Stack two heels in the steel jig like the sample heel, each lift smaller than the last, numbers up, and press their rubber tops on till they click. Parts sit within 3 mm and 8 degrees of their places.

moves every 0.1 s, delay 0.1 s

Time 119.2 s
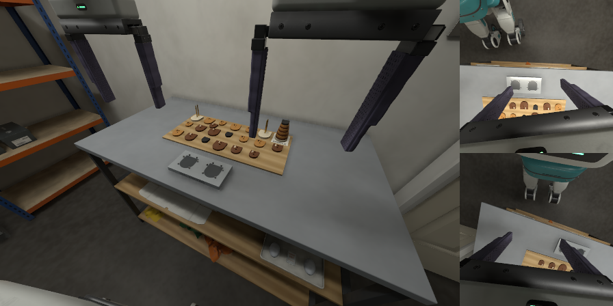C540 R527537298500600500403500525128e585483252 L444537335500600500403500525128e400488277 E514540

hold
R500497500 L500497500
R500490500e500491500 L500490500e500491500
R500482500e500482500 L500482500e500482500
R500478500e500478500 L500478500e500478500
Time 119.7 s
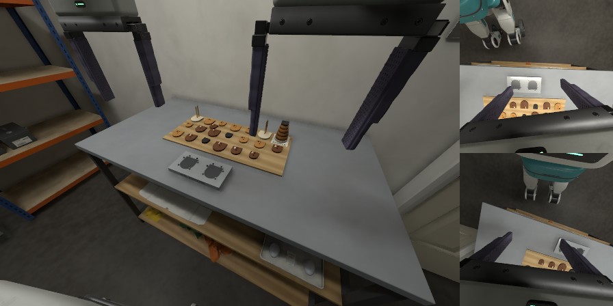C540 R527536298500600500403500525128e585484252 L444536335500600500403500525128e400489277 E514540

R500480500e500479500 L500480500e500479500
R500485500e501482500 L500485500e499482500
R500493500e501490500 L500493500e499490500
L500498500
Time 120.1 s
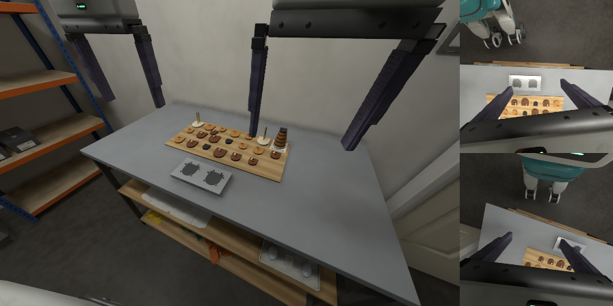C540 R527537298500600500403500525128e585484252 L444537335500600500403500525128e400488277 E514540

R500500500
hold
hold
hold
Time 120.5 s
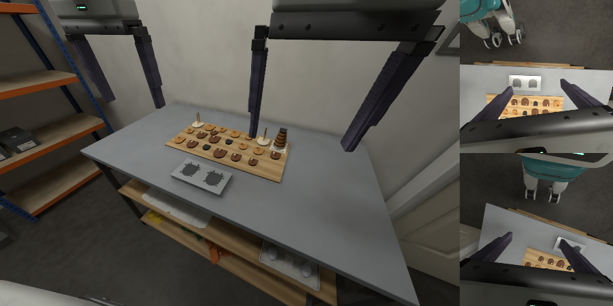C540 R527537298500600500403500525128e585483252 L444537335500600500403500525128e400488277 E514540

B500500504
B500500510
B500500518
B500500527
R499500500 L499500500 B500500535
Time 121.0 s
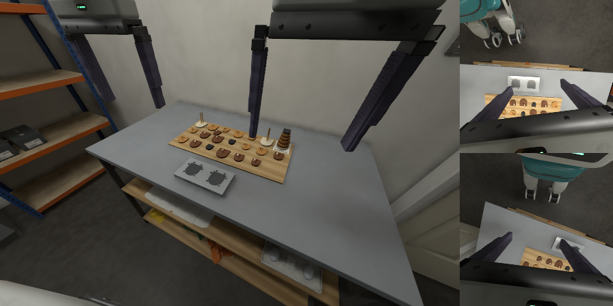C540 R527537298500600500403500525128e585483252 L444537335500600500403500525128e400488277 E514540

B500500542
L499500499 B500500548
B500500555
B500500561
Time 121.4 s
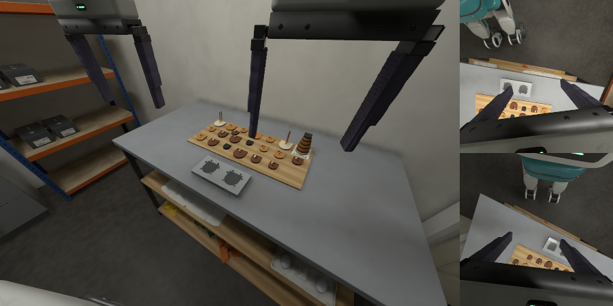C540 R526537298500600500403500525128e585483252 L444537335500600500403500525128e400488277 E514540

L499500500 B500500566
R499500500 B500500570
B500500574
B500500577
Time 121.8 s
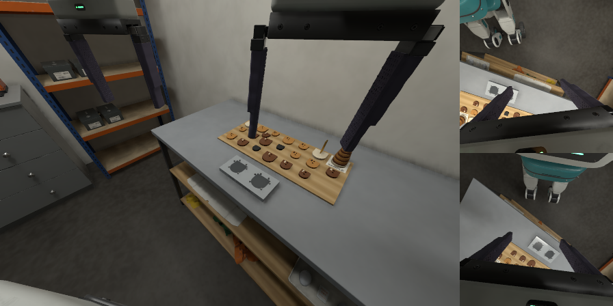C540 R526537298500600500403500525128e585483252 L444537335500600500403500525128e399488277 E514540

B500500580
B500500582
B500500582
B500500582
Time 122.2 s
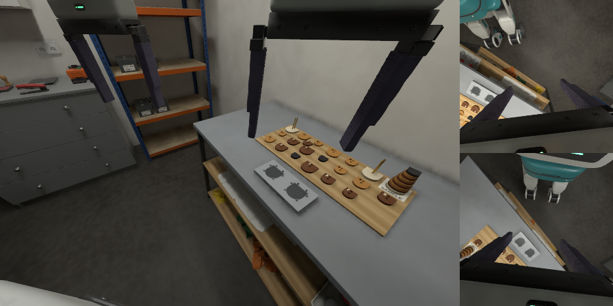C540 R526537298500600500403500525128e584483252 L444537335500600500403500525128e399488277 E514540

B500500581
B500500579
B500500577
B500500574
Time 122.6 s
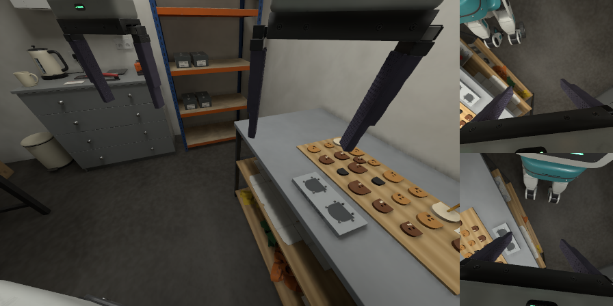C540 R526537298500600500403500525128e584483252 L444537335500600500403500525128e400488277 E514540

B500500570
B500500565
B500500560
B500500554
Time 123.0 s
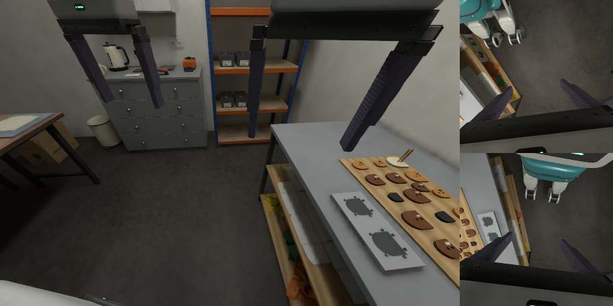C540 R526537298500600500403500525128e584483252 L444537335500600500403500525128e400488277 E514540

B500500547
R501500500 B500500540
L501500500 B500500533
B500500526
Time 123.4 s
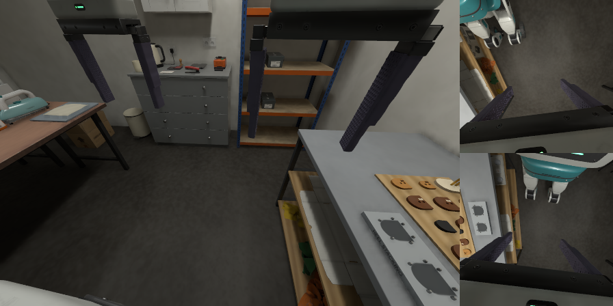C540 R526537298500600500403500525128e585483252 L444537335500600500403500525128e400488277 E514540

B500500518
R501500500 L501500501 B500500510
B501500503
B506500500
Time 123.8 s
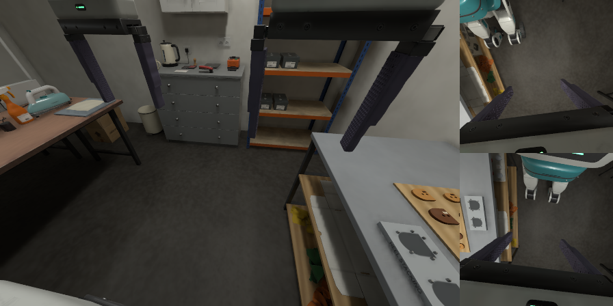C540 R527537298500600500403500525128e585483252 L444537335500600500403500525128e400488277 E514540

B513500499
B521500500
B529500500
B536500501
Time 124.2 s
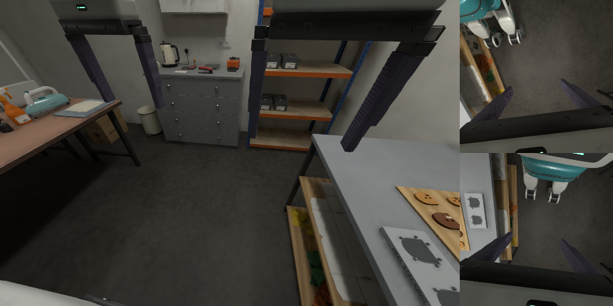C540 R527537298500600500403500525128e585483252 L444537336500600500403500525128e400488277 E514540

B542500501
B547500500
B552500500
B557500500
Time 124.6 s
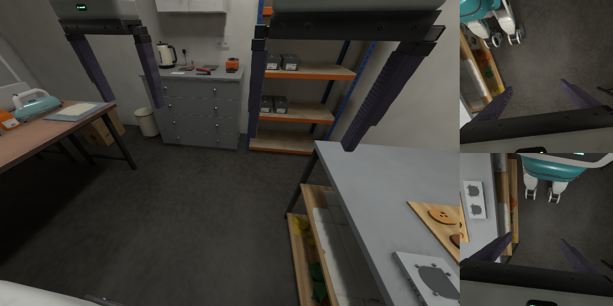C540 R527537298500600500403500525128e585483252 L444537335500600500403500525128e400488277 E514540

B562500501
B565500501
B567500500
B569500500
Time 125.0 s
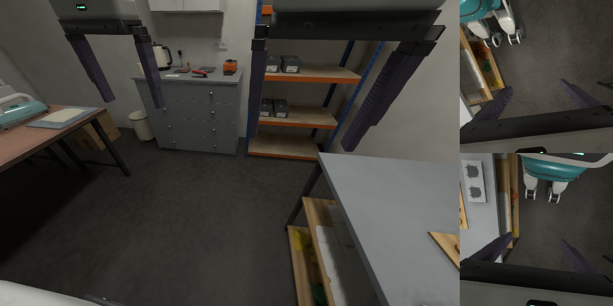C540 R527537298500600500403500525128e585483252 L444537335500600500403500525128e400488277 E514540

B571500500
B571500501
B571500501
B570500500
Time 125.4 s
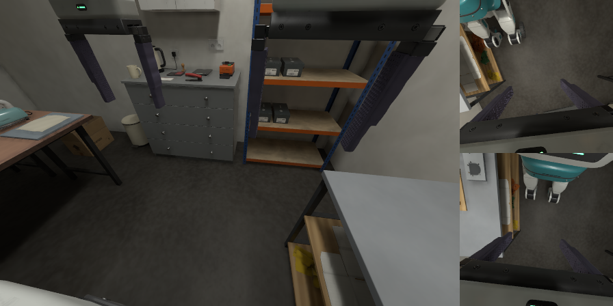C540 R527537298500600500403500525128e585483252 L444537335500600500403500525128e400488277 E514540

B567500500
B564500500
B561500501
B557500501
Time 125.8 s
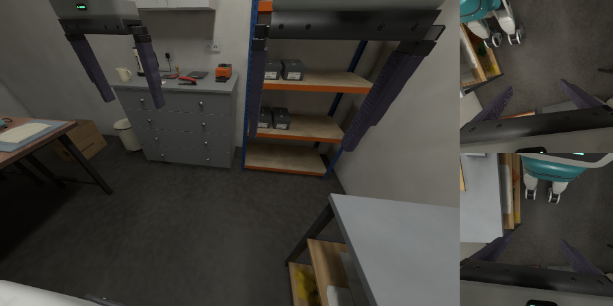C540 R527537298500600500403500525128e585483252 L444537335500600500403500525128e400488277 E514540

B552500500
B547500500
B541500500
B535500500
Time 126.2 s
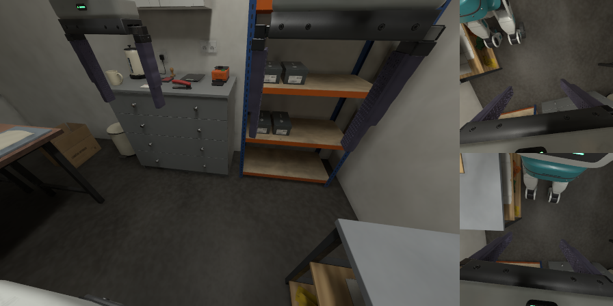C540 R527537298500600500403500525128e585483252 L444537335500600500403500525128e400488277 E514540

B528500500
B521500500
B513500500
B506500500
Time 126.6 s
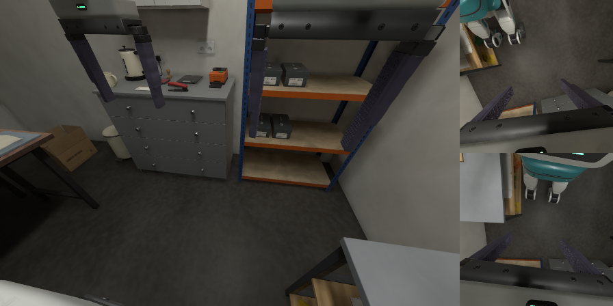C540 R527537298500600500403500525128e585483252 L444537335500600500403500525128e400488277 E514540

B501500497
B499500489
B499500479
R501500500 L502500500 B500500470
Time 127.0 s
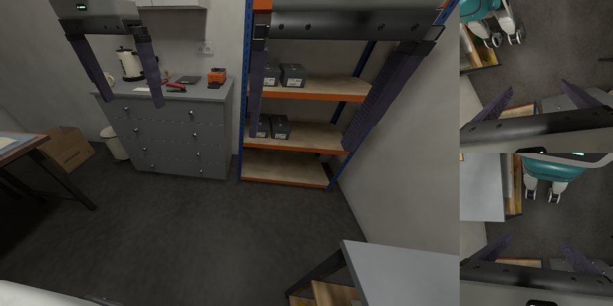C540 R527537298500600500403500525128e585483252 L444537335500600500403500525128e400488277 E514540

B501500461
B501500453
B500500446
B500500439
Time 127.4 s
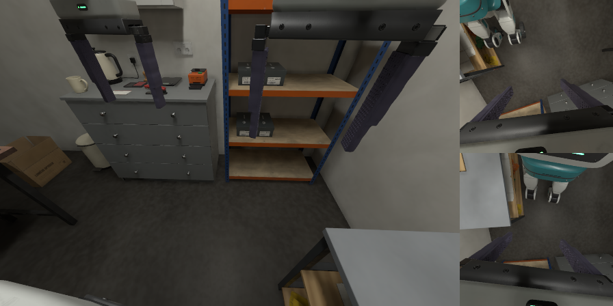C540 R527537298500600500403500525128e585483252 L444537335500600500403500525128e400488277 E514540

B500500433
R501500500 L501500501 B500500428
B500500424
B500500422
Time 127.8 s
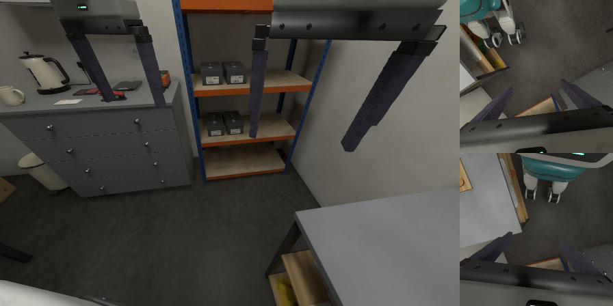C540 R527537298500600500403500525128e585483252 L444537336500600500403500525128e400488277 E514540

B500500421
B500500420
B500500420
B500500422
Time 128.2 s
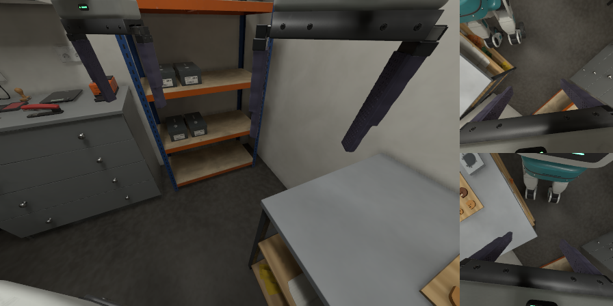C540 R527537298500600500403500525128e585483252 L444537336500600500403500525128e401487277 E514540

B500500425
B500500429
B500500434
B500500440
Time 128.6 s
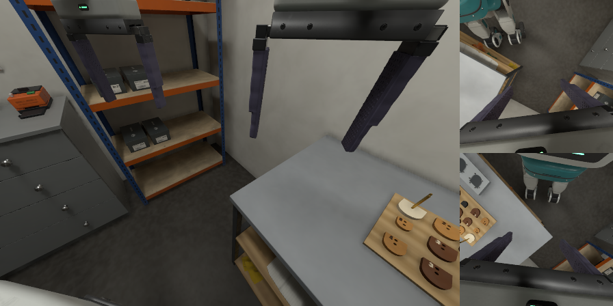C540 R527537298500600500403500525128e585483252 L444537336500600500403500525128e401487277 E514540

B500500447
B500500454
L499500500 B500500462
R499500500 B500500471
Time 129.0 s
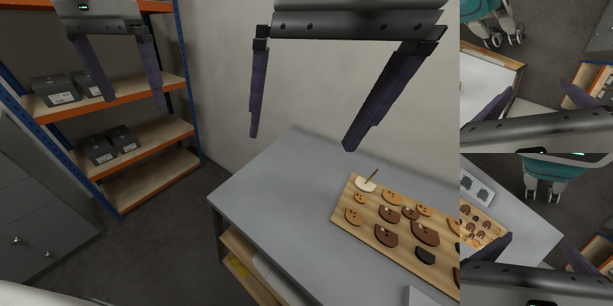C540 R527537298500600500403500525128e585483252 L444537336500600500403500525128e400487277 E514540

L499500499 B500500480
B500500490
R499500500 L499500500
hold
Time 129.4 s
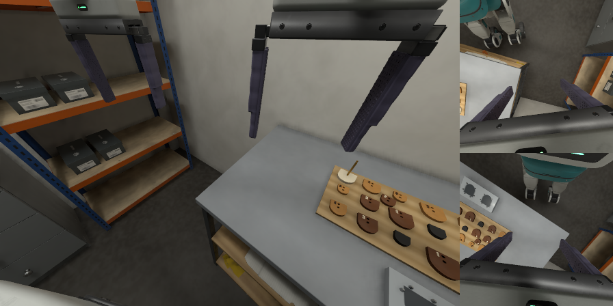C540 R527537298500600500403500525128e585483252 L444537335500600500403500525128e400488277 E514540

hold
hold
hold
E492499
E470497
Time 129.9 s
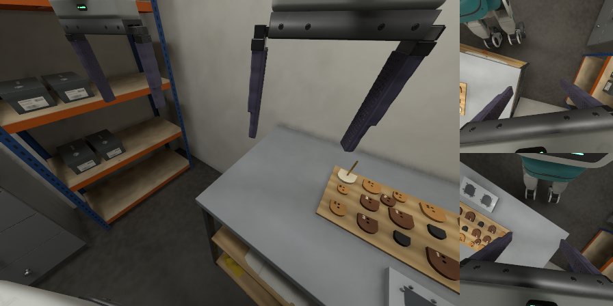C540 R526537298500600500403500525128e585483252 L444537335500600500403500525128e400488277 E514540

E438494
E405492
E380490
E369488
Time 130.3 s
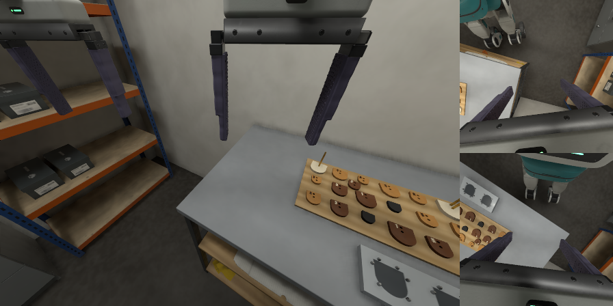C539 R511537301500600500400500503128e577484270 L422538321500600500400500503128e392488254 E502539

E374488
E394490
E426494
hold
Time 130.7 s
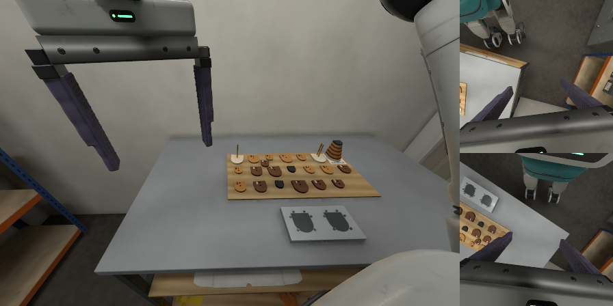C536 R471538296500600500413500451128e544485303 L385539266500600500413500451128e393489194 E471536

hold
hold
hold
hold
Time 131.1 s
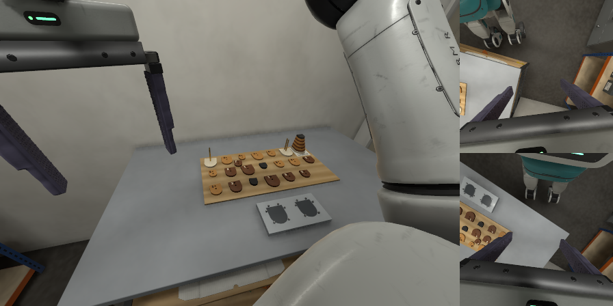C535 R461539291500600500420500440128e533485308 L380539250500600500420500439128e398490179 E463536

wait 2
R501506508500510500460
R502512516500521500460
R504519525499533500460
R505524532499542500500e512502506
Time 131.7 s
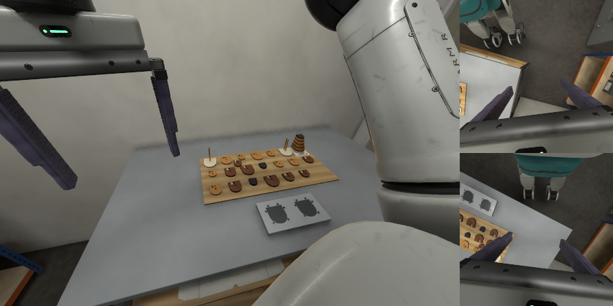C535 R461541294500600500412500452128e534486309 L380539250500600500420500439128e398490179 E463536

R506529538499545500500e512503506
R506531542499546500500e511505508
R507532544499547500460e509507509
R507532544500546500466e507507509
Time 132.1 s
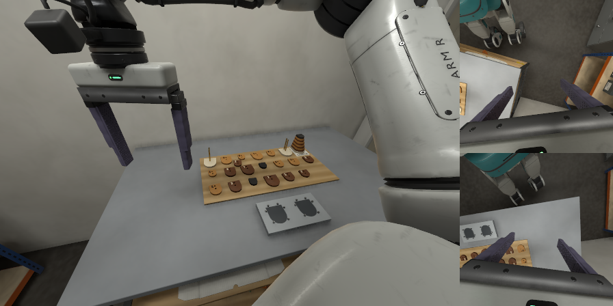C535 R464553310500600498401500517105e539487313 L380539250500600500420500439128e398490179 E463536

R506532543500546500500e505510510
R506532543500546501500e506518516
R506533543500546501500e507526522
R507533543500547501500e506528522
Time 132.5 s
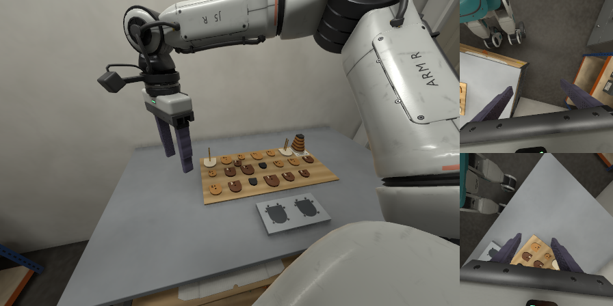C535 R467567329498600497436501577071e542493318 L380539250500600500421500439128e398490179 E463536

R507532543501547501500e504526518
R506532543501546501500e502525515
R506532543501546501500e500526514
R506532543501547501500e497525512
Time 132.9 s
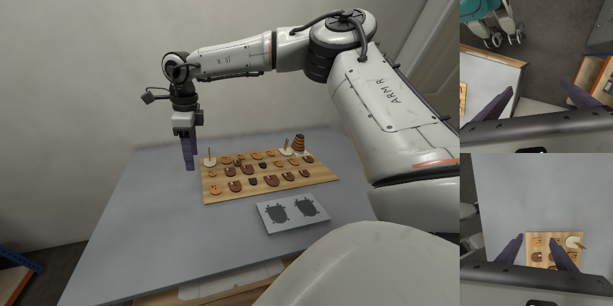C535 R469582348496600499502501600071e543505326 L380539250500600500420500439128e398490179 E463536

R506532543501547501500e494525511
R506532543501546500500e490526509
R506532543501546500500e489528507
R506532542502546501500
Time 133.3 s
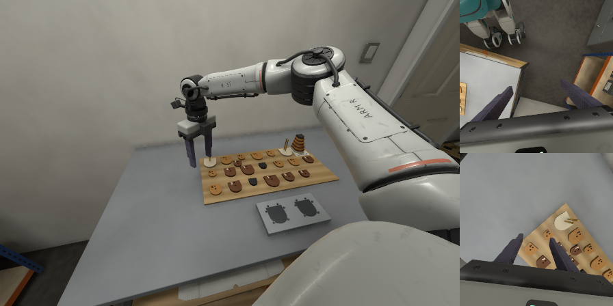C535 R472596367496600503567501575071e541517331 L380539250500600500420500439128e398490179 E463536

R505530540502540501500
R504526535502532500500
R503520527501523500500
R502514520501514500500
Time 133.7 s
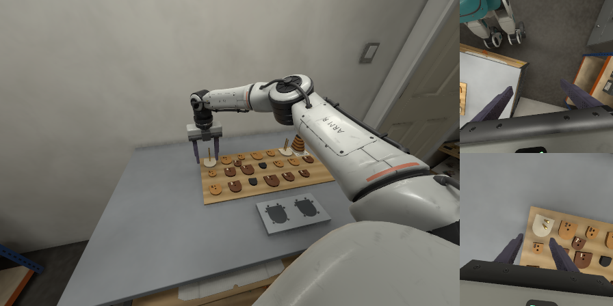C535 R475610384499600506597500523071e532528333 L380539250500600500420500439128e398490179 E463536

R501508512501506500500
R500504507
R500501503501500500500
hold
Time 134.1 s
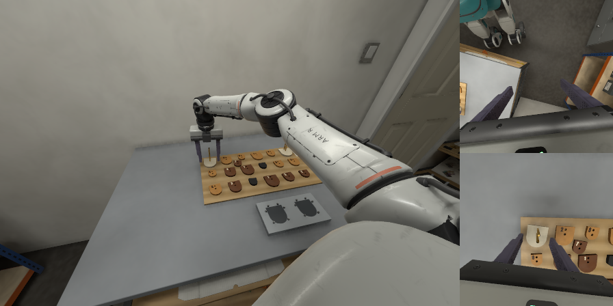C535 R476614391499600506599500510071e527534332 L380539250500600500420500439128e398490179 E463536

R500500501
hold
hold
hold
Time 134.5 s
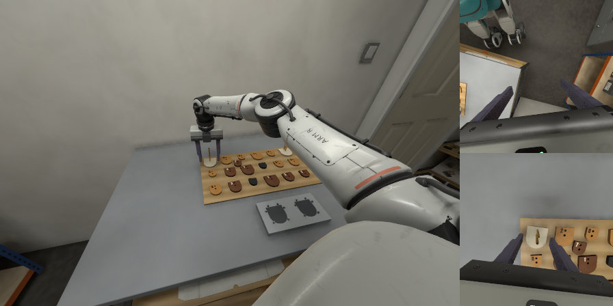C535 R476614391499600507599500510071e527534332 L380539250500600500420500439128e398490179 E463536

hold
R500507500
R500514500
R500513499
R500507500
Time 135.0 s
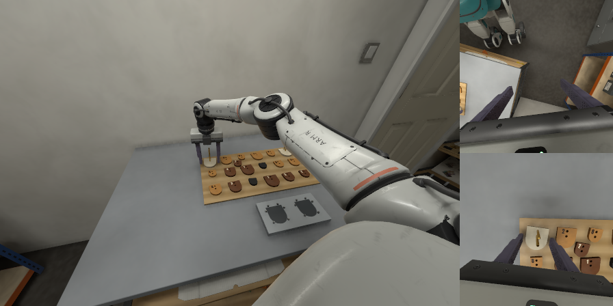C535 R476618391500600507599500510071e526536332 L380539250500600500420500439128e398490179 E463536

hold
R500501500
R499501500500500500481
hold
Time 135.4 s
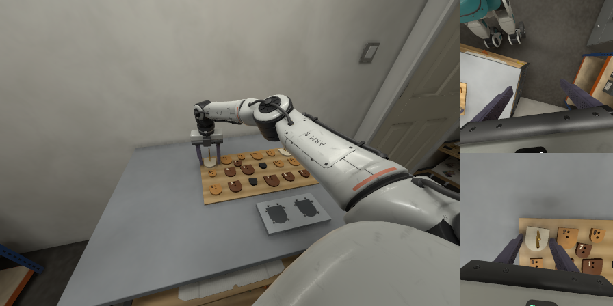C535 R476619391499600507599500510071e526537332 L380539250500600500420500439128e398490179 E463536

hold
hold
hold
hold
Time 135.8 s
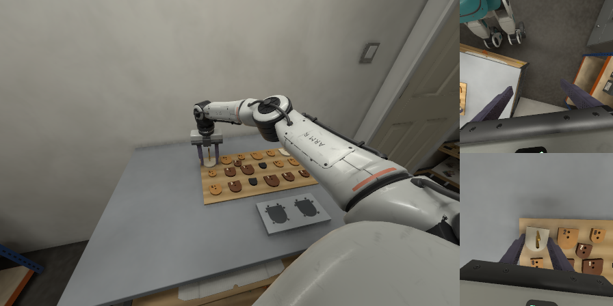C535 R476619391499600507599500510058e526537332 L380539250500600500420500439128e398490179 E463536

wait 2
R501493500500500500490
R502486498
R510486490500499500500
R520490479500498500500e544478508
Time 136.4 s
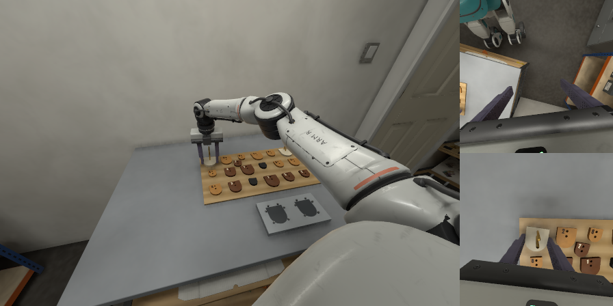C535 R476616390499600507599500510058e527535332 L380539250500600500420500439128e398490179 E463536

R528491470e555478506
R532492464499498500500
R535495459e555490499
R536496459499498500500e555496496
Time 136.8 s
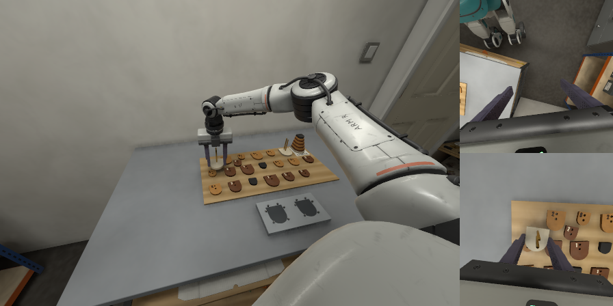C535 R487612379499600508599500513058e549525334 L380539250500600500420500439128e398489179 E463536

R537497460499498500500
R537498459
R536499458498498499500e547511488
R537499459499498499500
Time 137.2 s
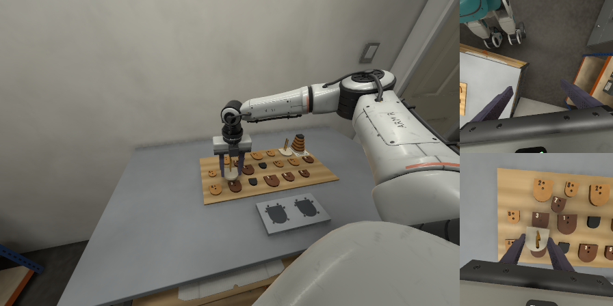C535 R503611361498600508599501515058e572524331 L380539250500600500420500439128e398490179 E463536

R538500460499498499500
R537500460499498499500
R537501459499498499500
R537502460499498499500
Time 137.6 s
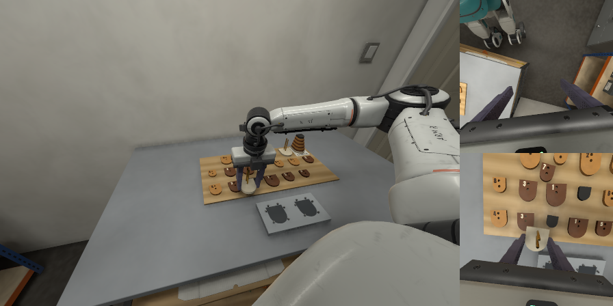C535 R519610344498600508598501518058e593531323 L380539250500600500420500439128e398489179 E463536

R535502463
R531502467499498499500
R525503474
R519503481499498498500
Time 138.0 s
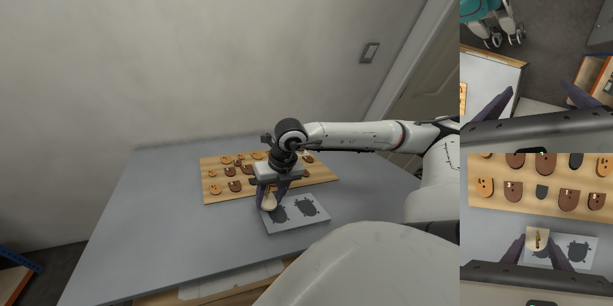C535 R533611328497600508598501520058e609542310 L380539250500600500420500439128e398489179 E463536

R512502488
R506501493
R503501497
hold
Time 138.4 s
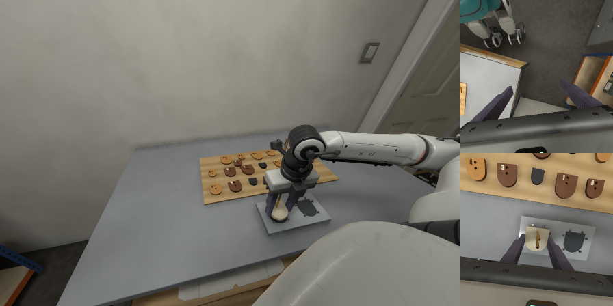C535 R539612322499600507597500522058e614546304 L380539250500600500420500439128e398489179 E463536

hold
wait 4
R501500501
R501501501
R501503501
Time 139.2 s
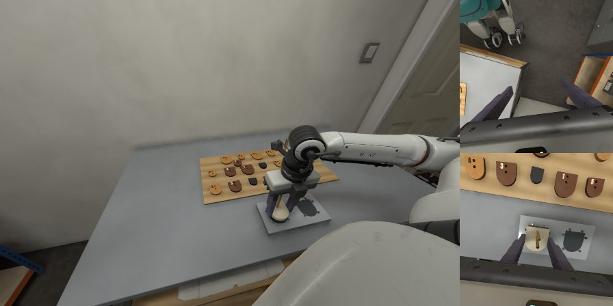C535 R539612322499600507597500522058e614546304 L380539250500600500420500439128e398489179 E463536

R501506500
R500507500
R500506500
R500505500
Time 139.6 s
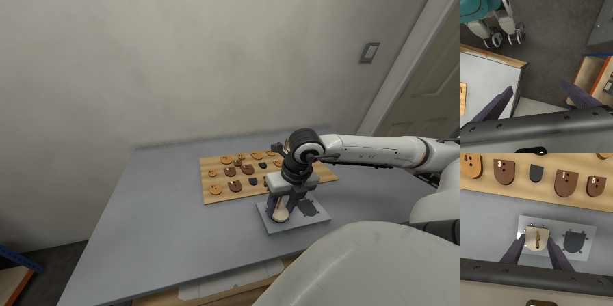C535 R540614322499600507598500522058e614546304 L380539250500600500420500439128e398489179 E463536

R500504500500500501512
hold
R500500500500500500500
hold
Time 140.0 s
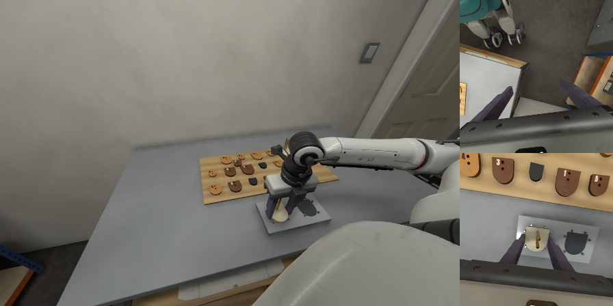C535 R540616322498600507598500522066e615546303 L380539250500600500420500439128e398489179 E463536

hold
hold
R500491500
R500484503
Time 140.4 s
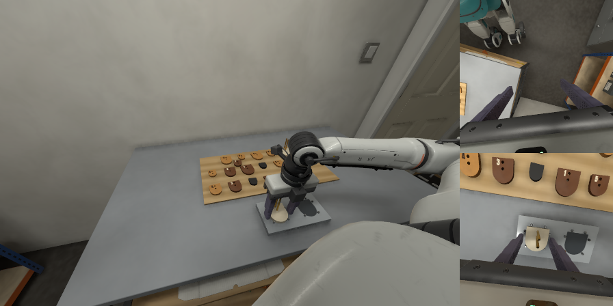C535 R540615322498600507598500522070e615546303 L380539250500600500420500439128e398489179 E463536

R503487514500500500497
R507493527501500500497
R510495538
R513496544501501500500
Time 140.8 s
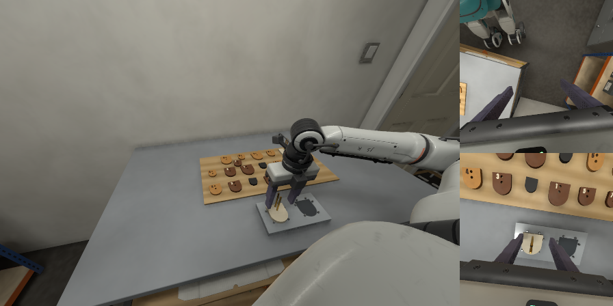C535 R542610330498600507597500522070e615546303 L380539250500600500420500439128e398489179 E463536

R515497546
R516497547502501500500
R517497547
R518498547502500500500
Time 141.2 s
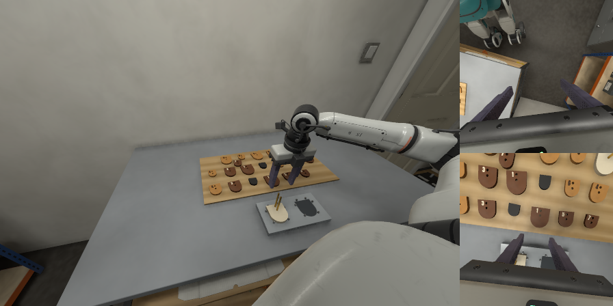C535 R548609350498600508598500521067e614545305 L380539250500600500420500439128e398489179 E463536

R518499547502500500500
R518500546
R518501545502501500500
R519501546
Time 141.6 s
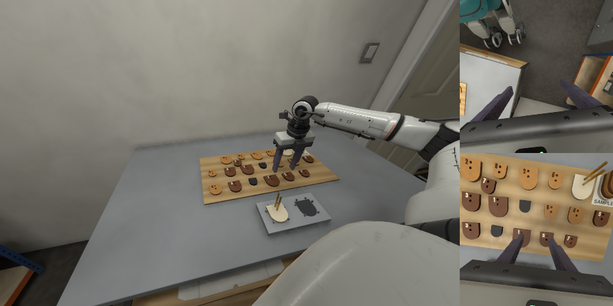C535 R556608371497600509598501521067e610542309 L380539250500600500420500439128e398489179 E463536

R519502546502500500500e484489516
R519503546502500500500e481487516
R519505546
R519506545502501499500
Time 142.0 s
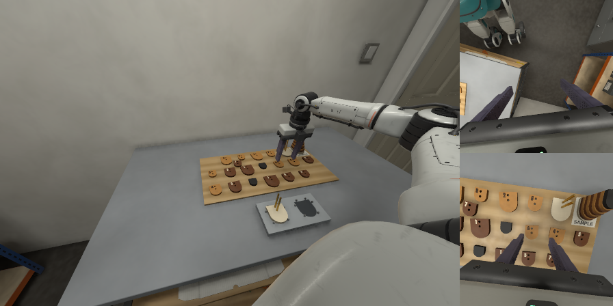C535 R564610391497599510598501520067e603538316 L380539250500600500421500439128e398489179 E463536

R517507541502501499500
R514507537
R511507530502500500500
R508506522502500500500
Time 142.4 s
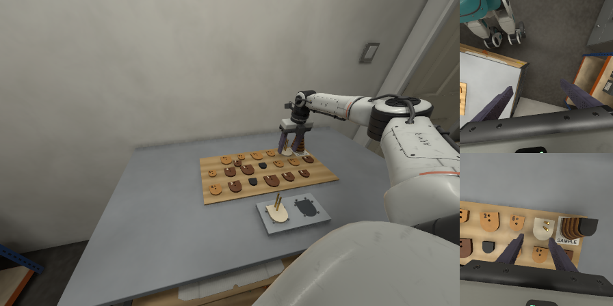C535 R571612408497599512598501519067e590536326 L380539250500600500420500439128e398490179 E463536

R505504513
R502502507
hold
hold
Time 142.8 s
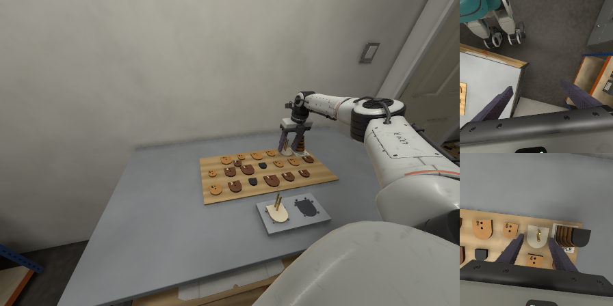C535 R573614413497599513598500520067e582538330 L380539250500600500420500439128e398490179 E463536

hold
hold
R500508501
R500515501500501500500
R500513501
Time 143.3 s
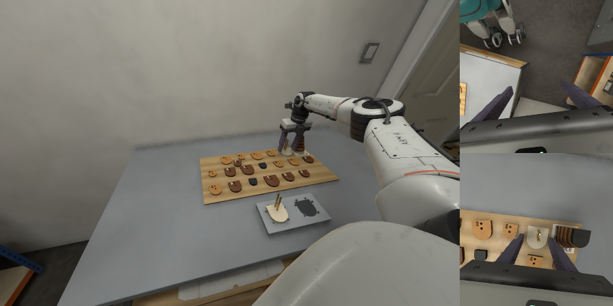C535 R573615413497599513598500519067e582538330 L380539250500600500420500439128e398490179 E463536

R500507501501500500485
R500503500
R501501499500500500500
hold
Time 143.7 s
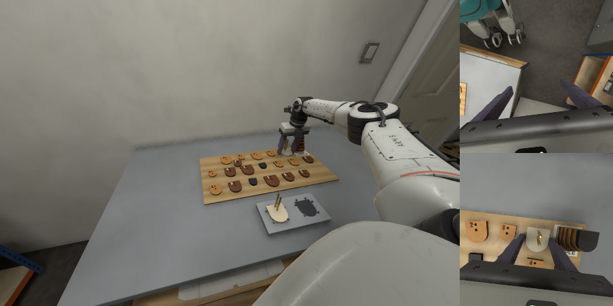C535 R573619413497599514598500519067e582540330 L380539250500600500420500439128e398490179 E463536

R500500500
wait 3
R500500500500500500490
hold
hold
R500493500
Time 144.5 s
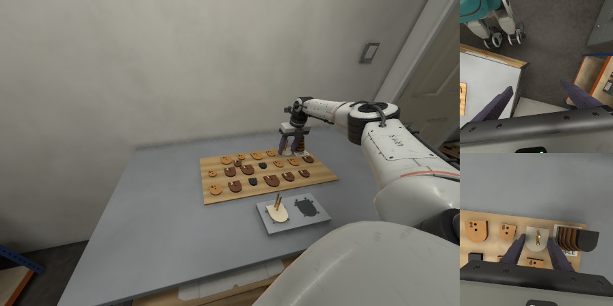C535 R573619413497599514598500519058e582540330 L380539250500600500420500439128e398490179 E463536

R500486498
R499486487
R498490473
R497492461
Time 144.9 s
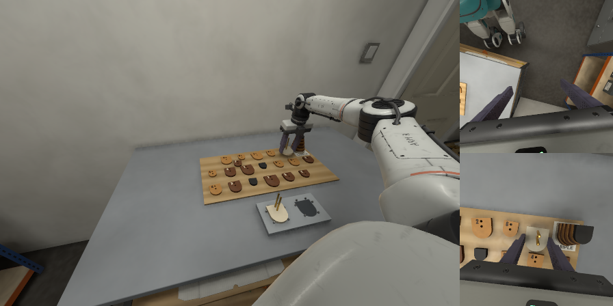C535 R573614409498599514598500519058e586537328 L380539250500600500420500439128e398490179 E463536

R496493454
R495495451499499501500
R495496451
R495497450498499500500
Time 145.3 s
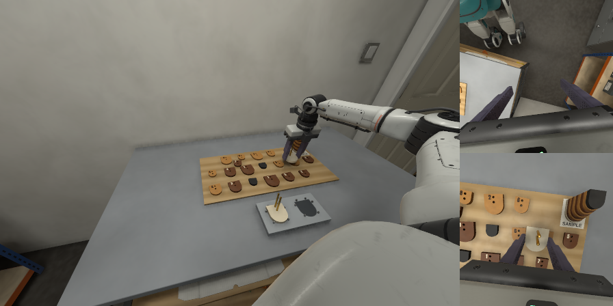C535 R571612390497599515598500519058e605539314 L380539250500600500420500439128e398490179 E463536

R495498450
R496499450499499500500e520523469
R496500450
R496500450
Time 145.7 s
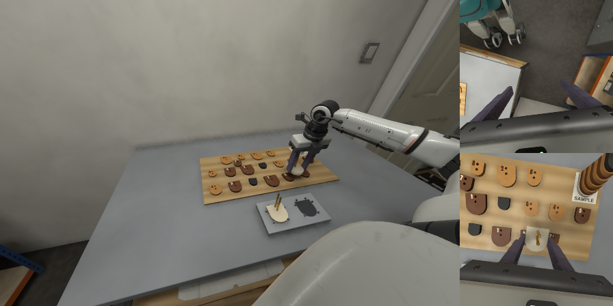C535 R570611368497599515598500520058e616548300 L380539250500600500420500439128e398490179 E463536

R497501450498499500500
R496501450
R496502451e508515471
R497502455e506515472
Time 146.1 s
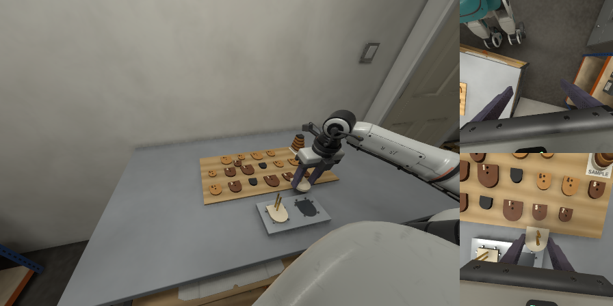C535 R568611347497599515598500521058e622556287 L380539250500600500420500439128e398490179 E463536

R497502460499499500500e504511475
R498502468e503505480
R499503476498499500500e502504485
R499502485
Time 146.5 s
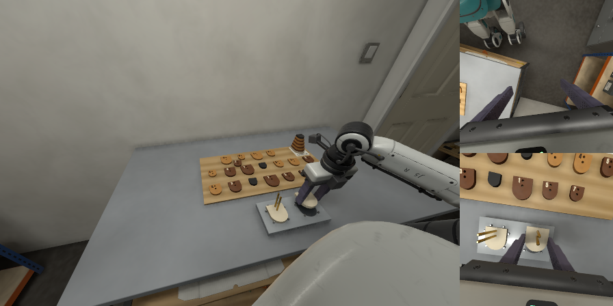C535 R567611331497599515598500522058e625561275 L380539250500600500420500439128e398490179 E463536

R499501493
R500501497
hold
hold
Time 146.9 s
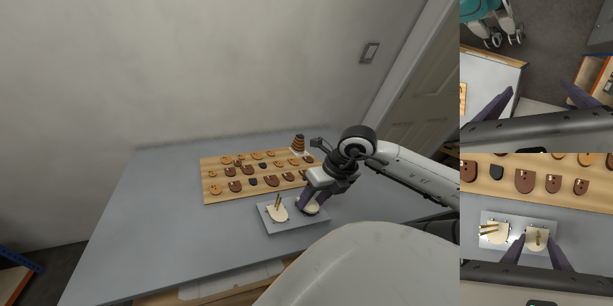C535 R566612328497599513598500522058e625562272 L380539250500600500420500439128e398490179 E463536

hold
R500503500
R500505500
R500506500
R500507500
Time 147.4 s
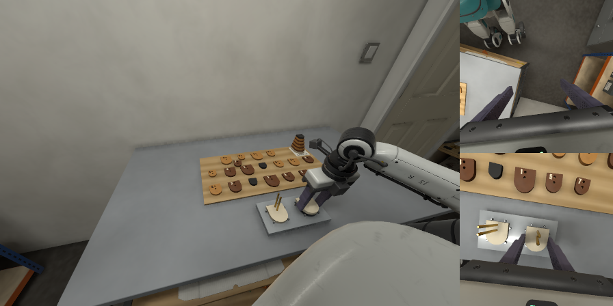C535 R566614328497599513598500522058e625562272 L380539250500600500420500439128e398490179 E463536

R500506500
R500504500501500500512
hold
R500500500500500500500
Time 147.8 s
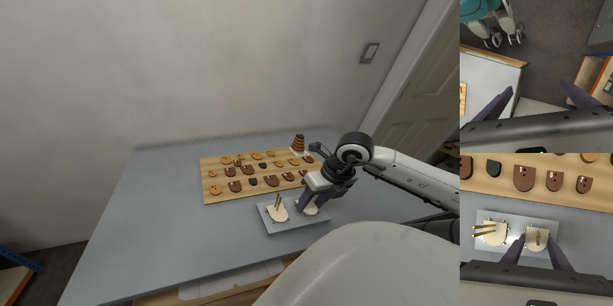C535 R566616328497599514598500522058e625562271 L380539250500600500420500439128e398490179 E463536

hold
hold
hold
R500491500
R498484502e498501508
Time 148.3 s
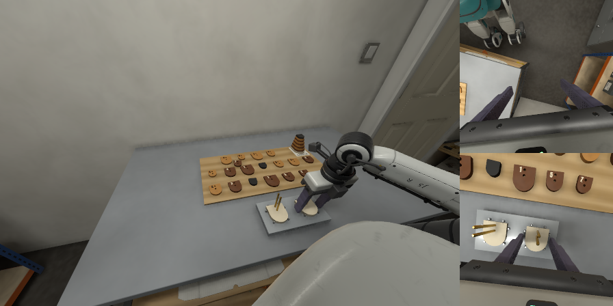C535 R566616328497599514598500522070e625562271 L380539250500600500420500439128e398490179 E463536

R492486511499499499497e497496523
R486492523498499499500e494487538
R479495531497499499500e490479548
R473496536498499500500e484476551
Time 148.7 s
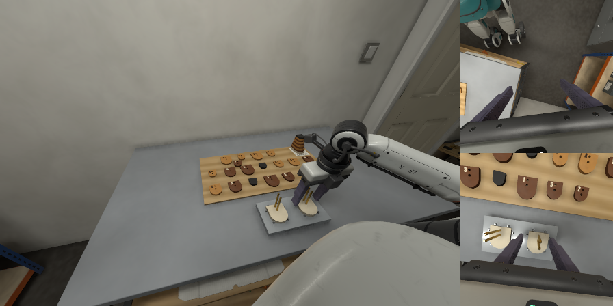C535 R563610333497599512597500523067e624559281 L380539250500600500420500439128e398490179 E463536

R470496537499498500500
R470497537498498500500
R469499536498499500500
R468500535499499500500
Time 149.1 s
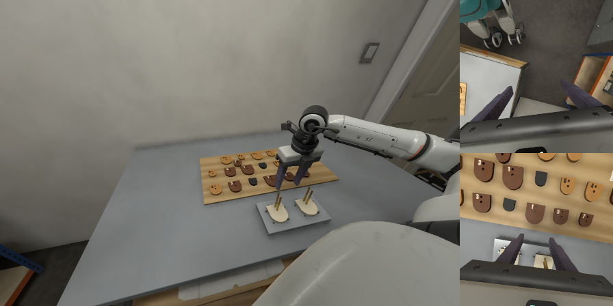C535 R551609349498600508597500525067e615547303 L380539250500600500420500439128e398490179 E463536

R468501535499498500500
R468503535498498500500
R468505535e459479530
R468506535499499500500e458483526
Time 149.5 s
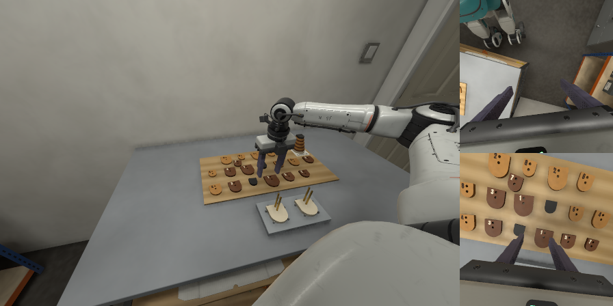C535 R537609364499600504596500527067e599536319 L380539250500600500420500439128e398489179 E463536

R471506532499498500500
R474509527498498500500
R480508522499499500500
R486507516499499499500
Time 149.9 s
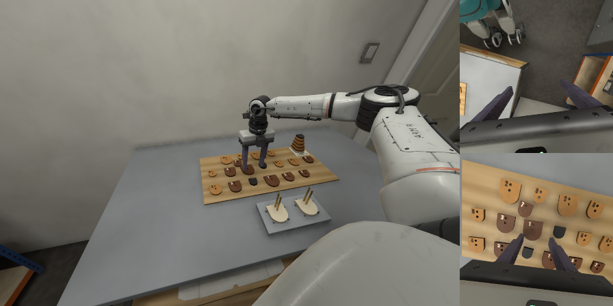C535 R524612378499600501596500529067e581531330 L380539250500600500420500439128e398489179 E463536

R492504510
R496502505
hold
R500500501
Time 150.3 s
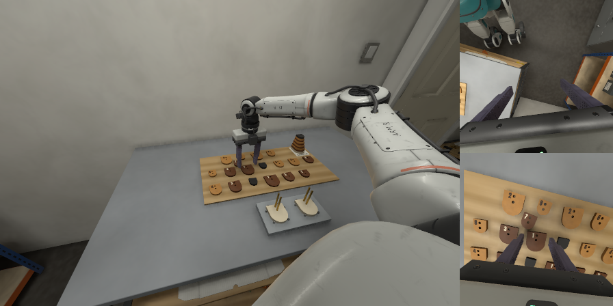C535 R519614383500600500595500530067e573532333 L380539250500600500420500439128e398489179 E463536

hold
hold
R501507499
R501513499
R501512499
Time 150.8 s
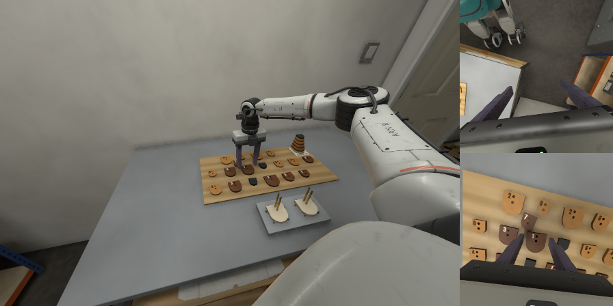C535 R519616383500600500595500530067e573532333 L380539250500600500420500439128e398490179 E463536

R500507500500499500482
R500504500
hold
hold
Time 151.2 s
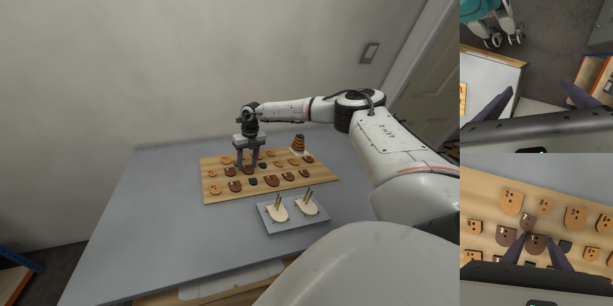C535 R519619383500600500595500531056e572533333 L380539250500600500420500439128e398490179 E463536

hold
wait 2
R500493500500500501490
R500485498
R503479490500501500500
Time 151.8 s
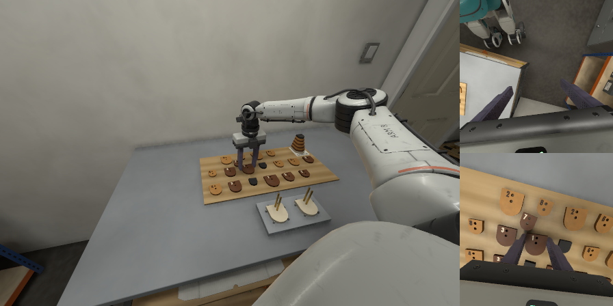C535 R519617383500600500595500531056e573533333 L380539250500600500420500439128e398489179 E463536

R507477481500502499500
R510474471500502500500
R513473464499502500500
R514474459e530494484
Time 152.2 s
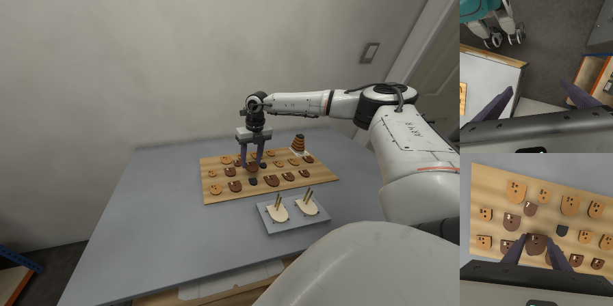C535 R523607373500600501596500529056e581530329 L380539250500600500420500439128e398490179 E463536

R514477457499501500500
R515480455499502500500
R516483455498502499500
R516487454498502499500
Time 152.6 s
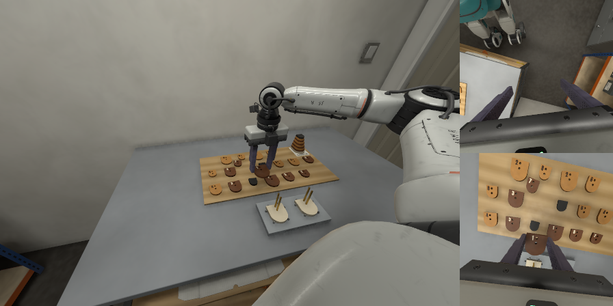C535 R529597354499600501596500526056e596530321 L380539250500600500420500439128e398490179 E463536

R516490454
R515495456499502500500
R513499461
R510502469499502499500
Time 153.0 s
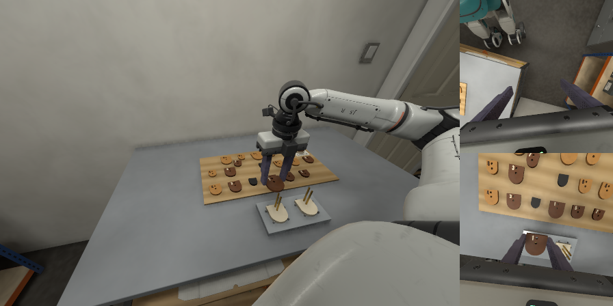C535 R536594335499600501597500524055e606537313 L380539250500600500420500439128e398490179 E463536

R507503477
R505503486
R503502493
R501501497
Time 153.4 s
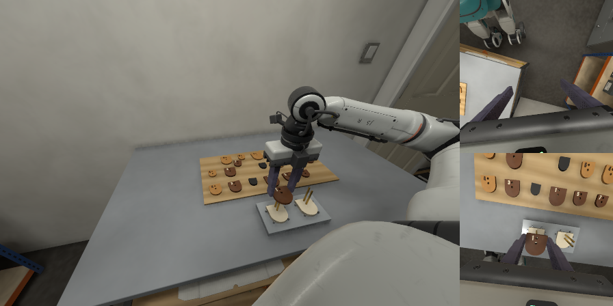C535 R539595326500600501597500522055e610541309 L380539250500600500420500439128e398490179 E463536

hold
hold
R500502500
R500504501
R500506501
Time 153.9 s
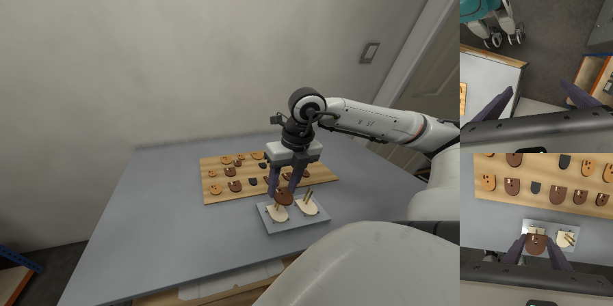C535 R539595326500600500597500522055e610541309 L380539250500600500420500439128e398490179 E463536

R500508500
R500512500
R500516500
R500522500
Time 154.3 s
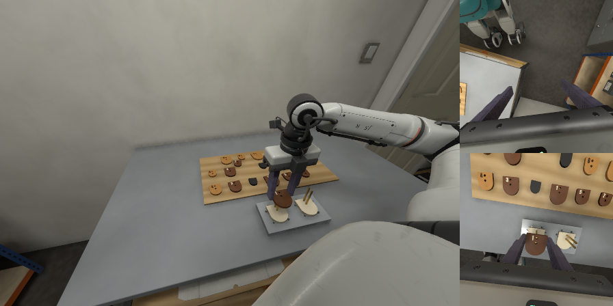C535 R539599326500600500597500522055e611542308 L380539250500600500420500439128e398490179 E463536

R500527500
R500526500
R500521500
R500514500
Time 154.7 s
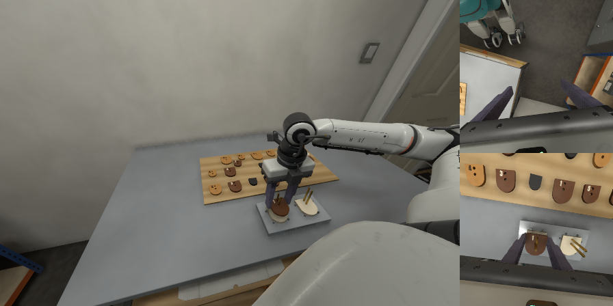C535 R539609326500600500597500523055e611543308 L380539250500600500420500439128e398490179 E463536

R500508500500500500511
hold
R500501500
hold
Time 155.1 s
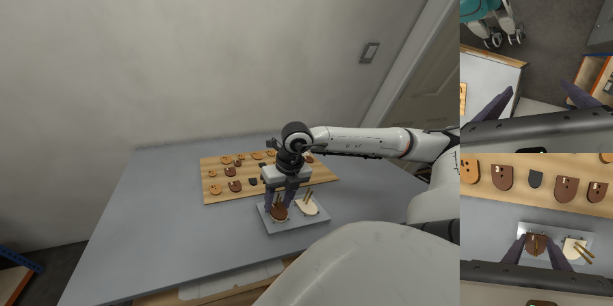C535 R539614326500600500597500523055e611543308 L380539250500600500420500439128e398490179 E463536

hold
hold
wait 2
R500493500
R500487502
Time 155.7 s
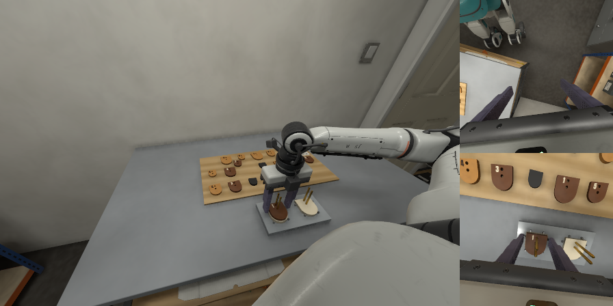C535 R539614326500600500597500523066e611543308 L380539250500600500420500439128e398490179 E463536

R499488513
R500492527
R502495538
R504496544
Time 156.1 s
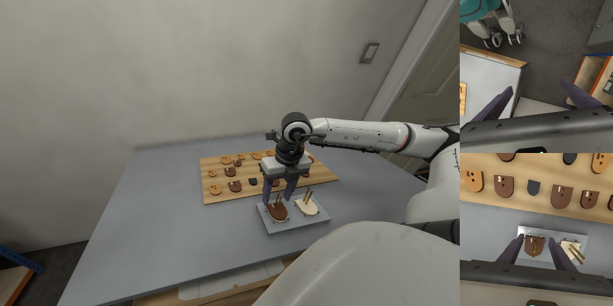C535 R539609332500600500597500523066e610542309 L380539250500600500420500439128e398490179 E463536

R506499547
R508503546
R508508541
R507511536e490493508
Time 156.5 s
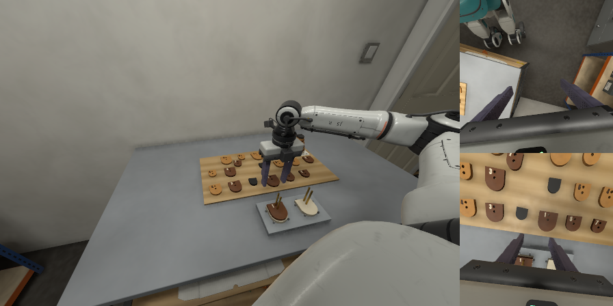C535 R541609352500600499597500523066e606539314 L380539250500600500420500439128e398489179 E463536

R506512527e492494507
R504510520e493497506
R502508512e496498503
R500504506e499499501
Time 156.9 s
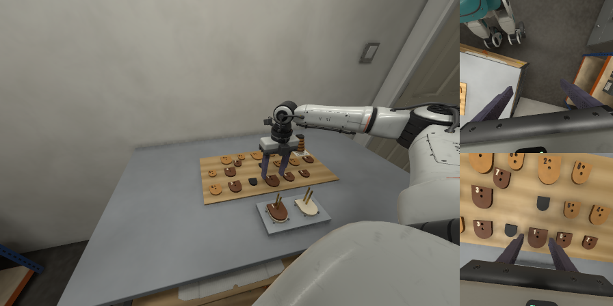C535 R544613364500600499597500523066e601537318 L380539250500600500420500439128e398490179 E463536

R500501502e500500500
Re501499499
hold
hold
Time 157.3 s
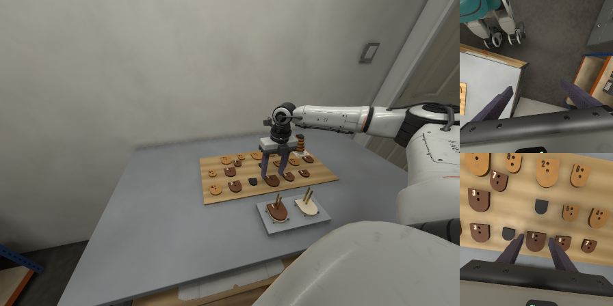C535 R544615366500600500597500523066e601537318 L380539250500600500420500439128e398490179 E463536

R500507499
R501513499
R501512499
R500507500500501501483
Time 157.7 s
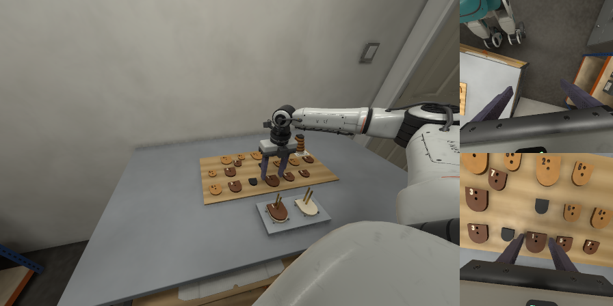C535 R544617365500600500597500523066e601537318 L380539250500600500420500439128e398490179 E463536

R500503500
R501502500500500500500
hold
hold
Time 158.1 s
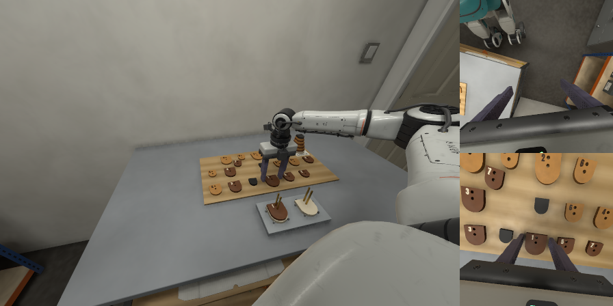C535 R544619365500600500598500522058e601537318 L380539250500600500420500439128e398490179 E463536

hold
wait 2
R500493500500500500490
R500485499
R503478496
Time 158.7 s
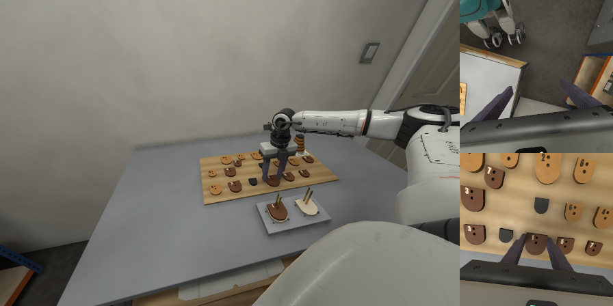C535 R544618365500600500598500522056e601537318 L380539250500600500420500439128e398490179 E463536

R506473491
R511469483
R515468477
R518470472
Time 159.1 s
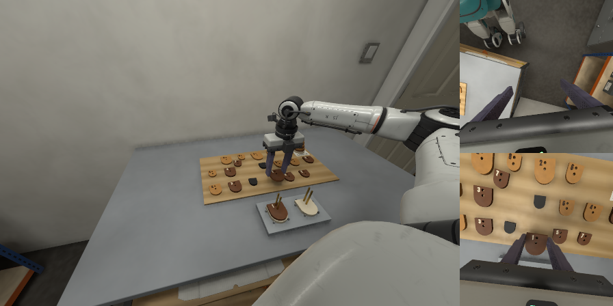C535 R547607361500600500598500522055e606539314 L380539250500600500420500439128e398490179 E463536

R520474468
R522479465
R523484464
R521491466
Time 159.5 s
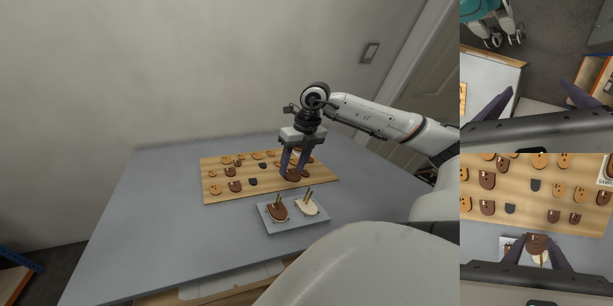C535 R555595348499600501598500522055e614546304 L380539250500600500420500439128e398490179 E463536

R519496469
R515501476e511507478
R511505482e509500481
R506505489e506498488
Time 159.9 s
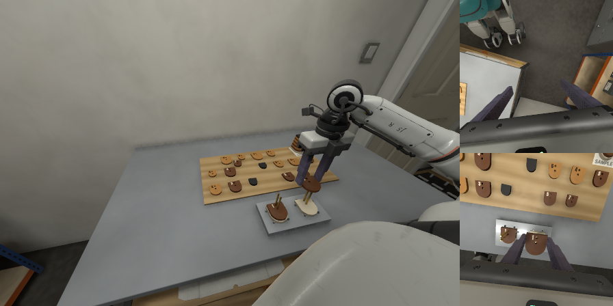C535 R564593335500600501598500522055e620552293 L380539250500600500420500439128e398490179 E463536

R503504495e503499493
Re501499498
hold
hold
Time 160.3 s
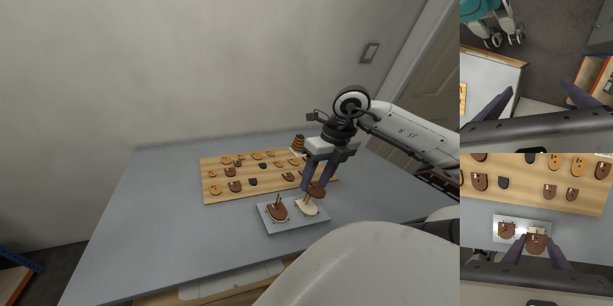C535 R566595332500600500598500522055e622552289 L380539250500600500421500439128e398490179 E463536

hold
R500502500
R500504500e502496497
R501506500e502495496
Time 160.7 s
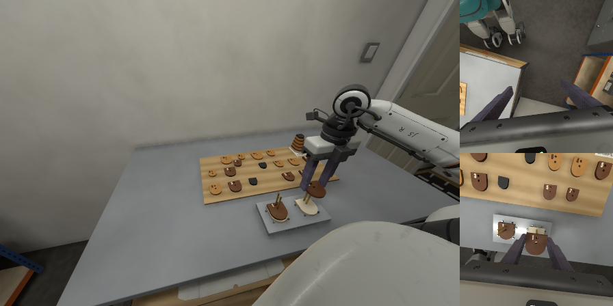C535 R565595332500600500598500522055e622551289 L380539250500600500420500439128e398489179 E463536

R501507500e502496496
R500511500
R500516500
R500523500
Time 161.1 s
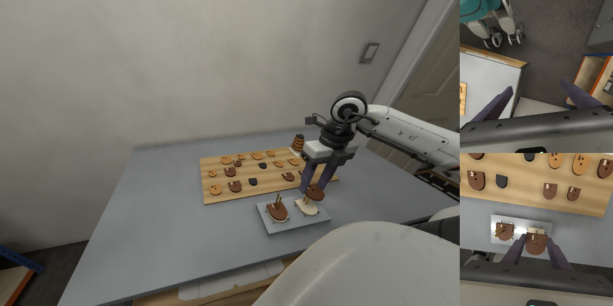C535 R566599332500600500598500522055e623550287 L380539250500600500420500439128e398490179 E463536

R500527500
R500526500
R500521500
R500514500
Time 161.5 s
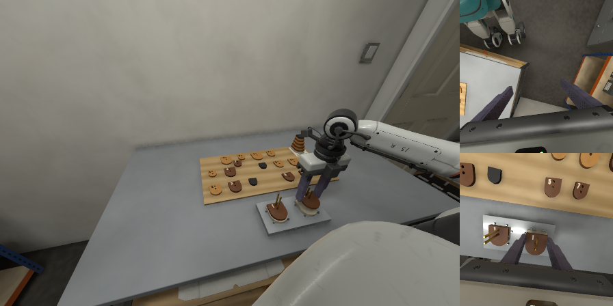C535 R566609332500600500598500522055e624549285 L380539250500600500420500439128e398490179 E463536

R500508500500500500511
R500504500e500503500
hold
hold
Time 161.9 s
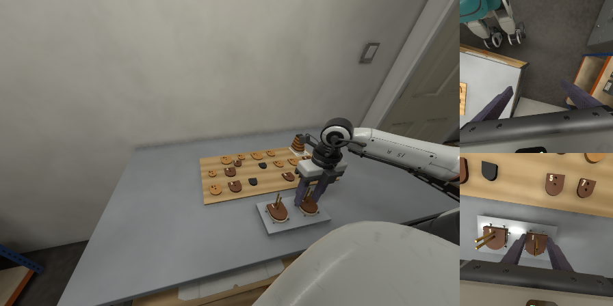C535 R566614332500600500598500522055e624549285 L380539250500600500421500439128e398490179 E463536

hold
hold
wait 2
R500493500
R498487501
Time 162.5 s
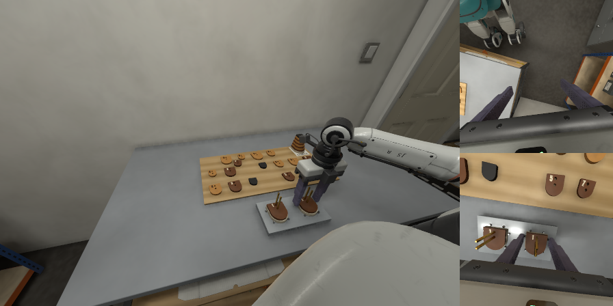C535 R566613332500600500598500522066e624549285 L380539250500600500420500439128e398489179 E463536

R491489511501500500500
R482494522
R474496530501501500500
R469496535
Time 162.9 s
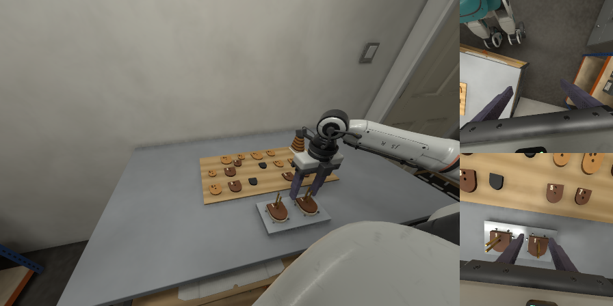C535 R562609337500600501598500522066e621547291 L380539250500600500420500439128e398489179 E463536

R466497536
R465497536501501501500
R464498535502501501500
R464499534e466488532
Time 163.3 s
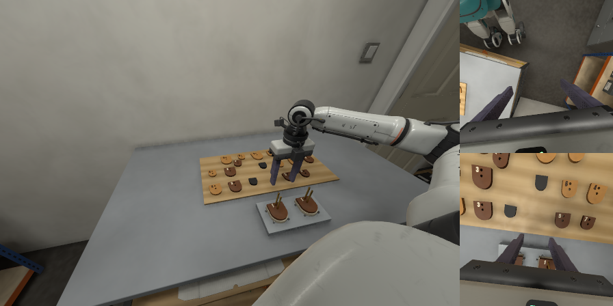C535 R547608352500600501598500521066e610542310 L380539250500600500420500439128e398489179 E463536

R464500534502501500500e464486530
R464500535
R463502534
R463503533502500501500
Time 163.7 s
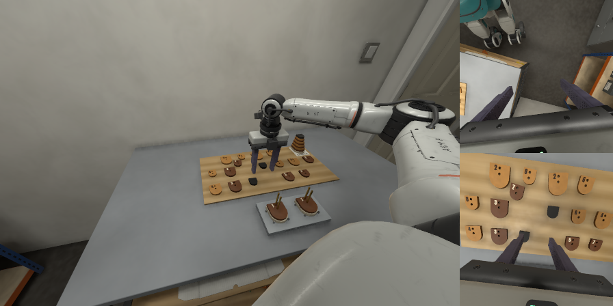C535 R531608367500600502598500519066e593536324 L380539250500600500421500439128e398489179 E463536

R463503533
R464504533502501500500
R463505533502501500500
R464507533502501501500
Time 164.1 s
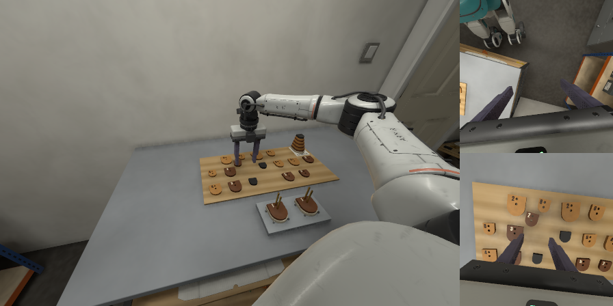C535 R515609382500600504598500519066e574535333 L380539250500600500420500439128e398489179 E463536

R467508530
R471507527502500500500
R478506522502500500500
R485506516502501500500
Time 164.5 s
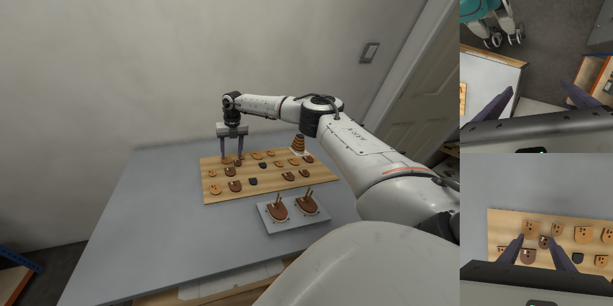C535 R500612395499600505598500518066e551538336 L380539250500600500420500439128e398489179 E463536

R491504510
R495502506
R498501503
hold
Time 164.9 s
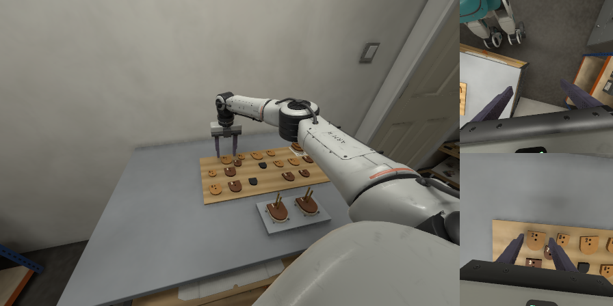C535 R495614399499600506599500517066e541540335 L380539250500600500420500439128e398489179 E463536

hold
hold
R501507500
R501514500
R501513499
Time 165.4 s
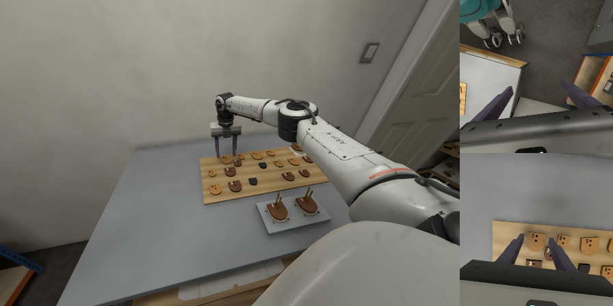C535 R495615400499600507599500517066e541541336 L380539250500600500420500439128e398489179 E463536

R500506500
R500502500
hold
R500501500500500500479
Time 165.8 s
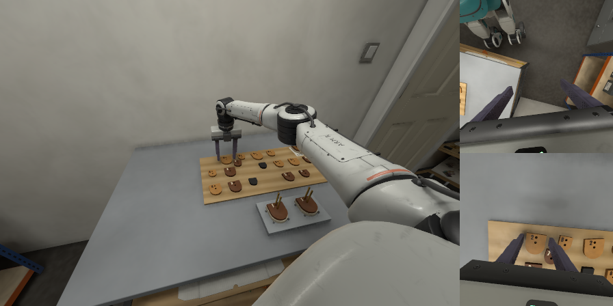C535 R495619400499600507599500517066e541543336 L380539250500600500420500439128e398489179 E463536

R500501500
hold
hold
hold
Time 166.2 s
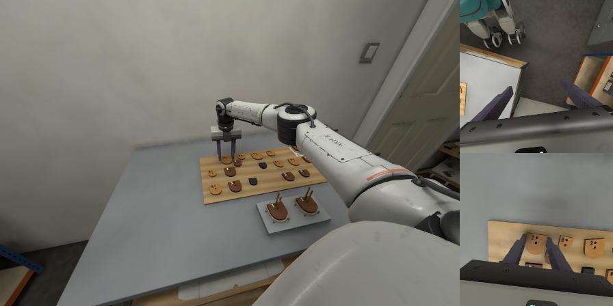C535 R495619400499600507599500517053e541543335 L380539250500600500420500439128e398489179 E463536

hold
hold
R500500500500500500490
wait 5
R500493500
R501486498
R507483489500499500500
R513484478e541484501
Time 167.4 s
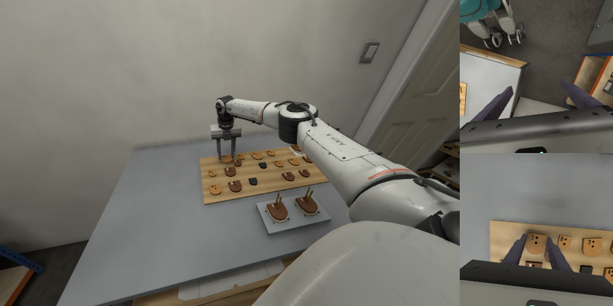C535 R495616399499600507599500517052e542541336 L380539250500600500420500439128e398489179 E463536

R519483468e550482498
R523482461
R525482458499499500500
R525481458
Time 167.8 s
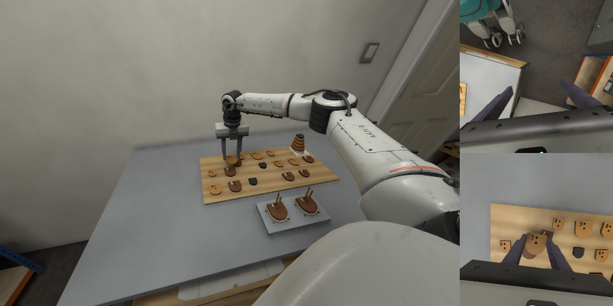C535 R503608387499600508598500518052e562534335 L380539250500600500421500439128e398489179 E463536

R524482458
R524483458498499500500
R525484458
R526485457
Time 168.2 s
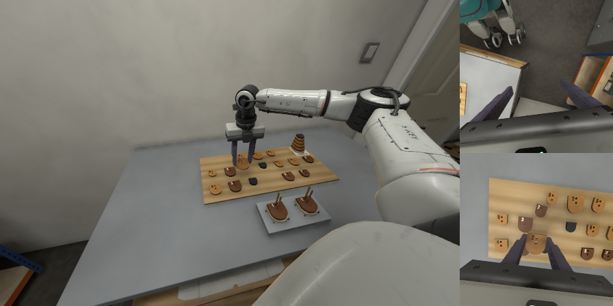C535 R513601368498600508598500519052e582532329 L380539250500600500420500439128e398489179 E463536

R525487457499499499500
R525489457
R526492457
R526494457499499500500
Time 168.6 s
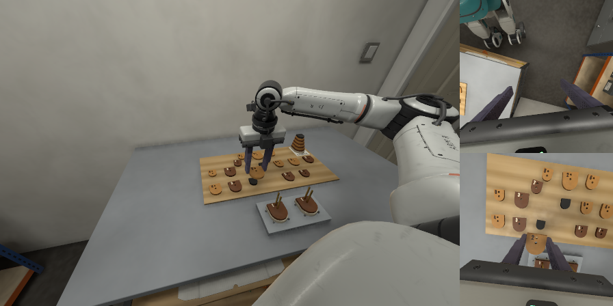C535 R525595350498600508598500520052e597535321 L380539250500600500420500439128e398489179 E463536

R524496459
R521499464
R516502472498499499500
R512503480
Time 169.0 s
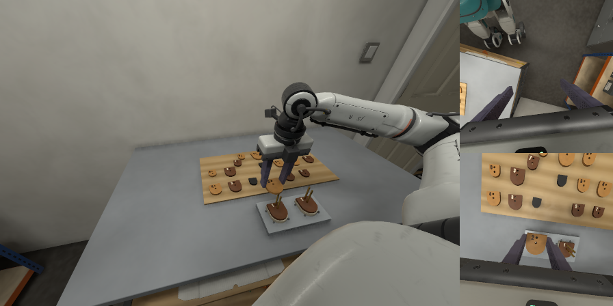C535 R535593332498600508598500521052e608540311 L380539250500600500420500439128e398489179 E463536

R508502487
R504501493
hold
hold
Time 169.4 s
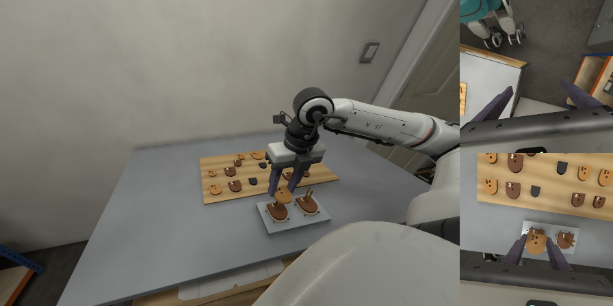C535 R539594326498600507598500522052e612542307 L380539250500600500420500439128e398489179 E463536

hold
R500502500
R500504500
R500506500
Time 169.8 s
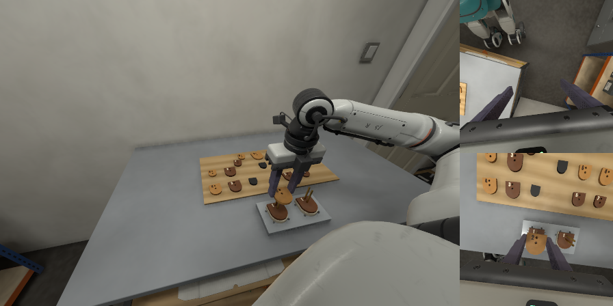C535 R539595326499600506598500522052e612542307 L380539250500600500420500439128e398489179 E463536

R500507500
R500510500
R500514500
R500520500
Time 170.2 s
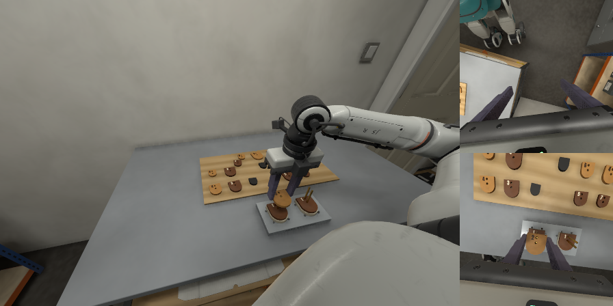C535 R539599326499600506598500522052e612542307 L380539250500600500420500439128e398489179 E463536

R500524500
R500523500
R500519500
R500512500
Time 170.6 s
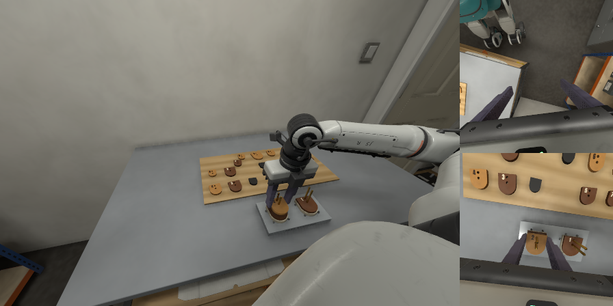C535 R539608326499600506598500522052e613543306 L380539250500600500420500439128e398489179 E463536

R500507500501500500512
hold
hold
hold
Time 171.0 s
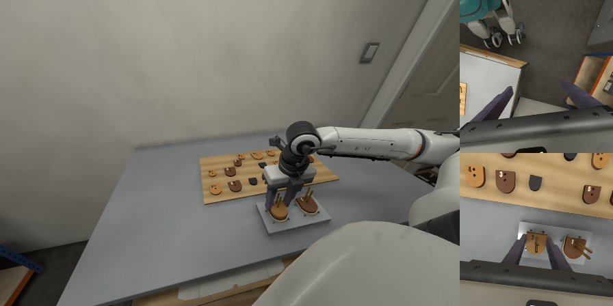C535 R539611326499600507598500522052e613543306 L380539250500600500420500439128e398489179 E463536

hold
hold
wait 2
R500493500
R500488503
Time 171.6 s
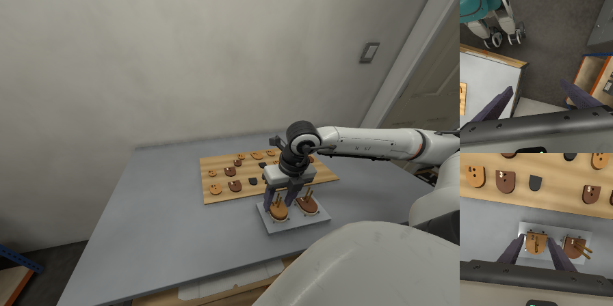C535 R539611326499600507598500522064e613543306 L380539250500600500420500439128e398489179 E463536

R499489515499499500500
R497493530499498500500
R496496543500498500500
R496498551500498500500
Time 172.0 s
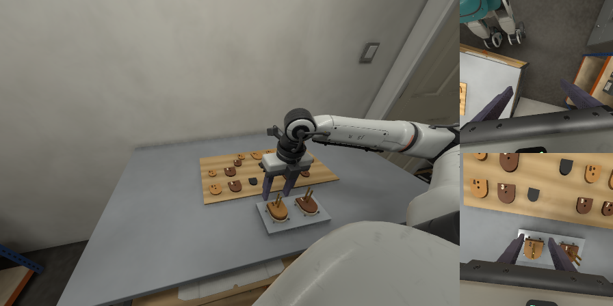C535 R538606335498600506597500524064e611542308 L380539250500600500420500439128e398489179 E463536

R497499554500498500500e482490519 Le499500500
R497500555500498500500
R497500555501498500500
R498503554501498500500
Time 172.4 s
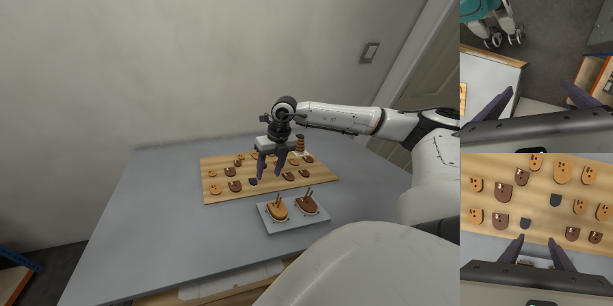C535 R536606359498600505596500527064e603539316 L380539250500600500420500439128e398490179 E463536

R498504555501498500500
R498505555501498500500
R498507555501498500500
R498509553501498500500
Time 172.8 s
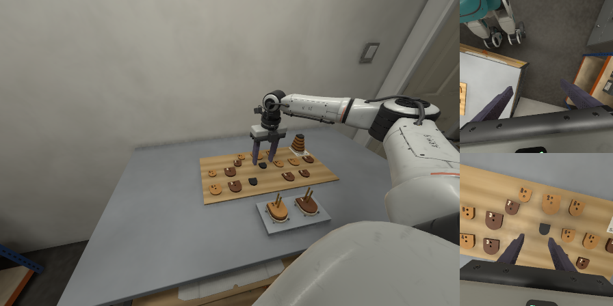C535 R535608382498600504596501530064e591536325 L380539250500600500420500439128e398490179 E463536

R498510549501498499500
R498510544501498499500
R498509535501498500500
R499507525502498500500
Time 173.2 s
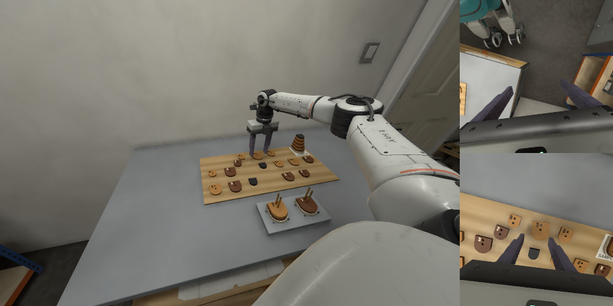C535 R534612402498600504595501532064e573537333 L380539250500600500420500439128e398490179 E463536

R500505516
R500503509
hold
hold
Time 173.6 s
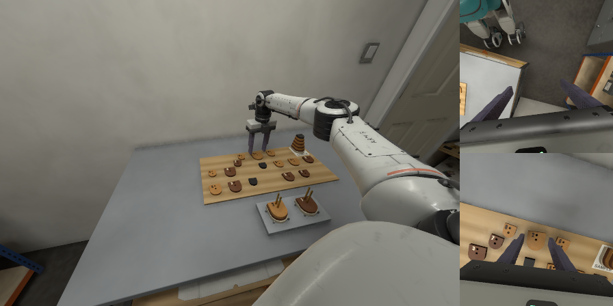C535 R534614408498600505594500534064e563540335 L380539250500600500420500439128e398490179 E463536

hold
R500507501
R500514501
R499513501
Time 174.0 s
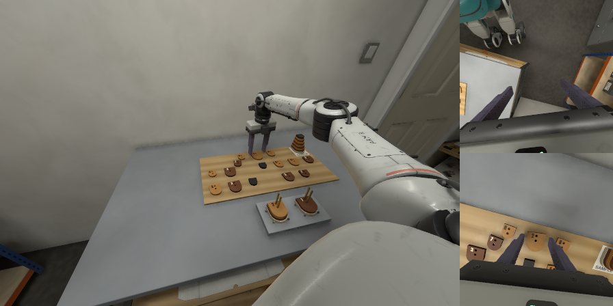C535 R534616409498600505594500534064e563540335 L380539250500600500420500439128e398490179 E463536

R499507501500500500481
R500503500
hold
hold
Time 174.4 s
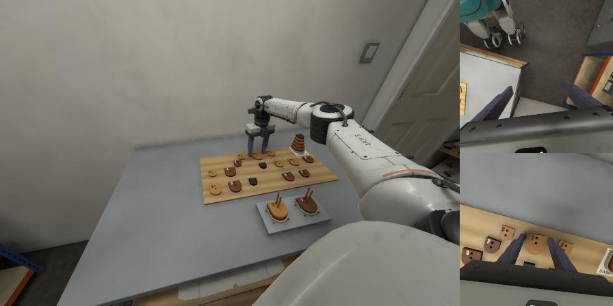C535 R534619409498600505594500534064e562542336 L380539250500600500420500439128e398490179 E463536

hold
R500500500
hold
hold
R500500500500500500490
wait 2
R500493500
R501486498
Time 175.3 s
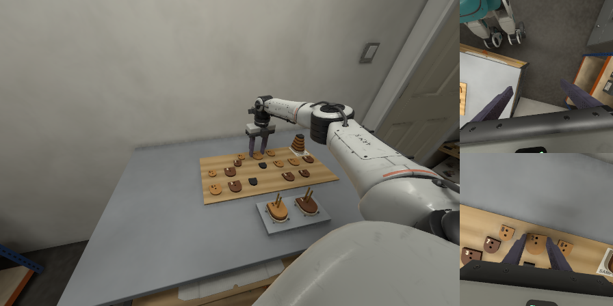C535 R534619409498600505594500534052e562542335 L380539250500600500420500439128e398490179 E463536

R505483488e521485497
R510485477499501500500
R514484466499502500500
R516481460499502500500
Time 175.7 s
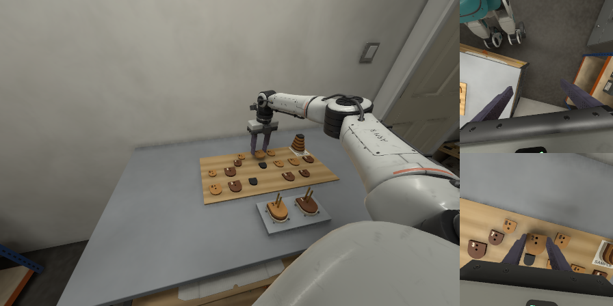C535 R536613404499600505594500533052e571537334 L380539250500600500420500439128e398490179 E463536

R517480457499502500500
R517481457499502500500
R517483457499502500500
R518484456
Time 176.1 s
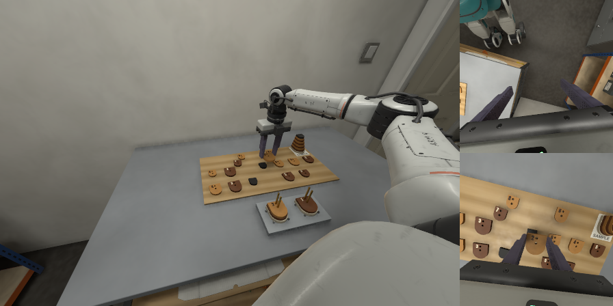C535 R543604386499600506595500530052e592535324 L380539250500600500420500439128e398490179 E463536

R518484456499502500500
R518485456
R519487456498502500500
R519489455
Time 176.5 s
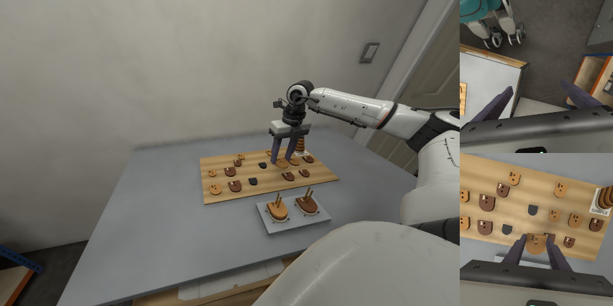C535 R551597367498600507596500527052e607540312 L380539250500600500420500439128e398490179 E463536

R519491454499502500500
R518493455
R517496458499502499500e515518472
R516499463498502499500e512516474
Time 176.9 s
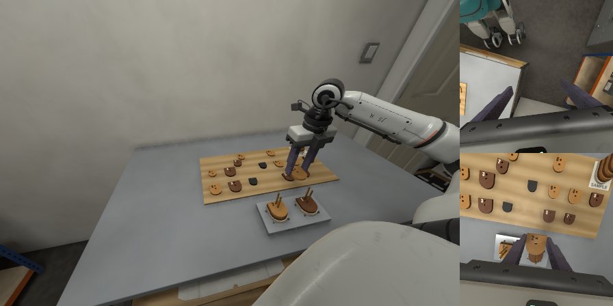C535 R559594347498600507597500525052e618547298 L380539250500600500420500439128e398490179 E463536

R512502471e511507477
R509503479499501500500e509500480
R506502487499501500500e506498486
R503501494e503497493
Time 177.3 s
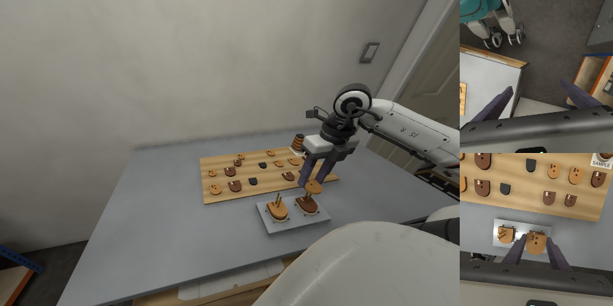C535 R565594334499600506597500522052e623551288 L380539250500600500420500439128e398490179 E463536

R501501497
hold
hold
R500502501
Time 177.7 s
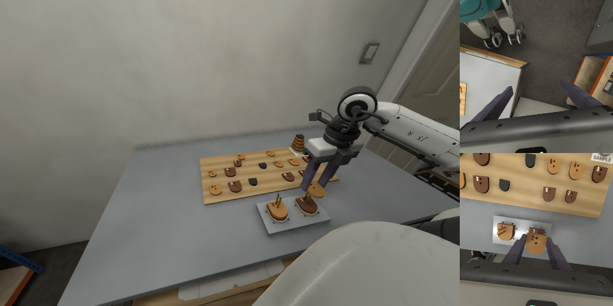C535 R565595332499600505598500522052e623551286 L380539250500600500420500439128e398490179 E463536

R500504501e502495497
R500506501e502494497
R500507501e502495497
R500510500
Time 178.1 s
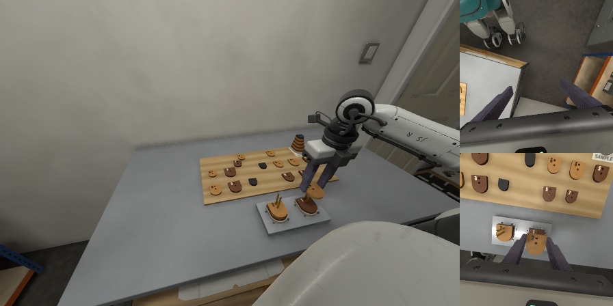C535 R565597332499600505598500522052e624549285 L380539250500600500421500439128e398490179 E463536

R500514500
R500520500
R501524500
R500523500
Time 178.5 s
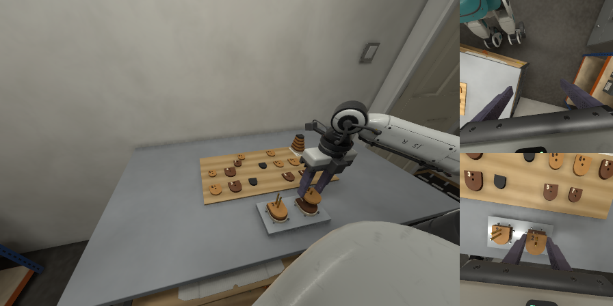C535 R565604333499600505598500522052e625548284 L380539250500600500420500439128e398490179 E463536

R500519500
R500512500
R500507500500500500512
hold
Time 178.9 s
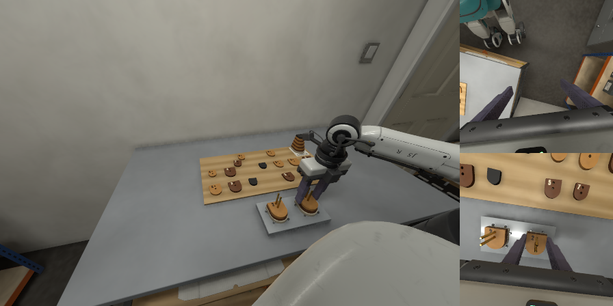C535 R566611332499600505598500522052e625547282 L380539250500600500420500439128e398490179 E463536

hold
hold
hold
hold
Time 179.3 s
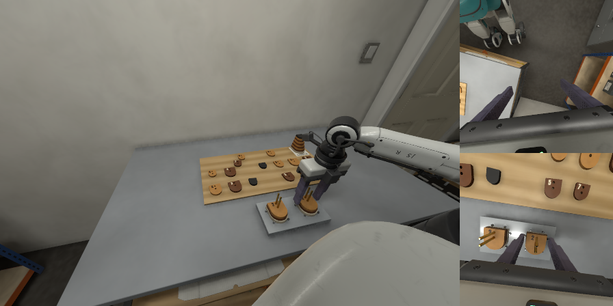C535 R566611333499600505598500522064e625547282 L380539250500600500420500439128e398490179 E463536

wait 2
R500493500
R498487501500500500497e499504503
R488488508
R476492516499501500500
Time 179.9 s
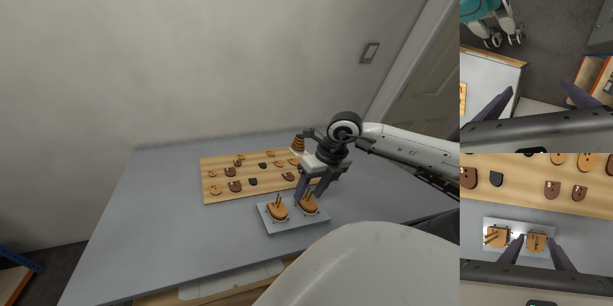C535 R565608333499600505598500522064e625548283 L380539250500600500420500439128e398490179 E463536

R466496524
R460499529
R457501530500500500500
R457502530499500500500
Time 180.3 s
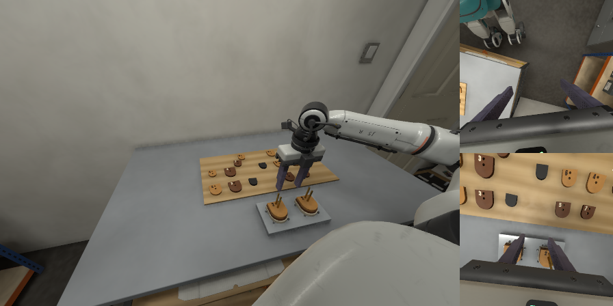C535 R549606344499600504598500521061e616544301 L380539250500600500420500439128e398490179 E463536

R457503531
R457504531500500500500
R457504530e458491532
R457505530e457490528
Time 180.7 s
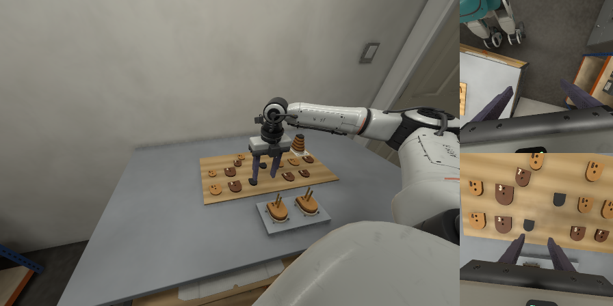C535 R530608357500600502598500521061e599540320 L380539250500600500420500439128e398490179 E463536

R457506531500500501500e455496525
R458508530e453500522
R462508528500500500500e455500517
R466508525
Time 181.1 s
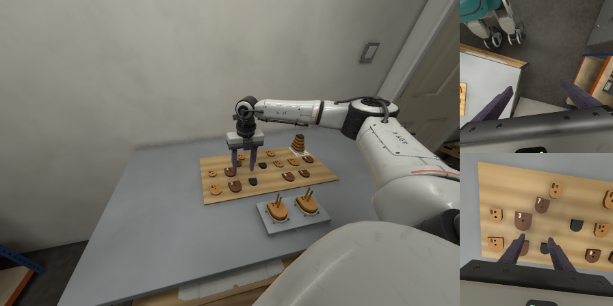C535 R511611370500600500598500521061e579538331 L380539250500600500420500439128e398490179 E463536

R474507520
R482506514500500500500
R489505509
R494502505
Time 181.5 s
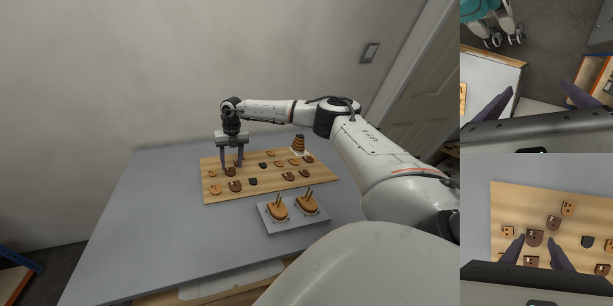C535 R501614378501600499598500521061e563539335 L380539250500600500420500439128e398490179 E463536

R498501502
hold
hold
hold
R501507499
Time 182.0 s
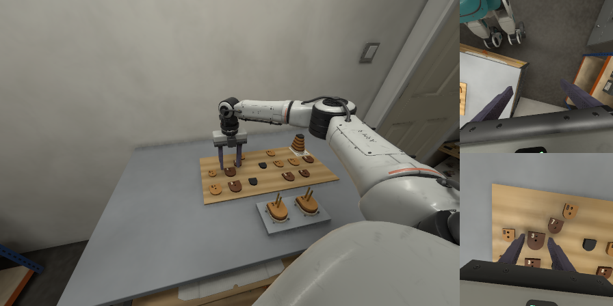C535 R500614378500600500598500521061e561539336 L380539250500600500420500439128e398490179 E463536

R501513499
R501513499
R500507500500500500482
R500503500
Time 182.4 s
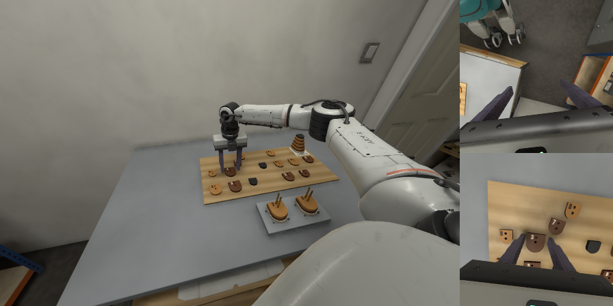C535 R500619378500600500598500521061e561541336 L380539250500600500420500439128e398490179 E463536

hold
R500501500
hold
hold
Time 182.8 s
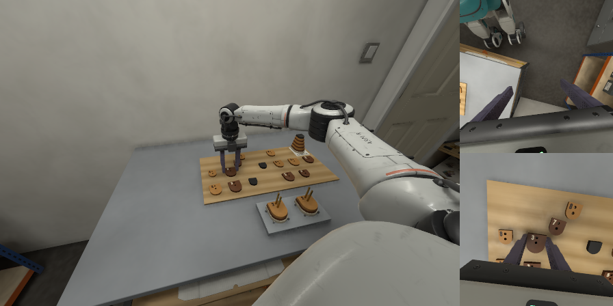C535 R500619378500600500598500521050e561541336 L380539250500600500420500439128e398490179 E463536

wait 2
R500493500500500500490
R501486498
R507481490
R515480480
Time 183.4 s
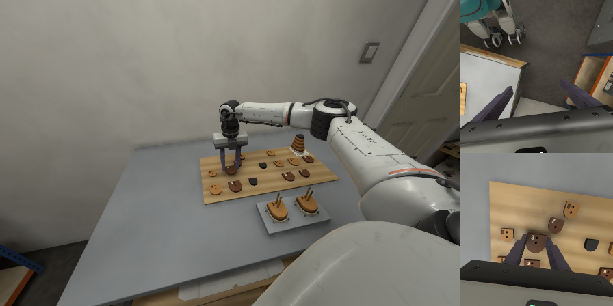C535 R501615377500600500598500521050e562540335 L380539250500600500420500439128e398490179 E463536

R522478471
R526476464
R528476461
R529477461
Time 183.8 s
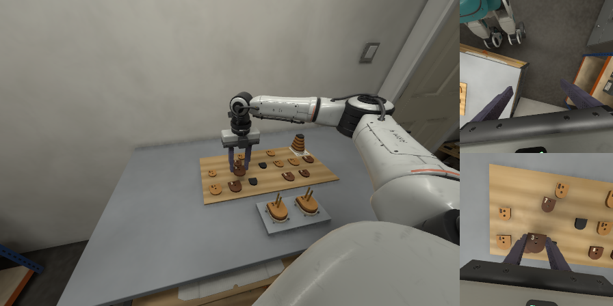C535 R510605364500600501598500521049e576537332 L380539250500600500420500439128e398490179 E463536

R529479460
R529481460499499500500
R530484459
R531486458
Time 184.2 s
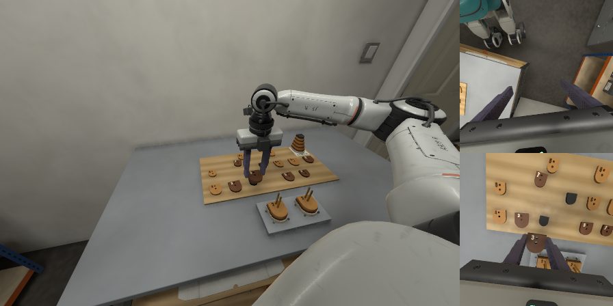C535 R523597347499600501598500522049e593536324 L380539250500600500420500439128e398490179 E463536

R529491461
R526496465
R520500472
R514502480
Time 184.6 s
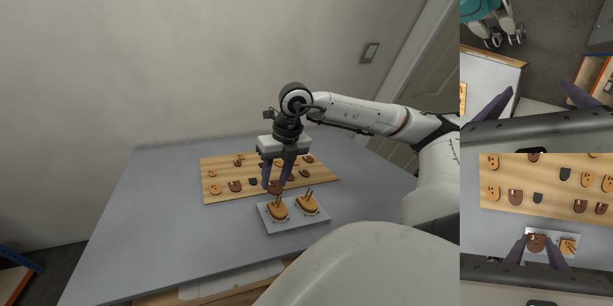C535 R535593331500600501598500522049e606539313 L380539250500600500420500439128e398490179 E463536

R509503488
R505502494
R502501497
hold
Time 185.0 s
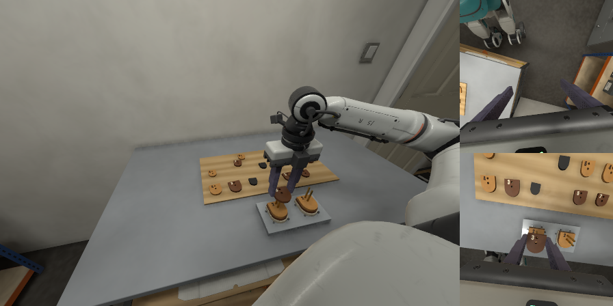C535 R539594326500600500598500522049e610541309 L380539250500600500420500439128e398490179 E463536

hold
hold
R500502500
R500504500500499500500
R500506500
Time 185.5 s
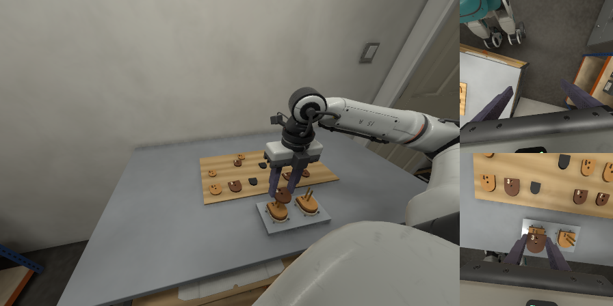C535 R539595326500600500598500522049e611541309 L380539250500600500420500439128e398490179 E463536

R500507500
R500509500
R500512500
R500517500
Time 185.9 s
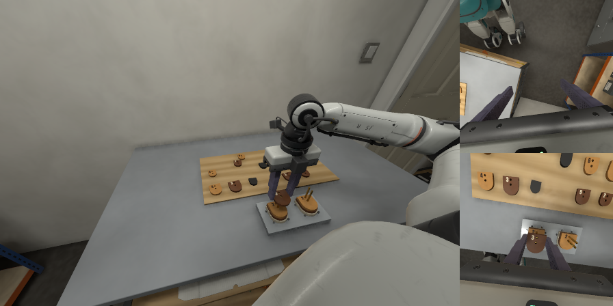C535 R539599326500600500597500523049e611541308 L380539250500600500420500439128e398490179 E463536

R500521500
R500520500
R500516500
R500511500
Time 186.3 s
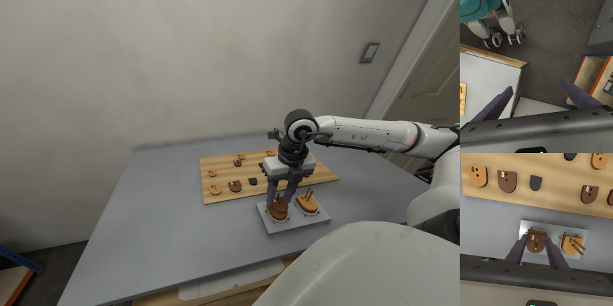C535 R539607326500600500597500523049e612542308 L380539250500600500420500439128e398490179 E463536

R500506500500500500512
hold
hold
R500500500
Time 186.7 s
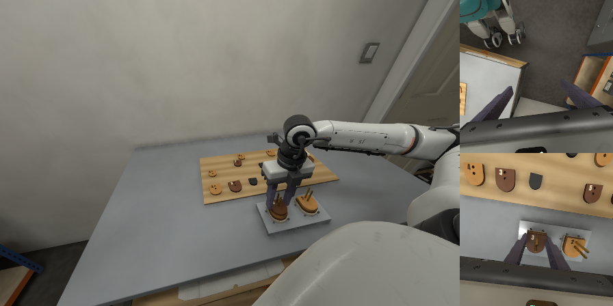C535 R539609326500600500597500523049e612542307 L380539250500600500420500439128e398490179 E463536

hold
hold
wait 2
R500493500
R498487502
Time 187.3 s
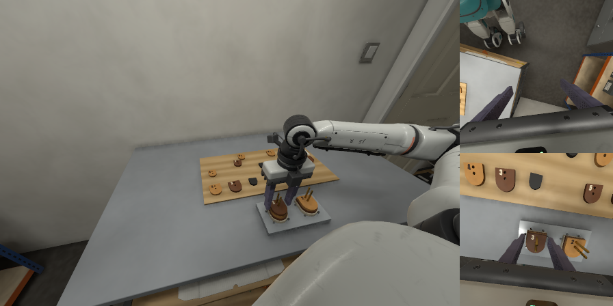C535 R539609326500600500597500523061e612542307 L380539250500600500420500439128e398490179 E463536

R491488508
R483493515500499500500
R475498523500498500500e475492524
R470502527e470490527
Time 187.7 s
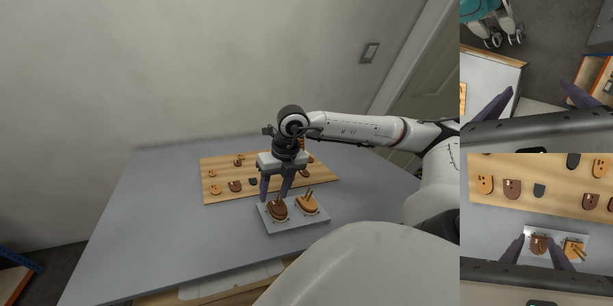C535 R533605331500600500597500524061e608541312 L380539250500600500420500439128e398490179 E463536

R468505529500499500500e469491526
R469507529500499500500e469493523
R469508529501498500500
R469510529
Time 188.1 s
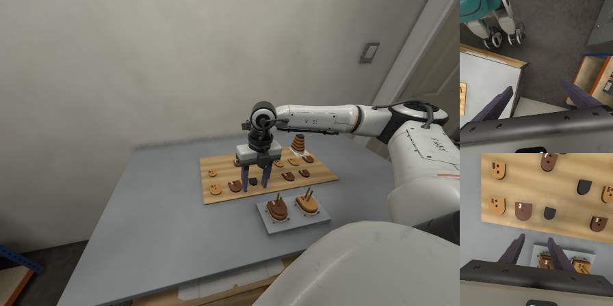C535 R520607343500600499597500525061e594537323 L380539250500600500421500439128e398490179 E463536

R472511526501499501500
R475511522500498501500
R481510517
R486509513501499500500
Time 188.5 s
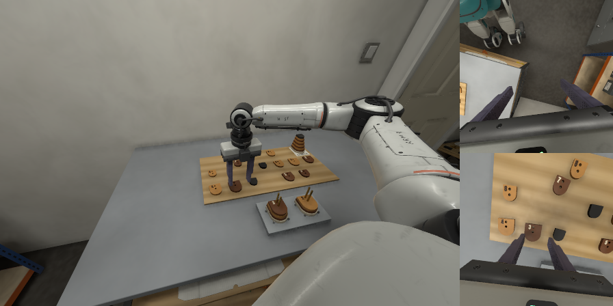C535 R508612354500600499596500528061e580537330 L380539250500600500420500439128e398490179 E463536

R492506508
R496503504
hold
hold
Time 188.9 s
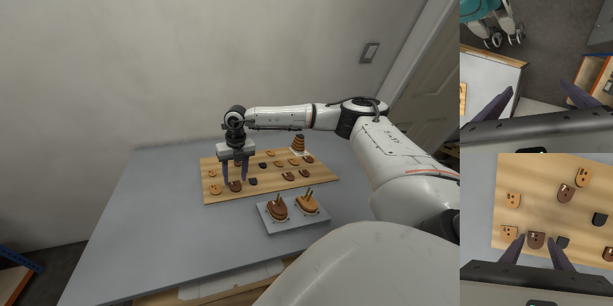C535 R505614357500600500596500529061e575538332 L380539250500600500420500439128e398490179 E463536

hold
R500508500
R500514500
R500513500
R500507500
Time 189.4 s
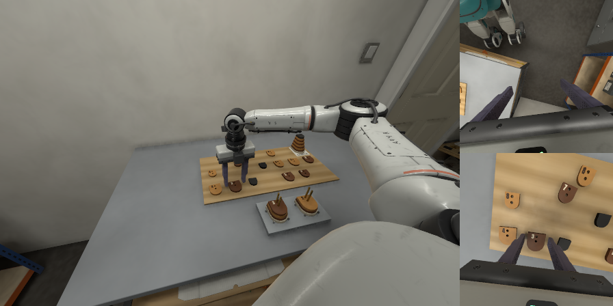C535 R505617357500600500596500529061e575539333 L380539250500600500420500439128e398490179 E463536

R500503500
hold
hold
R500500500500499500482
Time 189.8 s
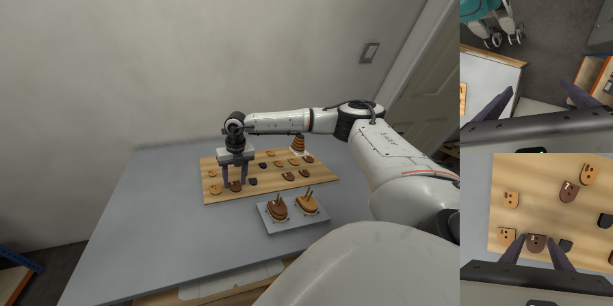C535 R505619357500600500596500529061e575540333 L380539250500600500420500439128e398490179 E463536

hold
R500501500
hold
hold
hold
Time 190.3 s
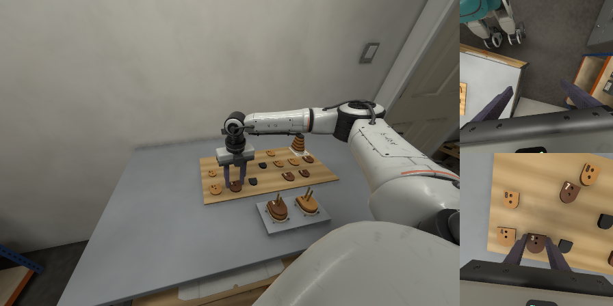C535 R505619357500600500596500529050e575540333 L380539250500600500420500439128e398490179 E463536

R500493500500500500490
R502486499
R512482495500501501500
R525482490500502500500
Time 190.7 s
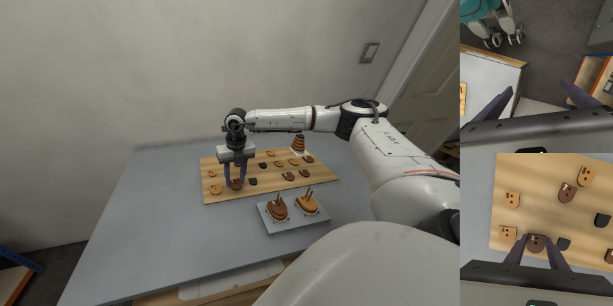C535 R506615356500600500596500529049e575539332 L380539250500600500420500439128e398490179 E463536

R536481485e536495484
R542479482499501500500e540495479
R545479481499502500500
R546480482
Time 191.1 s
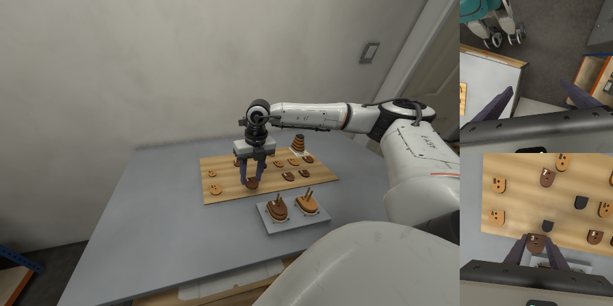C535 R522607350499600501596501527049e590537325 L380539250500600500420500439128e398490179 E463536

R546481482499501499500
R546481481499501499500
R547482480499501499500
R547485481499502499500
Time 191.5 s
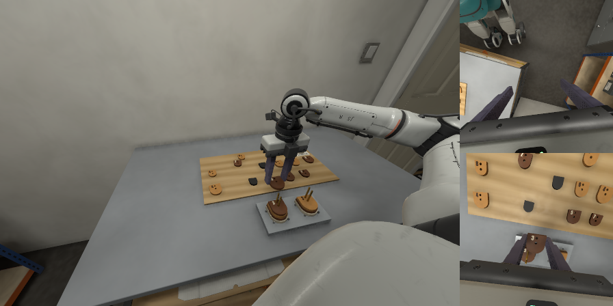C535 R542598342499600500597501525049e608540312 L380539250500600500420500439128e398490179 E463536

R544488483
R540492484499501499500
R532497487500501499500
R523500491500502499500
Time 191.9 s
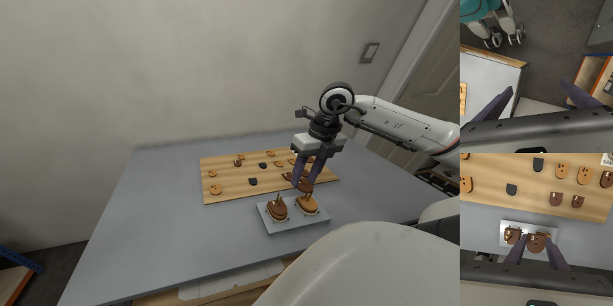C535 R560594334499600500597500523049e619546295 L380539250500600500420500439128e398490179 E463536

R514502495
R507502497
R502502499
R501501500
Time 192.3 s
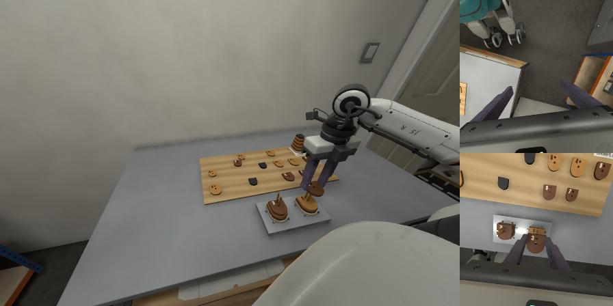C535 R565594332500600500598500521049e623548289 L380539250500600500420500439128e398490179 E463536

hold
hold
R500501500
R499504501
R499506501
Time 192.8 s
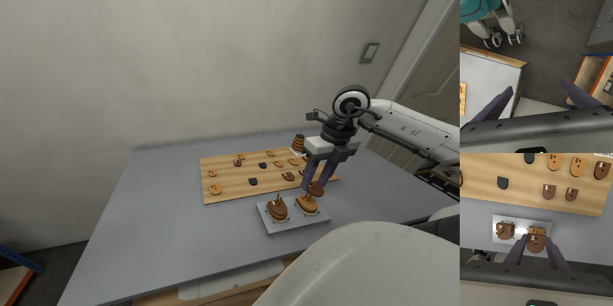C535 R566595332500600500598500521049e623548288 L380539250500600500420500439128e398490179 E463536

R500507500
R500509500
R500512500
R500517500
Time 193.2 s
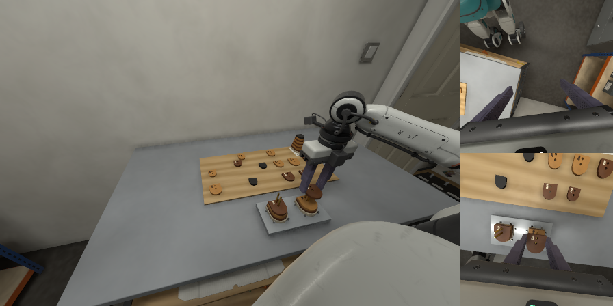C535 R565599333500600500598500521049e623548288 L380539250500600500420500439128e398490179 E463536

R500521500
R500520500
R500516500
R500510500
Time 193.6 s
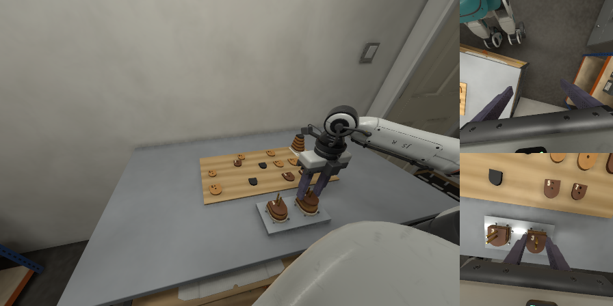C535 R565607332500600500598500522049e624548286 L380539250500600500420500439128e398490179 E463536

R500506500500500501512
hold
R500501500500500500500
hold
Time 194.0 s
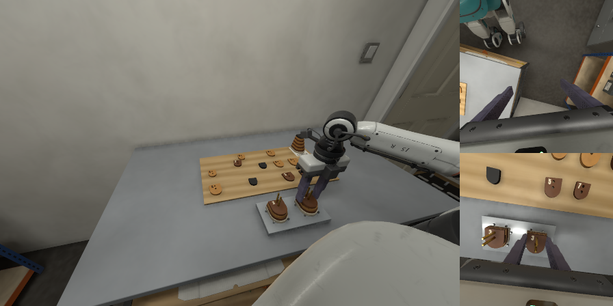C535 R565609332500600500598500522056e624548285 L380539250500600500420500439128e398490179 E463536

hold
hold
R500493500
R498487501
R491488509500499500497
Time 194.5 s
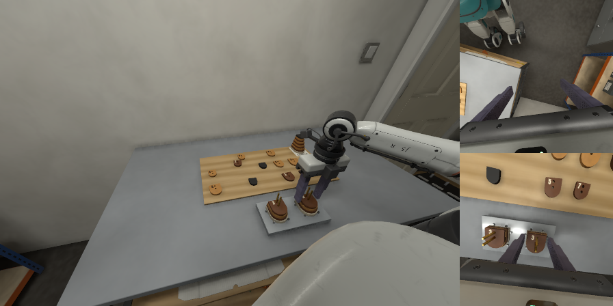C535 R565608332500600500598500522061e624547285 L380539250500600500420500439128e398490179 E463536

R481493518
R469497520500498500500
R459499519
R454500515500498500500
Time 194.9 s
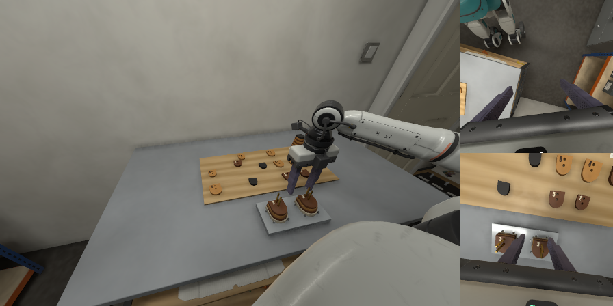C535 R557605338500600500597500523061e619545296 L380539250500600500420500439128e398490179 E463536

R453501512
R453503510501499501500
R453504509501498501500
R452504508e463490530
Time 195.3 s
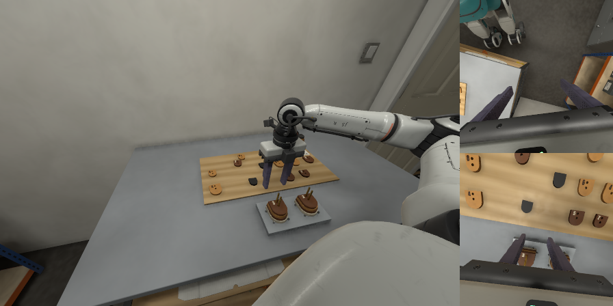C535 R537605344500600500597500525058e606541314 L380539250500600500420500439128e398490179 E463536

R452504507500498500500e459489529
R452505507
R453507506501499501500
R453507507501498501500
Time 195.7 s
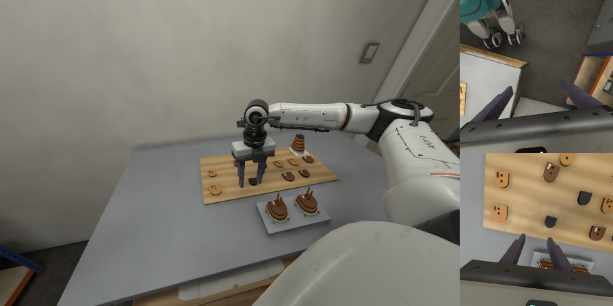C535 R516608347501600499596499528058e587537327 L380539250500600500420500439128e398490179 E463536

R454508507
R457509507500498501500
R462508506
R470507505501499501500
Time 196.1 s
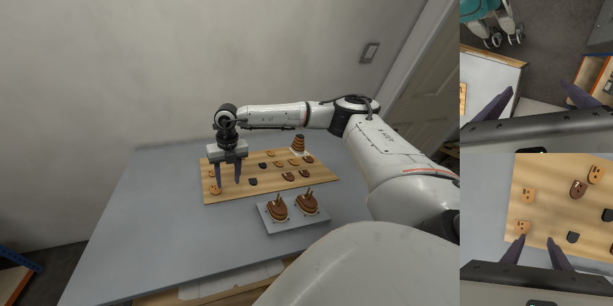C535 R496611350501600499595500530058e569537334 L380539250500600500420500439128e398490179 E463536

R479506504501498500500
R488504503
R494502502
hold
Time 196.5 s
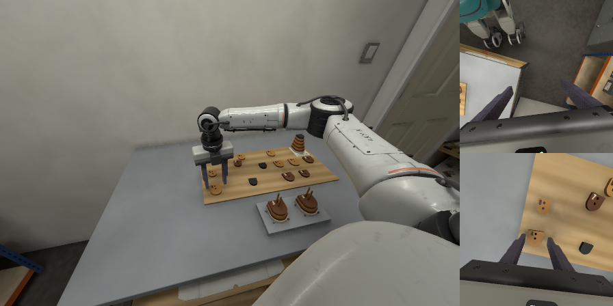C535 R486614352501600500595499533058e558538336 L380539250500600500420500439128e398490179 E463536

R499500501
hold
R500500500
R501501500
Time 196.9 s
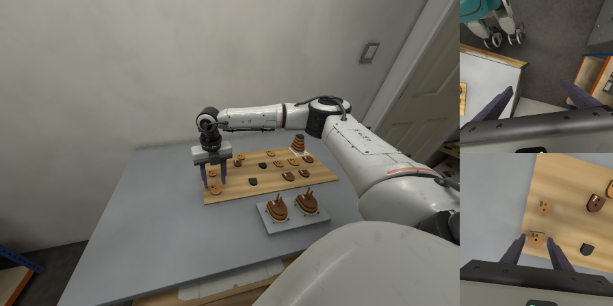C535 R485614352500600500595500532058e558538336 L380539250500600500420500439128e398490179 E463536

R500508500
R500515500
R500514500
R500507501500500500481
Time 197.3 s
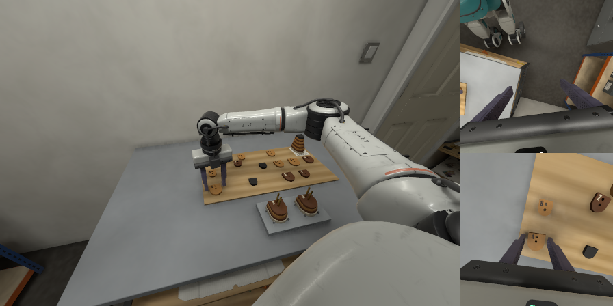C535 R485618352500600500595500532058e558540336 L380539250500600500420500439128e398490179 E463536

R500503500
hold
R500501500
hold
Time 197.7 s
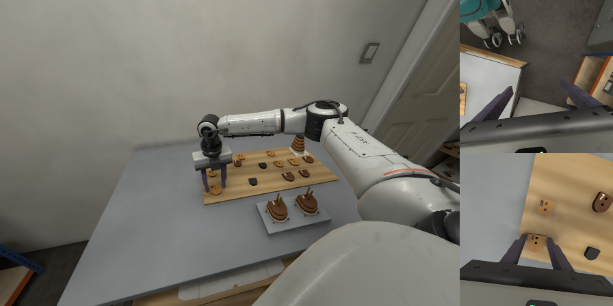C535 R485619352500600500595500532047e557541336 L380539250500600500420500439128e398490179 E463536

hold
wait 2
R500493500500500501490e501493500 Le500500500
R502485499
R511481495500501500500
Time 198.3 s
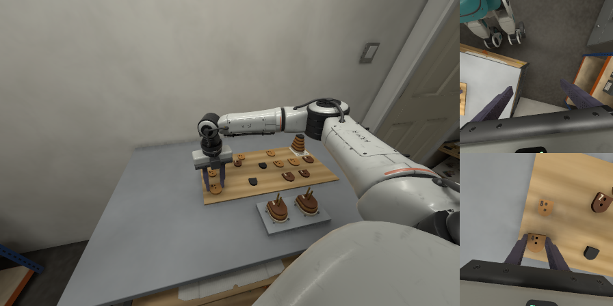C535 R485617352500600500595500532047e558540336 L380539250500600500420500439128e398490179 E463536

R521481490500502499500
R530479485499502500500
R536477482499502500500
R539476480499502499500
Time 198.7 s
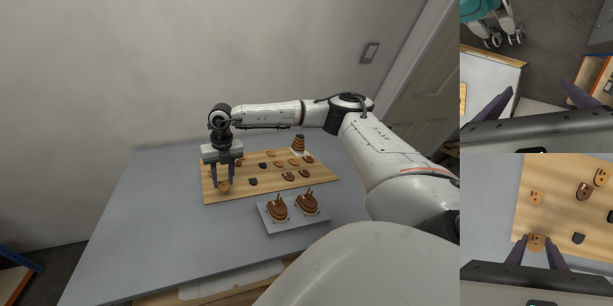C535 R496609347499600500595501530046e567536334 L380539250500600500420500439128e398490179 E463536

R539477480499502499500
R540479480499502499500
R541481479499502499500
R542484479
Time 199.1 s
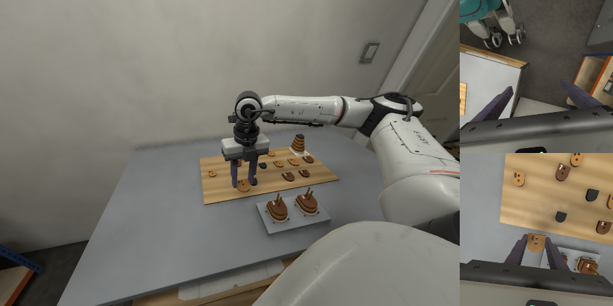C535 R513599339499600500596500527046e585535328 L380539250500600500420500439128e398490179 E463536

R542487479500502499500
R540491480
R536496482499502500500
R528500486499502500500
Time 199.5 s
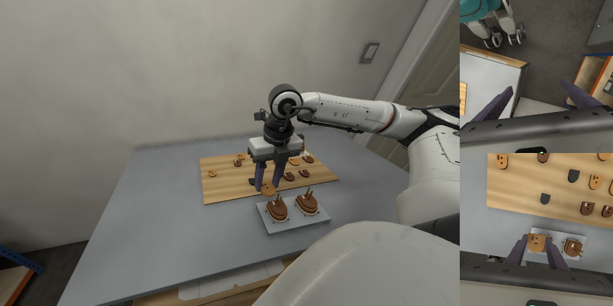C535 R530594330500600501597500525046e602538317 L380539250500600500420500439128e398490179 E463536

R521503490499502499500
R513503494
R506502497
R502500499
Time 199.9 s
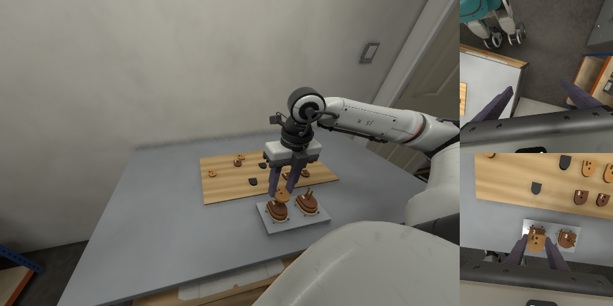C535 R538595326500600500597500522046e610541309 L380539250500600500420500439128e398490179 E463536

R501500500
hold
hold
R500502500
R499504501
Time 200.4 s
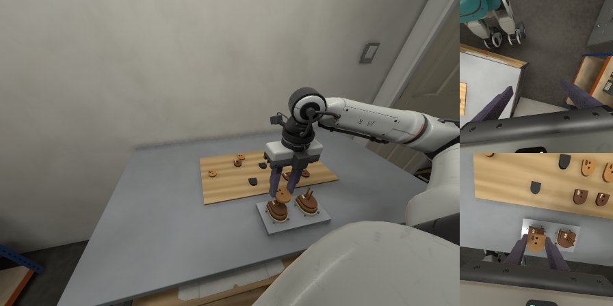C535 R539595326500600500597500522046e611541309 L380539250500600500420500439128e398490179 E463536

R499506501
R500508500
R501512500
R500516500
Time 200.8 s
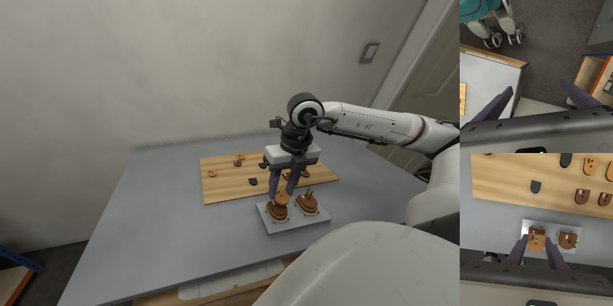C535 R539598326500600500597500522046e611541309 L380539250500600500420500439128e398490179 E463536

R500519500
R500520500
R500516500
R500509500500500500512
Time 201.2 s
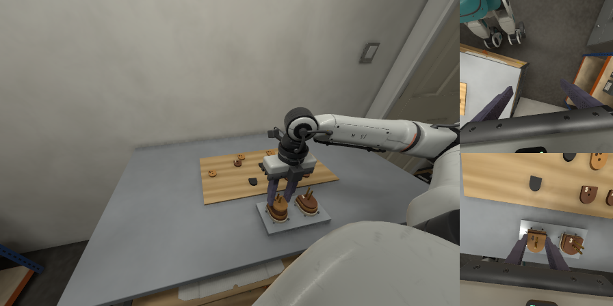C535 R539606326500600500597500522046e611542308 L380539250500600500420500439128e398490179 E463536

hold
R500501500
hold
hold
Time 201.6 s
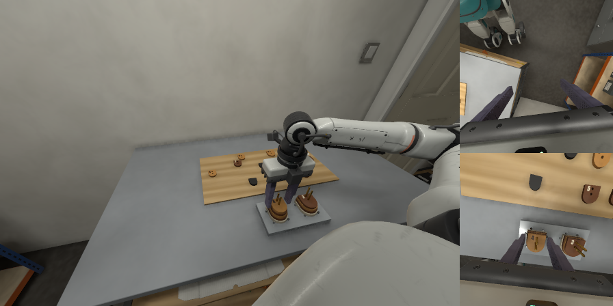C535 R539608326500600500597500522058e611542308 L380539250500600500420500439128e398490179 E463536

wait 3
R500493500
R501487502
R505489514
R510494528500501500500
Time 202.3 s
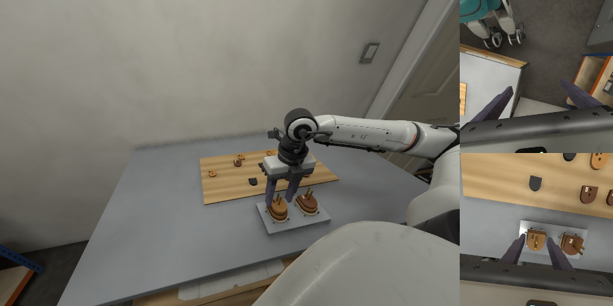C535 R539605326500600500597500522058e611542308 L380539250500600500420500439128e398490179 E463536

R516497539
R521499545501501500500
R524501547501502500500
R526503547
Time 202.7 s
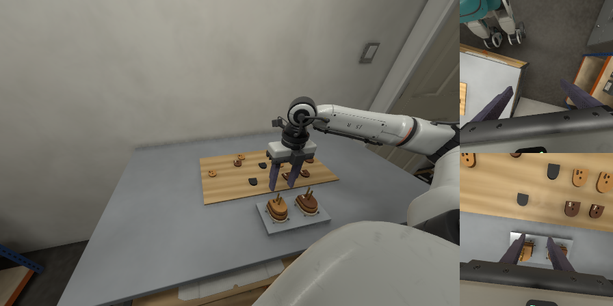C535 R545603342500600500598500521058e612542307 L380539250500600500420500439128e398490179 E463536

R527505546
R527506546501501500500
R528507545
R528509545501501499500
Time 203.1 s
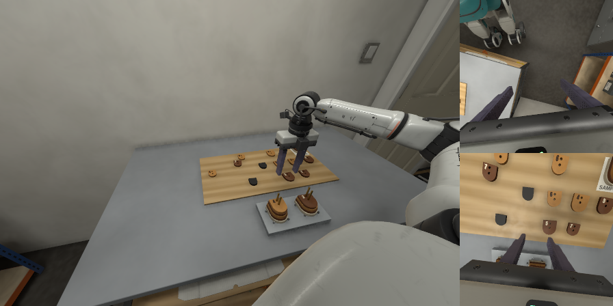C535 R557605362499600499598501519058e610542309 L380539250500600500420500439128e398490179 E463536

R528511545501501499500
R527511544501501500500e484495515 Le500500500
R526511540501501500500
R522510536502502499500
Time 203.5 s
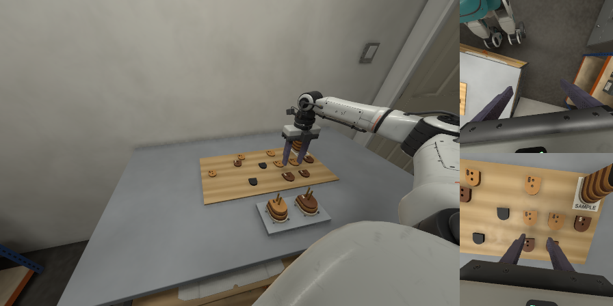C535 R569610381499600499598501518058e604541315 L380539250500600500420500439128e398490179 E463536

R517511528
R512508521
R507505513
R503503507
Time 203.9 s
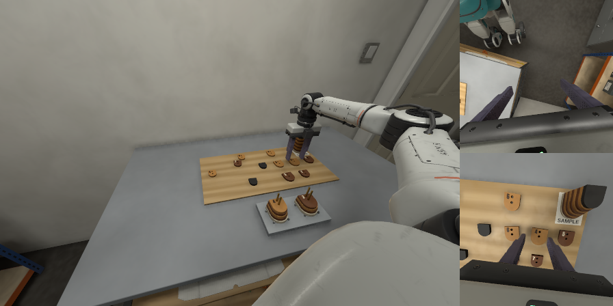C535 R577614394500600499599500516058e596540322 L380539250500600500420500439128e398490179 E463536

R501501504
hold
R500500500500501500500
hold
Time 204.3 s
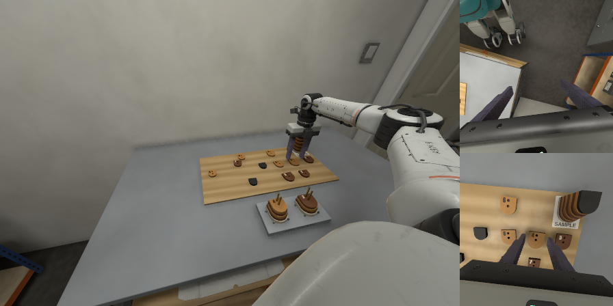C535 R578614396500600500599500516058e595540323 L380539250500600500420500439128e398490179 E463536

R500501500
R500507500
R500513501
R500512501
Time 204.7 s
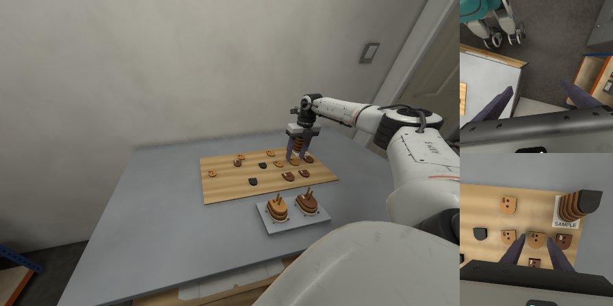C535 R578616396500600500599500515058e595541323 L380539250500600500420500439128e398490179 E463536

R500507500500500500481
R500504500
R500502500
hold
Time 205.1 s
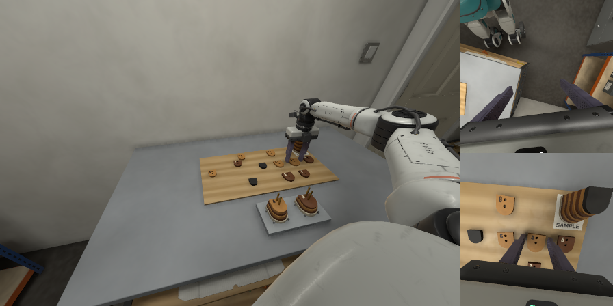C535 R578619396500600500599500515058e594542324 L380539250500600500420500439128e398490179 E463536

hold
hold
hold
R500493500500500500490
R500485498
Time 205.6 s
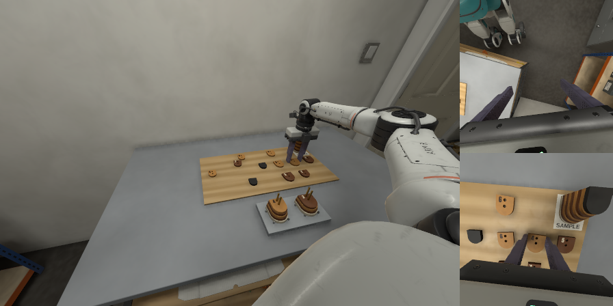C535 R578619396500600500599500515047e594542323 L380539250500600500420500439128e398490179 E463536

R497482487
R495481475500499500500
R493479463
R492476456499499501500
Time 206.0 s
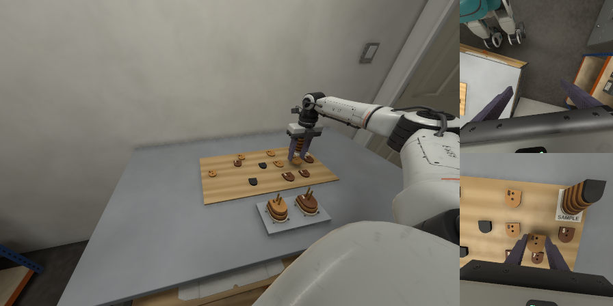C535 R576611389500600501599500516046e600540319 L380539250500600500420500439128e398490179 E463536

R491476453499499501500
R491477452499498500500
R490479451
R490481450498499500500
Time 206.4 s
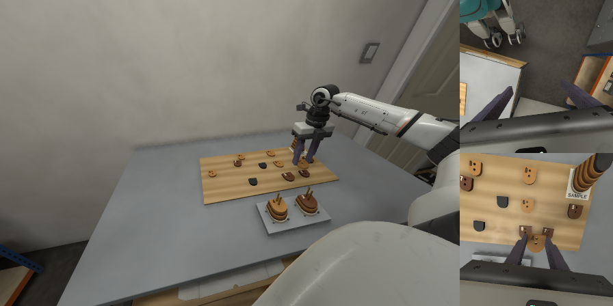C535 R572601368500600502598499518046e612542306 L380539250500600500420500439128e398490179 E463536

R490484450e514510477
R490488450498499501500e512512479
R491493452498498501500
R492496457
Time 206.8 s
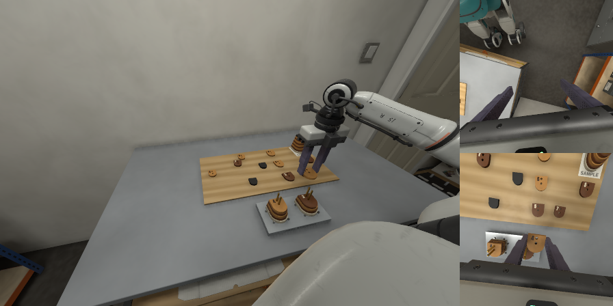C535 R568594347500600501598500520046e619546296 L380539250500600500421500439128e398490179 E463536

R493500466498499500500
R495502476e504498491
R496503485499499500500
R498502492
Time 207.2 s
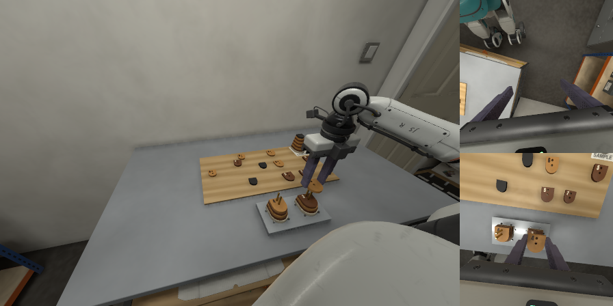C535 R566594334500600500598500521046e622548289 L380539250500600500420500439128e398489179 E463536

R499501496
hold
R500500500
hold
hold
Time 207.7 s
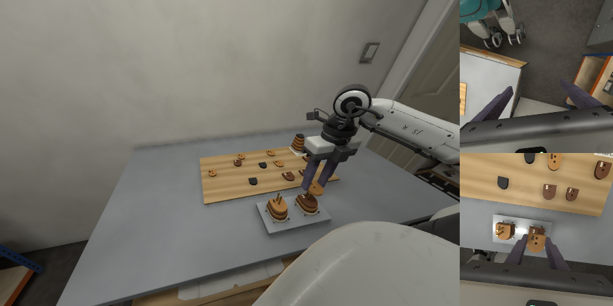C535 R566594332500600500598500521046e623547288 L380539250500600500420500439128e398490179 E463536

R500502501
R500504502
R499506501
R499507500
R500512500
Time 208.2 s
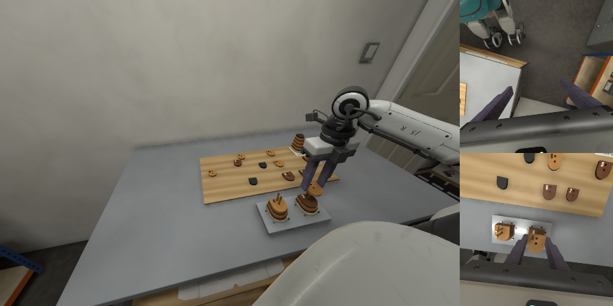C535 R565596332500600500598500522046e623547288 L380539250500600500420500439128e398490179 E463536

R501516500
R500520500
R500520500
R500515500
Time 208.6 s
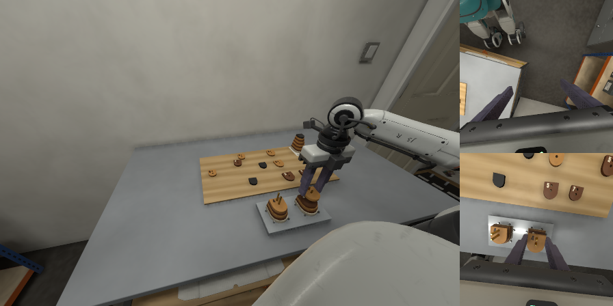C535 R565603332500600500598500522046e624547286 L380539250500600500420500439128e398490179 E463536

R500509500500500500512
R500504500
hold
R500500500
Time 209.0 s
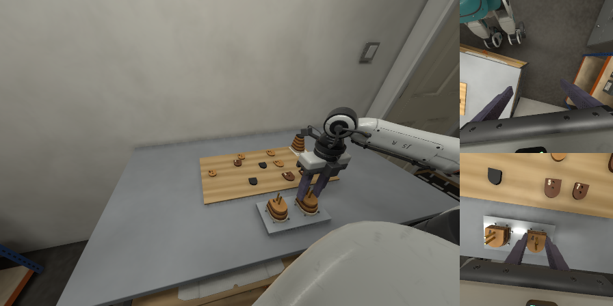C535 R565607332500600500598500522046e624547286 L380539250500600500420500439128e398490179 E463536

hold
hold
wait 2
R500493500
R500487502500500500497
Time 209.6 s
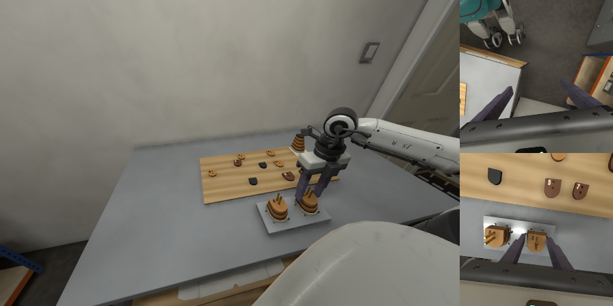C535 R565607332500600500598500522058e624547286 L380539250500600500420500439128e398490179 E463536

R498489513
R497494526500499500500
R499500536500498500500
R501506542
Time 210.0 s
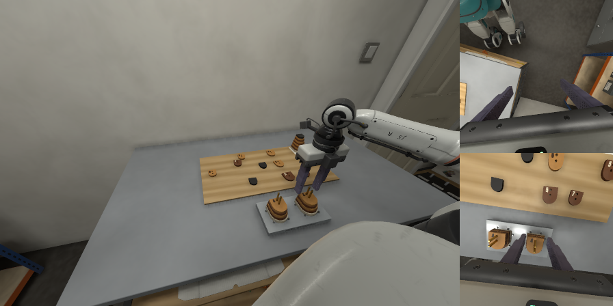C535 R565603338500600500598500522055e622545291 L380539250500600500420500439128e398490179 E463536

R502512544501498500500
R501516543
R499517539501498500500
R498516534
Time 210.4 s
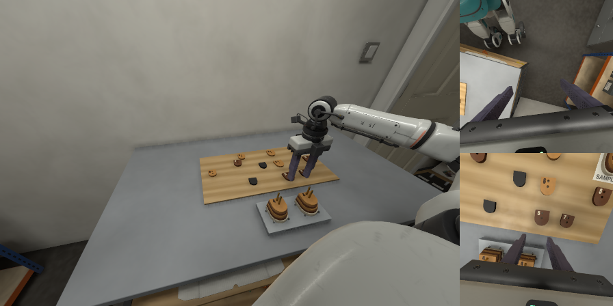C535 R565607357500600499597500525055e616543302 L380539250500600500420500439128e398490179 E463536

R497513526501499500500
R496509519501498500500
R497505512
R499503506
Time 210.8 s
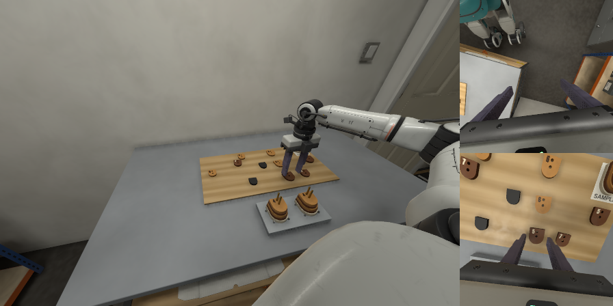C535 R564613368500600499596501527055e610542309 L380539250500600500420500439128e398490179 E463536

hold
R500500501
hold
hold
R500508500
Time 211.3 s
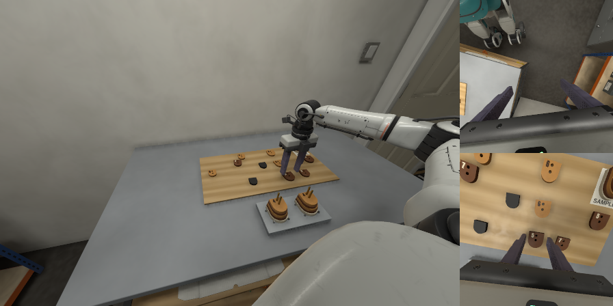C535 R563614370500600500596500528055e609542310 L380539250500600500420500439128e398490179 E463536

R500514499
R500513499
R499507500
hold
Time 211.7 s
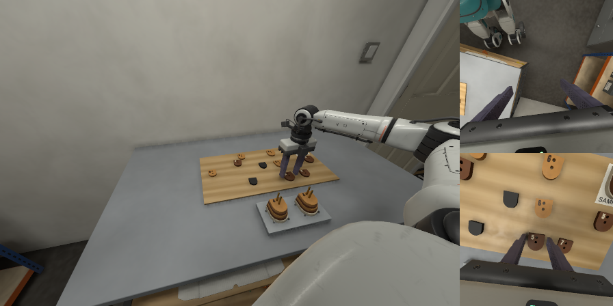C535 R563618370500600500596500528055e609542311 L380539250500600500420500439128e398490179 E463536

hold
R500500500500500500482
hold
R500501500
hold
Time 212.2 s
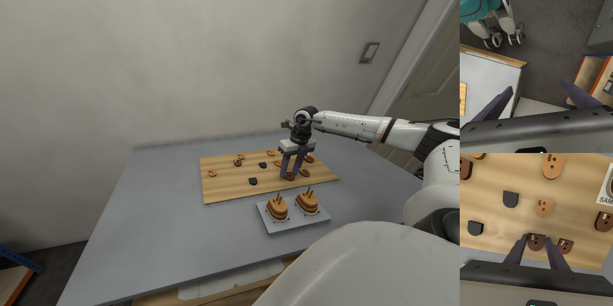C535 R563619370500600500596500527043e609542311 L380539250500600500420500439128e398490179 E463536

hold
hold
hold
R500501500500500500490
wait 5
R500494500
R499486498
R495480490500501500500
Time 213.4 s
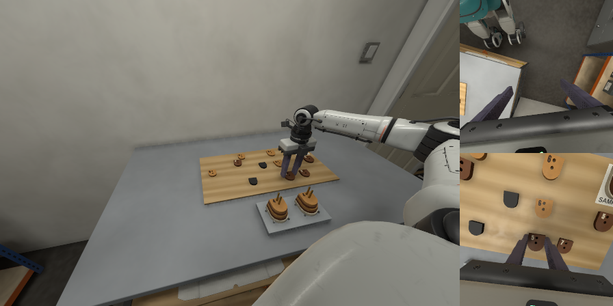C535 R563617370500600500596500528043e609542311 L380539250500600500420500439128e398490179 E463536

R489479480
R484475471500501500500
R480472465499501500500
R479473462499501500500
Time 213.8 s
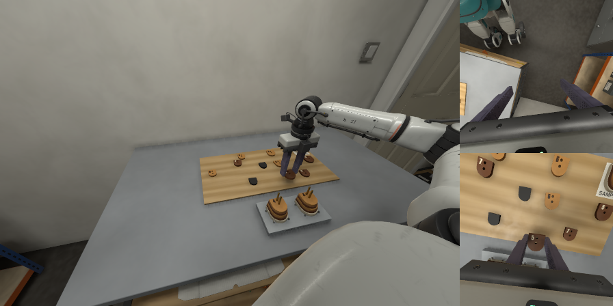C535 R558607360500600501597500526043e611542308 L380539250500600500420500439128e398490179 E463536

R478475461499501500500
R477477459499502500500
R477480458
R478486460499501500500
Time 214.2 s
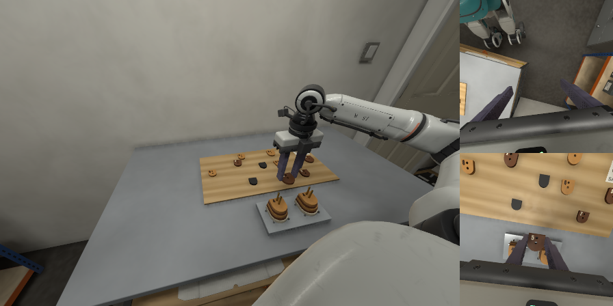C535 R548596343500600501597500524043e613542306 L380539250500600500420500439128e398490179 E463536

R479493464
R483498472498501500500
R488502479
R492503487499501501500
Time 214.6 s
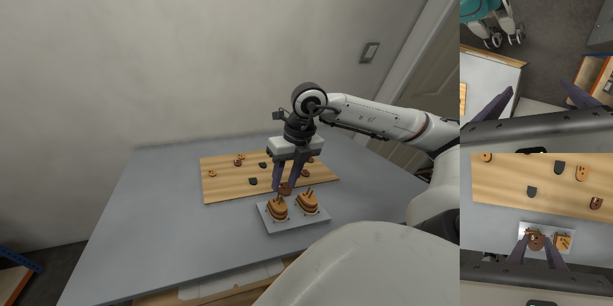C535 R540593329501600500597499523043e611541308 L380539250500600500420500439128e398490179 E463536

R496502493
hold
hold
hold
R500503500
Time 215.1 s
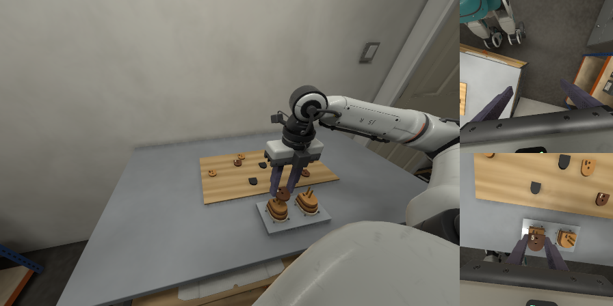C535 R539594326500600500598500522043e611541309 L380539250500600500420500439128e398490179 E463536

R499505500
R499506500
R500507500
R500510500
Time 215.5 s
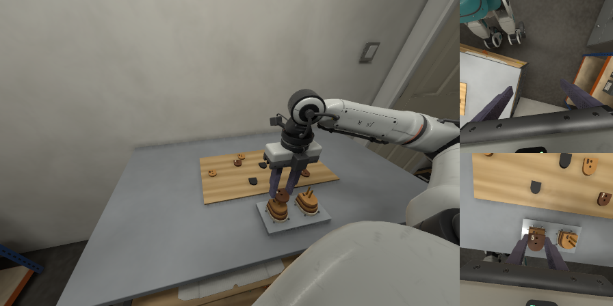C535 R539596326500600500598500522043e611541309 L380539250500600500420500439128e398490179 E463536

R500513500
R500516500
R500517500
R500512500
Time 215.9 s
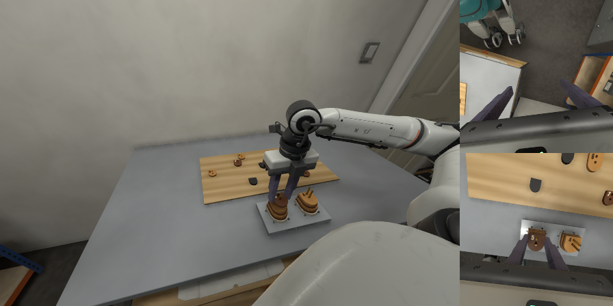C535 R539602326500600500598500522043e611541308 L380539250500600500420500439128e398490179 E463536

R500507500500499500512
R500503500
hold
hold
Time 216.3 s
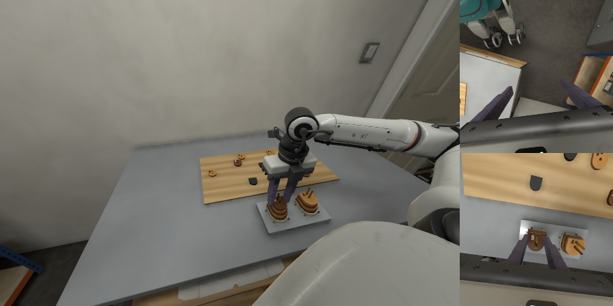C535 R539605326500600500597500523043e611542308 L380539250500600500420500439128e398490179 E463536

hold
hold
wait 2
R500493500
R501488502
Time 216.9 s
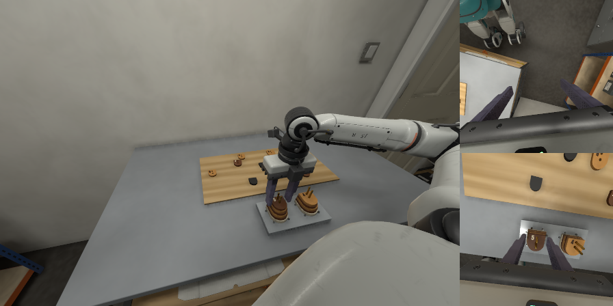C535 R539605326500600500597500523055e611542308 L380539250500600500420500439128e398490179 E463536

R503489513
R507494526501501500500
R515498535
R523501539
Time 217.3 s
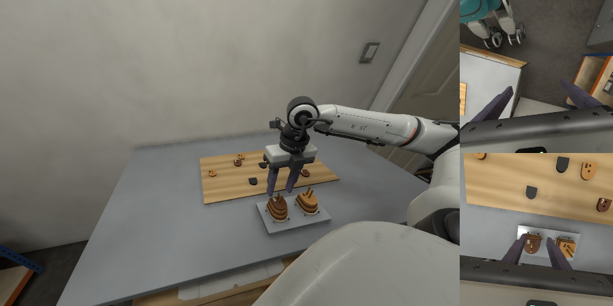C535 R541601334500600500598500522055e611541308 L380539250500600500420500439128e398490179 E463536

R528503540
R530504539501501500500
R531505538
R532505538
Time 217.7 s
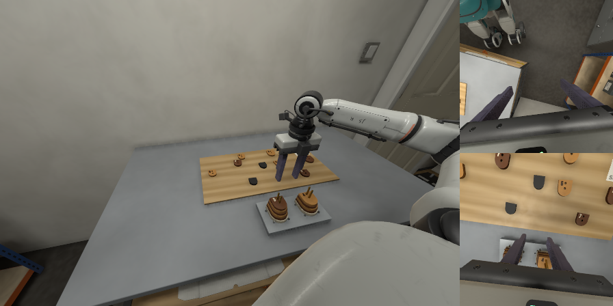C535 R553602351499600500598501521055e613541306 L380539250500600500420500439128e398490179 E463536

R532505537
R532506536502501500500
R533507536
R533507536
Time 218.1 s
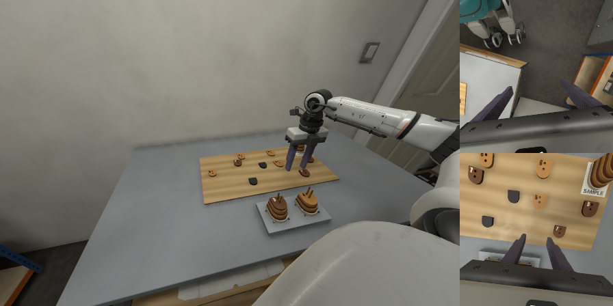C535 R567605367499600501598501520055e613541306 L380539250500600500420500439128e398490179 E463536

R533508536
R533509535
R532509535502501499500
R531510535
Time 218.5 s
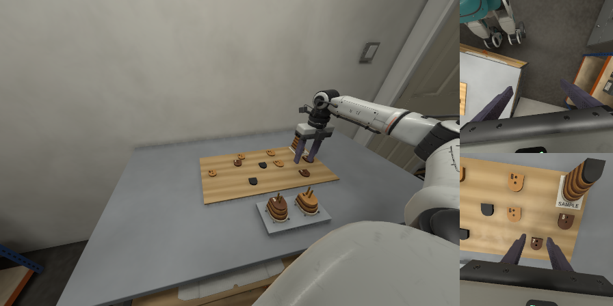C535 R582608383499600501598501520055e609542310 L380539250500600500420500439128e398490179 E463536

R529509533e481500519
R526509530e479499520
R520508524502501500500
R513506518
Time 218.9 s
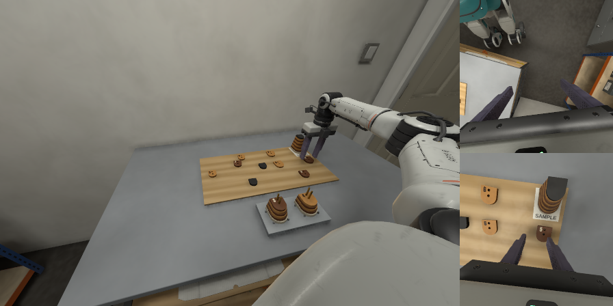C535 R594613396499600502598501519055e601543319 L380539250500600500420500439128e398490179 E463536

R508504511
R504502506
hold
hold
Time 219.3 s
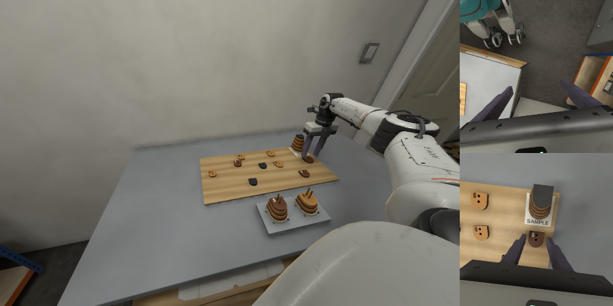C535 R597615400499600503598501519055e595544323 L380539250500600500420500439128e398490179 E463536

hold
R500507501
R499514501
R499513501
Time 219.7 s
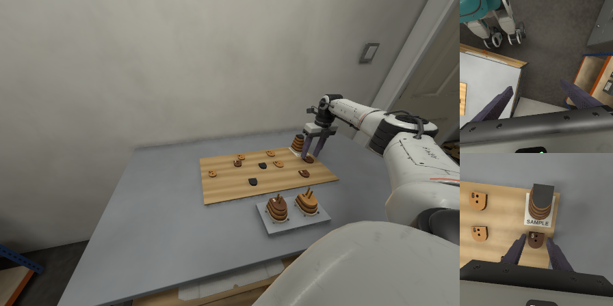C535 R597617400499600504598500519055e595544323 L380539250500600500420500439128e398490179 E463536

R500507500500500500482
R500503500
hold
hold
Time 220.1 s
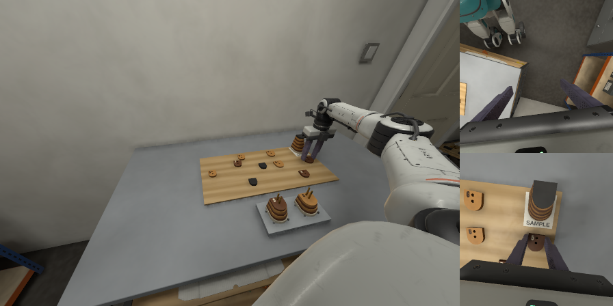C535 R597619401499600504598500519043e594546323 L380539250500600500420500439128e398490179 E463536

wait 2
R500493500500500500490
R499486498
R495484488
R489484476
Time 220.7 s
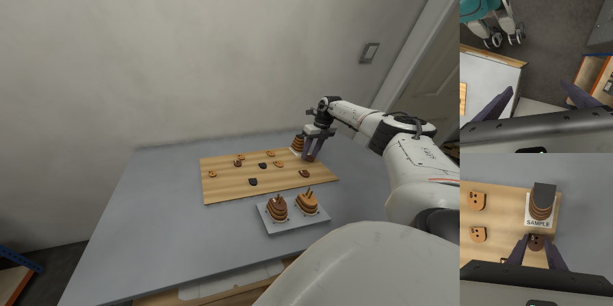C535 R597617400499600504598500519043e595545323 L380539250500600500420500439128e398490179 E463536

R484483466500499500500
R480481459
R479481456e527499470
R479482455e522502473
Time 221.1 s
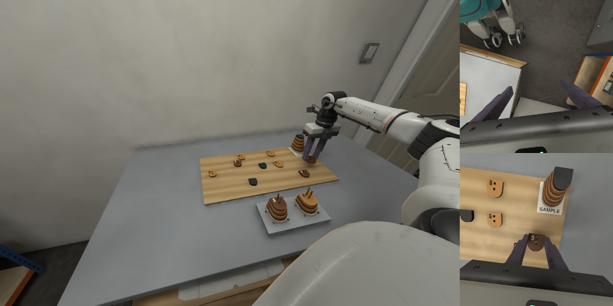C535 R591609387500600505598499519043e609542310 L380539250500600500420500439128e398490179 E463536

R479482455498499501500e519502475
R479483455e515502477
R478484455e513502480
R478485455e511503481 Le499500500
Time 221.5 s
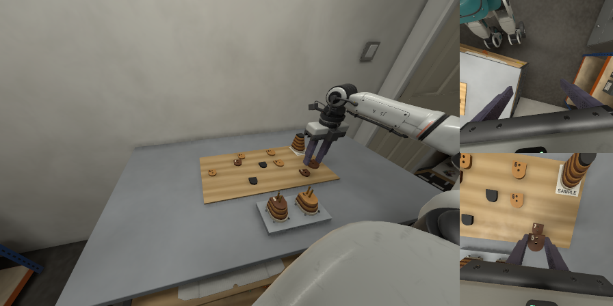C535 R582600367500600505598499520043e618541299 L380538250500600500421500439128e399489179 E463536

R478486455e508502482
R479488455e508504483
R480491458
R482495462499499501500
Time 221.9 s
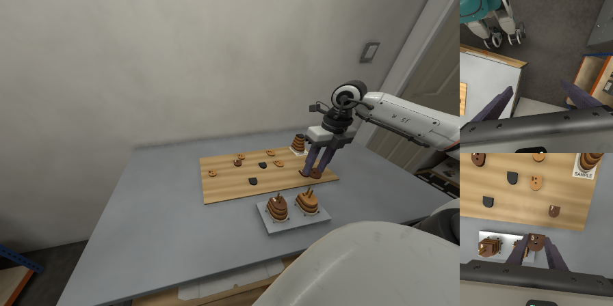C535 R573595348500600505598499520043e622543290 L380539250500600500420500439128e398490179 E463536

R485498470
R489501478
R493503487
R497503494
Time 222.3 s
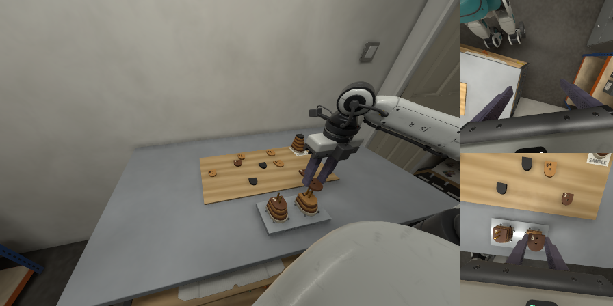C535 R566593334499600505598500521043e624544286 L380539250500600500420500439128e398490179 E463536

R499501498
hold
hold
R500502501
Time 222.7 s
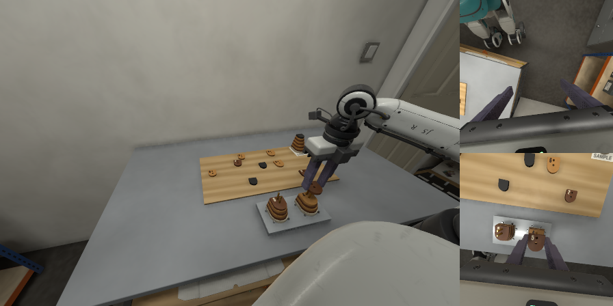C535 R565594332499600504598500521043e624544285 L380539250500600500420500439128e398490179 E463536

R500504501
R500506500
R500507500
R500510500
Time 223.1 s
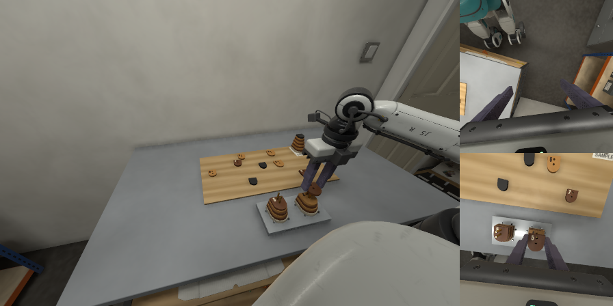C535 R565596332499600504598500521043e624544285 L380539250500600500420500439128e398490179 E463536

R500514500
R500516500
R500516500
R500512500
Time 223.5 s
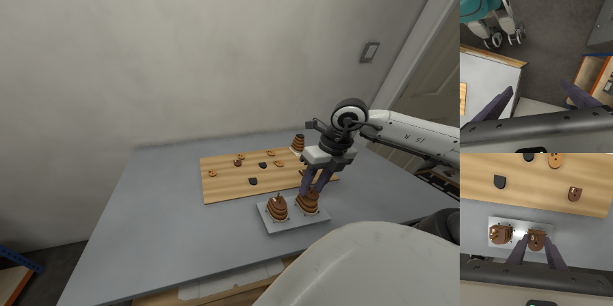C535 R565602333499600504598500521043e625543284 L380539250500600500420500439128e398490179 E463536

R499508500500500500512
R500503500
hold
hold
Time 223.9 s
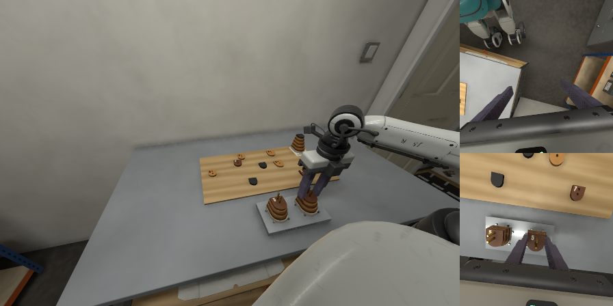C535 R565605332499600504598500521055e625543284 L380539250500600500420500439128e398490179 E463536

hold
hold
R500493500
R499488502e498504504
R497489515500500500497
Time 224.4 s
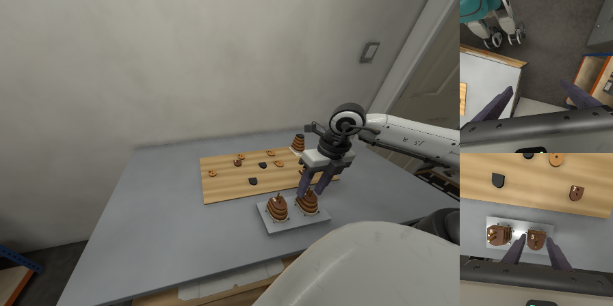C535 R565603333499600504598500521055e625543283 L380539250500600500420500439128e398490179 E463536

R494494530500501500500
R493499542501502500500
R492502550
R492505553502501500500
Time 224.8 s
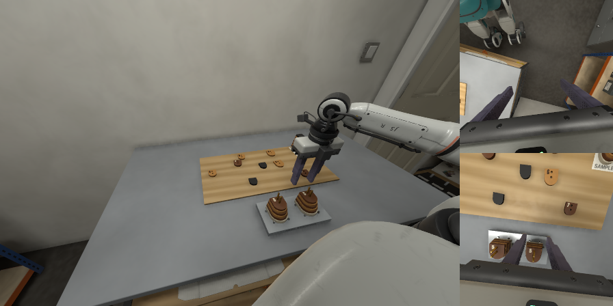C535 R563601347499600504598500519052e621543293 L380539250500600500420500439128e398490179 E463536

R492507553503501500500
R493509553503501500500
R493510553502501500500
R493510553502502500500
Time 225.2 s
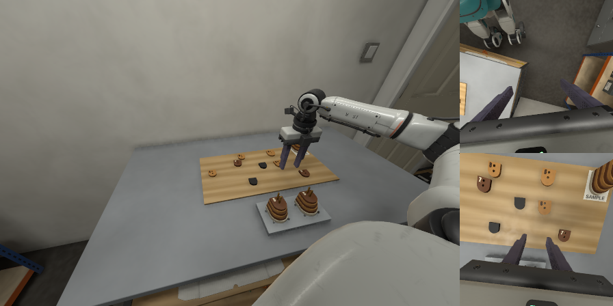C535 R559604370499600506598500518052e611542308 L380539250500600500420500439128e398490179 E463536

R493510553
R493511553503501500500
R493512552503501500500e463500527 Le500501500
R494511548503501500500
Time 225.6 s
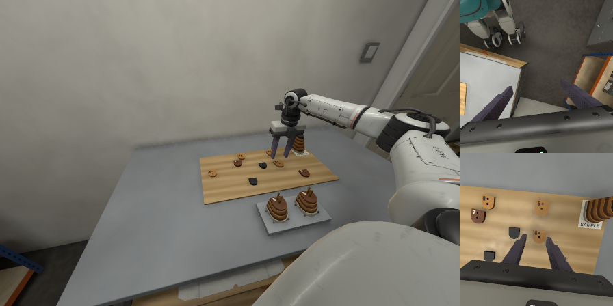C535 R556609393498600507599501516052e597542321 L380539250500600500420500439128e398490179 E463536

R495508544503501500500
R497507535503502500500
R497506526
R499504516
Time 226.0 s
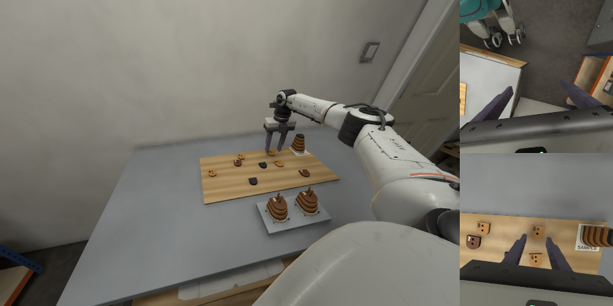C535 R554612409498600509599501514052e580543331 L380539250500600500420500439128e398490179 E463536

R499502508
R500500504
hold
hold
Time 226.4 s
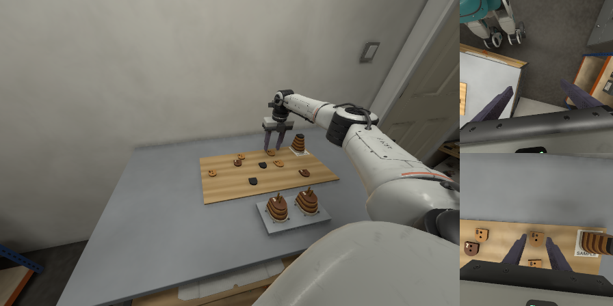C535 R553613413498599510599500514052e573544333 L380539250500600500420500439128e398490179 E463536

R500500500
R500501500
R501508501
R501514501
R500513501
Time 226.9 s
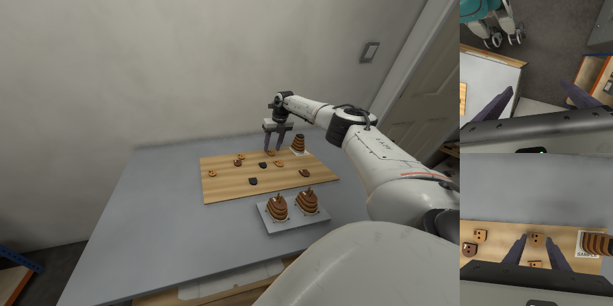C535 R554616413498599510599500514052e573544333 L380539250500600500420500439128e398490179 E463536

R500508500500500500482
hold
R500501500
hold
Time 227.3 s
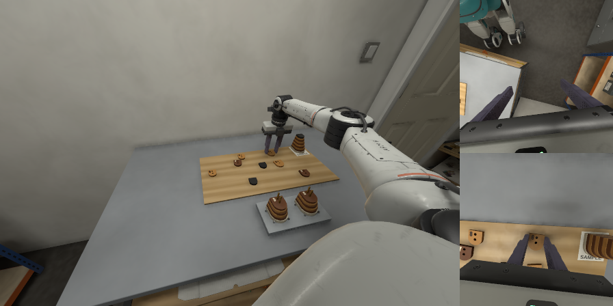C535 R553618413498599510599500514040e572546333 L380539250500600500420500439128e398490179 E463536

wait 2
R500501500500500499490
hold
R500501500500500500500
hold
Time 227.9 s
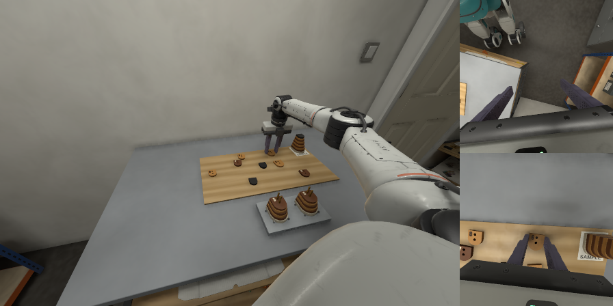C535 R553618413499599510599500514040e572546333 L380539250500600500420500439128e398490179 E463536

R501497500
R501490500
R498485493
R496484480500499500500
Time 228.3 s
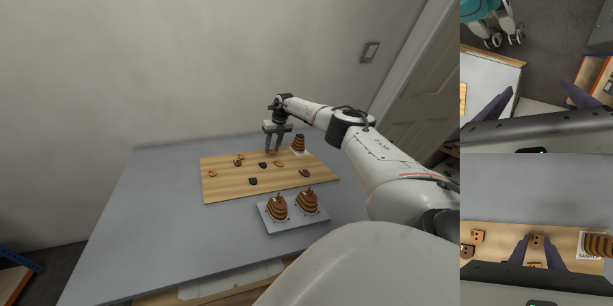C535 R553616413498599510599500514040e573545333 L380539250500600500420500439128e398490179 E463536

R494485467
R493484457
R492483451499499500500
R491483450499498501500
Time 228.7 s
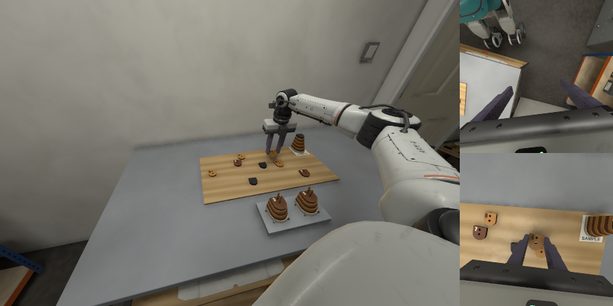C535 R551609397499599512599499515040e588542327 L380539250500600500420500439128e398490179 E463536

R491484450
R491485450498499500500
R491485450498498500500
R491486450
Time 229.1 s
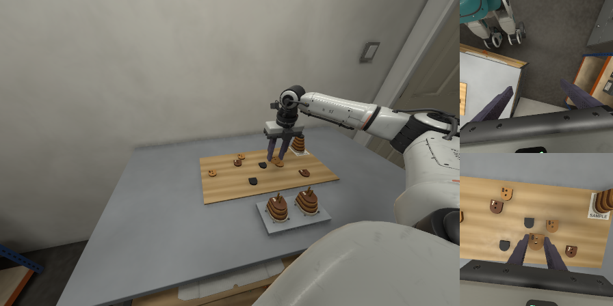C535 R547602376499599511599500517040e602541318 L380539250500600500420500439128e398490179 E463536

R491487449499499500500
R491487449499499500500
R491487450
R490489449498498500500
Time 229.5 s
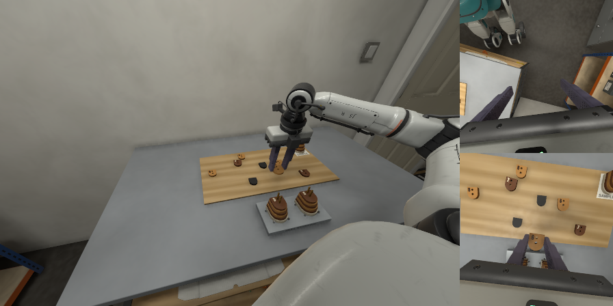C535 R544596354498599512598500519040e609541311 L380539250500600500420500439128e398490179 E463536

R491492451
R492494455499499500500
R493497462499499501500
R495500472
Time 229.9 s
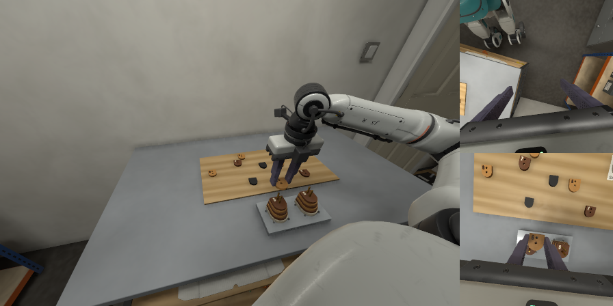C535 R540593333498599512598499521040e612541307 L380539250500600500420500439128e398490179 E463536

R496502481498499500500
R497503489
R498502495
hold
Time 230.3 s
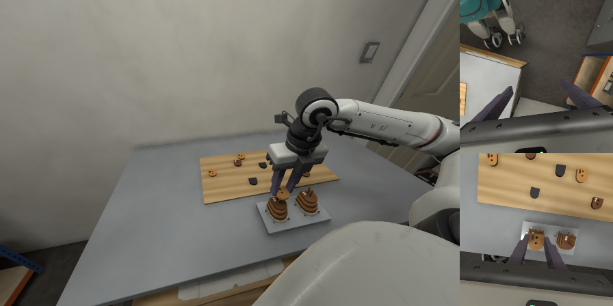C535 R539594326498599510598500522040e613541306 L380539250500600500420500439128e398490179 E463536

R500500500
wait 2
R500502501
R500504501
R500506500
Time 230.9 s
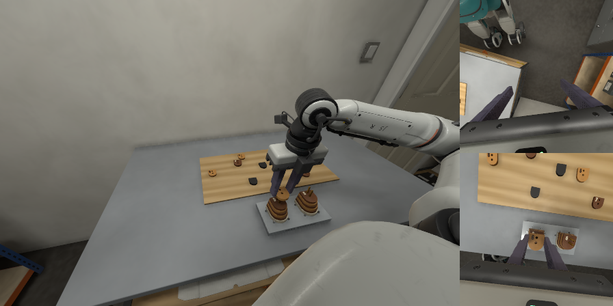C535 R539594326498599510598500522040e613541306 L380539250500600500420500439128e398490179 E463536

R500507500
R500509500
R500511500
R500512500
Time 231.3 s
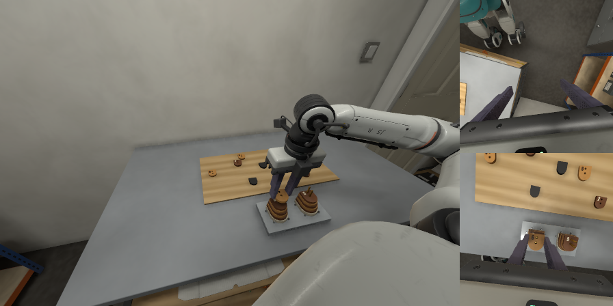C535 R539597326498600510598500522040e613541306 L380539250500600500420500439128e398490179 E463536

R500512500
R500509500
R500506500501500500512
hold
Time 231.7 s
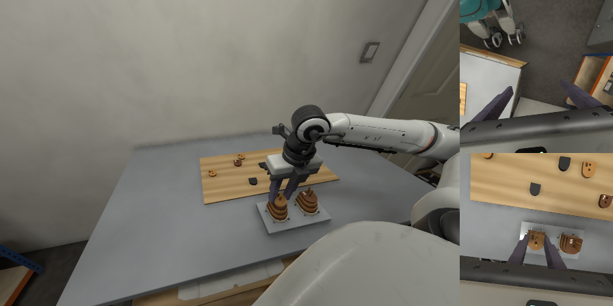C535 R539602326498599510598500522040e614541305 L380539250500600500420500439128e398490179 E463536

hold
hold
hold
hold
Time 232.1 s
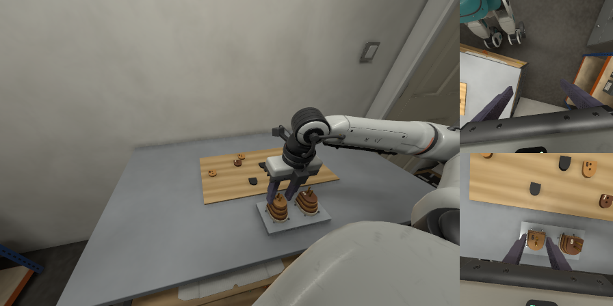C535 R539603326498599511598500522052e614541305 L380539250500600500420500439128e398490179 E463536

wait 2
R500493500
R501488502
R504490514499499500500
R509496528498498500500
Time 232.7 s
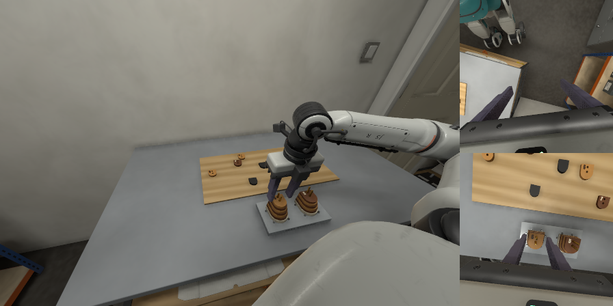C535 R539600327498599510598500522052e614541305 L380539250500600500420500439128e398490179 E463536

R512502540498498500500
R514507547498499499500
R515509550498498499500
R516510551499498499500
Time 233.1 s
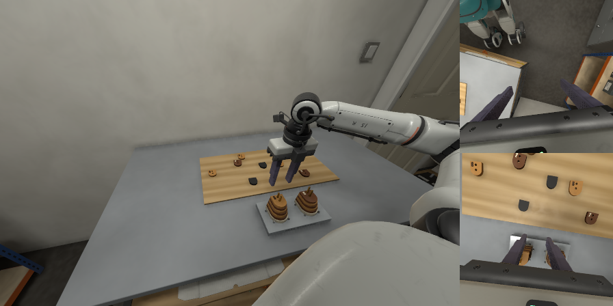C535 R544601345498600506597500524052e613541306 L380539250500600500420500439128e398490179 E463536

R516512551499498499500
R515513550
R515513550499499499500e483499517 Le500500500
R515513549499498499500
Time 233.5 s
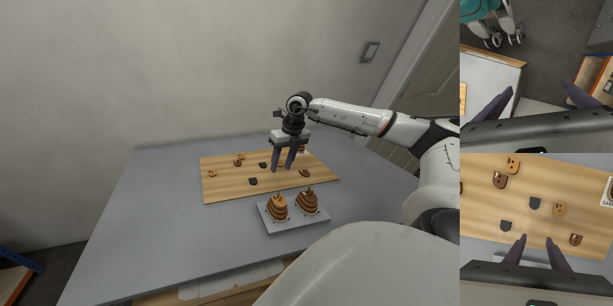C535 R551606367499600503596501527052e607542312 L380539250500600500420500439128e398490179 E463536

R513512547500498499500
R512514540499498499500
R509511532
R506508523500499499500
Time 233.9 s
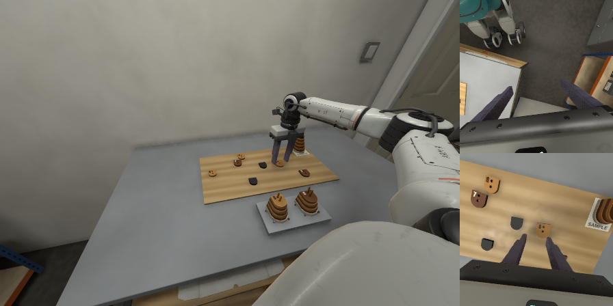C535 R557611386499600500596501529052e598542321 L380539250500600500420500439128e398490179 E463536

R504506514500499499500
R502503508
hold
R500500501
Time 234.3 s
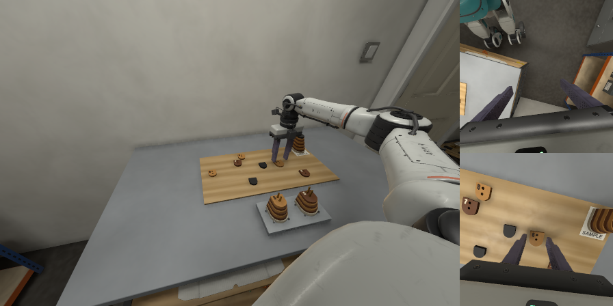C535 R558614391500600499595500530052e592543325 L380539250500600500420500439128e398490179 E463536

hold
hold
R500508500
R500515499
R500514499
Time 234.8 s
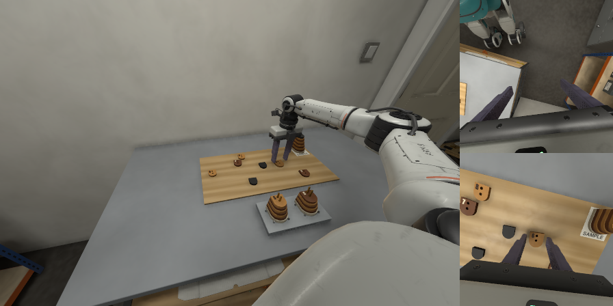C535 R558616391500600500595500530052e592543325 L380539250500600500420500439128e398490179 E463536

R500507500
hold
R500501500
R500501500500500500482
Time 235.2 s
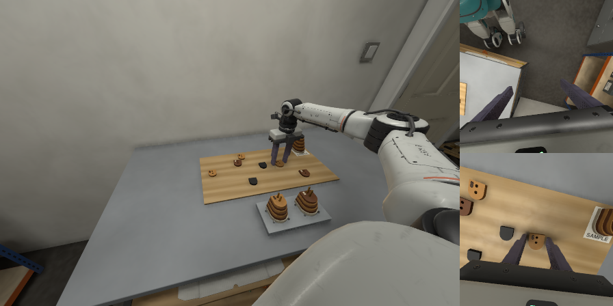C535 R558619391500600500595500530052e592544325 L380539250500600500420500439128e398490179 E463536

hold
hold
hold
hold
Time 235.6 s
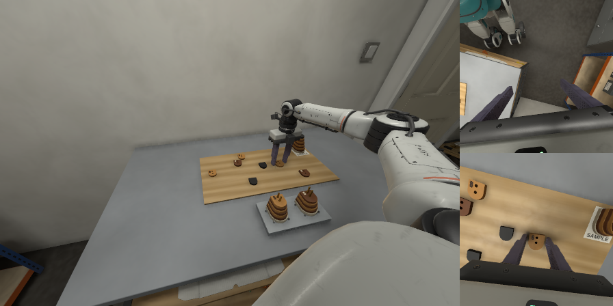C535 R558619391500600500595500530041e592544325 L380539250500600500420500439128e398490179 E463536

hold
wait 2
R500493500500500500490
R500486498
R501482488500501500500
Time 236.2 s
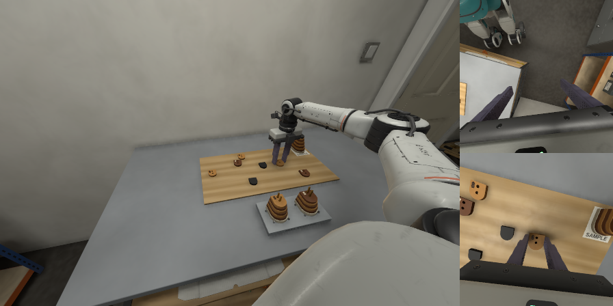C535 R558617391500600500595500530041e592544324 L380539250500600500420500439128e398490179 E463536

R503481477
R504478467500502500500
R505476460
R505476457499502500500
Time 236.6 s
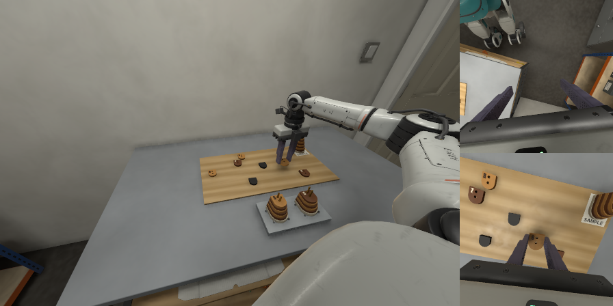C535 R560608380500600501596499528041e600542319 L380539250500600500420500439128e398490179 E463536

R505478456
R505480455498502500500
R505481454
R505483453499502501500
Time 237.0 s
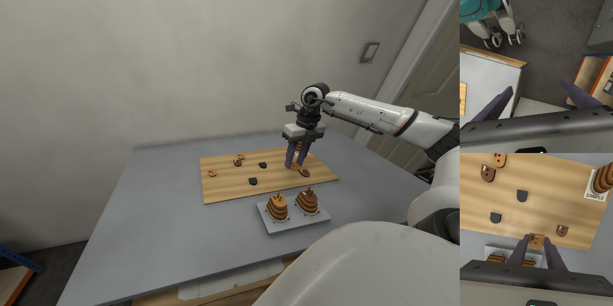C535 R562598361500600501597499526040e612541307 L380539250500600500420500439128e398490179 E463536

R506487453e518505471
R505492456498502500500e514507474
R504496460498502500500e511507477
R503500469
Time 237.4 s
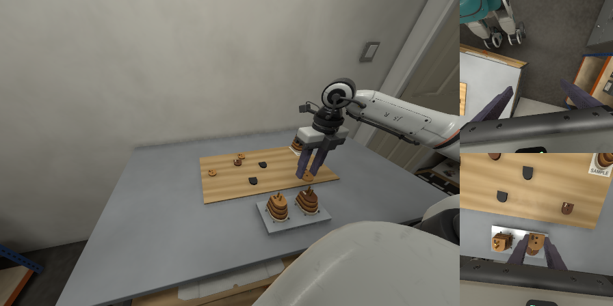C535 R564593341500600501597500523040e620543295 L380538250500600500420500439128e398490179 E463536

R502502477499501500500
R502503486
R501502493
R500501497
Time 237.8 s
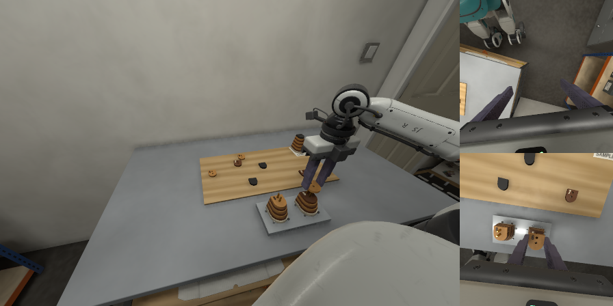C535 R566594333500600500598500522040e623545288 L380539250500600500420500439128e398490179 E463536

R500500499
hold
hold
R500502500500501500500
R500504500
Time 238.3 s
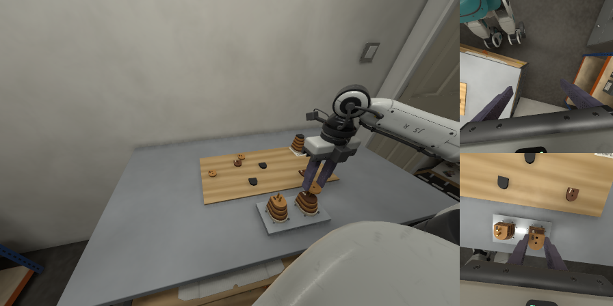C535 R565595332500600500598500522040e623545288 L380539250500600500420500439128e398490179 E463536

R500506500
R500507500
R500509500
R500511500
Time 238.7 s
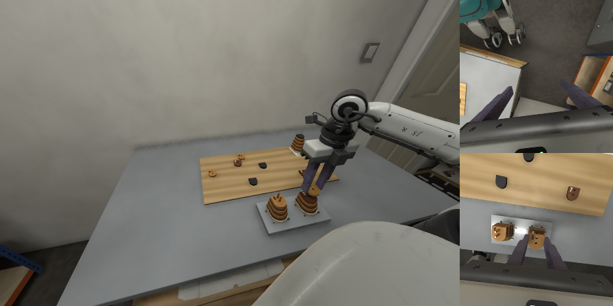C535 R566597332500600500598500521040e623545287 L380539250500600500420500439128e398490179 E463536

R500512500
R500512500
R500509500
R500506500500500500512
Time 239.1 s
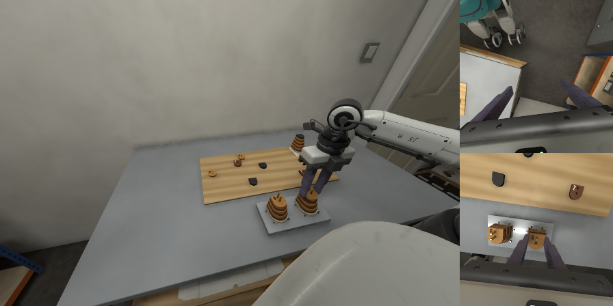C535 R566603332500600500598500521040e624545286 L380539250500600500420500439128e398490179 E463536

hold
hold
hold
hold
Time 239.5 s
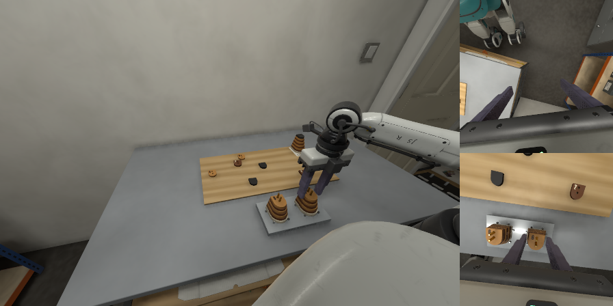C535 R566604332500600500598500521052e624545286 L380539250500600500420500439128e398490179 E463536

hold
R500493500
R499487502
R491489510500501500497
R482495519
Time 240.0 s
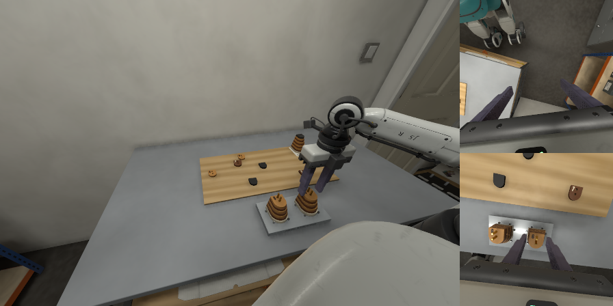C535 R565600333500600500598500521052e624544287 L380539250500600500420500439128e398490179 E463536

R474501527500502500500
R469504533
R468505535501502500500
R467506535501503500500
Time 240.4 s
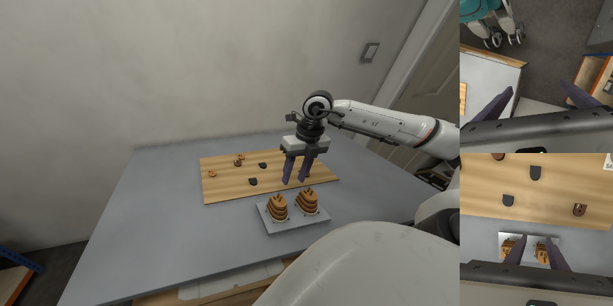C535 R553601345500600499598500518049e616542301 L380539250500600500420500439128e398490179 E463536

R467507535
R468508535501502501500
R468508534501502501500
R468509534501502500500e465497527 Le501500500
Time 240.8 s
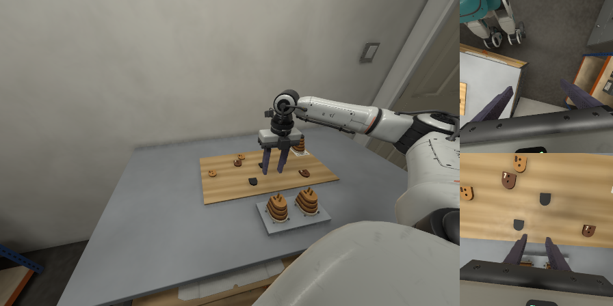C535 R539604360500600499599500515049e603541317 L380539250500600500420500439128e398490179 E463536

R468509535501502500500
R468508535501502500500
R469510534501502500500
R469511534501502500500
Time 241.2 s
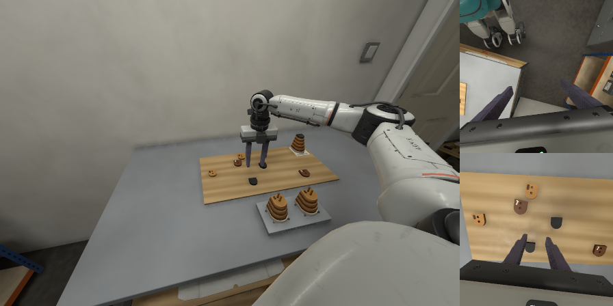C535 R524608375500600499599500512049e586541328 L380539250500600500421500439128e398490179 E463536

R471511532501502500500
R475509528501502501500
R481508522501502501500
R486506517501502500500
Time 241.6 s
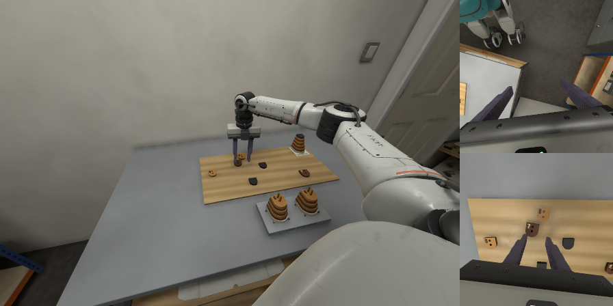C535 R513612388500600499600500508049e567542335 L380539250500600500420500439128e398490179 E463536

R491504511
R496502506
hold
hold
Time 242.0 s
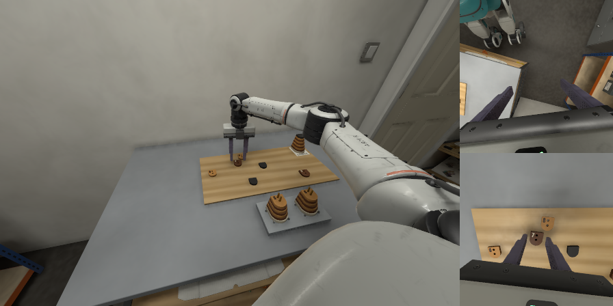C535 R509614392500600499600500507049e559543336 L380539250500600500420500439128e398490179 E463536

R500500500
hold
R500502500
R500508499
R501514499
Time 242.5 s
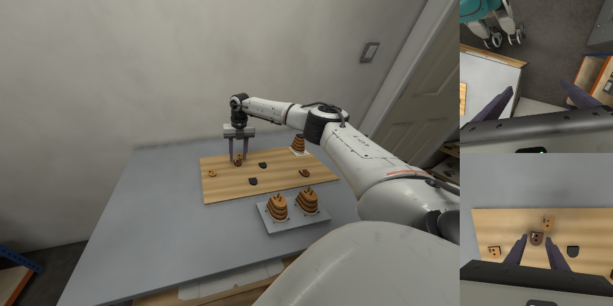C535 R509614392500600500600500507049e559543336 L380539250500600500420500439128e398490179 E463536

R501512500
R500507500
hold
hold
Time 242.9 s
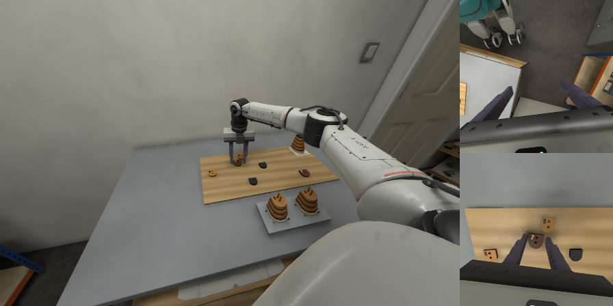C535 R509619392500600500600500507049e559545336 L380539250500600500420500439128e398490179 E463536

hold
R500500500500501500482
R500501500
hold
hold
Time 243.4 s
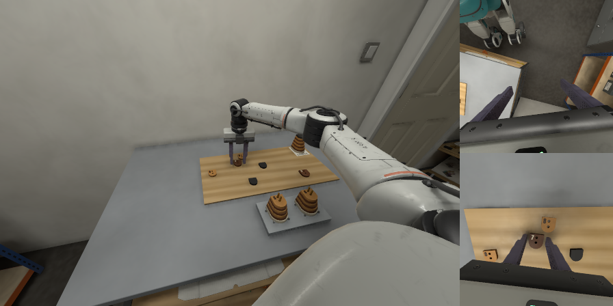C535 R509619392500600500600500506049e559546336 L380539250500600500420500439128e398490179 E463536

hold
hold
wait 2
R500493500500500500490
R501486498
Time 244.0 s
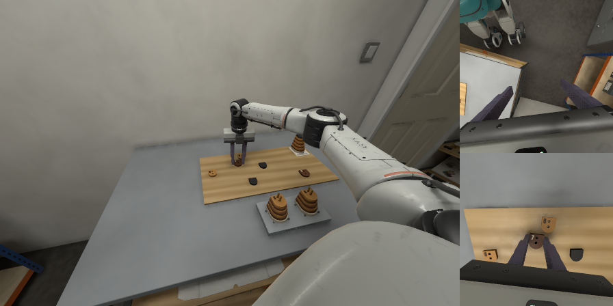C535 R509619392500600500600500506038e559546336 L380539250500600500420500439128e398490179 E463536

R505483489500499500500
R510484478500497500500
R515483467500497500500e539489492 Le500500501
R518481460499498500500
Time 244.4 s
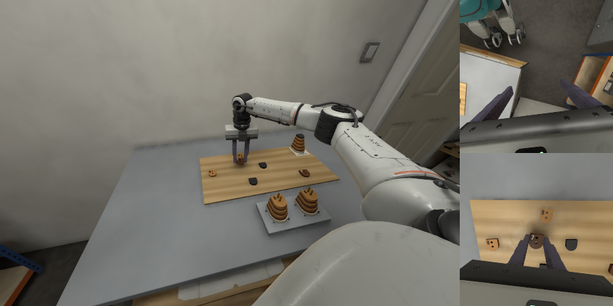C535 R512612385500600501600500509037e566543335 L380539250500600500420500439128e398490179 E463536

R519481457499498500500
R519482457499497500500
R520483457499497500500
R520484456498498500500
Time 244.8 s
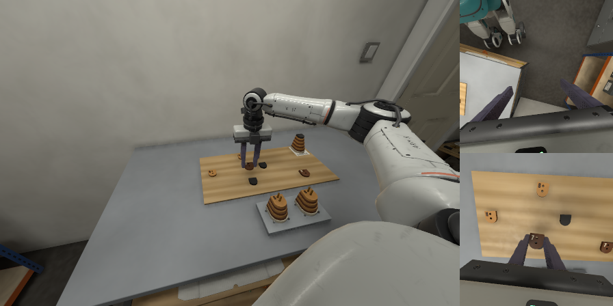C535 R520603367500600501599500513037e584539329 L380539250500600500420500439128e398490179 E463536

R519484456498498500500
R519485456499497499500
R520487456499497499500
R520488456498498500500
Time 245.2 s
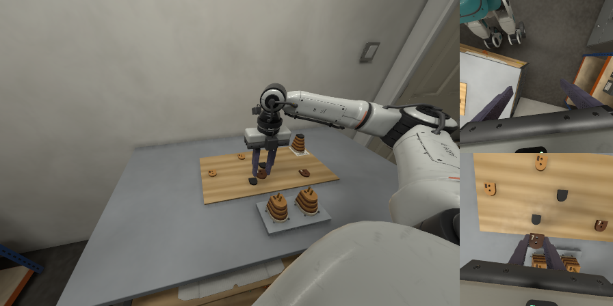C535 R529597348500600502599500517037e597539321 L380539250500600500420500439128e398490179 E463536

R518491459498498500500
R516494463499497500500
R512498471499497500500
R509501479499498499500
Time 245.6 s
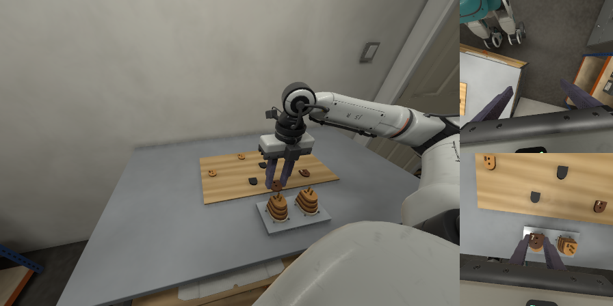C535 R536593331499600501598500521037e607540312 L380539250500600500420500439128e398490179 E463536

R506503487
R503503494
R501502498
hold
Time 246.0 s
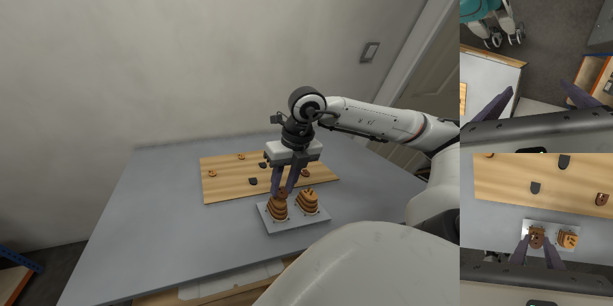C535 R539594326500600500598500522037e610541309 L380539250500600500420500439128e398490179 E463536

R500500500
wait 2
R500501500
R500504500
R500506500
R500507500
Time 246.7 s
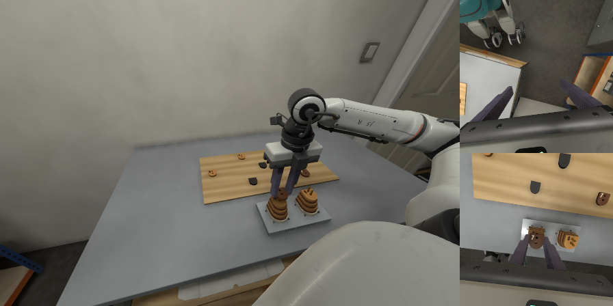C535 R539596326500600500598500522037e610541309 L380539250500600500420500439128e398490179 E463536

R500510500
R500513500
R500511500
R500506500500500501512
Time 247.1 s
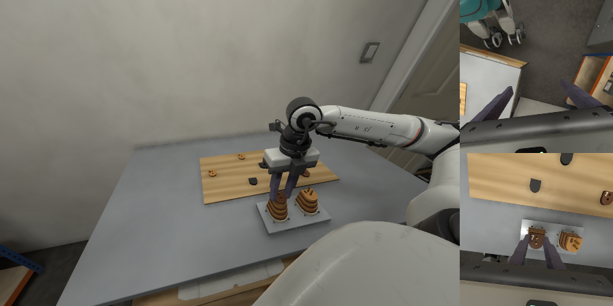C535 R539600326501600500598500522037e611541308 L380539250500600500420500439128e398490179 E463536

R500503500
hold
hold
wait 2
R500493500
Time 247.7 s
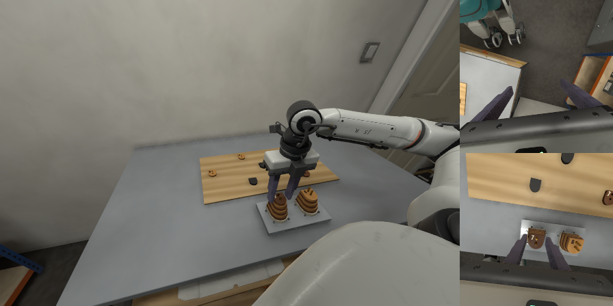C535 R539601326500600500598500522049e612541308 L380539250500600500420500439128e398490179 E463536

R500487502
R499489515
R502495530
R511501540500501500500
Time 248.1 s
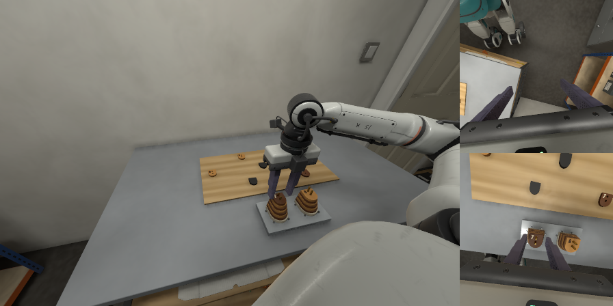C535 R539598329500600500598500522049e611541309 L380539250500600500420500439128e398490179 E463536

R521504545
R531508543501501500500
R537511539
R541513535501501499500
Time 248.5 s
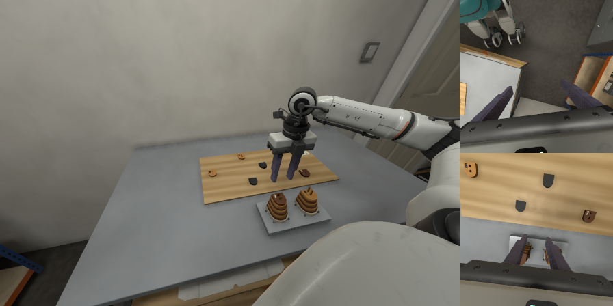C535 R547599347499600499598501521049e611541308 L380539250500600500420500439128e398490179 E463536

R542515532
R543516530501501500500
R542517529501502500500e504504494 Le500500500
R539516526
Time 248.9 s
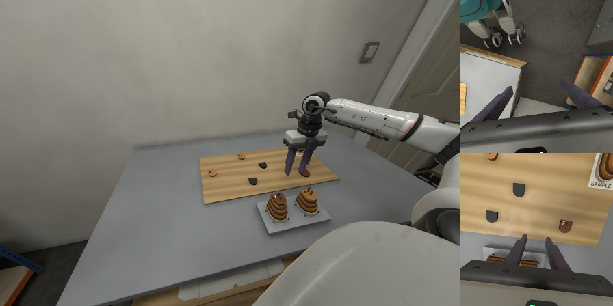C535 R565605361499600500598501519049e614541304 L380539250500600500420500439128e398490179 E463536

R533514524
R526513519500501499500
R518510515
R510506510
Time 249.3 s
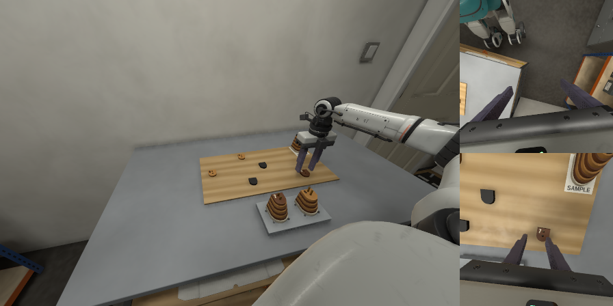C535 R580612372500600499598500518049e614542305 L380539250500600500420500439128e398490179 E463536

R505503506
hold
hold
R500500500
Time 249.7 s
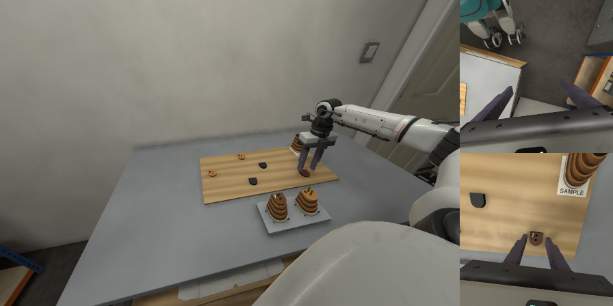C535 R583614375500600500598500517049e613542306 L380539250500600500420500439128e398490179 E463536

hold
R500501500
R500507499
R499513499
R499512500
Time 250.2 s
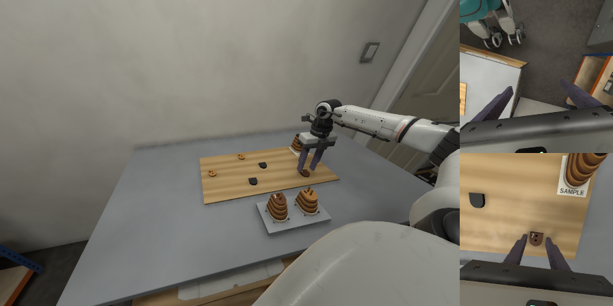C535 R583615375500600500598500517049e613542306 L380539250500600500420500439128e398490179 E463536

R500507500
hold
R500501500
hold
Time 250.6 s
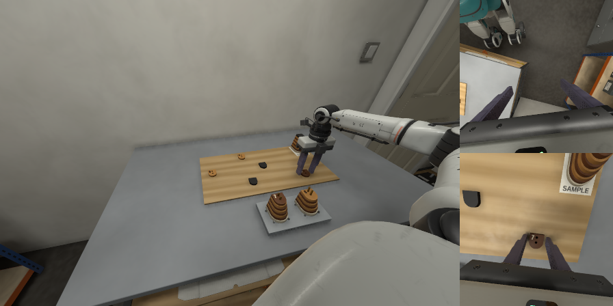C535 R583619374500600500599500517049e613543306 L380539250500600500420500439128e398490179 E463536

R500500500500500500482
R500500500
hold
hold
hold
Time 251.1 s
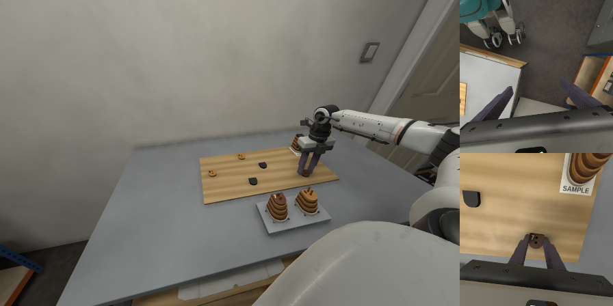C535 R583619374500600500599500517037e613543306 L380539250500600500420500439128e398490179 E463536

hold
hold
R500501500500500500490
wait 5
R500493500
R500486499
R496481491
R492479481
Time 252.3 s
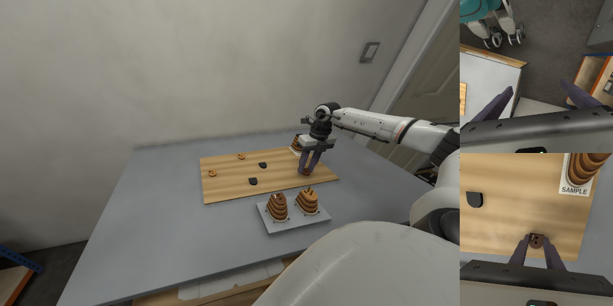C535 R583616374500600500599500517037e613542306 L380539250500600500420500439128e398490179 E463536

R489475472500499500500
R487473467
R485473464499499501500e509504482
R484474462499499501500e509505484
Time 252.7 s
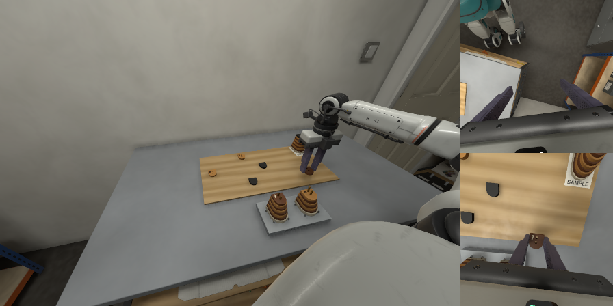C535 R578605363500600501598499518037e618542299 L380539250500600500420500439128e398490179 E463536

R484477460499499500500e507504486
R484481460499499500500e506502488
R484487462e504503490
R486493465498499500500
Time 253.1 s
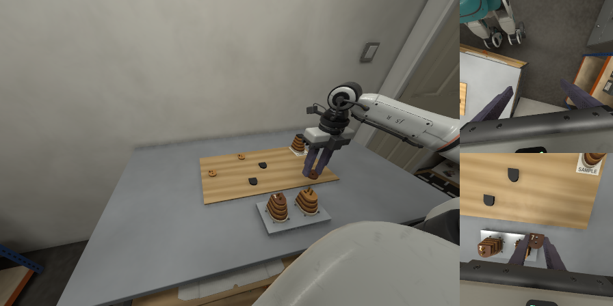C535 R571595346500600502598500520037e621544292 L380539250500600500420500439128e398490179 E463536

R488498472
R491502479499499501500
R494502487
R497502493
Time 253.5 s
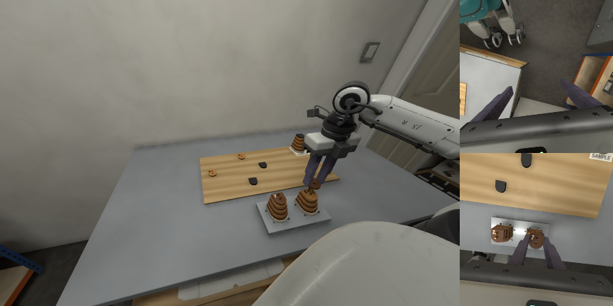C535 R566593334500600501598500521037e623545288 L380538250500600500420500439128e398490179 E463536

hold
hold
hold
R500502500
R500504500
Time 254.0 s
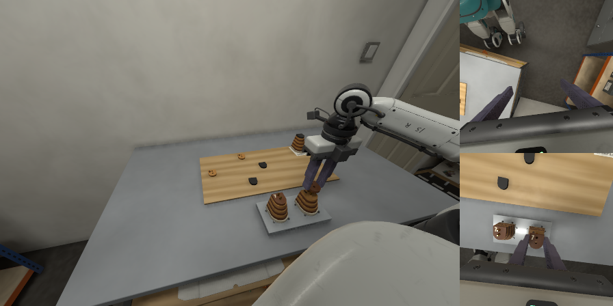C535 R566594332500600500598500521037e623545287 L380538250500600500420500439128e398490179 E463536

R500506500
R500507500
R500510500
R500513500
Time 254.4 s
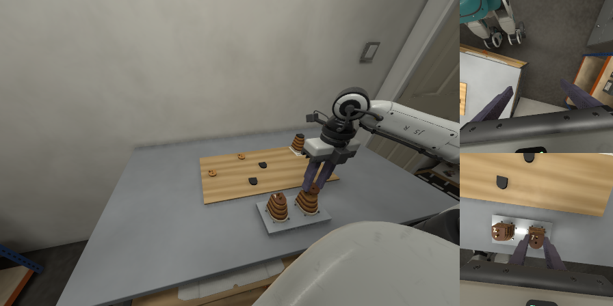C535 R566596332500600500598500521037e624545287 L380538250500600500420500439128e398490179 E463536

R500511500
R500507500500500500512
hold
hold
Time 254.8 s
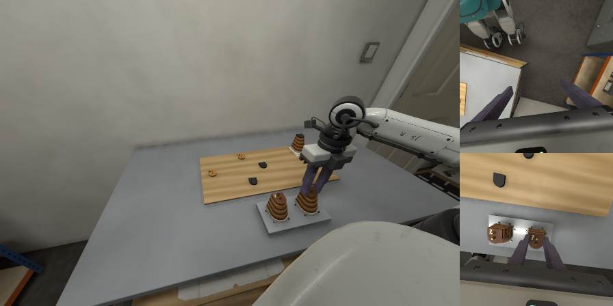C535 R565601332500600500598500521037e624544286 L380538250500600500420500439128e398490179 E463536

hold
hold
hold
R500493500
R499487502
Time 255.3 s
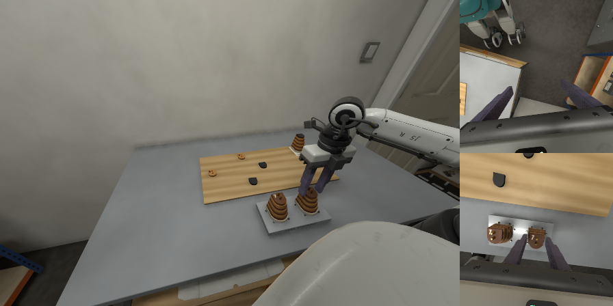C535 R565601332500600500598500521049e624544286 L380538250500600500420500439128e398490179 E463536

R492486511500499500497
R483488520
R472493525
R462499526500499500500
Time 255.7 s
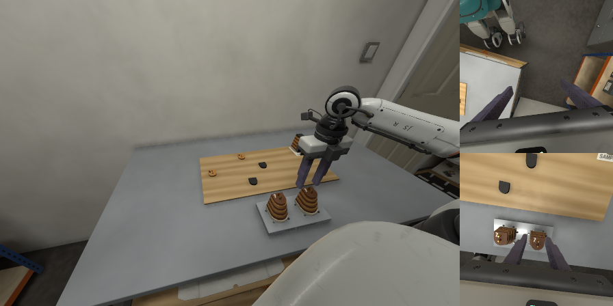C535 R562595337500600500598501522049e621543293 L380538250500600500420500439128e398490179 E463536

R457503525
R456505523501499500500
R456507521501499500500
R455509520501499500500e465495532
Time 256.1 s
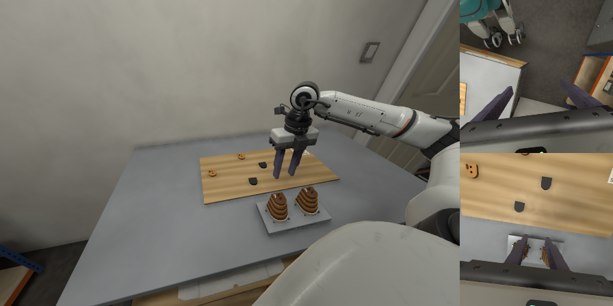C535 R544596347500600499597500523046e608541311 L380538250500600500420500439128e398490179 E463536

R455510520e463494529
R455510519501499501500e463496526
R455511518e460499524
R455512518501499500500e460500521
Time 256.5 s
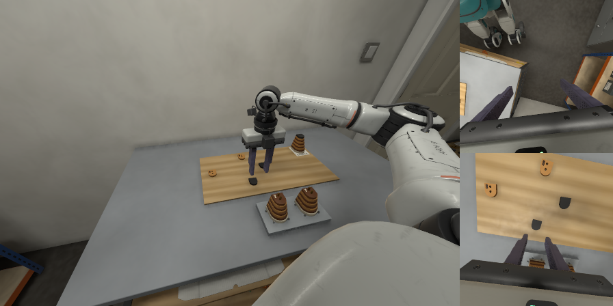C535 R524600356500600500597500524046e592539325 L380539250500600500421500439128e398490179 E463536

R455513518501499500500e459501518
R456513518501499501500
R456513518500499501500
R456513518
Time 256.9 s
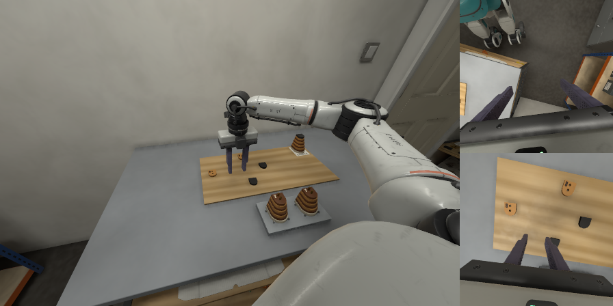C535 R504606364500600500597500526046e573540333 L380539250500600500420500439128e398490179 E463536

R459513517501499501500
R464511515501498501500
R473509513
R480507510501499500500
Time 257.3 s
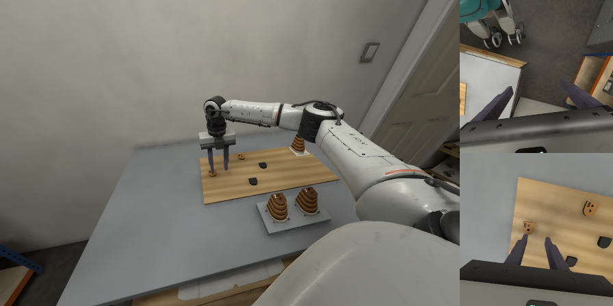C535 R487611371500600499596500528046e553542336 L380539250500600500420500439128e398490179 E463536

R488504507
R494502504
hold
R499500500
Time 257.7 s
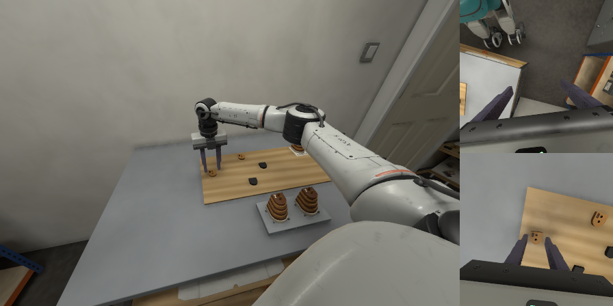C535 R480614374500600500596500528046e545543336 L380539250500600500420500439128e398490179 E463536

hold
hold
R501508500
R501515500
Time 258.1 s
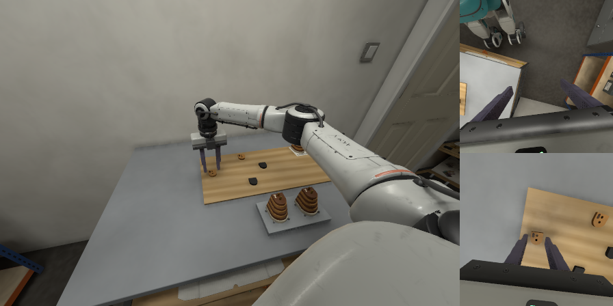C535 R480614374500600500596500528046e545543336 L380539250500600500420500439128e398490179 E463536

R500513499500499500500
R500507500
hold
hold
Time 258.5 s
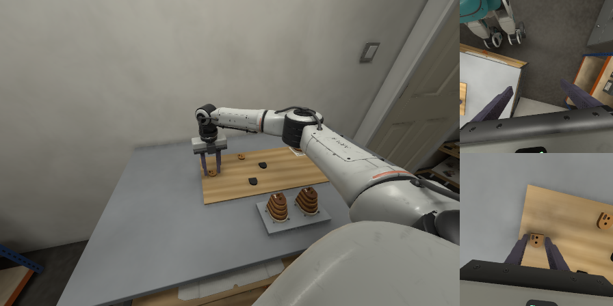C535 R480619374500600500596500529046e545545336 L380539250500600500420500439128e398490179 E463536

R500500500500500500482
hold
R500501500
hold
hold
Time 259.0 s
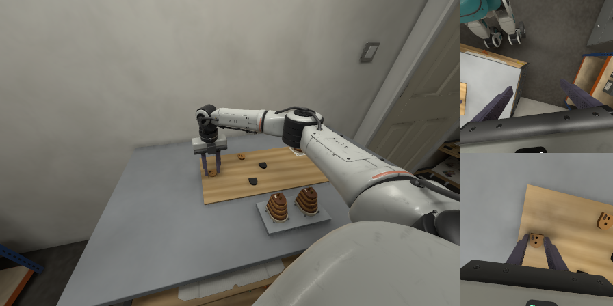C535 R480619374500600500596500529034e545546336 L380539250500600500420500439128e398490179 E463536

hold
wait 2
R499493500500500500490
R501486498
R510483491500501500500
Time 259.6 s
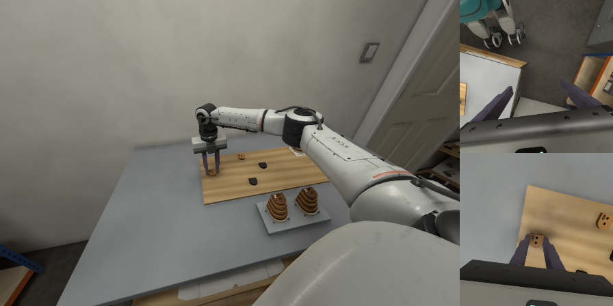C535 R480617373500600500596500529035e545545336 L380539250500600500420500439128e398490179 E463536

R521484483
R530483476500501500500
R535481472499501500500
R537481470499501500500
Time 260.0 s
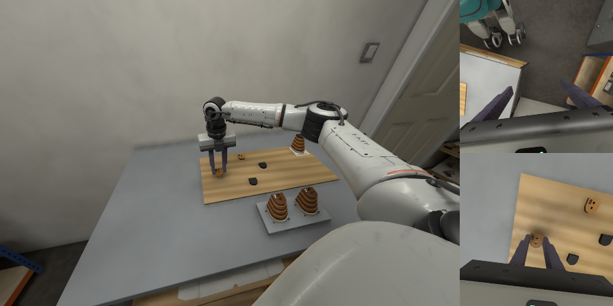C535 R490610365500600501596500528034e557542336 L380539250500600500420500439128e398490179 E463536

R538482468499501500500e543490490
R538483468499502500500
R539483468
R539484469498501499500
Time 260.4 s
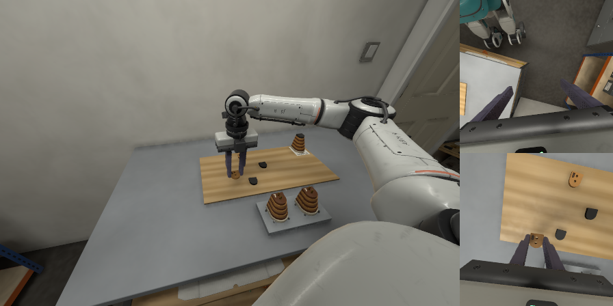C535 R507601352499600501597501526034e577538332 L380538250500600500421500439128e398490179 E463536

R538485469
R539486468499501499500
R539488468
R536491470499501499500
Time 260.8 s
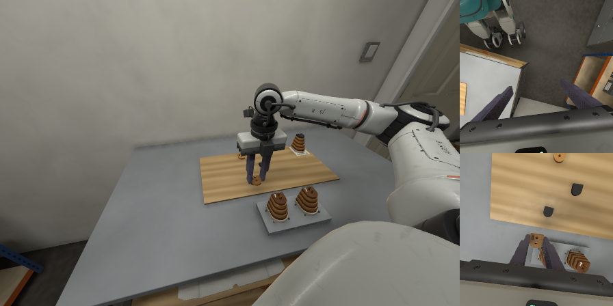C535 R524595338499600501597500524034e595538323 L380538250500600500420500439128e398490179 E463536

R532494474499502499500
R526498479
R519501485499501500500
R511503490
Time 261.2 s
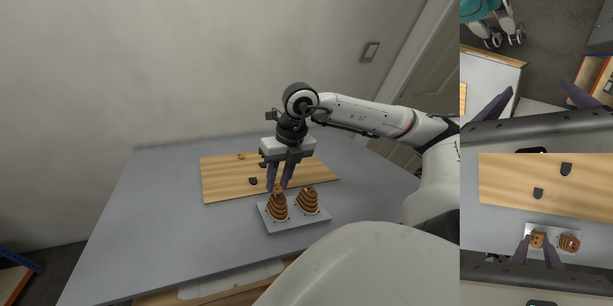C535 R536593328500600501597500523034e607540312 L380538250500600500420500439128e398490179 E463536

R505503495
R502502499
hold
hold
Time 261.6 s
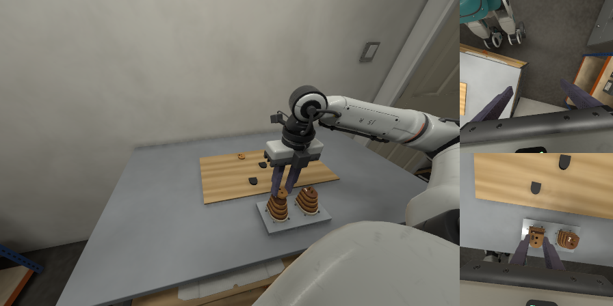C535 R539594326500600500597500522034e611541309 L380538250500600500420500439128e398489179 E463536

hold
R500501500
R500504500
R500506500
R500507500
R500507500
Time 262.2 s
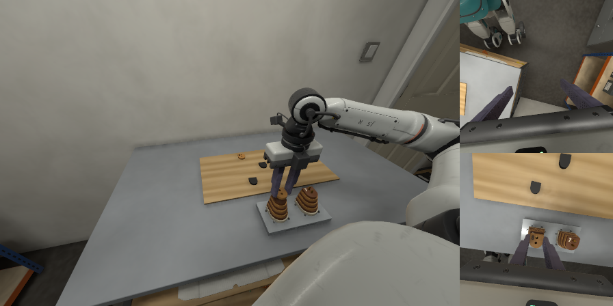C535 R539595326500600500598500522034e611541308 L380538250500600500420500439128e398489179 E463536

R500507500
R500506500
R500504500500500500512
hold
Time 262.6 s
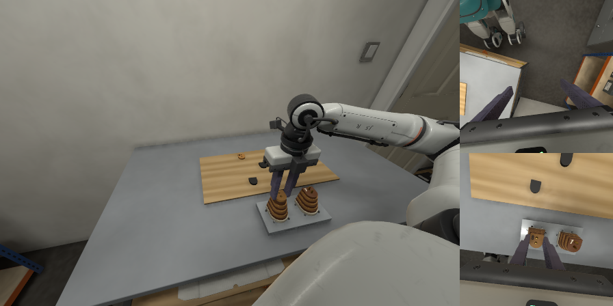C535 R539598326500600500598500522034e611541308 L380538250500600500420500439128e398489179 E463536

hold
hold
hold
hold
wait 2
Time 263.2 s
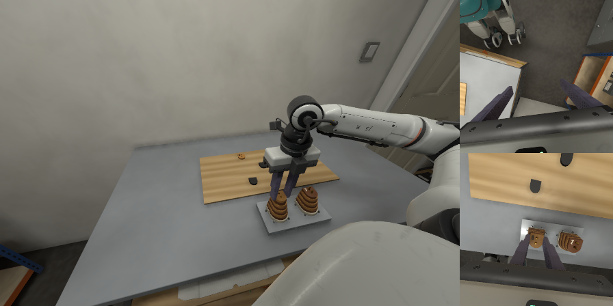C535 R539599326500600500598500522034e611541308 L380538250500600500420500439128e398489179 E463536

hold
hold
R500493500
R499488502
R495490512
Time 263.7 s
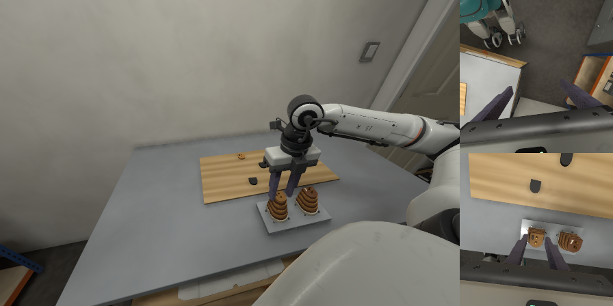C535 R539598326500600500598500522046e611541308 L380538250500600500420500439128e398489179 E463536

R492497525500501500500
R489503536
R487506542501502500500
R487508544e480496517
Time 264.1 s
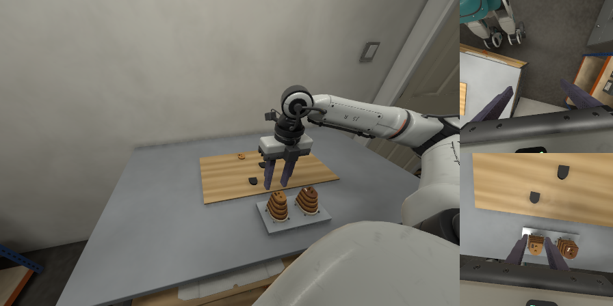C535 R536596336500600500598500521046e606540313 L380538250500600500420500439128e398489179 E463536

R486509545501501500500e479496518
R486510546502502500500e477497518
R486511545
R486511545502501501500
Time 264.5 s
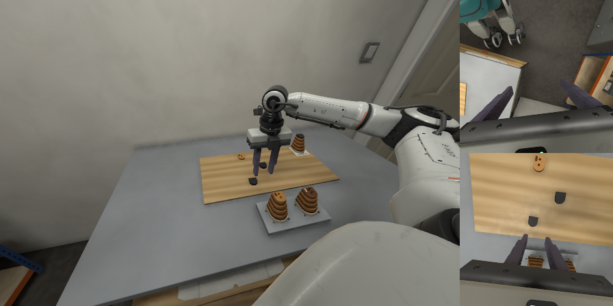C535 R529600355500600500598500519046e596540322 L380539250500600500420500439128e398490179 E463536

R486511545501502501500
R486511546501502500500
R486512546502501500500
R486513545502501500500
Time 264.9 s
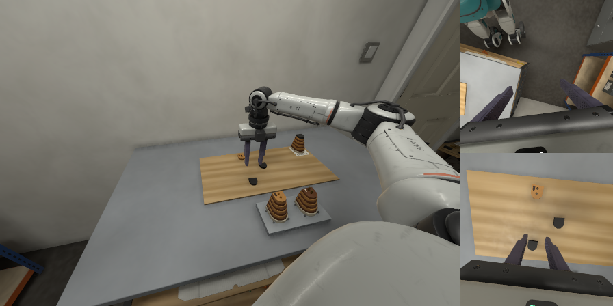C535 R523605375500600501599500516046e583540329 L380539250500600500420500439128e398490179 E463536

R487513544502502500500
R487512541
R489511536502501500500
R491509529502502500500
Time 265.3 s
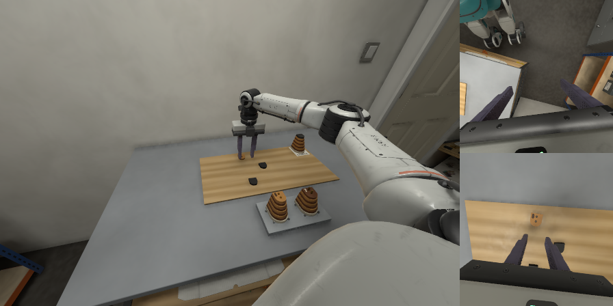C535 R518610393500600501599500514046e566542335 L380539250500600500420500439128e398490179 E463536

R493506522
R496504514
R498503507
R500501503
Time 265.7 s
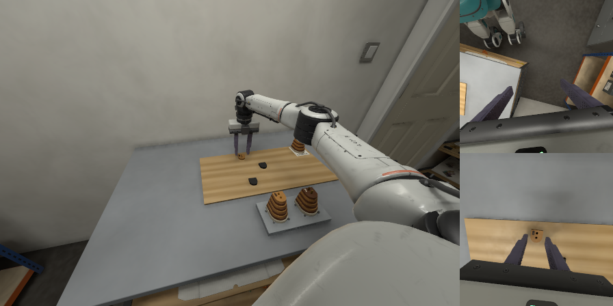C535 R515613403500600502599500513046e552544336 L380539250500600500420500439128e398490179 E463536

hold
hold
hold
R500508501
R500515501501501500500
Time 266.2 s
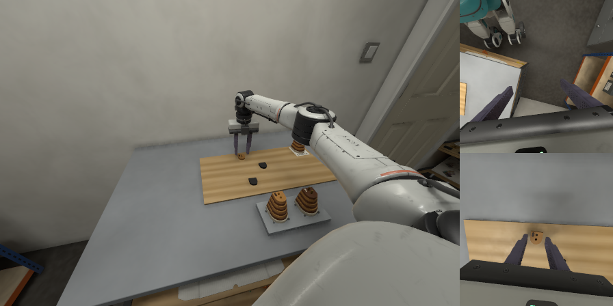C535 R514614404500600503599500513046e552544336 L380539250500600500420500439128e398490179 E463536

R500513500
R501507500500500500482
R500503500
R499502500
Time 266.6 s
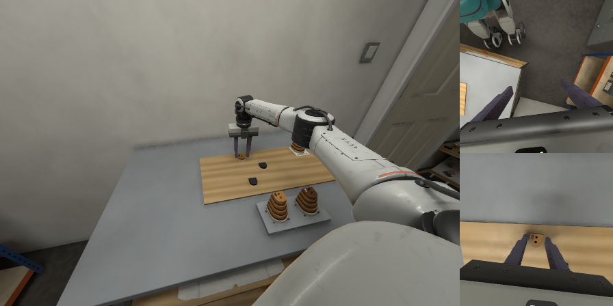C535 R515618404500600504599500512046e552546336 L380539250500600500420500439128e398490179 E463536

hold
hold
hold
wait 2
R500492500500500500490
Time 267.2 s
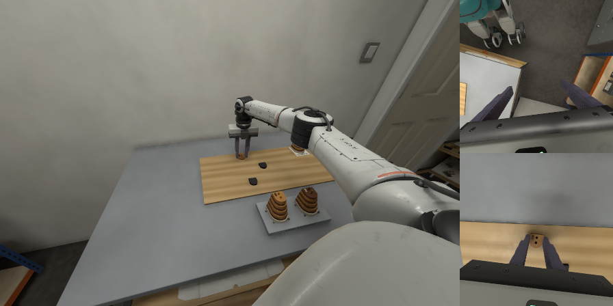C535 R514619404500600504599500512035e551546336 L380539250500600500420500439128e398490179 E463536

R502485499
R508484489
R516486478500499501500
R523485468e556489491 Le500501500
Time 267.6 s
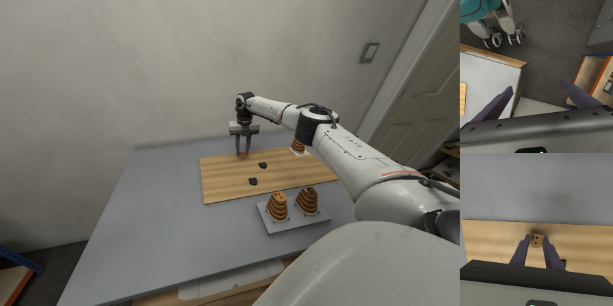C535 R516614402500600504599499512035e556544336 L380539250500600500420500439128e398490179 E463536

R527484461499499500500
R528484458498498500500
R529484458
R529485458498499500500
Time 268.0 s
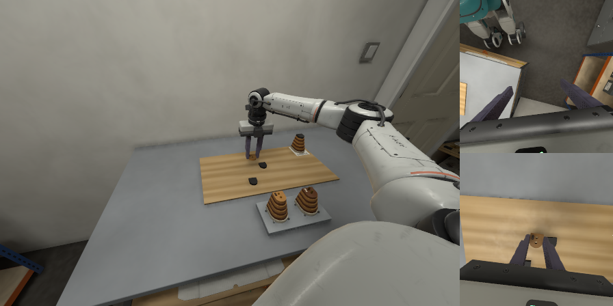C535 R527607387499600505599500514034e581540331 L380539250500600500420500439128e398490179 E463536

R529485458499498500500
R529485459
R529486458499499500500
R529487458498499499500
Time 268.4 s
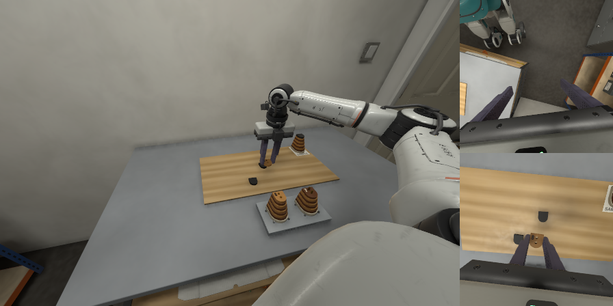C535 R540600369499600505599500516034e599540320 L380539250500600500420500439128e398490179 E463536

R530488458498498499500
R530489458499498500500
R529490458
R527493461499499500500e522509463
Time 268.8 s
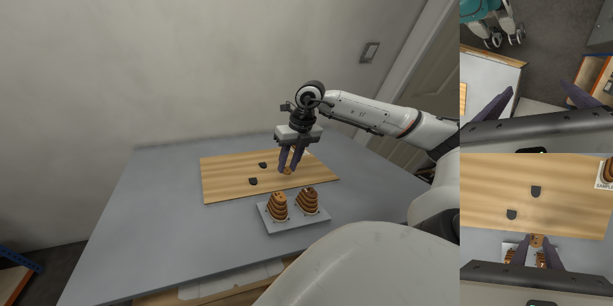C535 R552595351499600505598500519034e614542305 L380539250500600500420500439128e398490179 E463536

R524496466498498500500e518511467
R519499473
R514502480499499499500
R509503487
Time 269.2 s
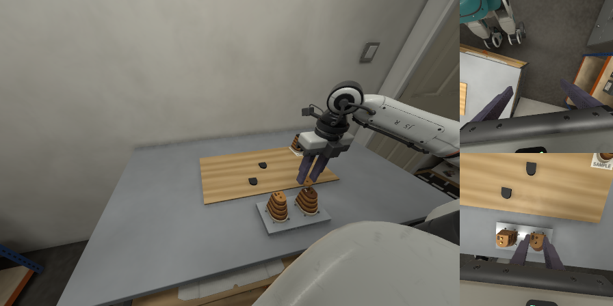C535 R563593336499600504598501520034e622546290 L380539250500600500420500439128e398490179 E463536

R505502494
R502501498
hold
hold
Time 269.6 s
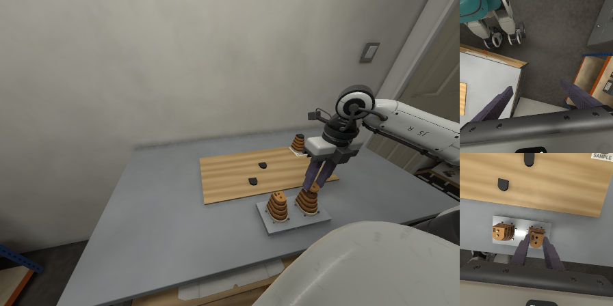C535 R566594332500600503598500521034e624546286 L380539250500600500420500439128e398490179 E463536

R500502500
R500504500
R500506500
R500507500
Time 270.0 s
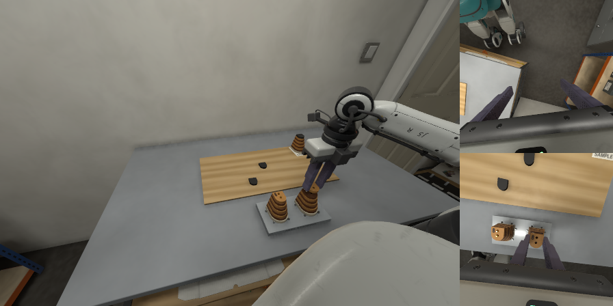C535 R565596332500600503598500521034e624546286 L380539250500600500420500439128e398490179 E463536

R500508500500499500500
R500508500
R500506500
R500503500500500501512
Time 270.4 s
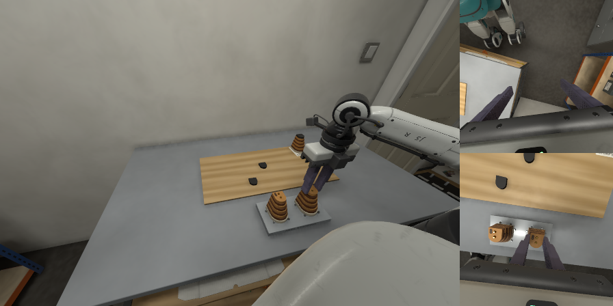C535 R566599332500600503598500522034e624546285 L380539250500600500420500439128e398490179 E463536

hold
hold
hold
hold
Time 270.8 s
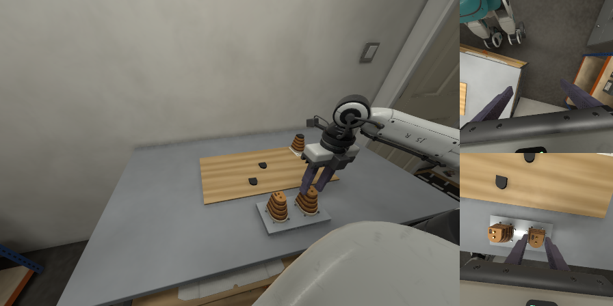C535 R566599332499600503598501522046e624546284 L380539250500600500420500439128e398490179 E463536

hold
R500494500
R499488502
R492490512500501499500
R485496523
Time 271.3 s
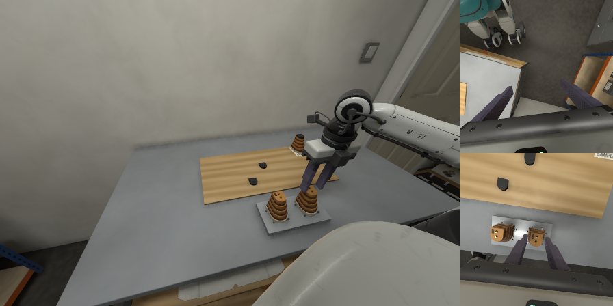C535 R565596333499600504598500521046e624546285 L380539250500600500420500439128e398490179 E463536

R475504530499501500500
R466510530499502500500
R461515527
R459518525500501500500
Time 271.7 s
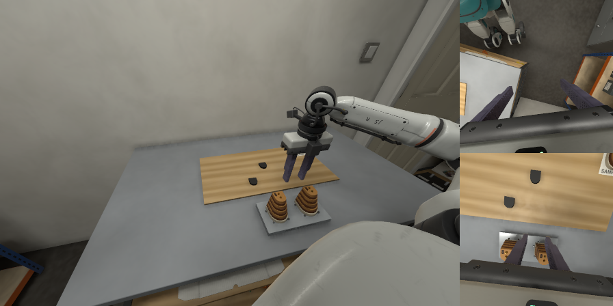C535 R553599345500600502598500519046e616542301 L380539250500600500420500439128e398490179 E463536

R459520523500502500500
R460521521
R463520520500501501500
R467519518500501501500e471499522 Le500501500
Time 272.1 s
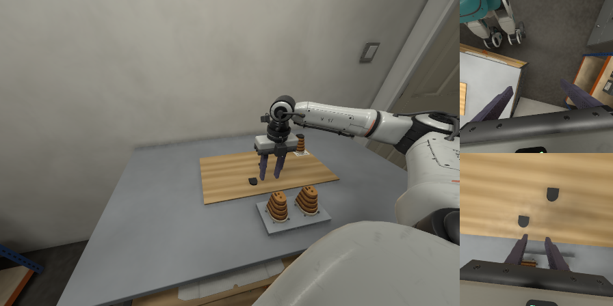C535 R535607355500600501598500517046e603541317 L380539250500600500420500439128e398490179 E463536

R475515514500502500500
R482510510
R489507506
R495504504
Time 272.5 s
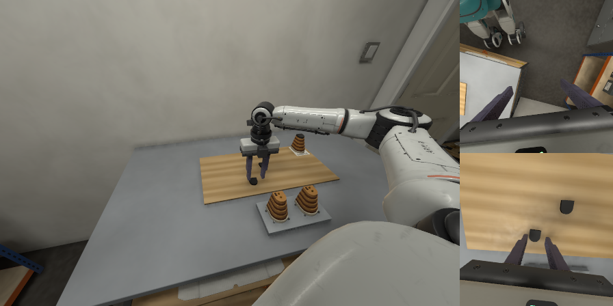C535 R525613361501600500599499515046e592541325 L380539250500600500420500439128e398490179 E463536

R498502502
hold
hold
hold
R501507499
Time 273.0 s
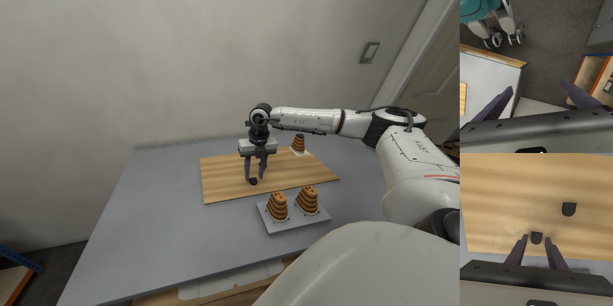C535 R524614361500600500599500515046e590541326 L380539250500600500420500439128e398490179 E463536

R501514499
R500513500
R500507501
R500503500
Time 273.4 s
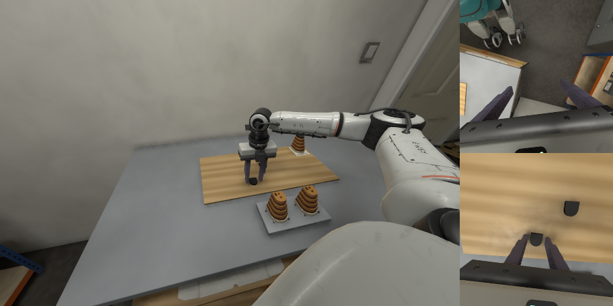C535 R524618361500600500599500515046e590542326 L380539250500600500420500439128e398490179 E463536

hold
hold
R500499500500500500474
R500500500
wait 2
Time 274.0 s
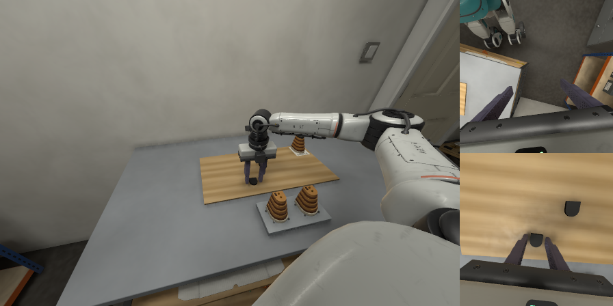C535 R524619361500600500599500515046e590543326 L380539250500600500420500439128e398490179 E463536

hold
hold
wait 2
R500493500
R500485499
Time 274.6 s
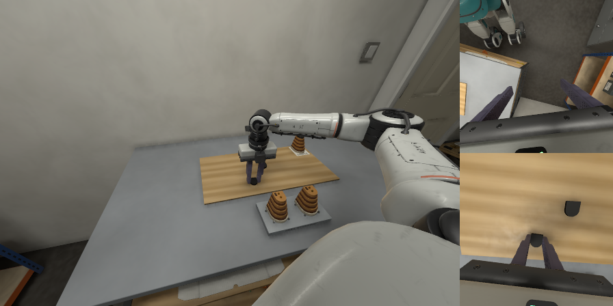C535 R524619361500600500599500515031e590543326 L380539250500600500420500439128e398490179 E463536

R503478492
R507473483500499500500
R511469473499498500500
R515468465499498500500
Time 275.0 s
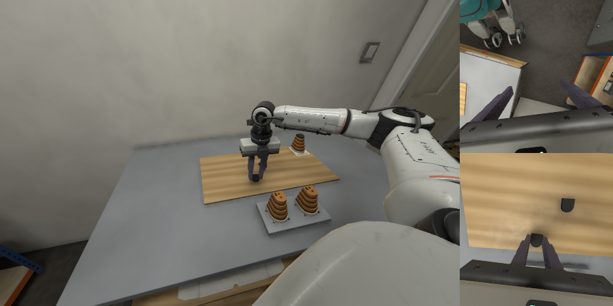C535 R526610357500600501599500516031e593541324 L380539250500600500420500439128e398490179 E463536

R516470461499498500500
R517473458499498500500
R517480459499498499500
R515486462499498499500
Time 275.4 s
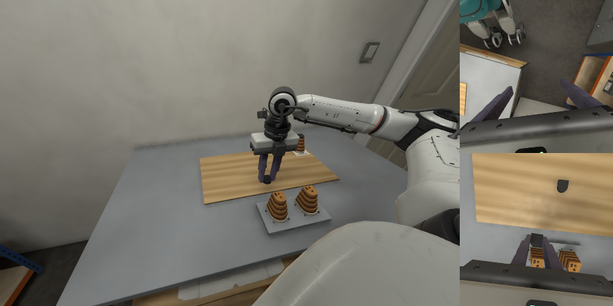C535 R532597341499600501598501519031e603540316 L380539250500600500420500439128e398490179 E463536

R512494470
R509500478499498500500
R506503486
R503504493
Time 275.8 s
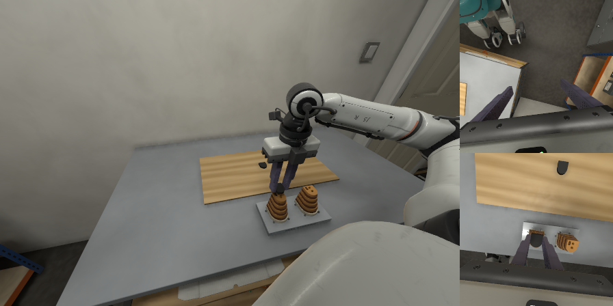C535 R538593328500600501598500522031e610541310 L380539250500600500420500439128e398490179 E463536

R501502498499500500500
R500501500
hold
hold
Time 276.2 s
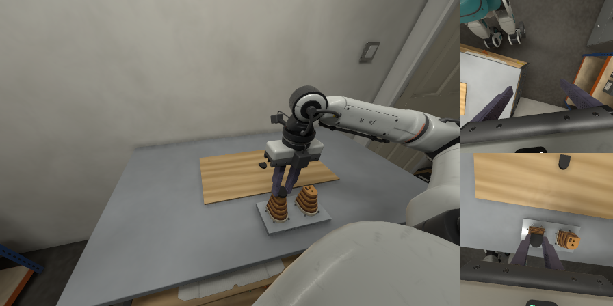C535 R539594326500600500597500522032e611541309 L380539250500600500420500439128e398490179 E463536

R500502500
R500504500
R500505500
R500506500
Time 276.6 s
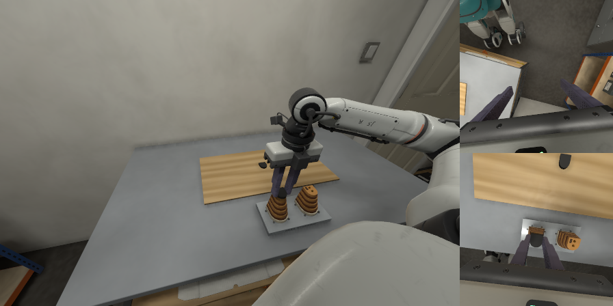C535 R539595326500600500597500522032e611541308 L380539250500600500420500439128e398490179 E463536

R500509500
R500511500
R500514500
R500516500
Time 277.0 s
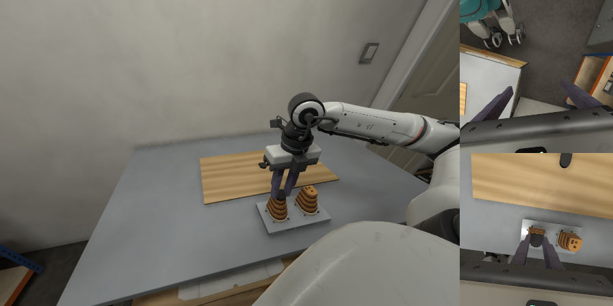C535 R539597327500600501598500522032e611541309 L380539250500600500420500439128e398490180 E463536

R500517500
hold
hold
hold
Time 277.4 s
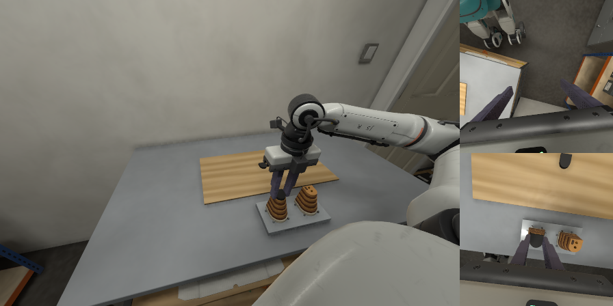C535 R539598327499600502598500522032e611541309 L380539250500600500420500439128e398490180 E463536

R501509499499500500500
R500503499500500500500
R500500500500500500500
R500498500
R500497500
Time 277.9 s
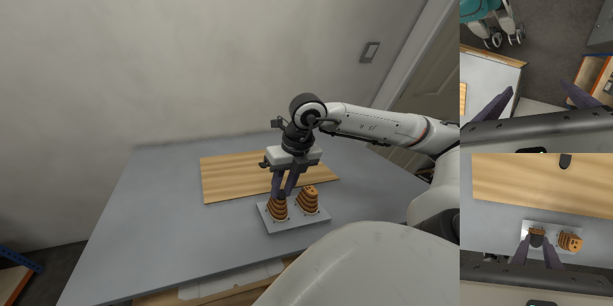C535 R539597326499600502598500522032e611541308 L380538250500600500421500439128e398490179 E463536

hold
hold
hold
R500501500
R500503500500500500512
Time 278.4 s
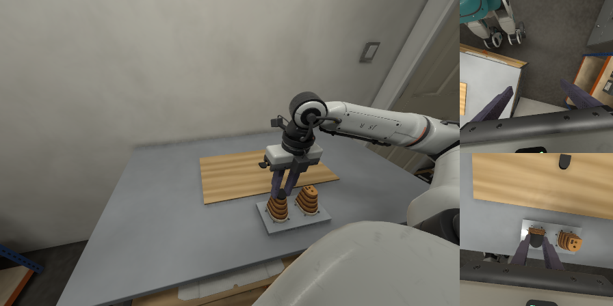C535 R539597326499600502598500522032e611541308 L380538250500600500420500439128e398490179 E463536

hold
hold
hold
hold
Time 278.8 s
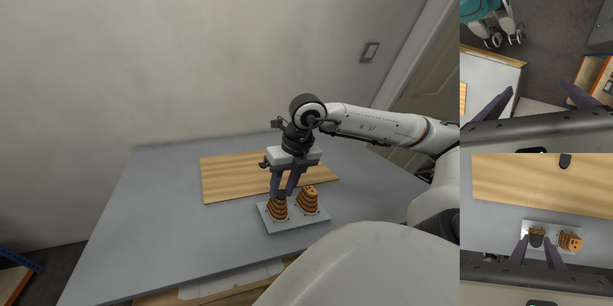C535 R539597326499600502598500522044e612541308 L380538250500600500420500439128e398490179 E463536

hold
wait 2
R500494500
R500488502
R497490514
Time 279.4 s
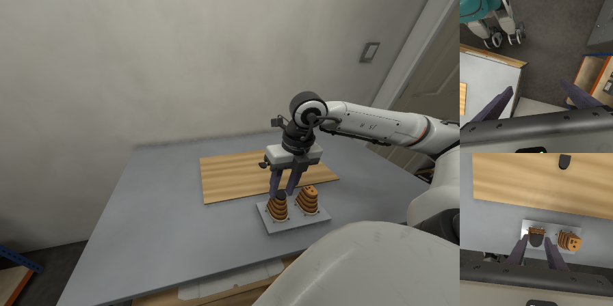C535 R539596326499600502598500522044e611541308 L380539250500600500420500439128e398490179 E463536

R495495528
R495501539
R496505546500499500500
R498510548
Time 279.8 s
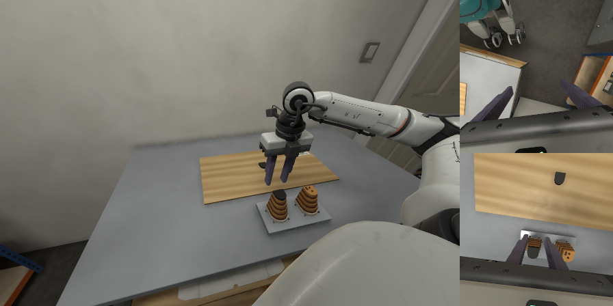C535 R537594339499600502597500522044e608540312 L380539250500600500420500439128e398490179 E463536

R500514548500499500500e486496513 Le500500500
R502517548
R503518547501500500500
R504521545
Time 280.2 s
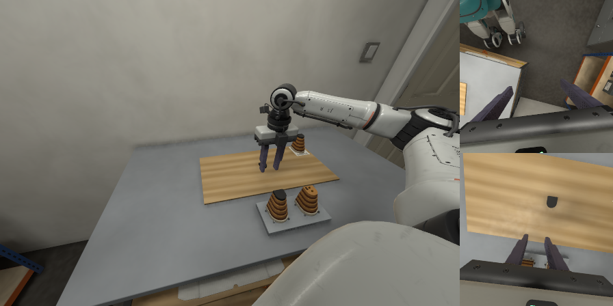C535 R537600360499600500597501523044e601539318 L380539250500600500420500439128e398490179 E463536

R504521545501500500500
R504521541
R503520536
R502515529500499500500
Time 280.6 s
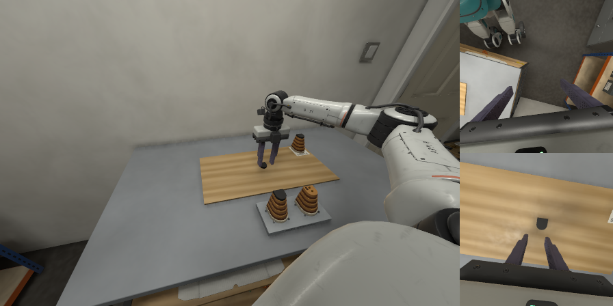C535 R538609379500600500597500523044e593540324 L380539250500600500420500439128e398490179 E463536

R501511521
R500507513
R500504507
hold
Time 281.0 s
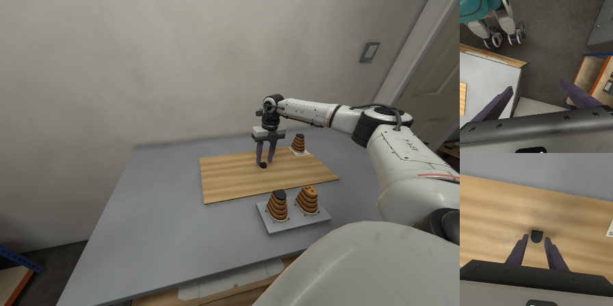C535 R539614387500600499597501524044e586542328 L380539250500600500420500439128e398490179 E463536

R500500501
hold
hold
R500507500
R500514500
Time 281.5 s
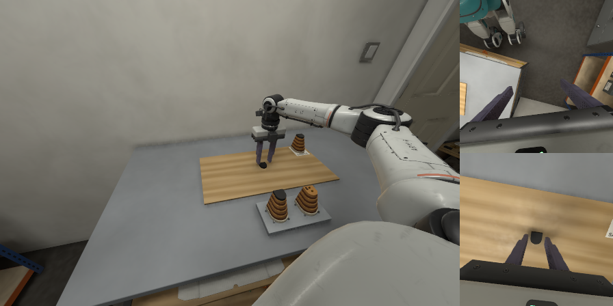C535 R539614387499600500597501524044e586542328 L380539250500600500420500439128e398490179 E463536

R500513500
R500507500
hold
hold
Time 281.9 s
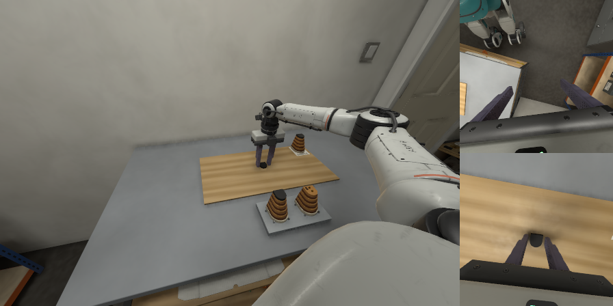C535 R539618387500600500597500524044e585543328 L380539250500600500420500439128e398490179 E463536

R500501500500500500476
hold
hold
hold
hold
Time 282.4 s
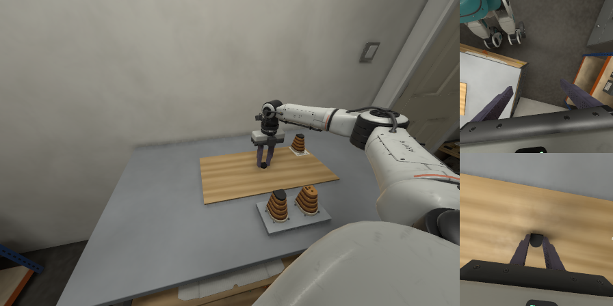C535 R539619387500600500597501524032e585543328 L380539250500600500420500439128e398490179 E463536

hold
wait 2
R500493500
R501486498
R505483489
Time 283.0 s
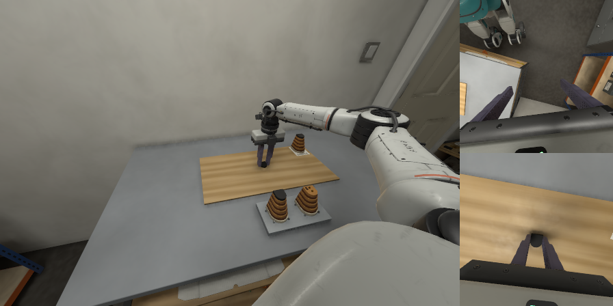C535 R539617387499600500597501524031e585543328 L380539250500600500420500439128e398490179 E463536

R510483478500501500500
R516481468
R519478462
R520478459
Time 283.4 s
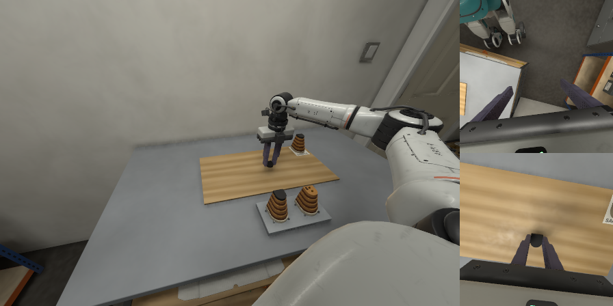C535 R544609376500600501597500523031e595541323 L380539250500600500420500439128e398490179 E463536

R520480458
R520481458
R520482457499501499500
R520483457
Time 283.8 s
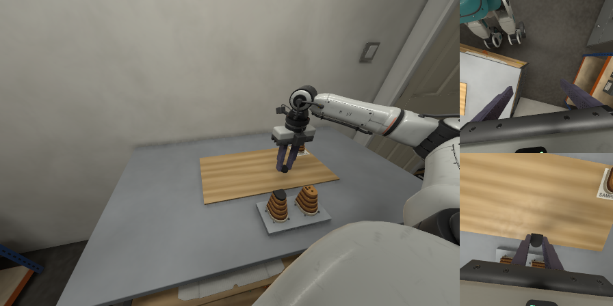C535 R553600358500600501597500523031e609541311 L380539250500600500420500439128e398490179 E463536

R521485457
R520488460e519508469
R517491464e515510472
R513496471498501500500e511508478
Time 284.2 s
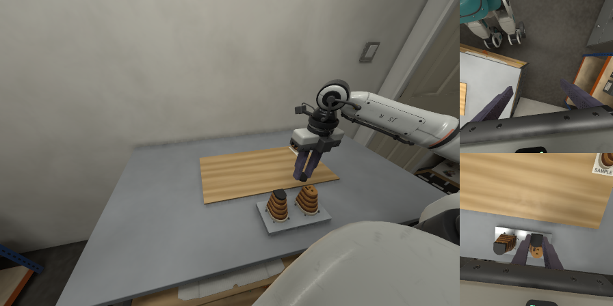C535 R562593341500600502598500522031e619543297 L380538250500600500421500439128e398489179 E463536

R510501479
R506503487
R503502494
R501501498
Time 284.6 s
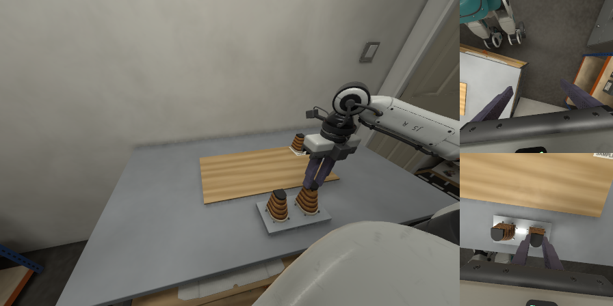C535 R565593332500600500598500521031e623545289 L380538250500600500420500439128e398490179 E463536

hold
hold
R500502500
R500504500
R500506500
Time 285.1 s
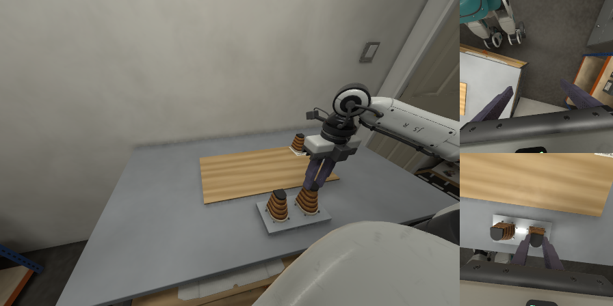C535 R565594332500600500598500521032e623545288 L380538250500600500420500439128e398490179 E463536

R500507500
R500509501
R500511500
R500514500500499500500
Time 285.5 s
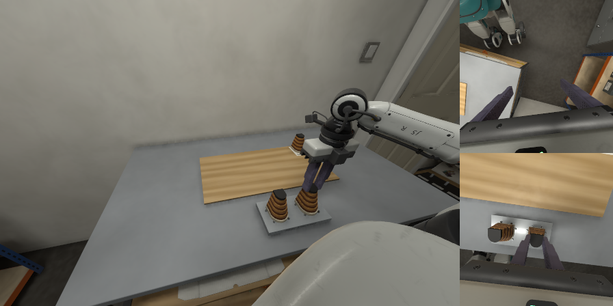C535 R566597333500600500598500521032e623545288 L380538250500600500420500439128e398490180 E463536

R500517500
R500517500
hold
hold
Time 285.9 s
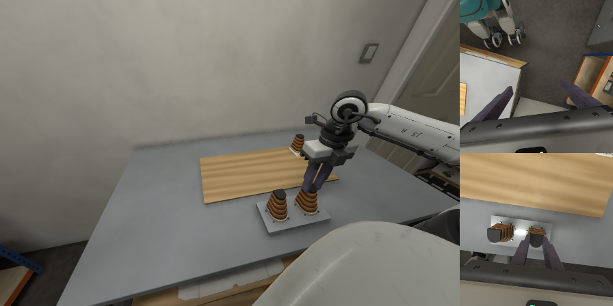C535 R566597333500600502598499522033e624545288 L380539250500600500420500439128e398490180 E463536

hold
R500509499499500501500
R500503499500500501500
R500500500
R500498500
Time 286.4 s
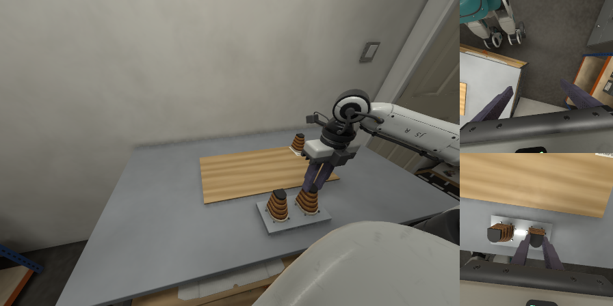C535 R565597332500600502598500522032e624545286 L380538250500600500421500439128e398490179 E463536

hold
R500498500
hold
hold
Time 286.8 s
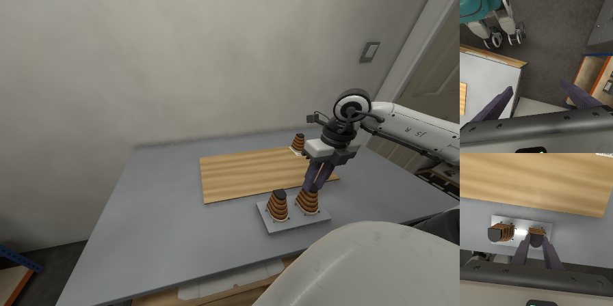C535 R566596332499600502598500522032e624545286 L380538250500600500420500439128e398490179 E463536

hold
R500501500
R500503500500500500512
hold
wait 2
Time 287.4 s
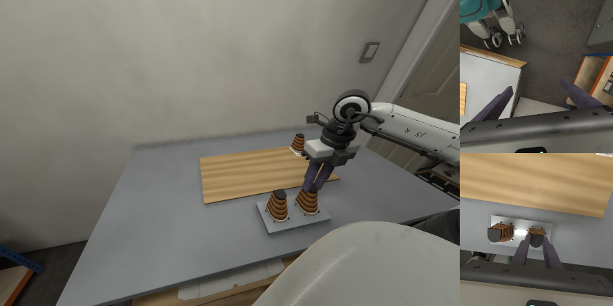C535 R565597332499600502598500522032e624545286 L380538250500600500420500439128e398490179 E463536

hold
hold
hold
hold
R500493500
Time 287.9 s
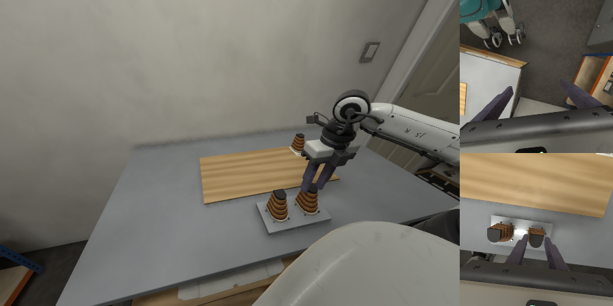C535 R566597332499600502598500522044e624545286 L380538250500600500420500439128e398490179 E463536

R500484501500500500540e498504505
R498478505500500500540
R497476510500500500540
R495476521500500500540
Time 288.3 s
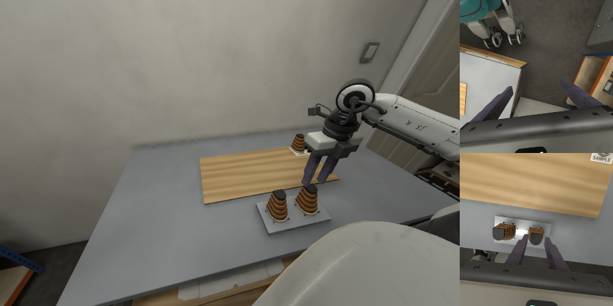C535 R565590334499600502598500522044e623546288 L380539250500600500420500439128e398490179 E463536

R493477530500500500540
R492483534500500499540
R493489532500500499540
R495493526
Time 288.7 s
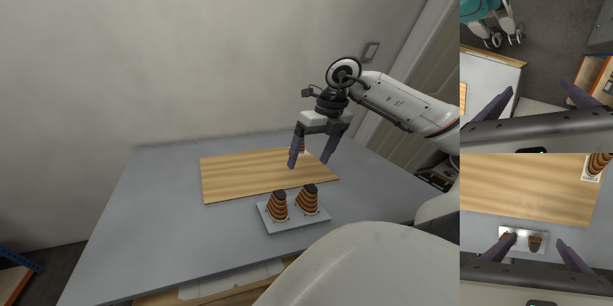C535 R562581346500600501598500522119e617543300 L380539250500600500420500439128e398490179 E463536

R496497519
R497499512
R499500507
hold
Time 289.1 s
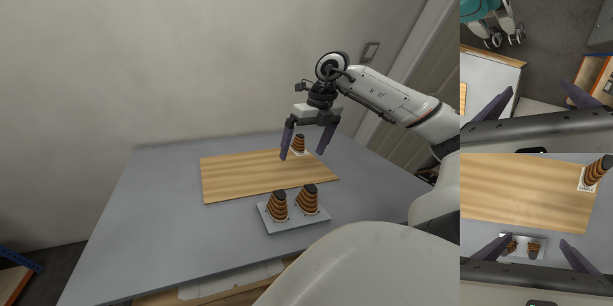C535 R561580354500600501598500522128e613541306 L380539250500600500420500439128e398490179 E463536

hold
hold
hold
hold
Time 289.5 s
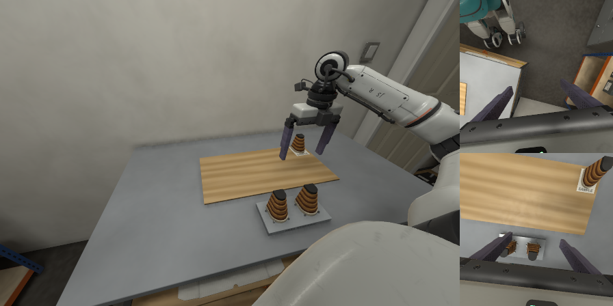C535 R561580354500600502598500522128e612541306 L380539250500600500420500439128e398490179 E463536

hold
hold
hold
hold
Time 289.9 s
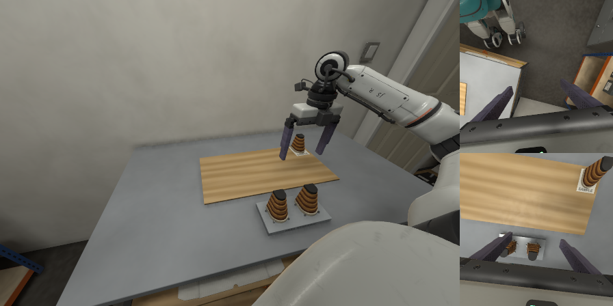C535 R561580354500600502598500522128e613541306 L380539250500600500420500439128e398490179 E463536

done
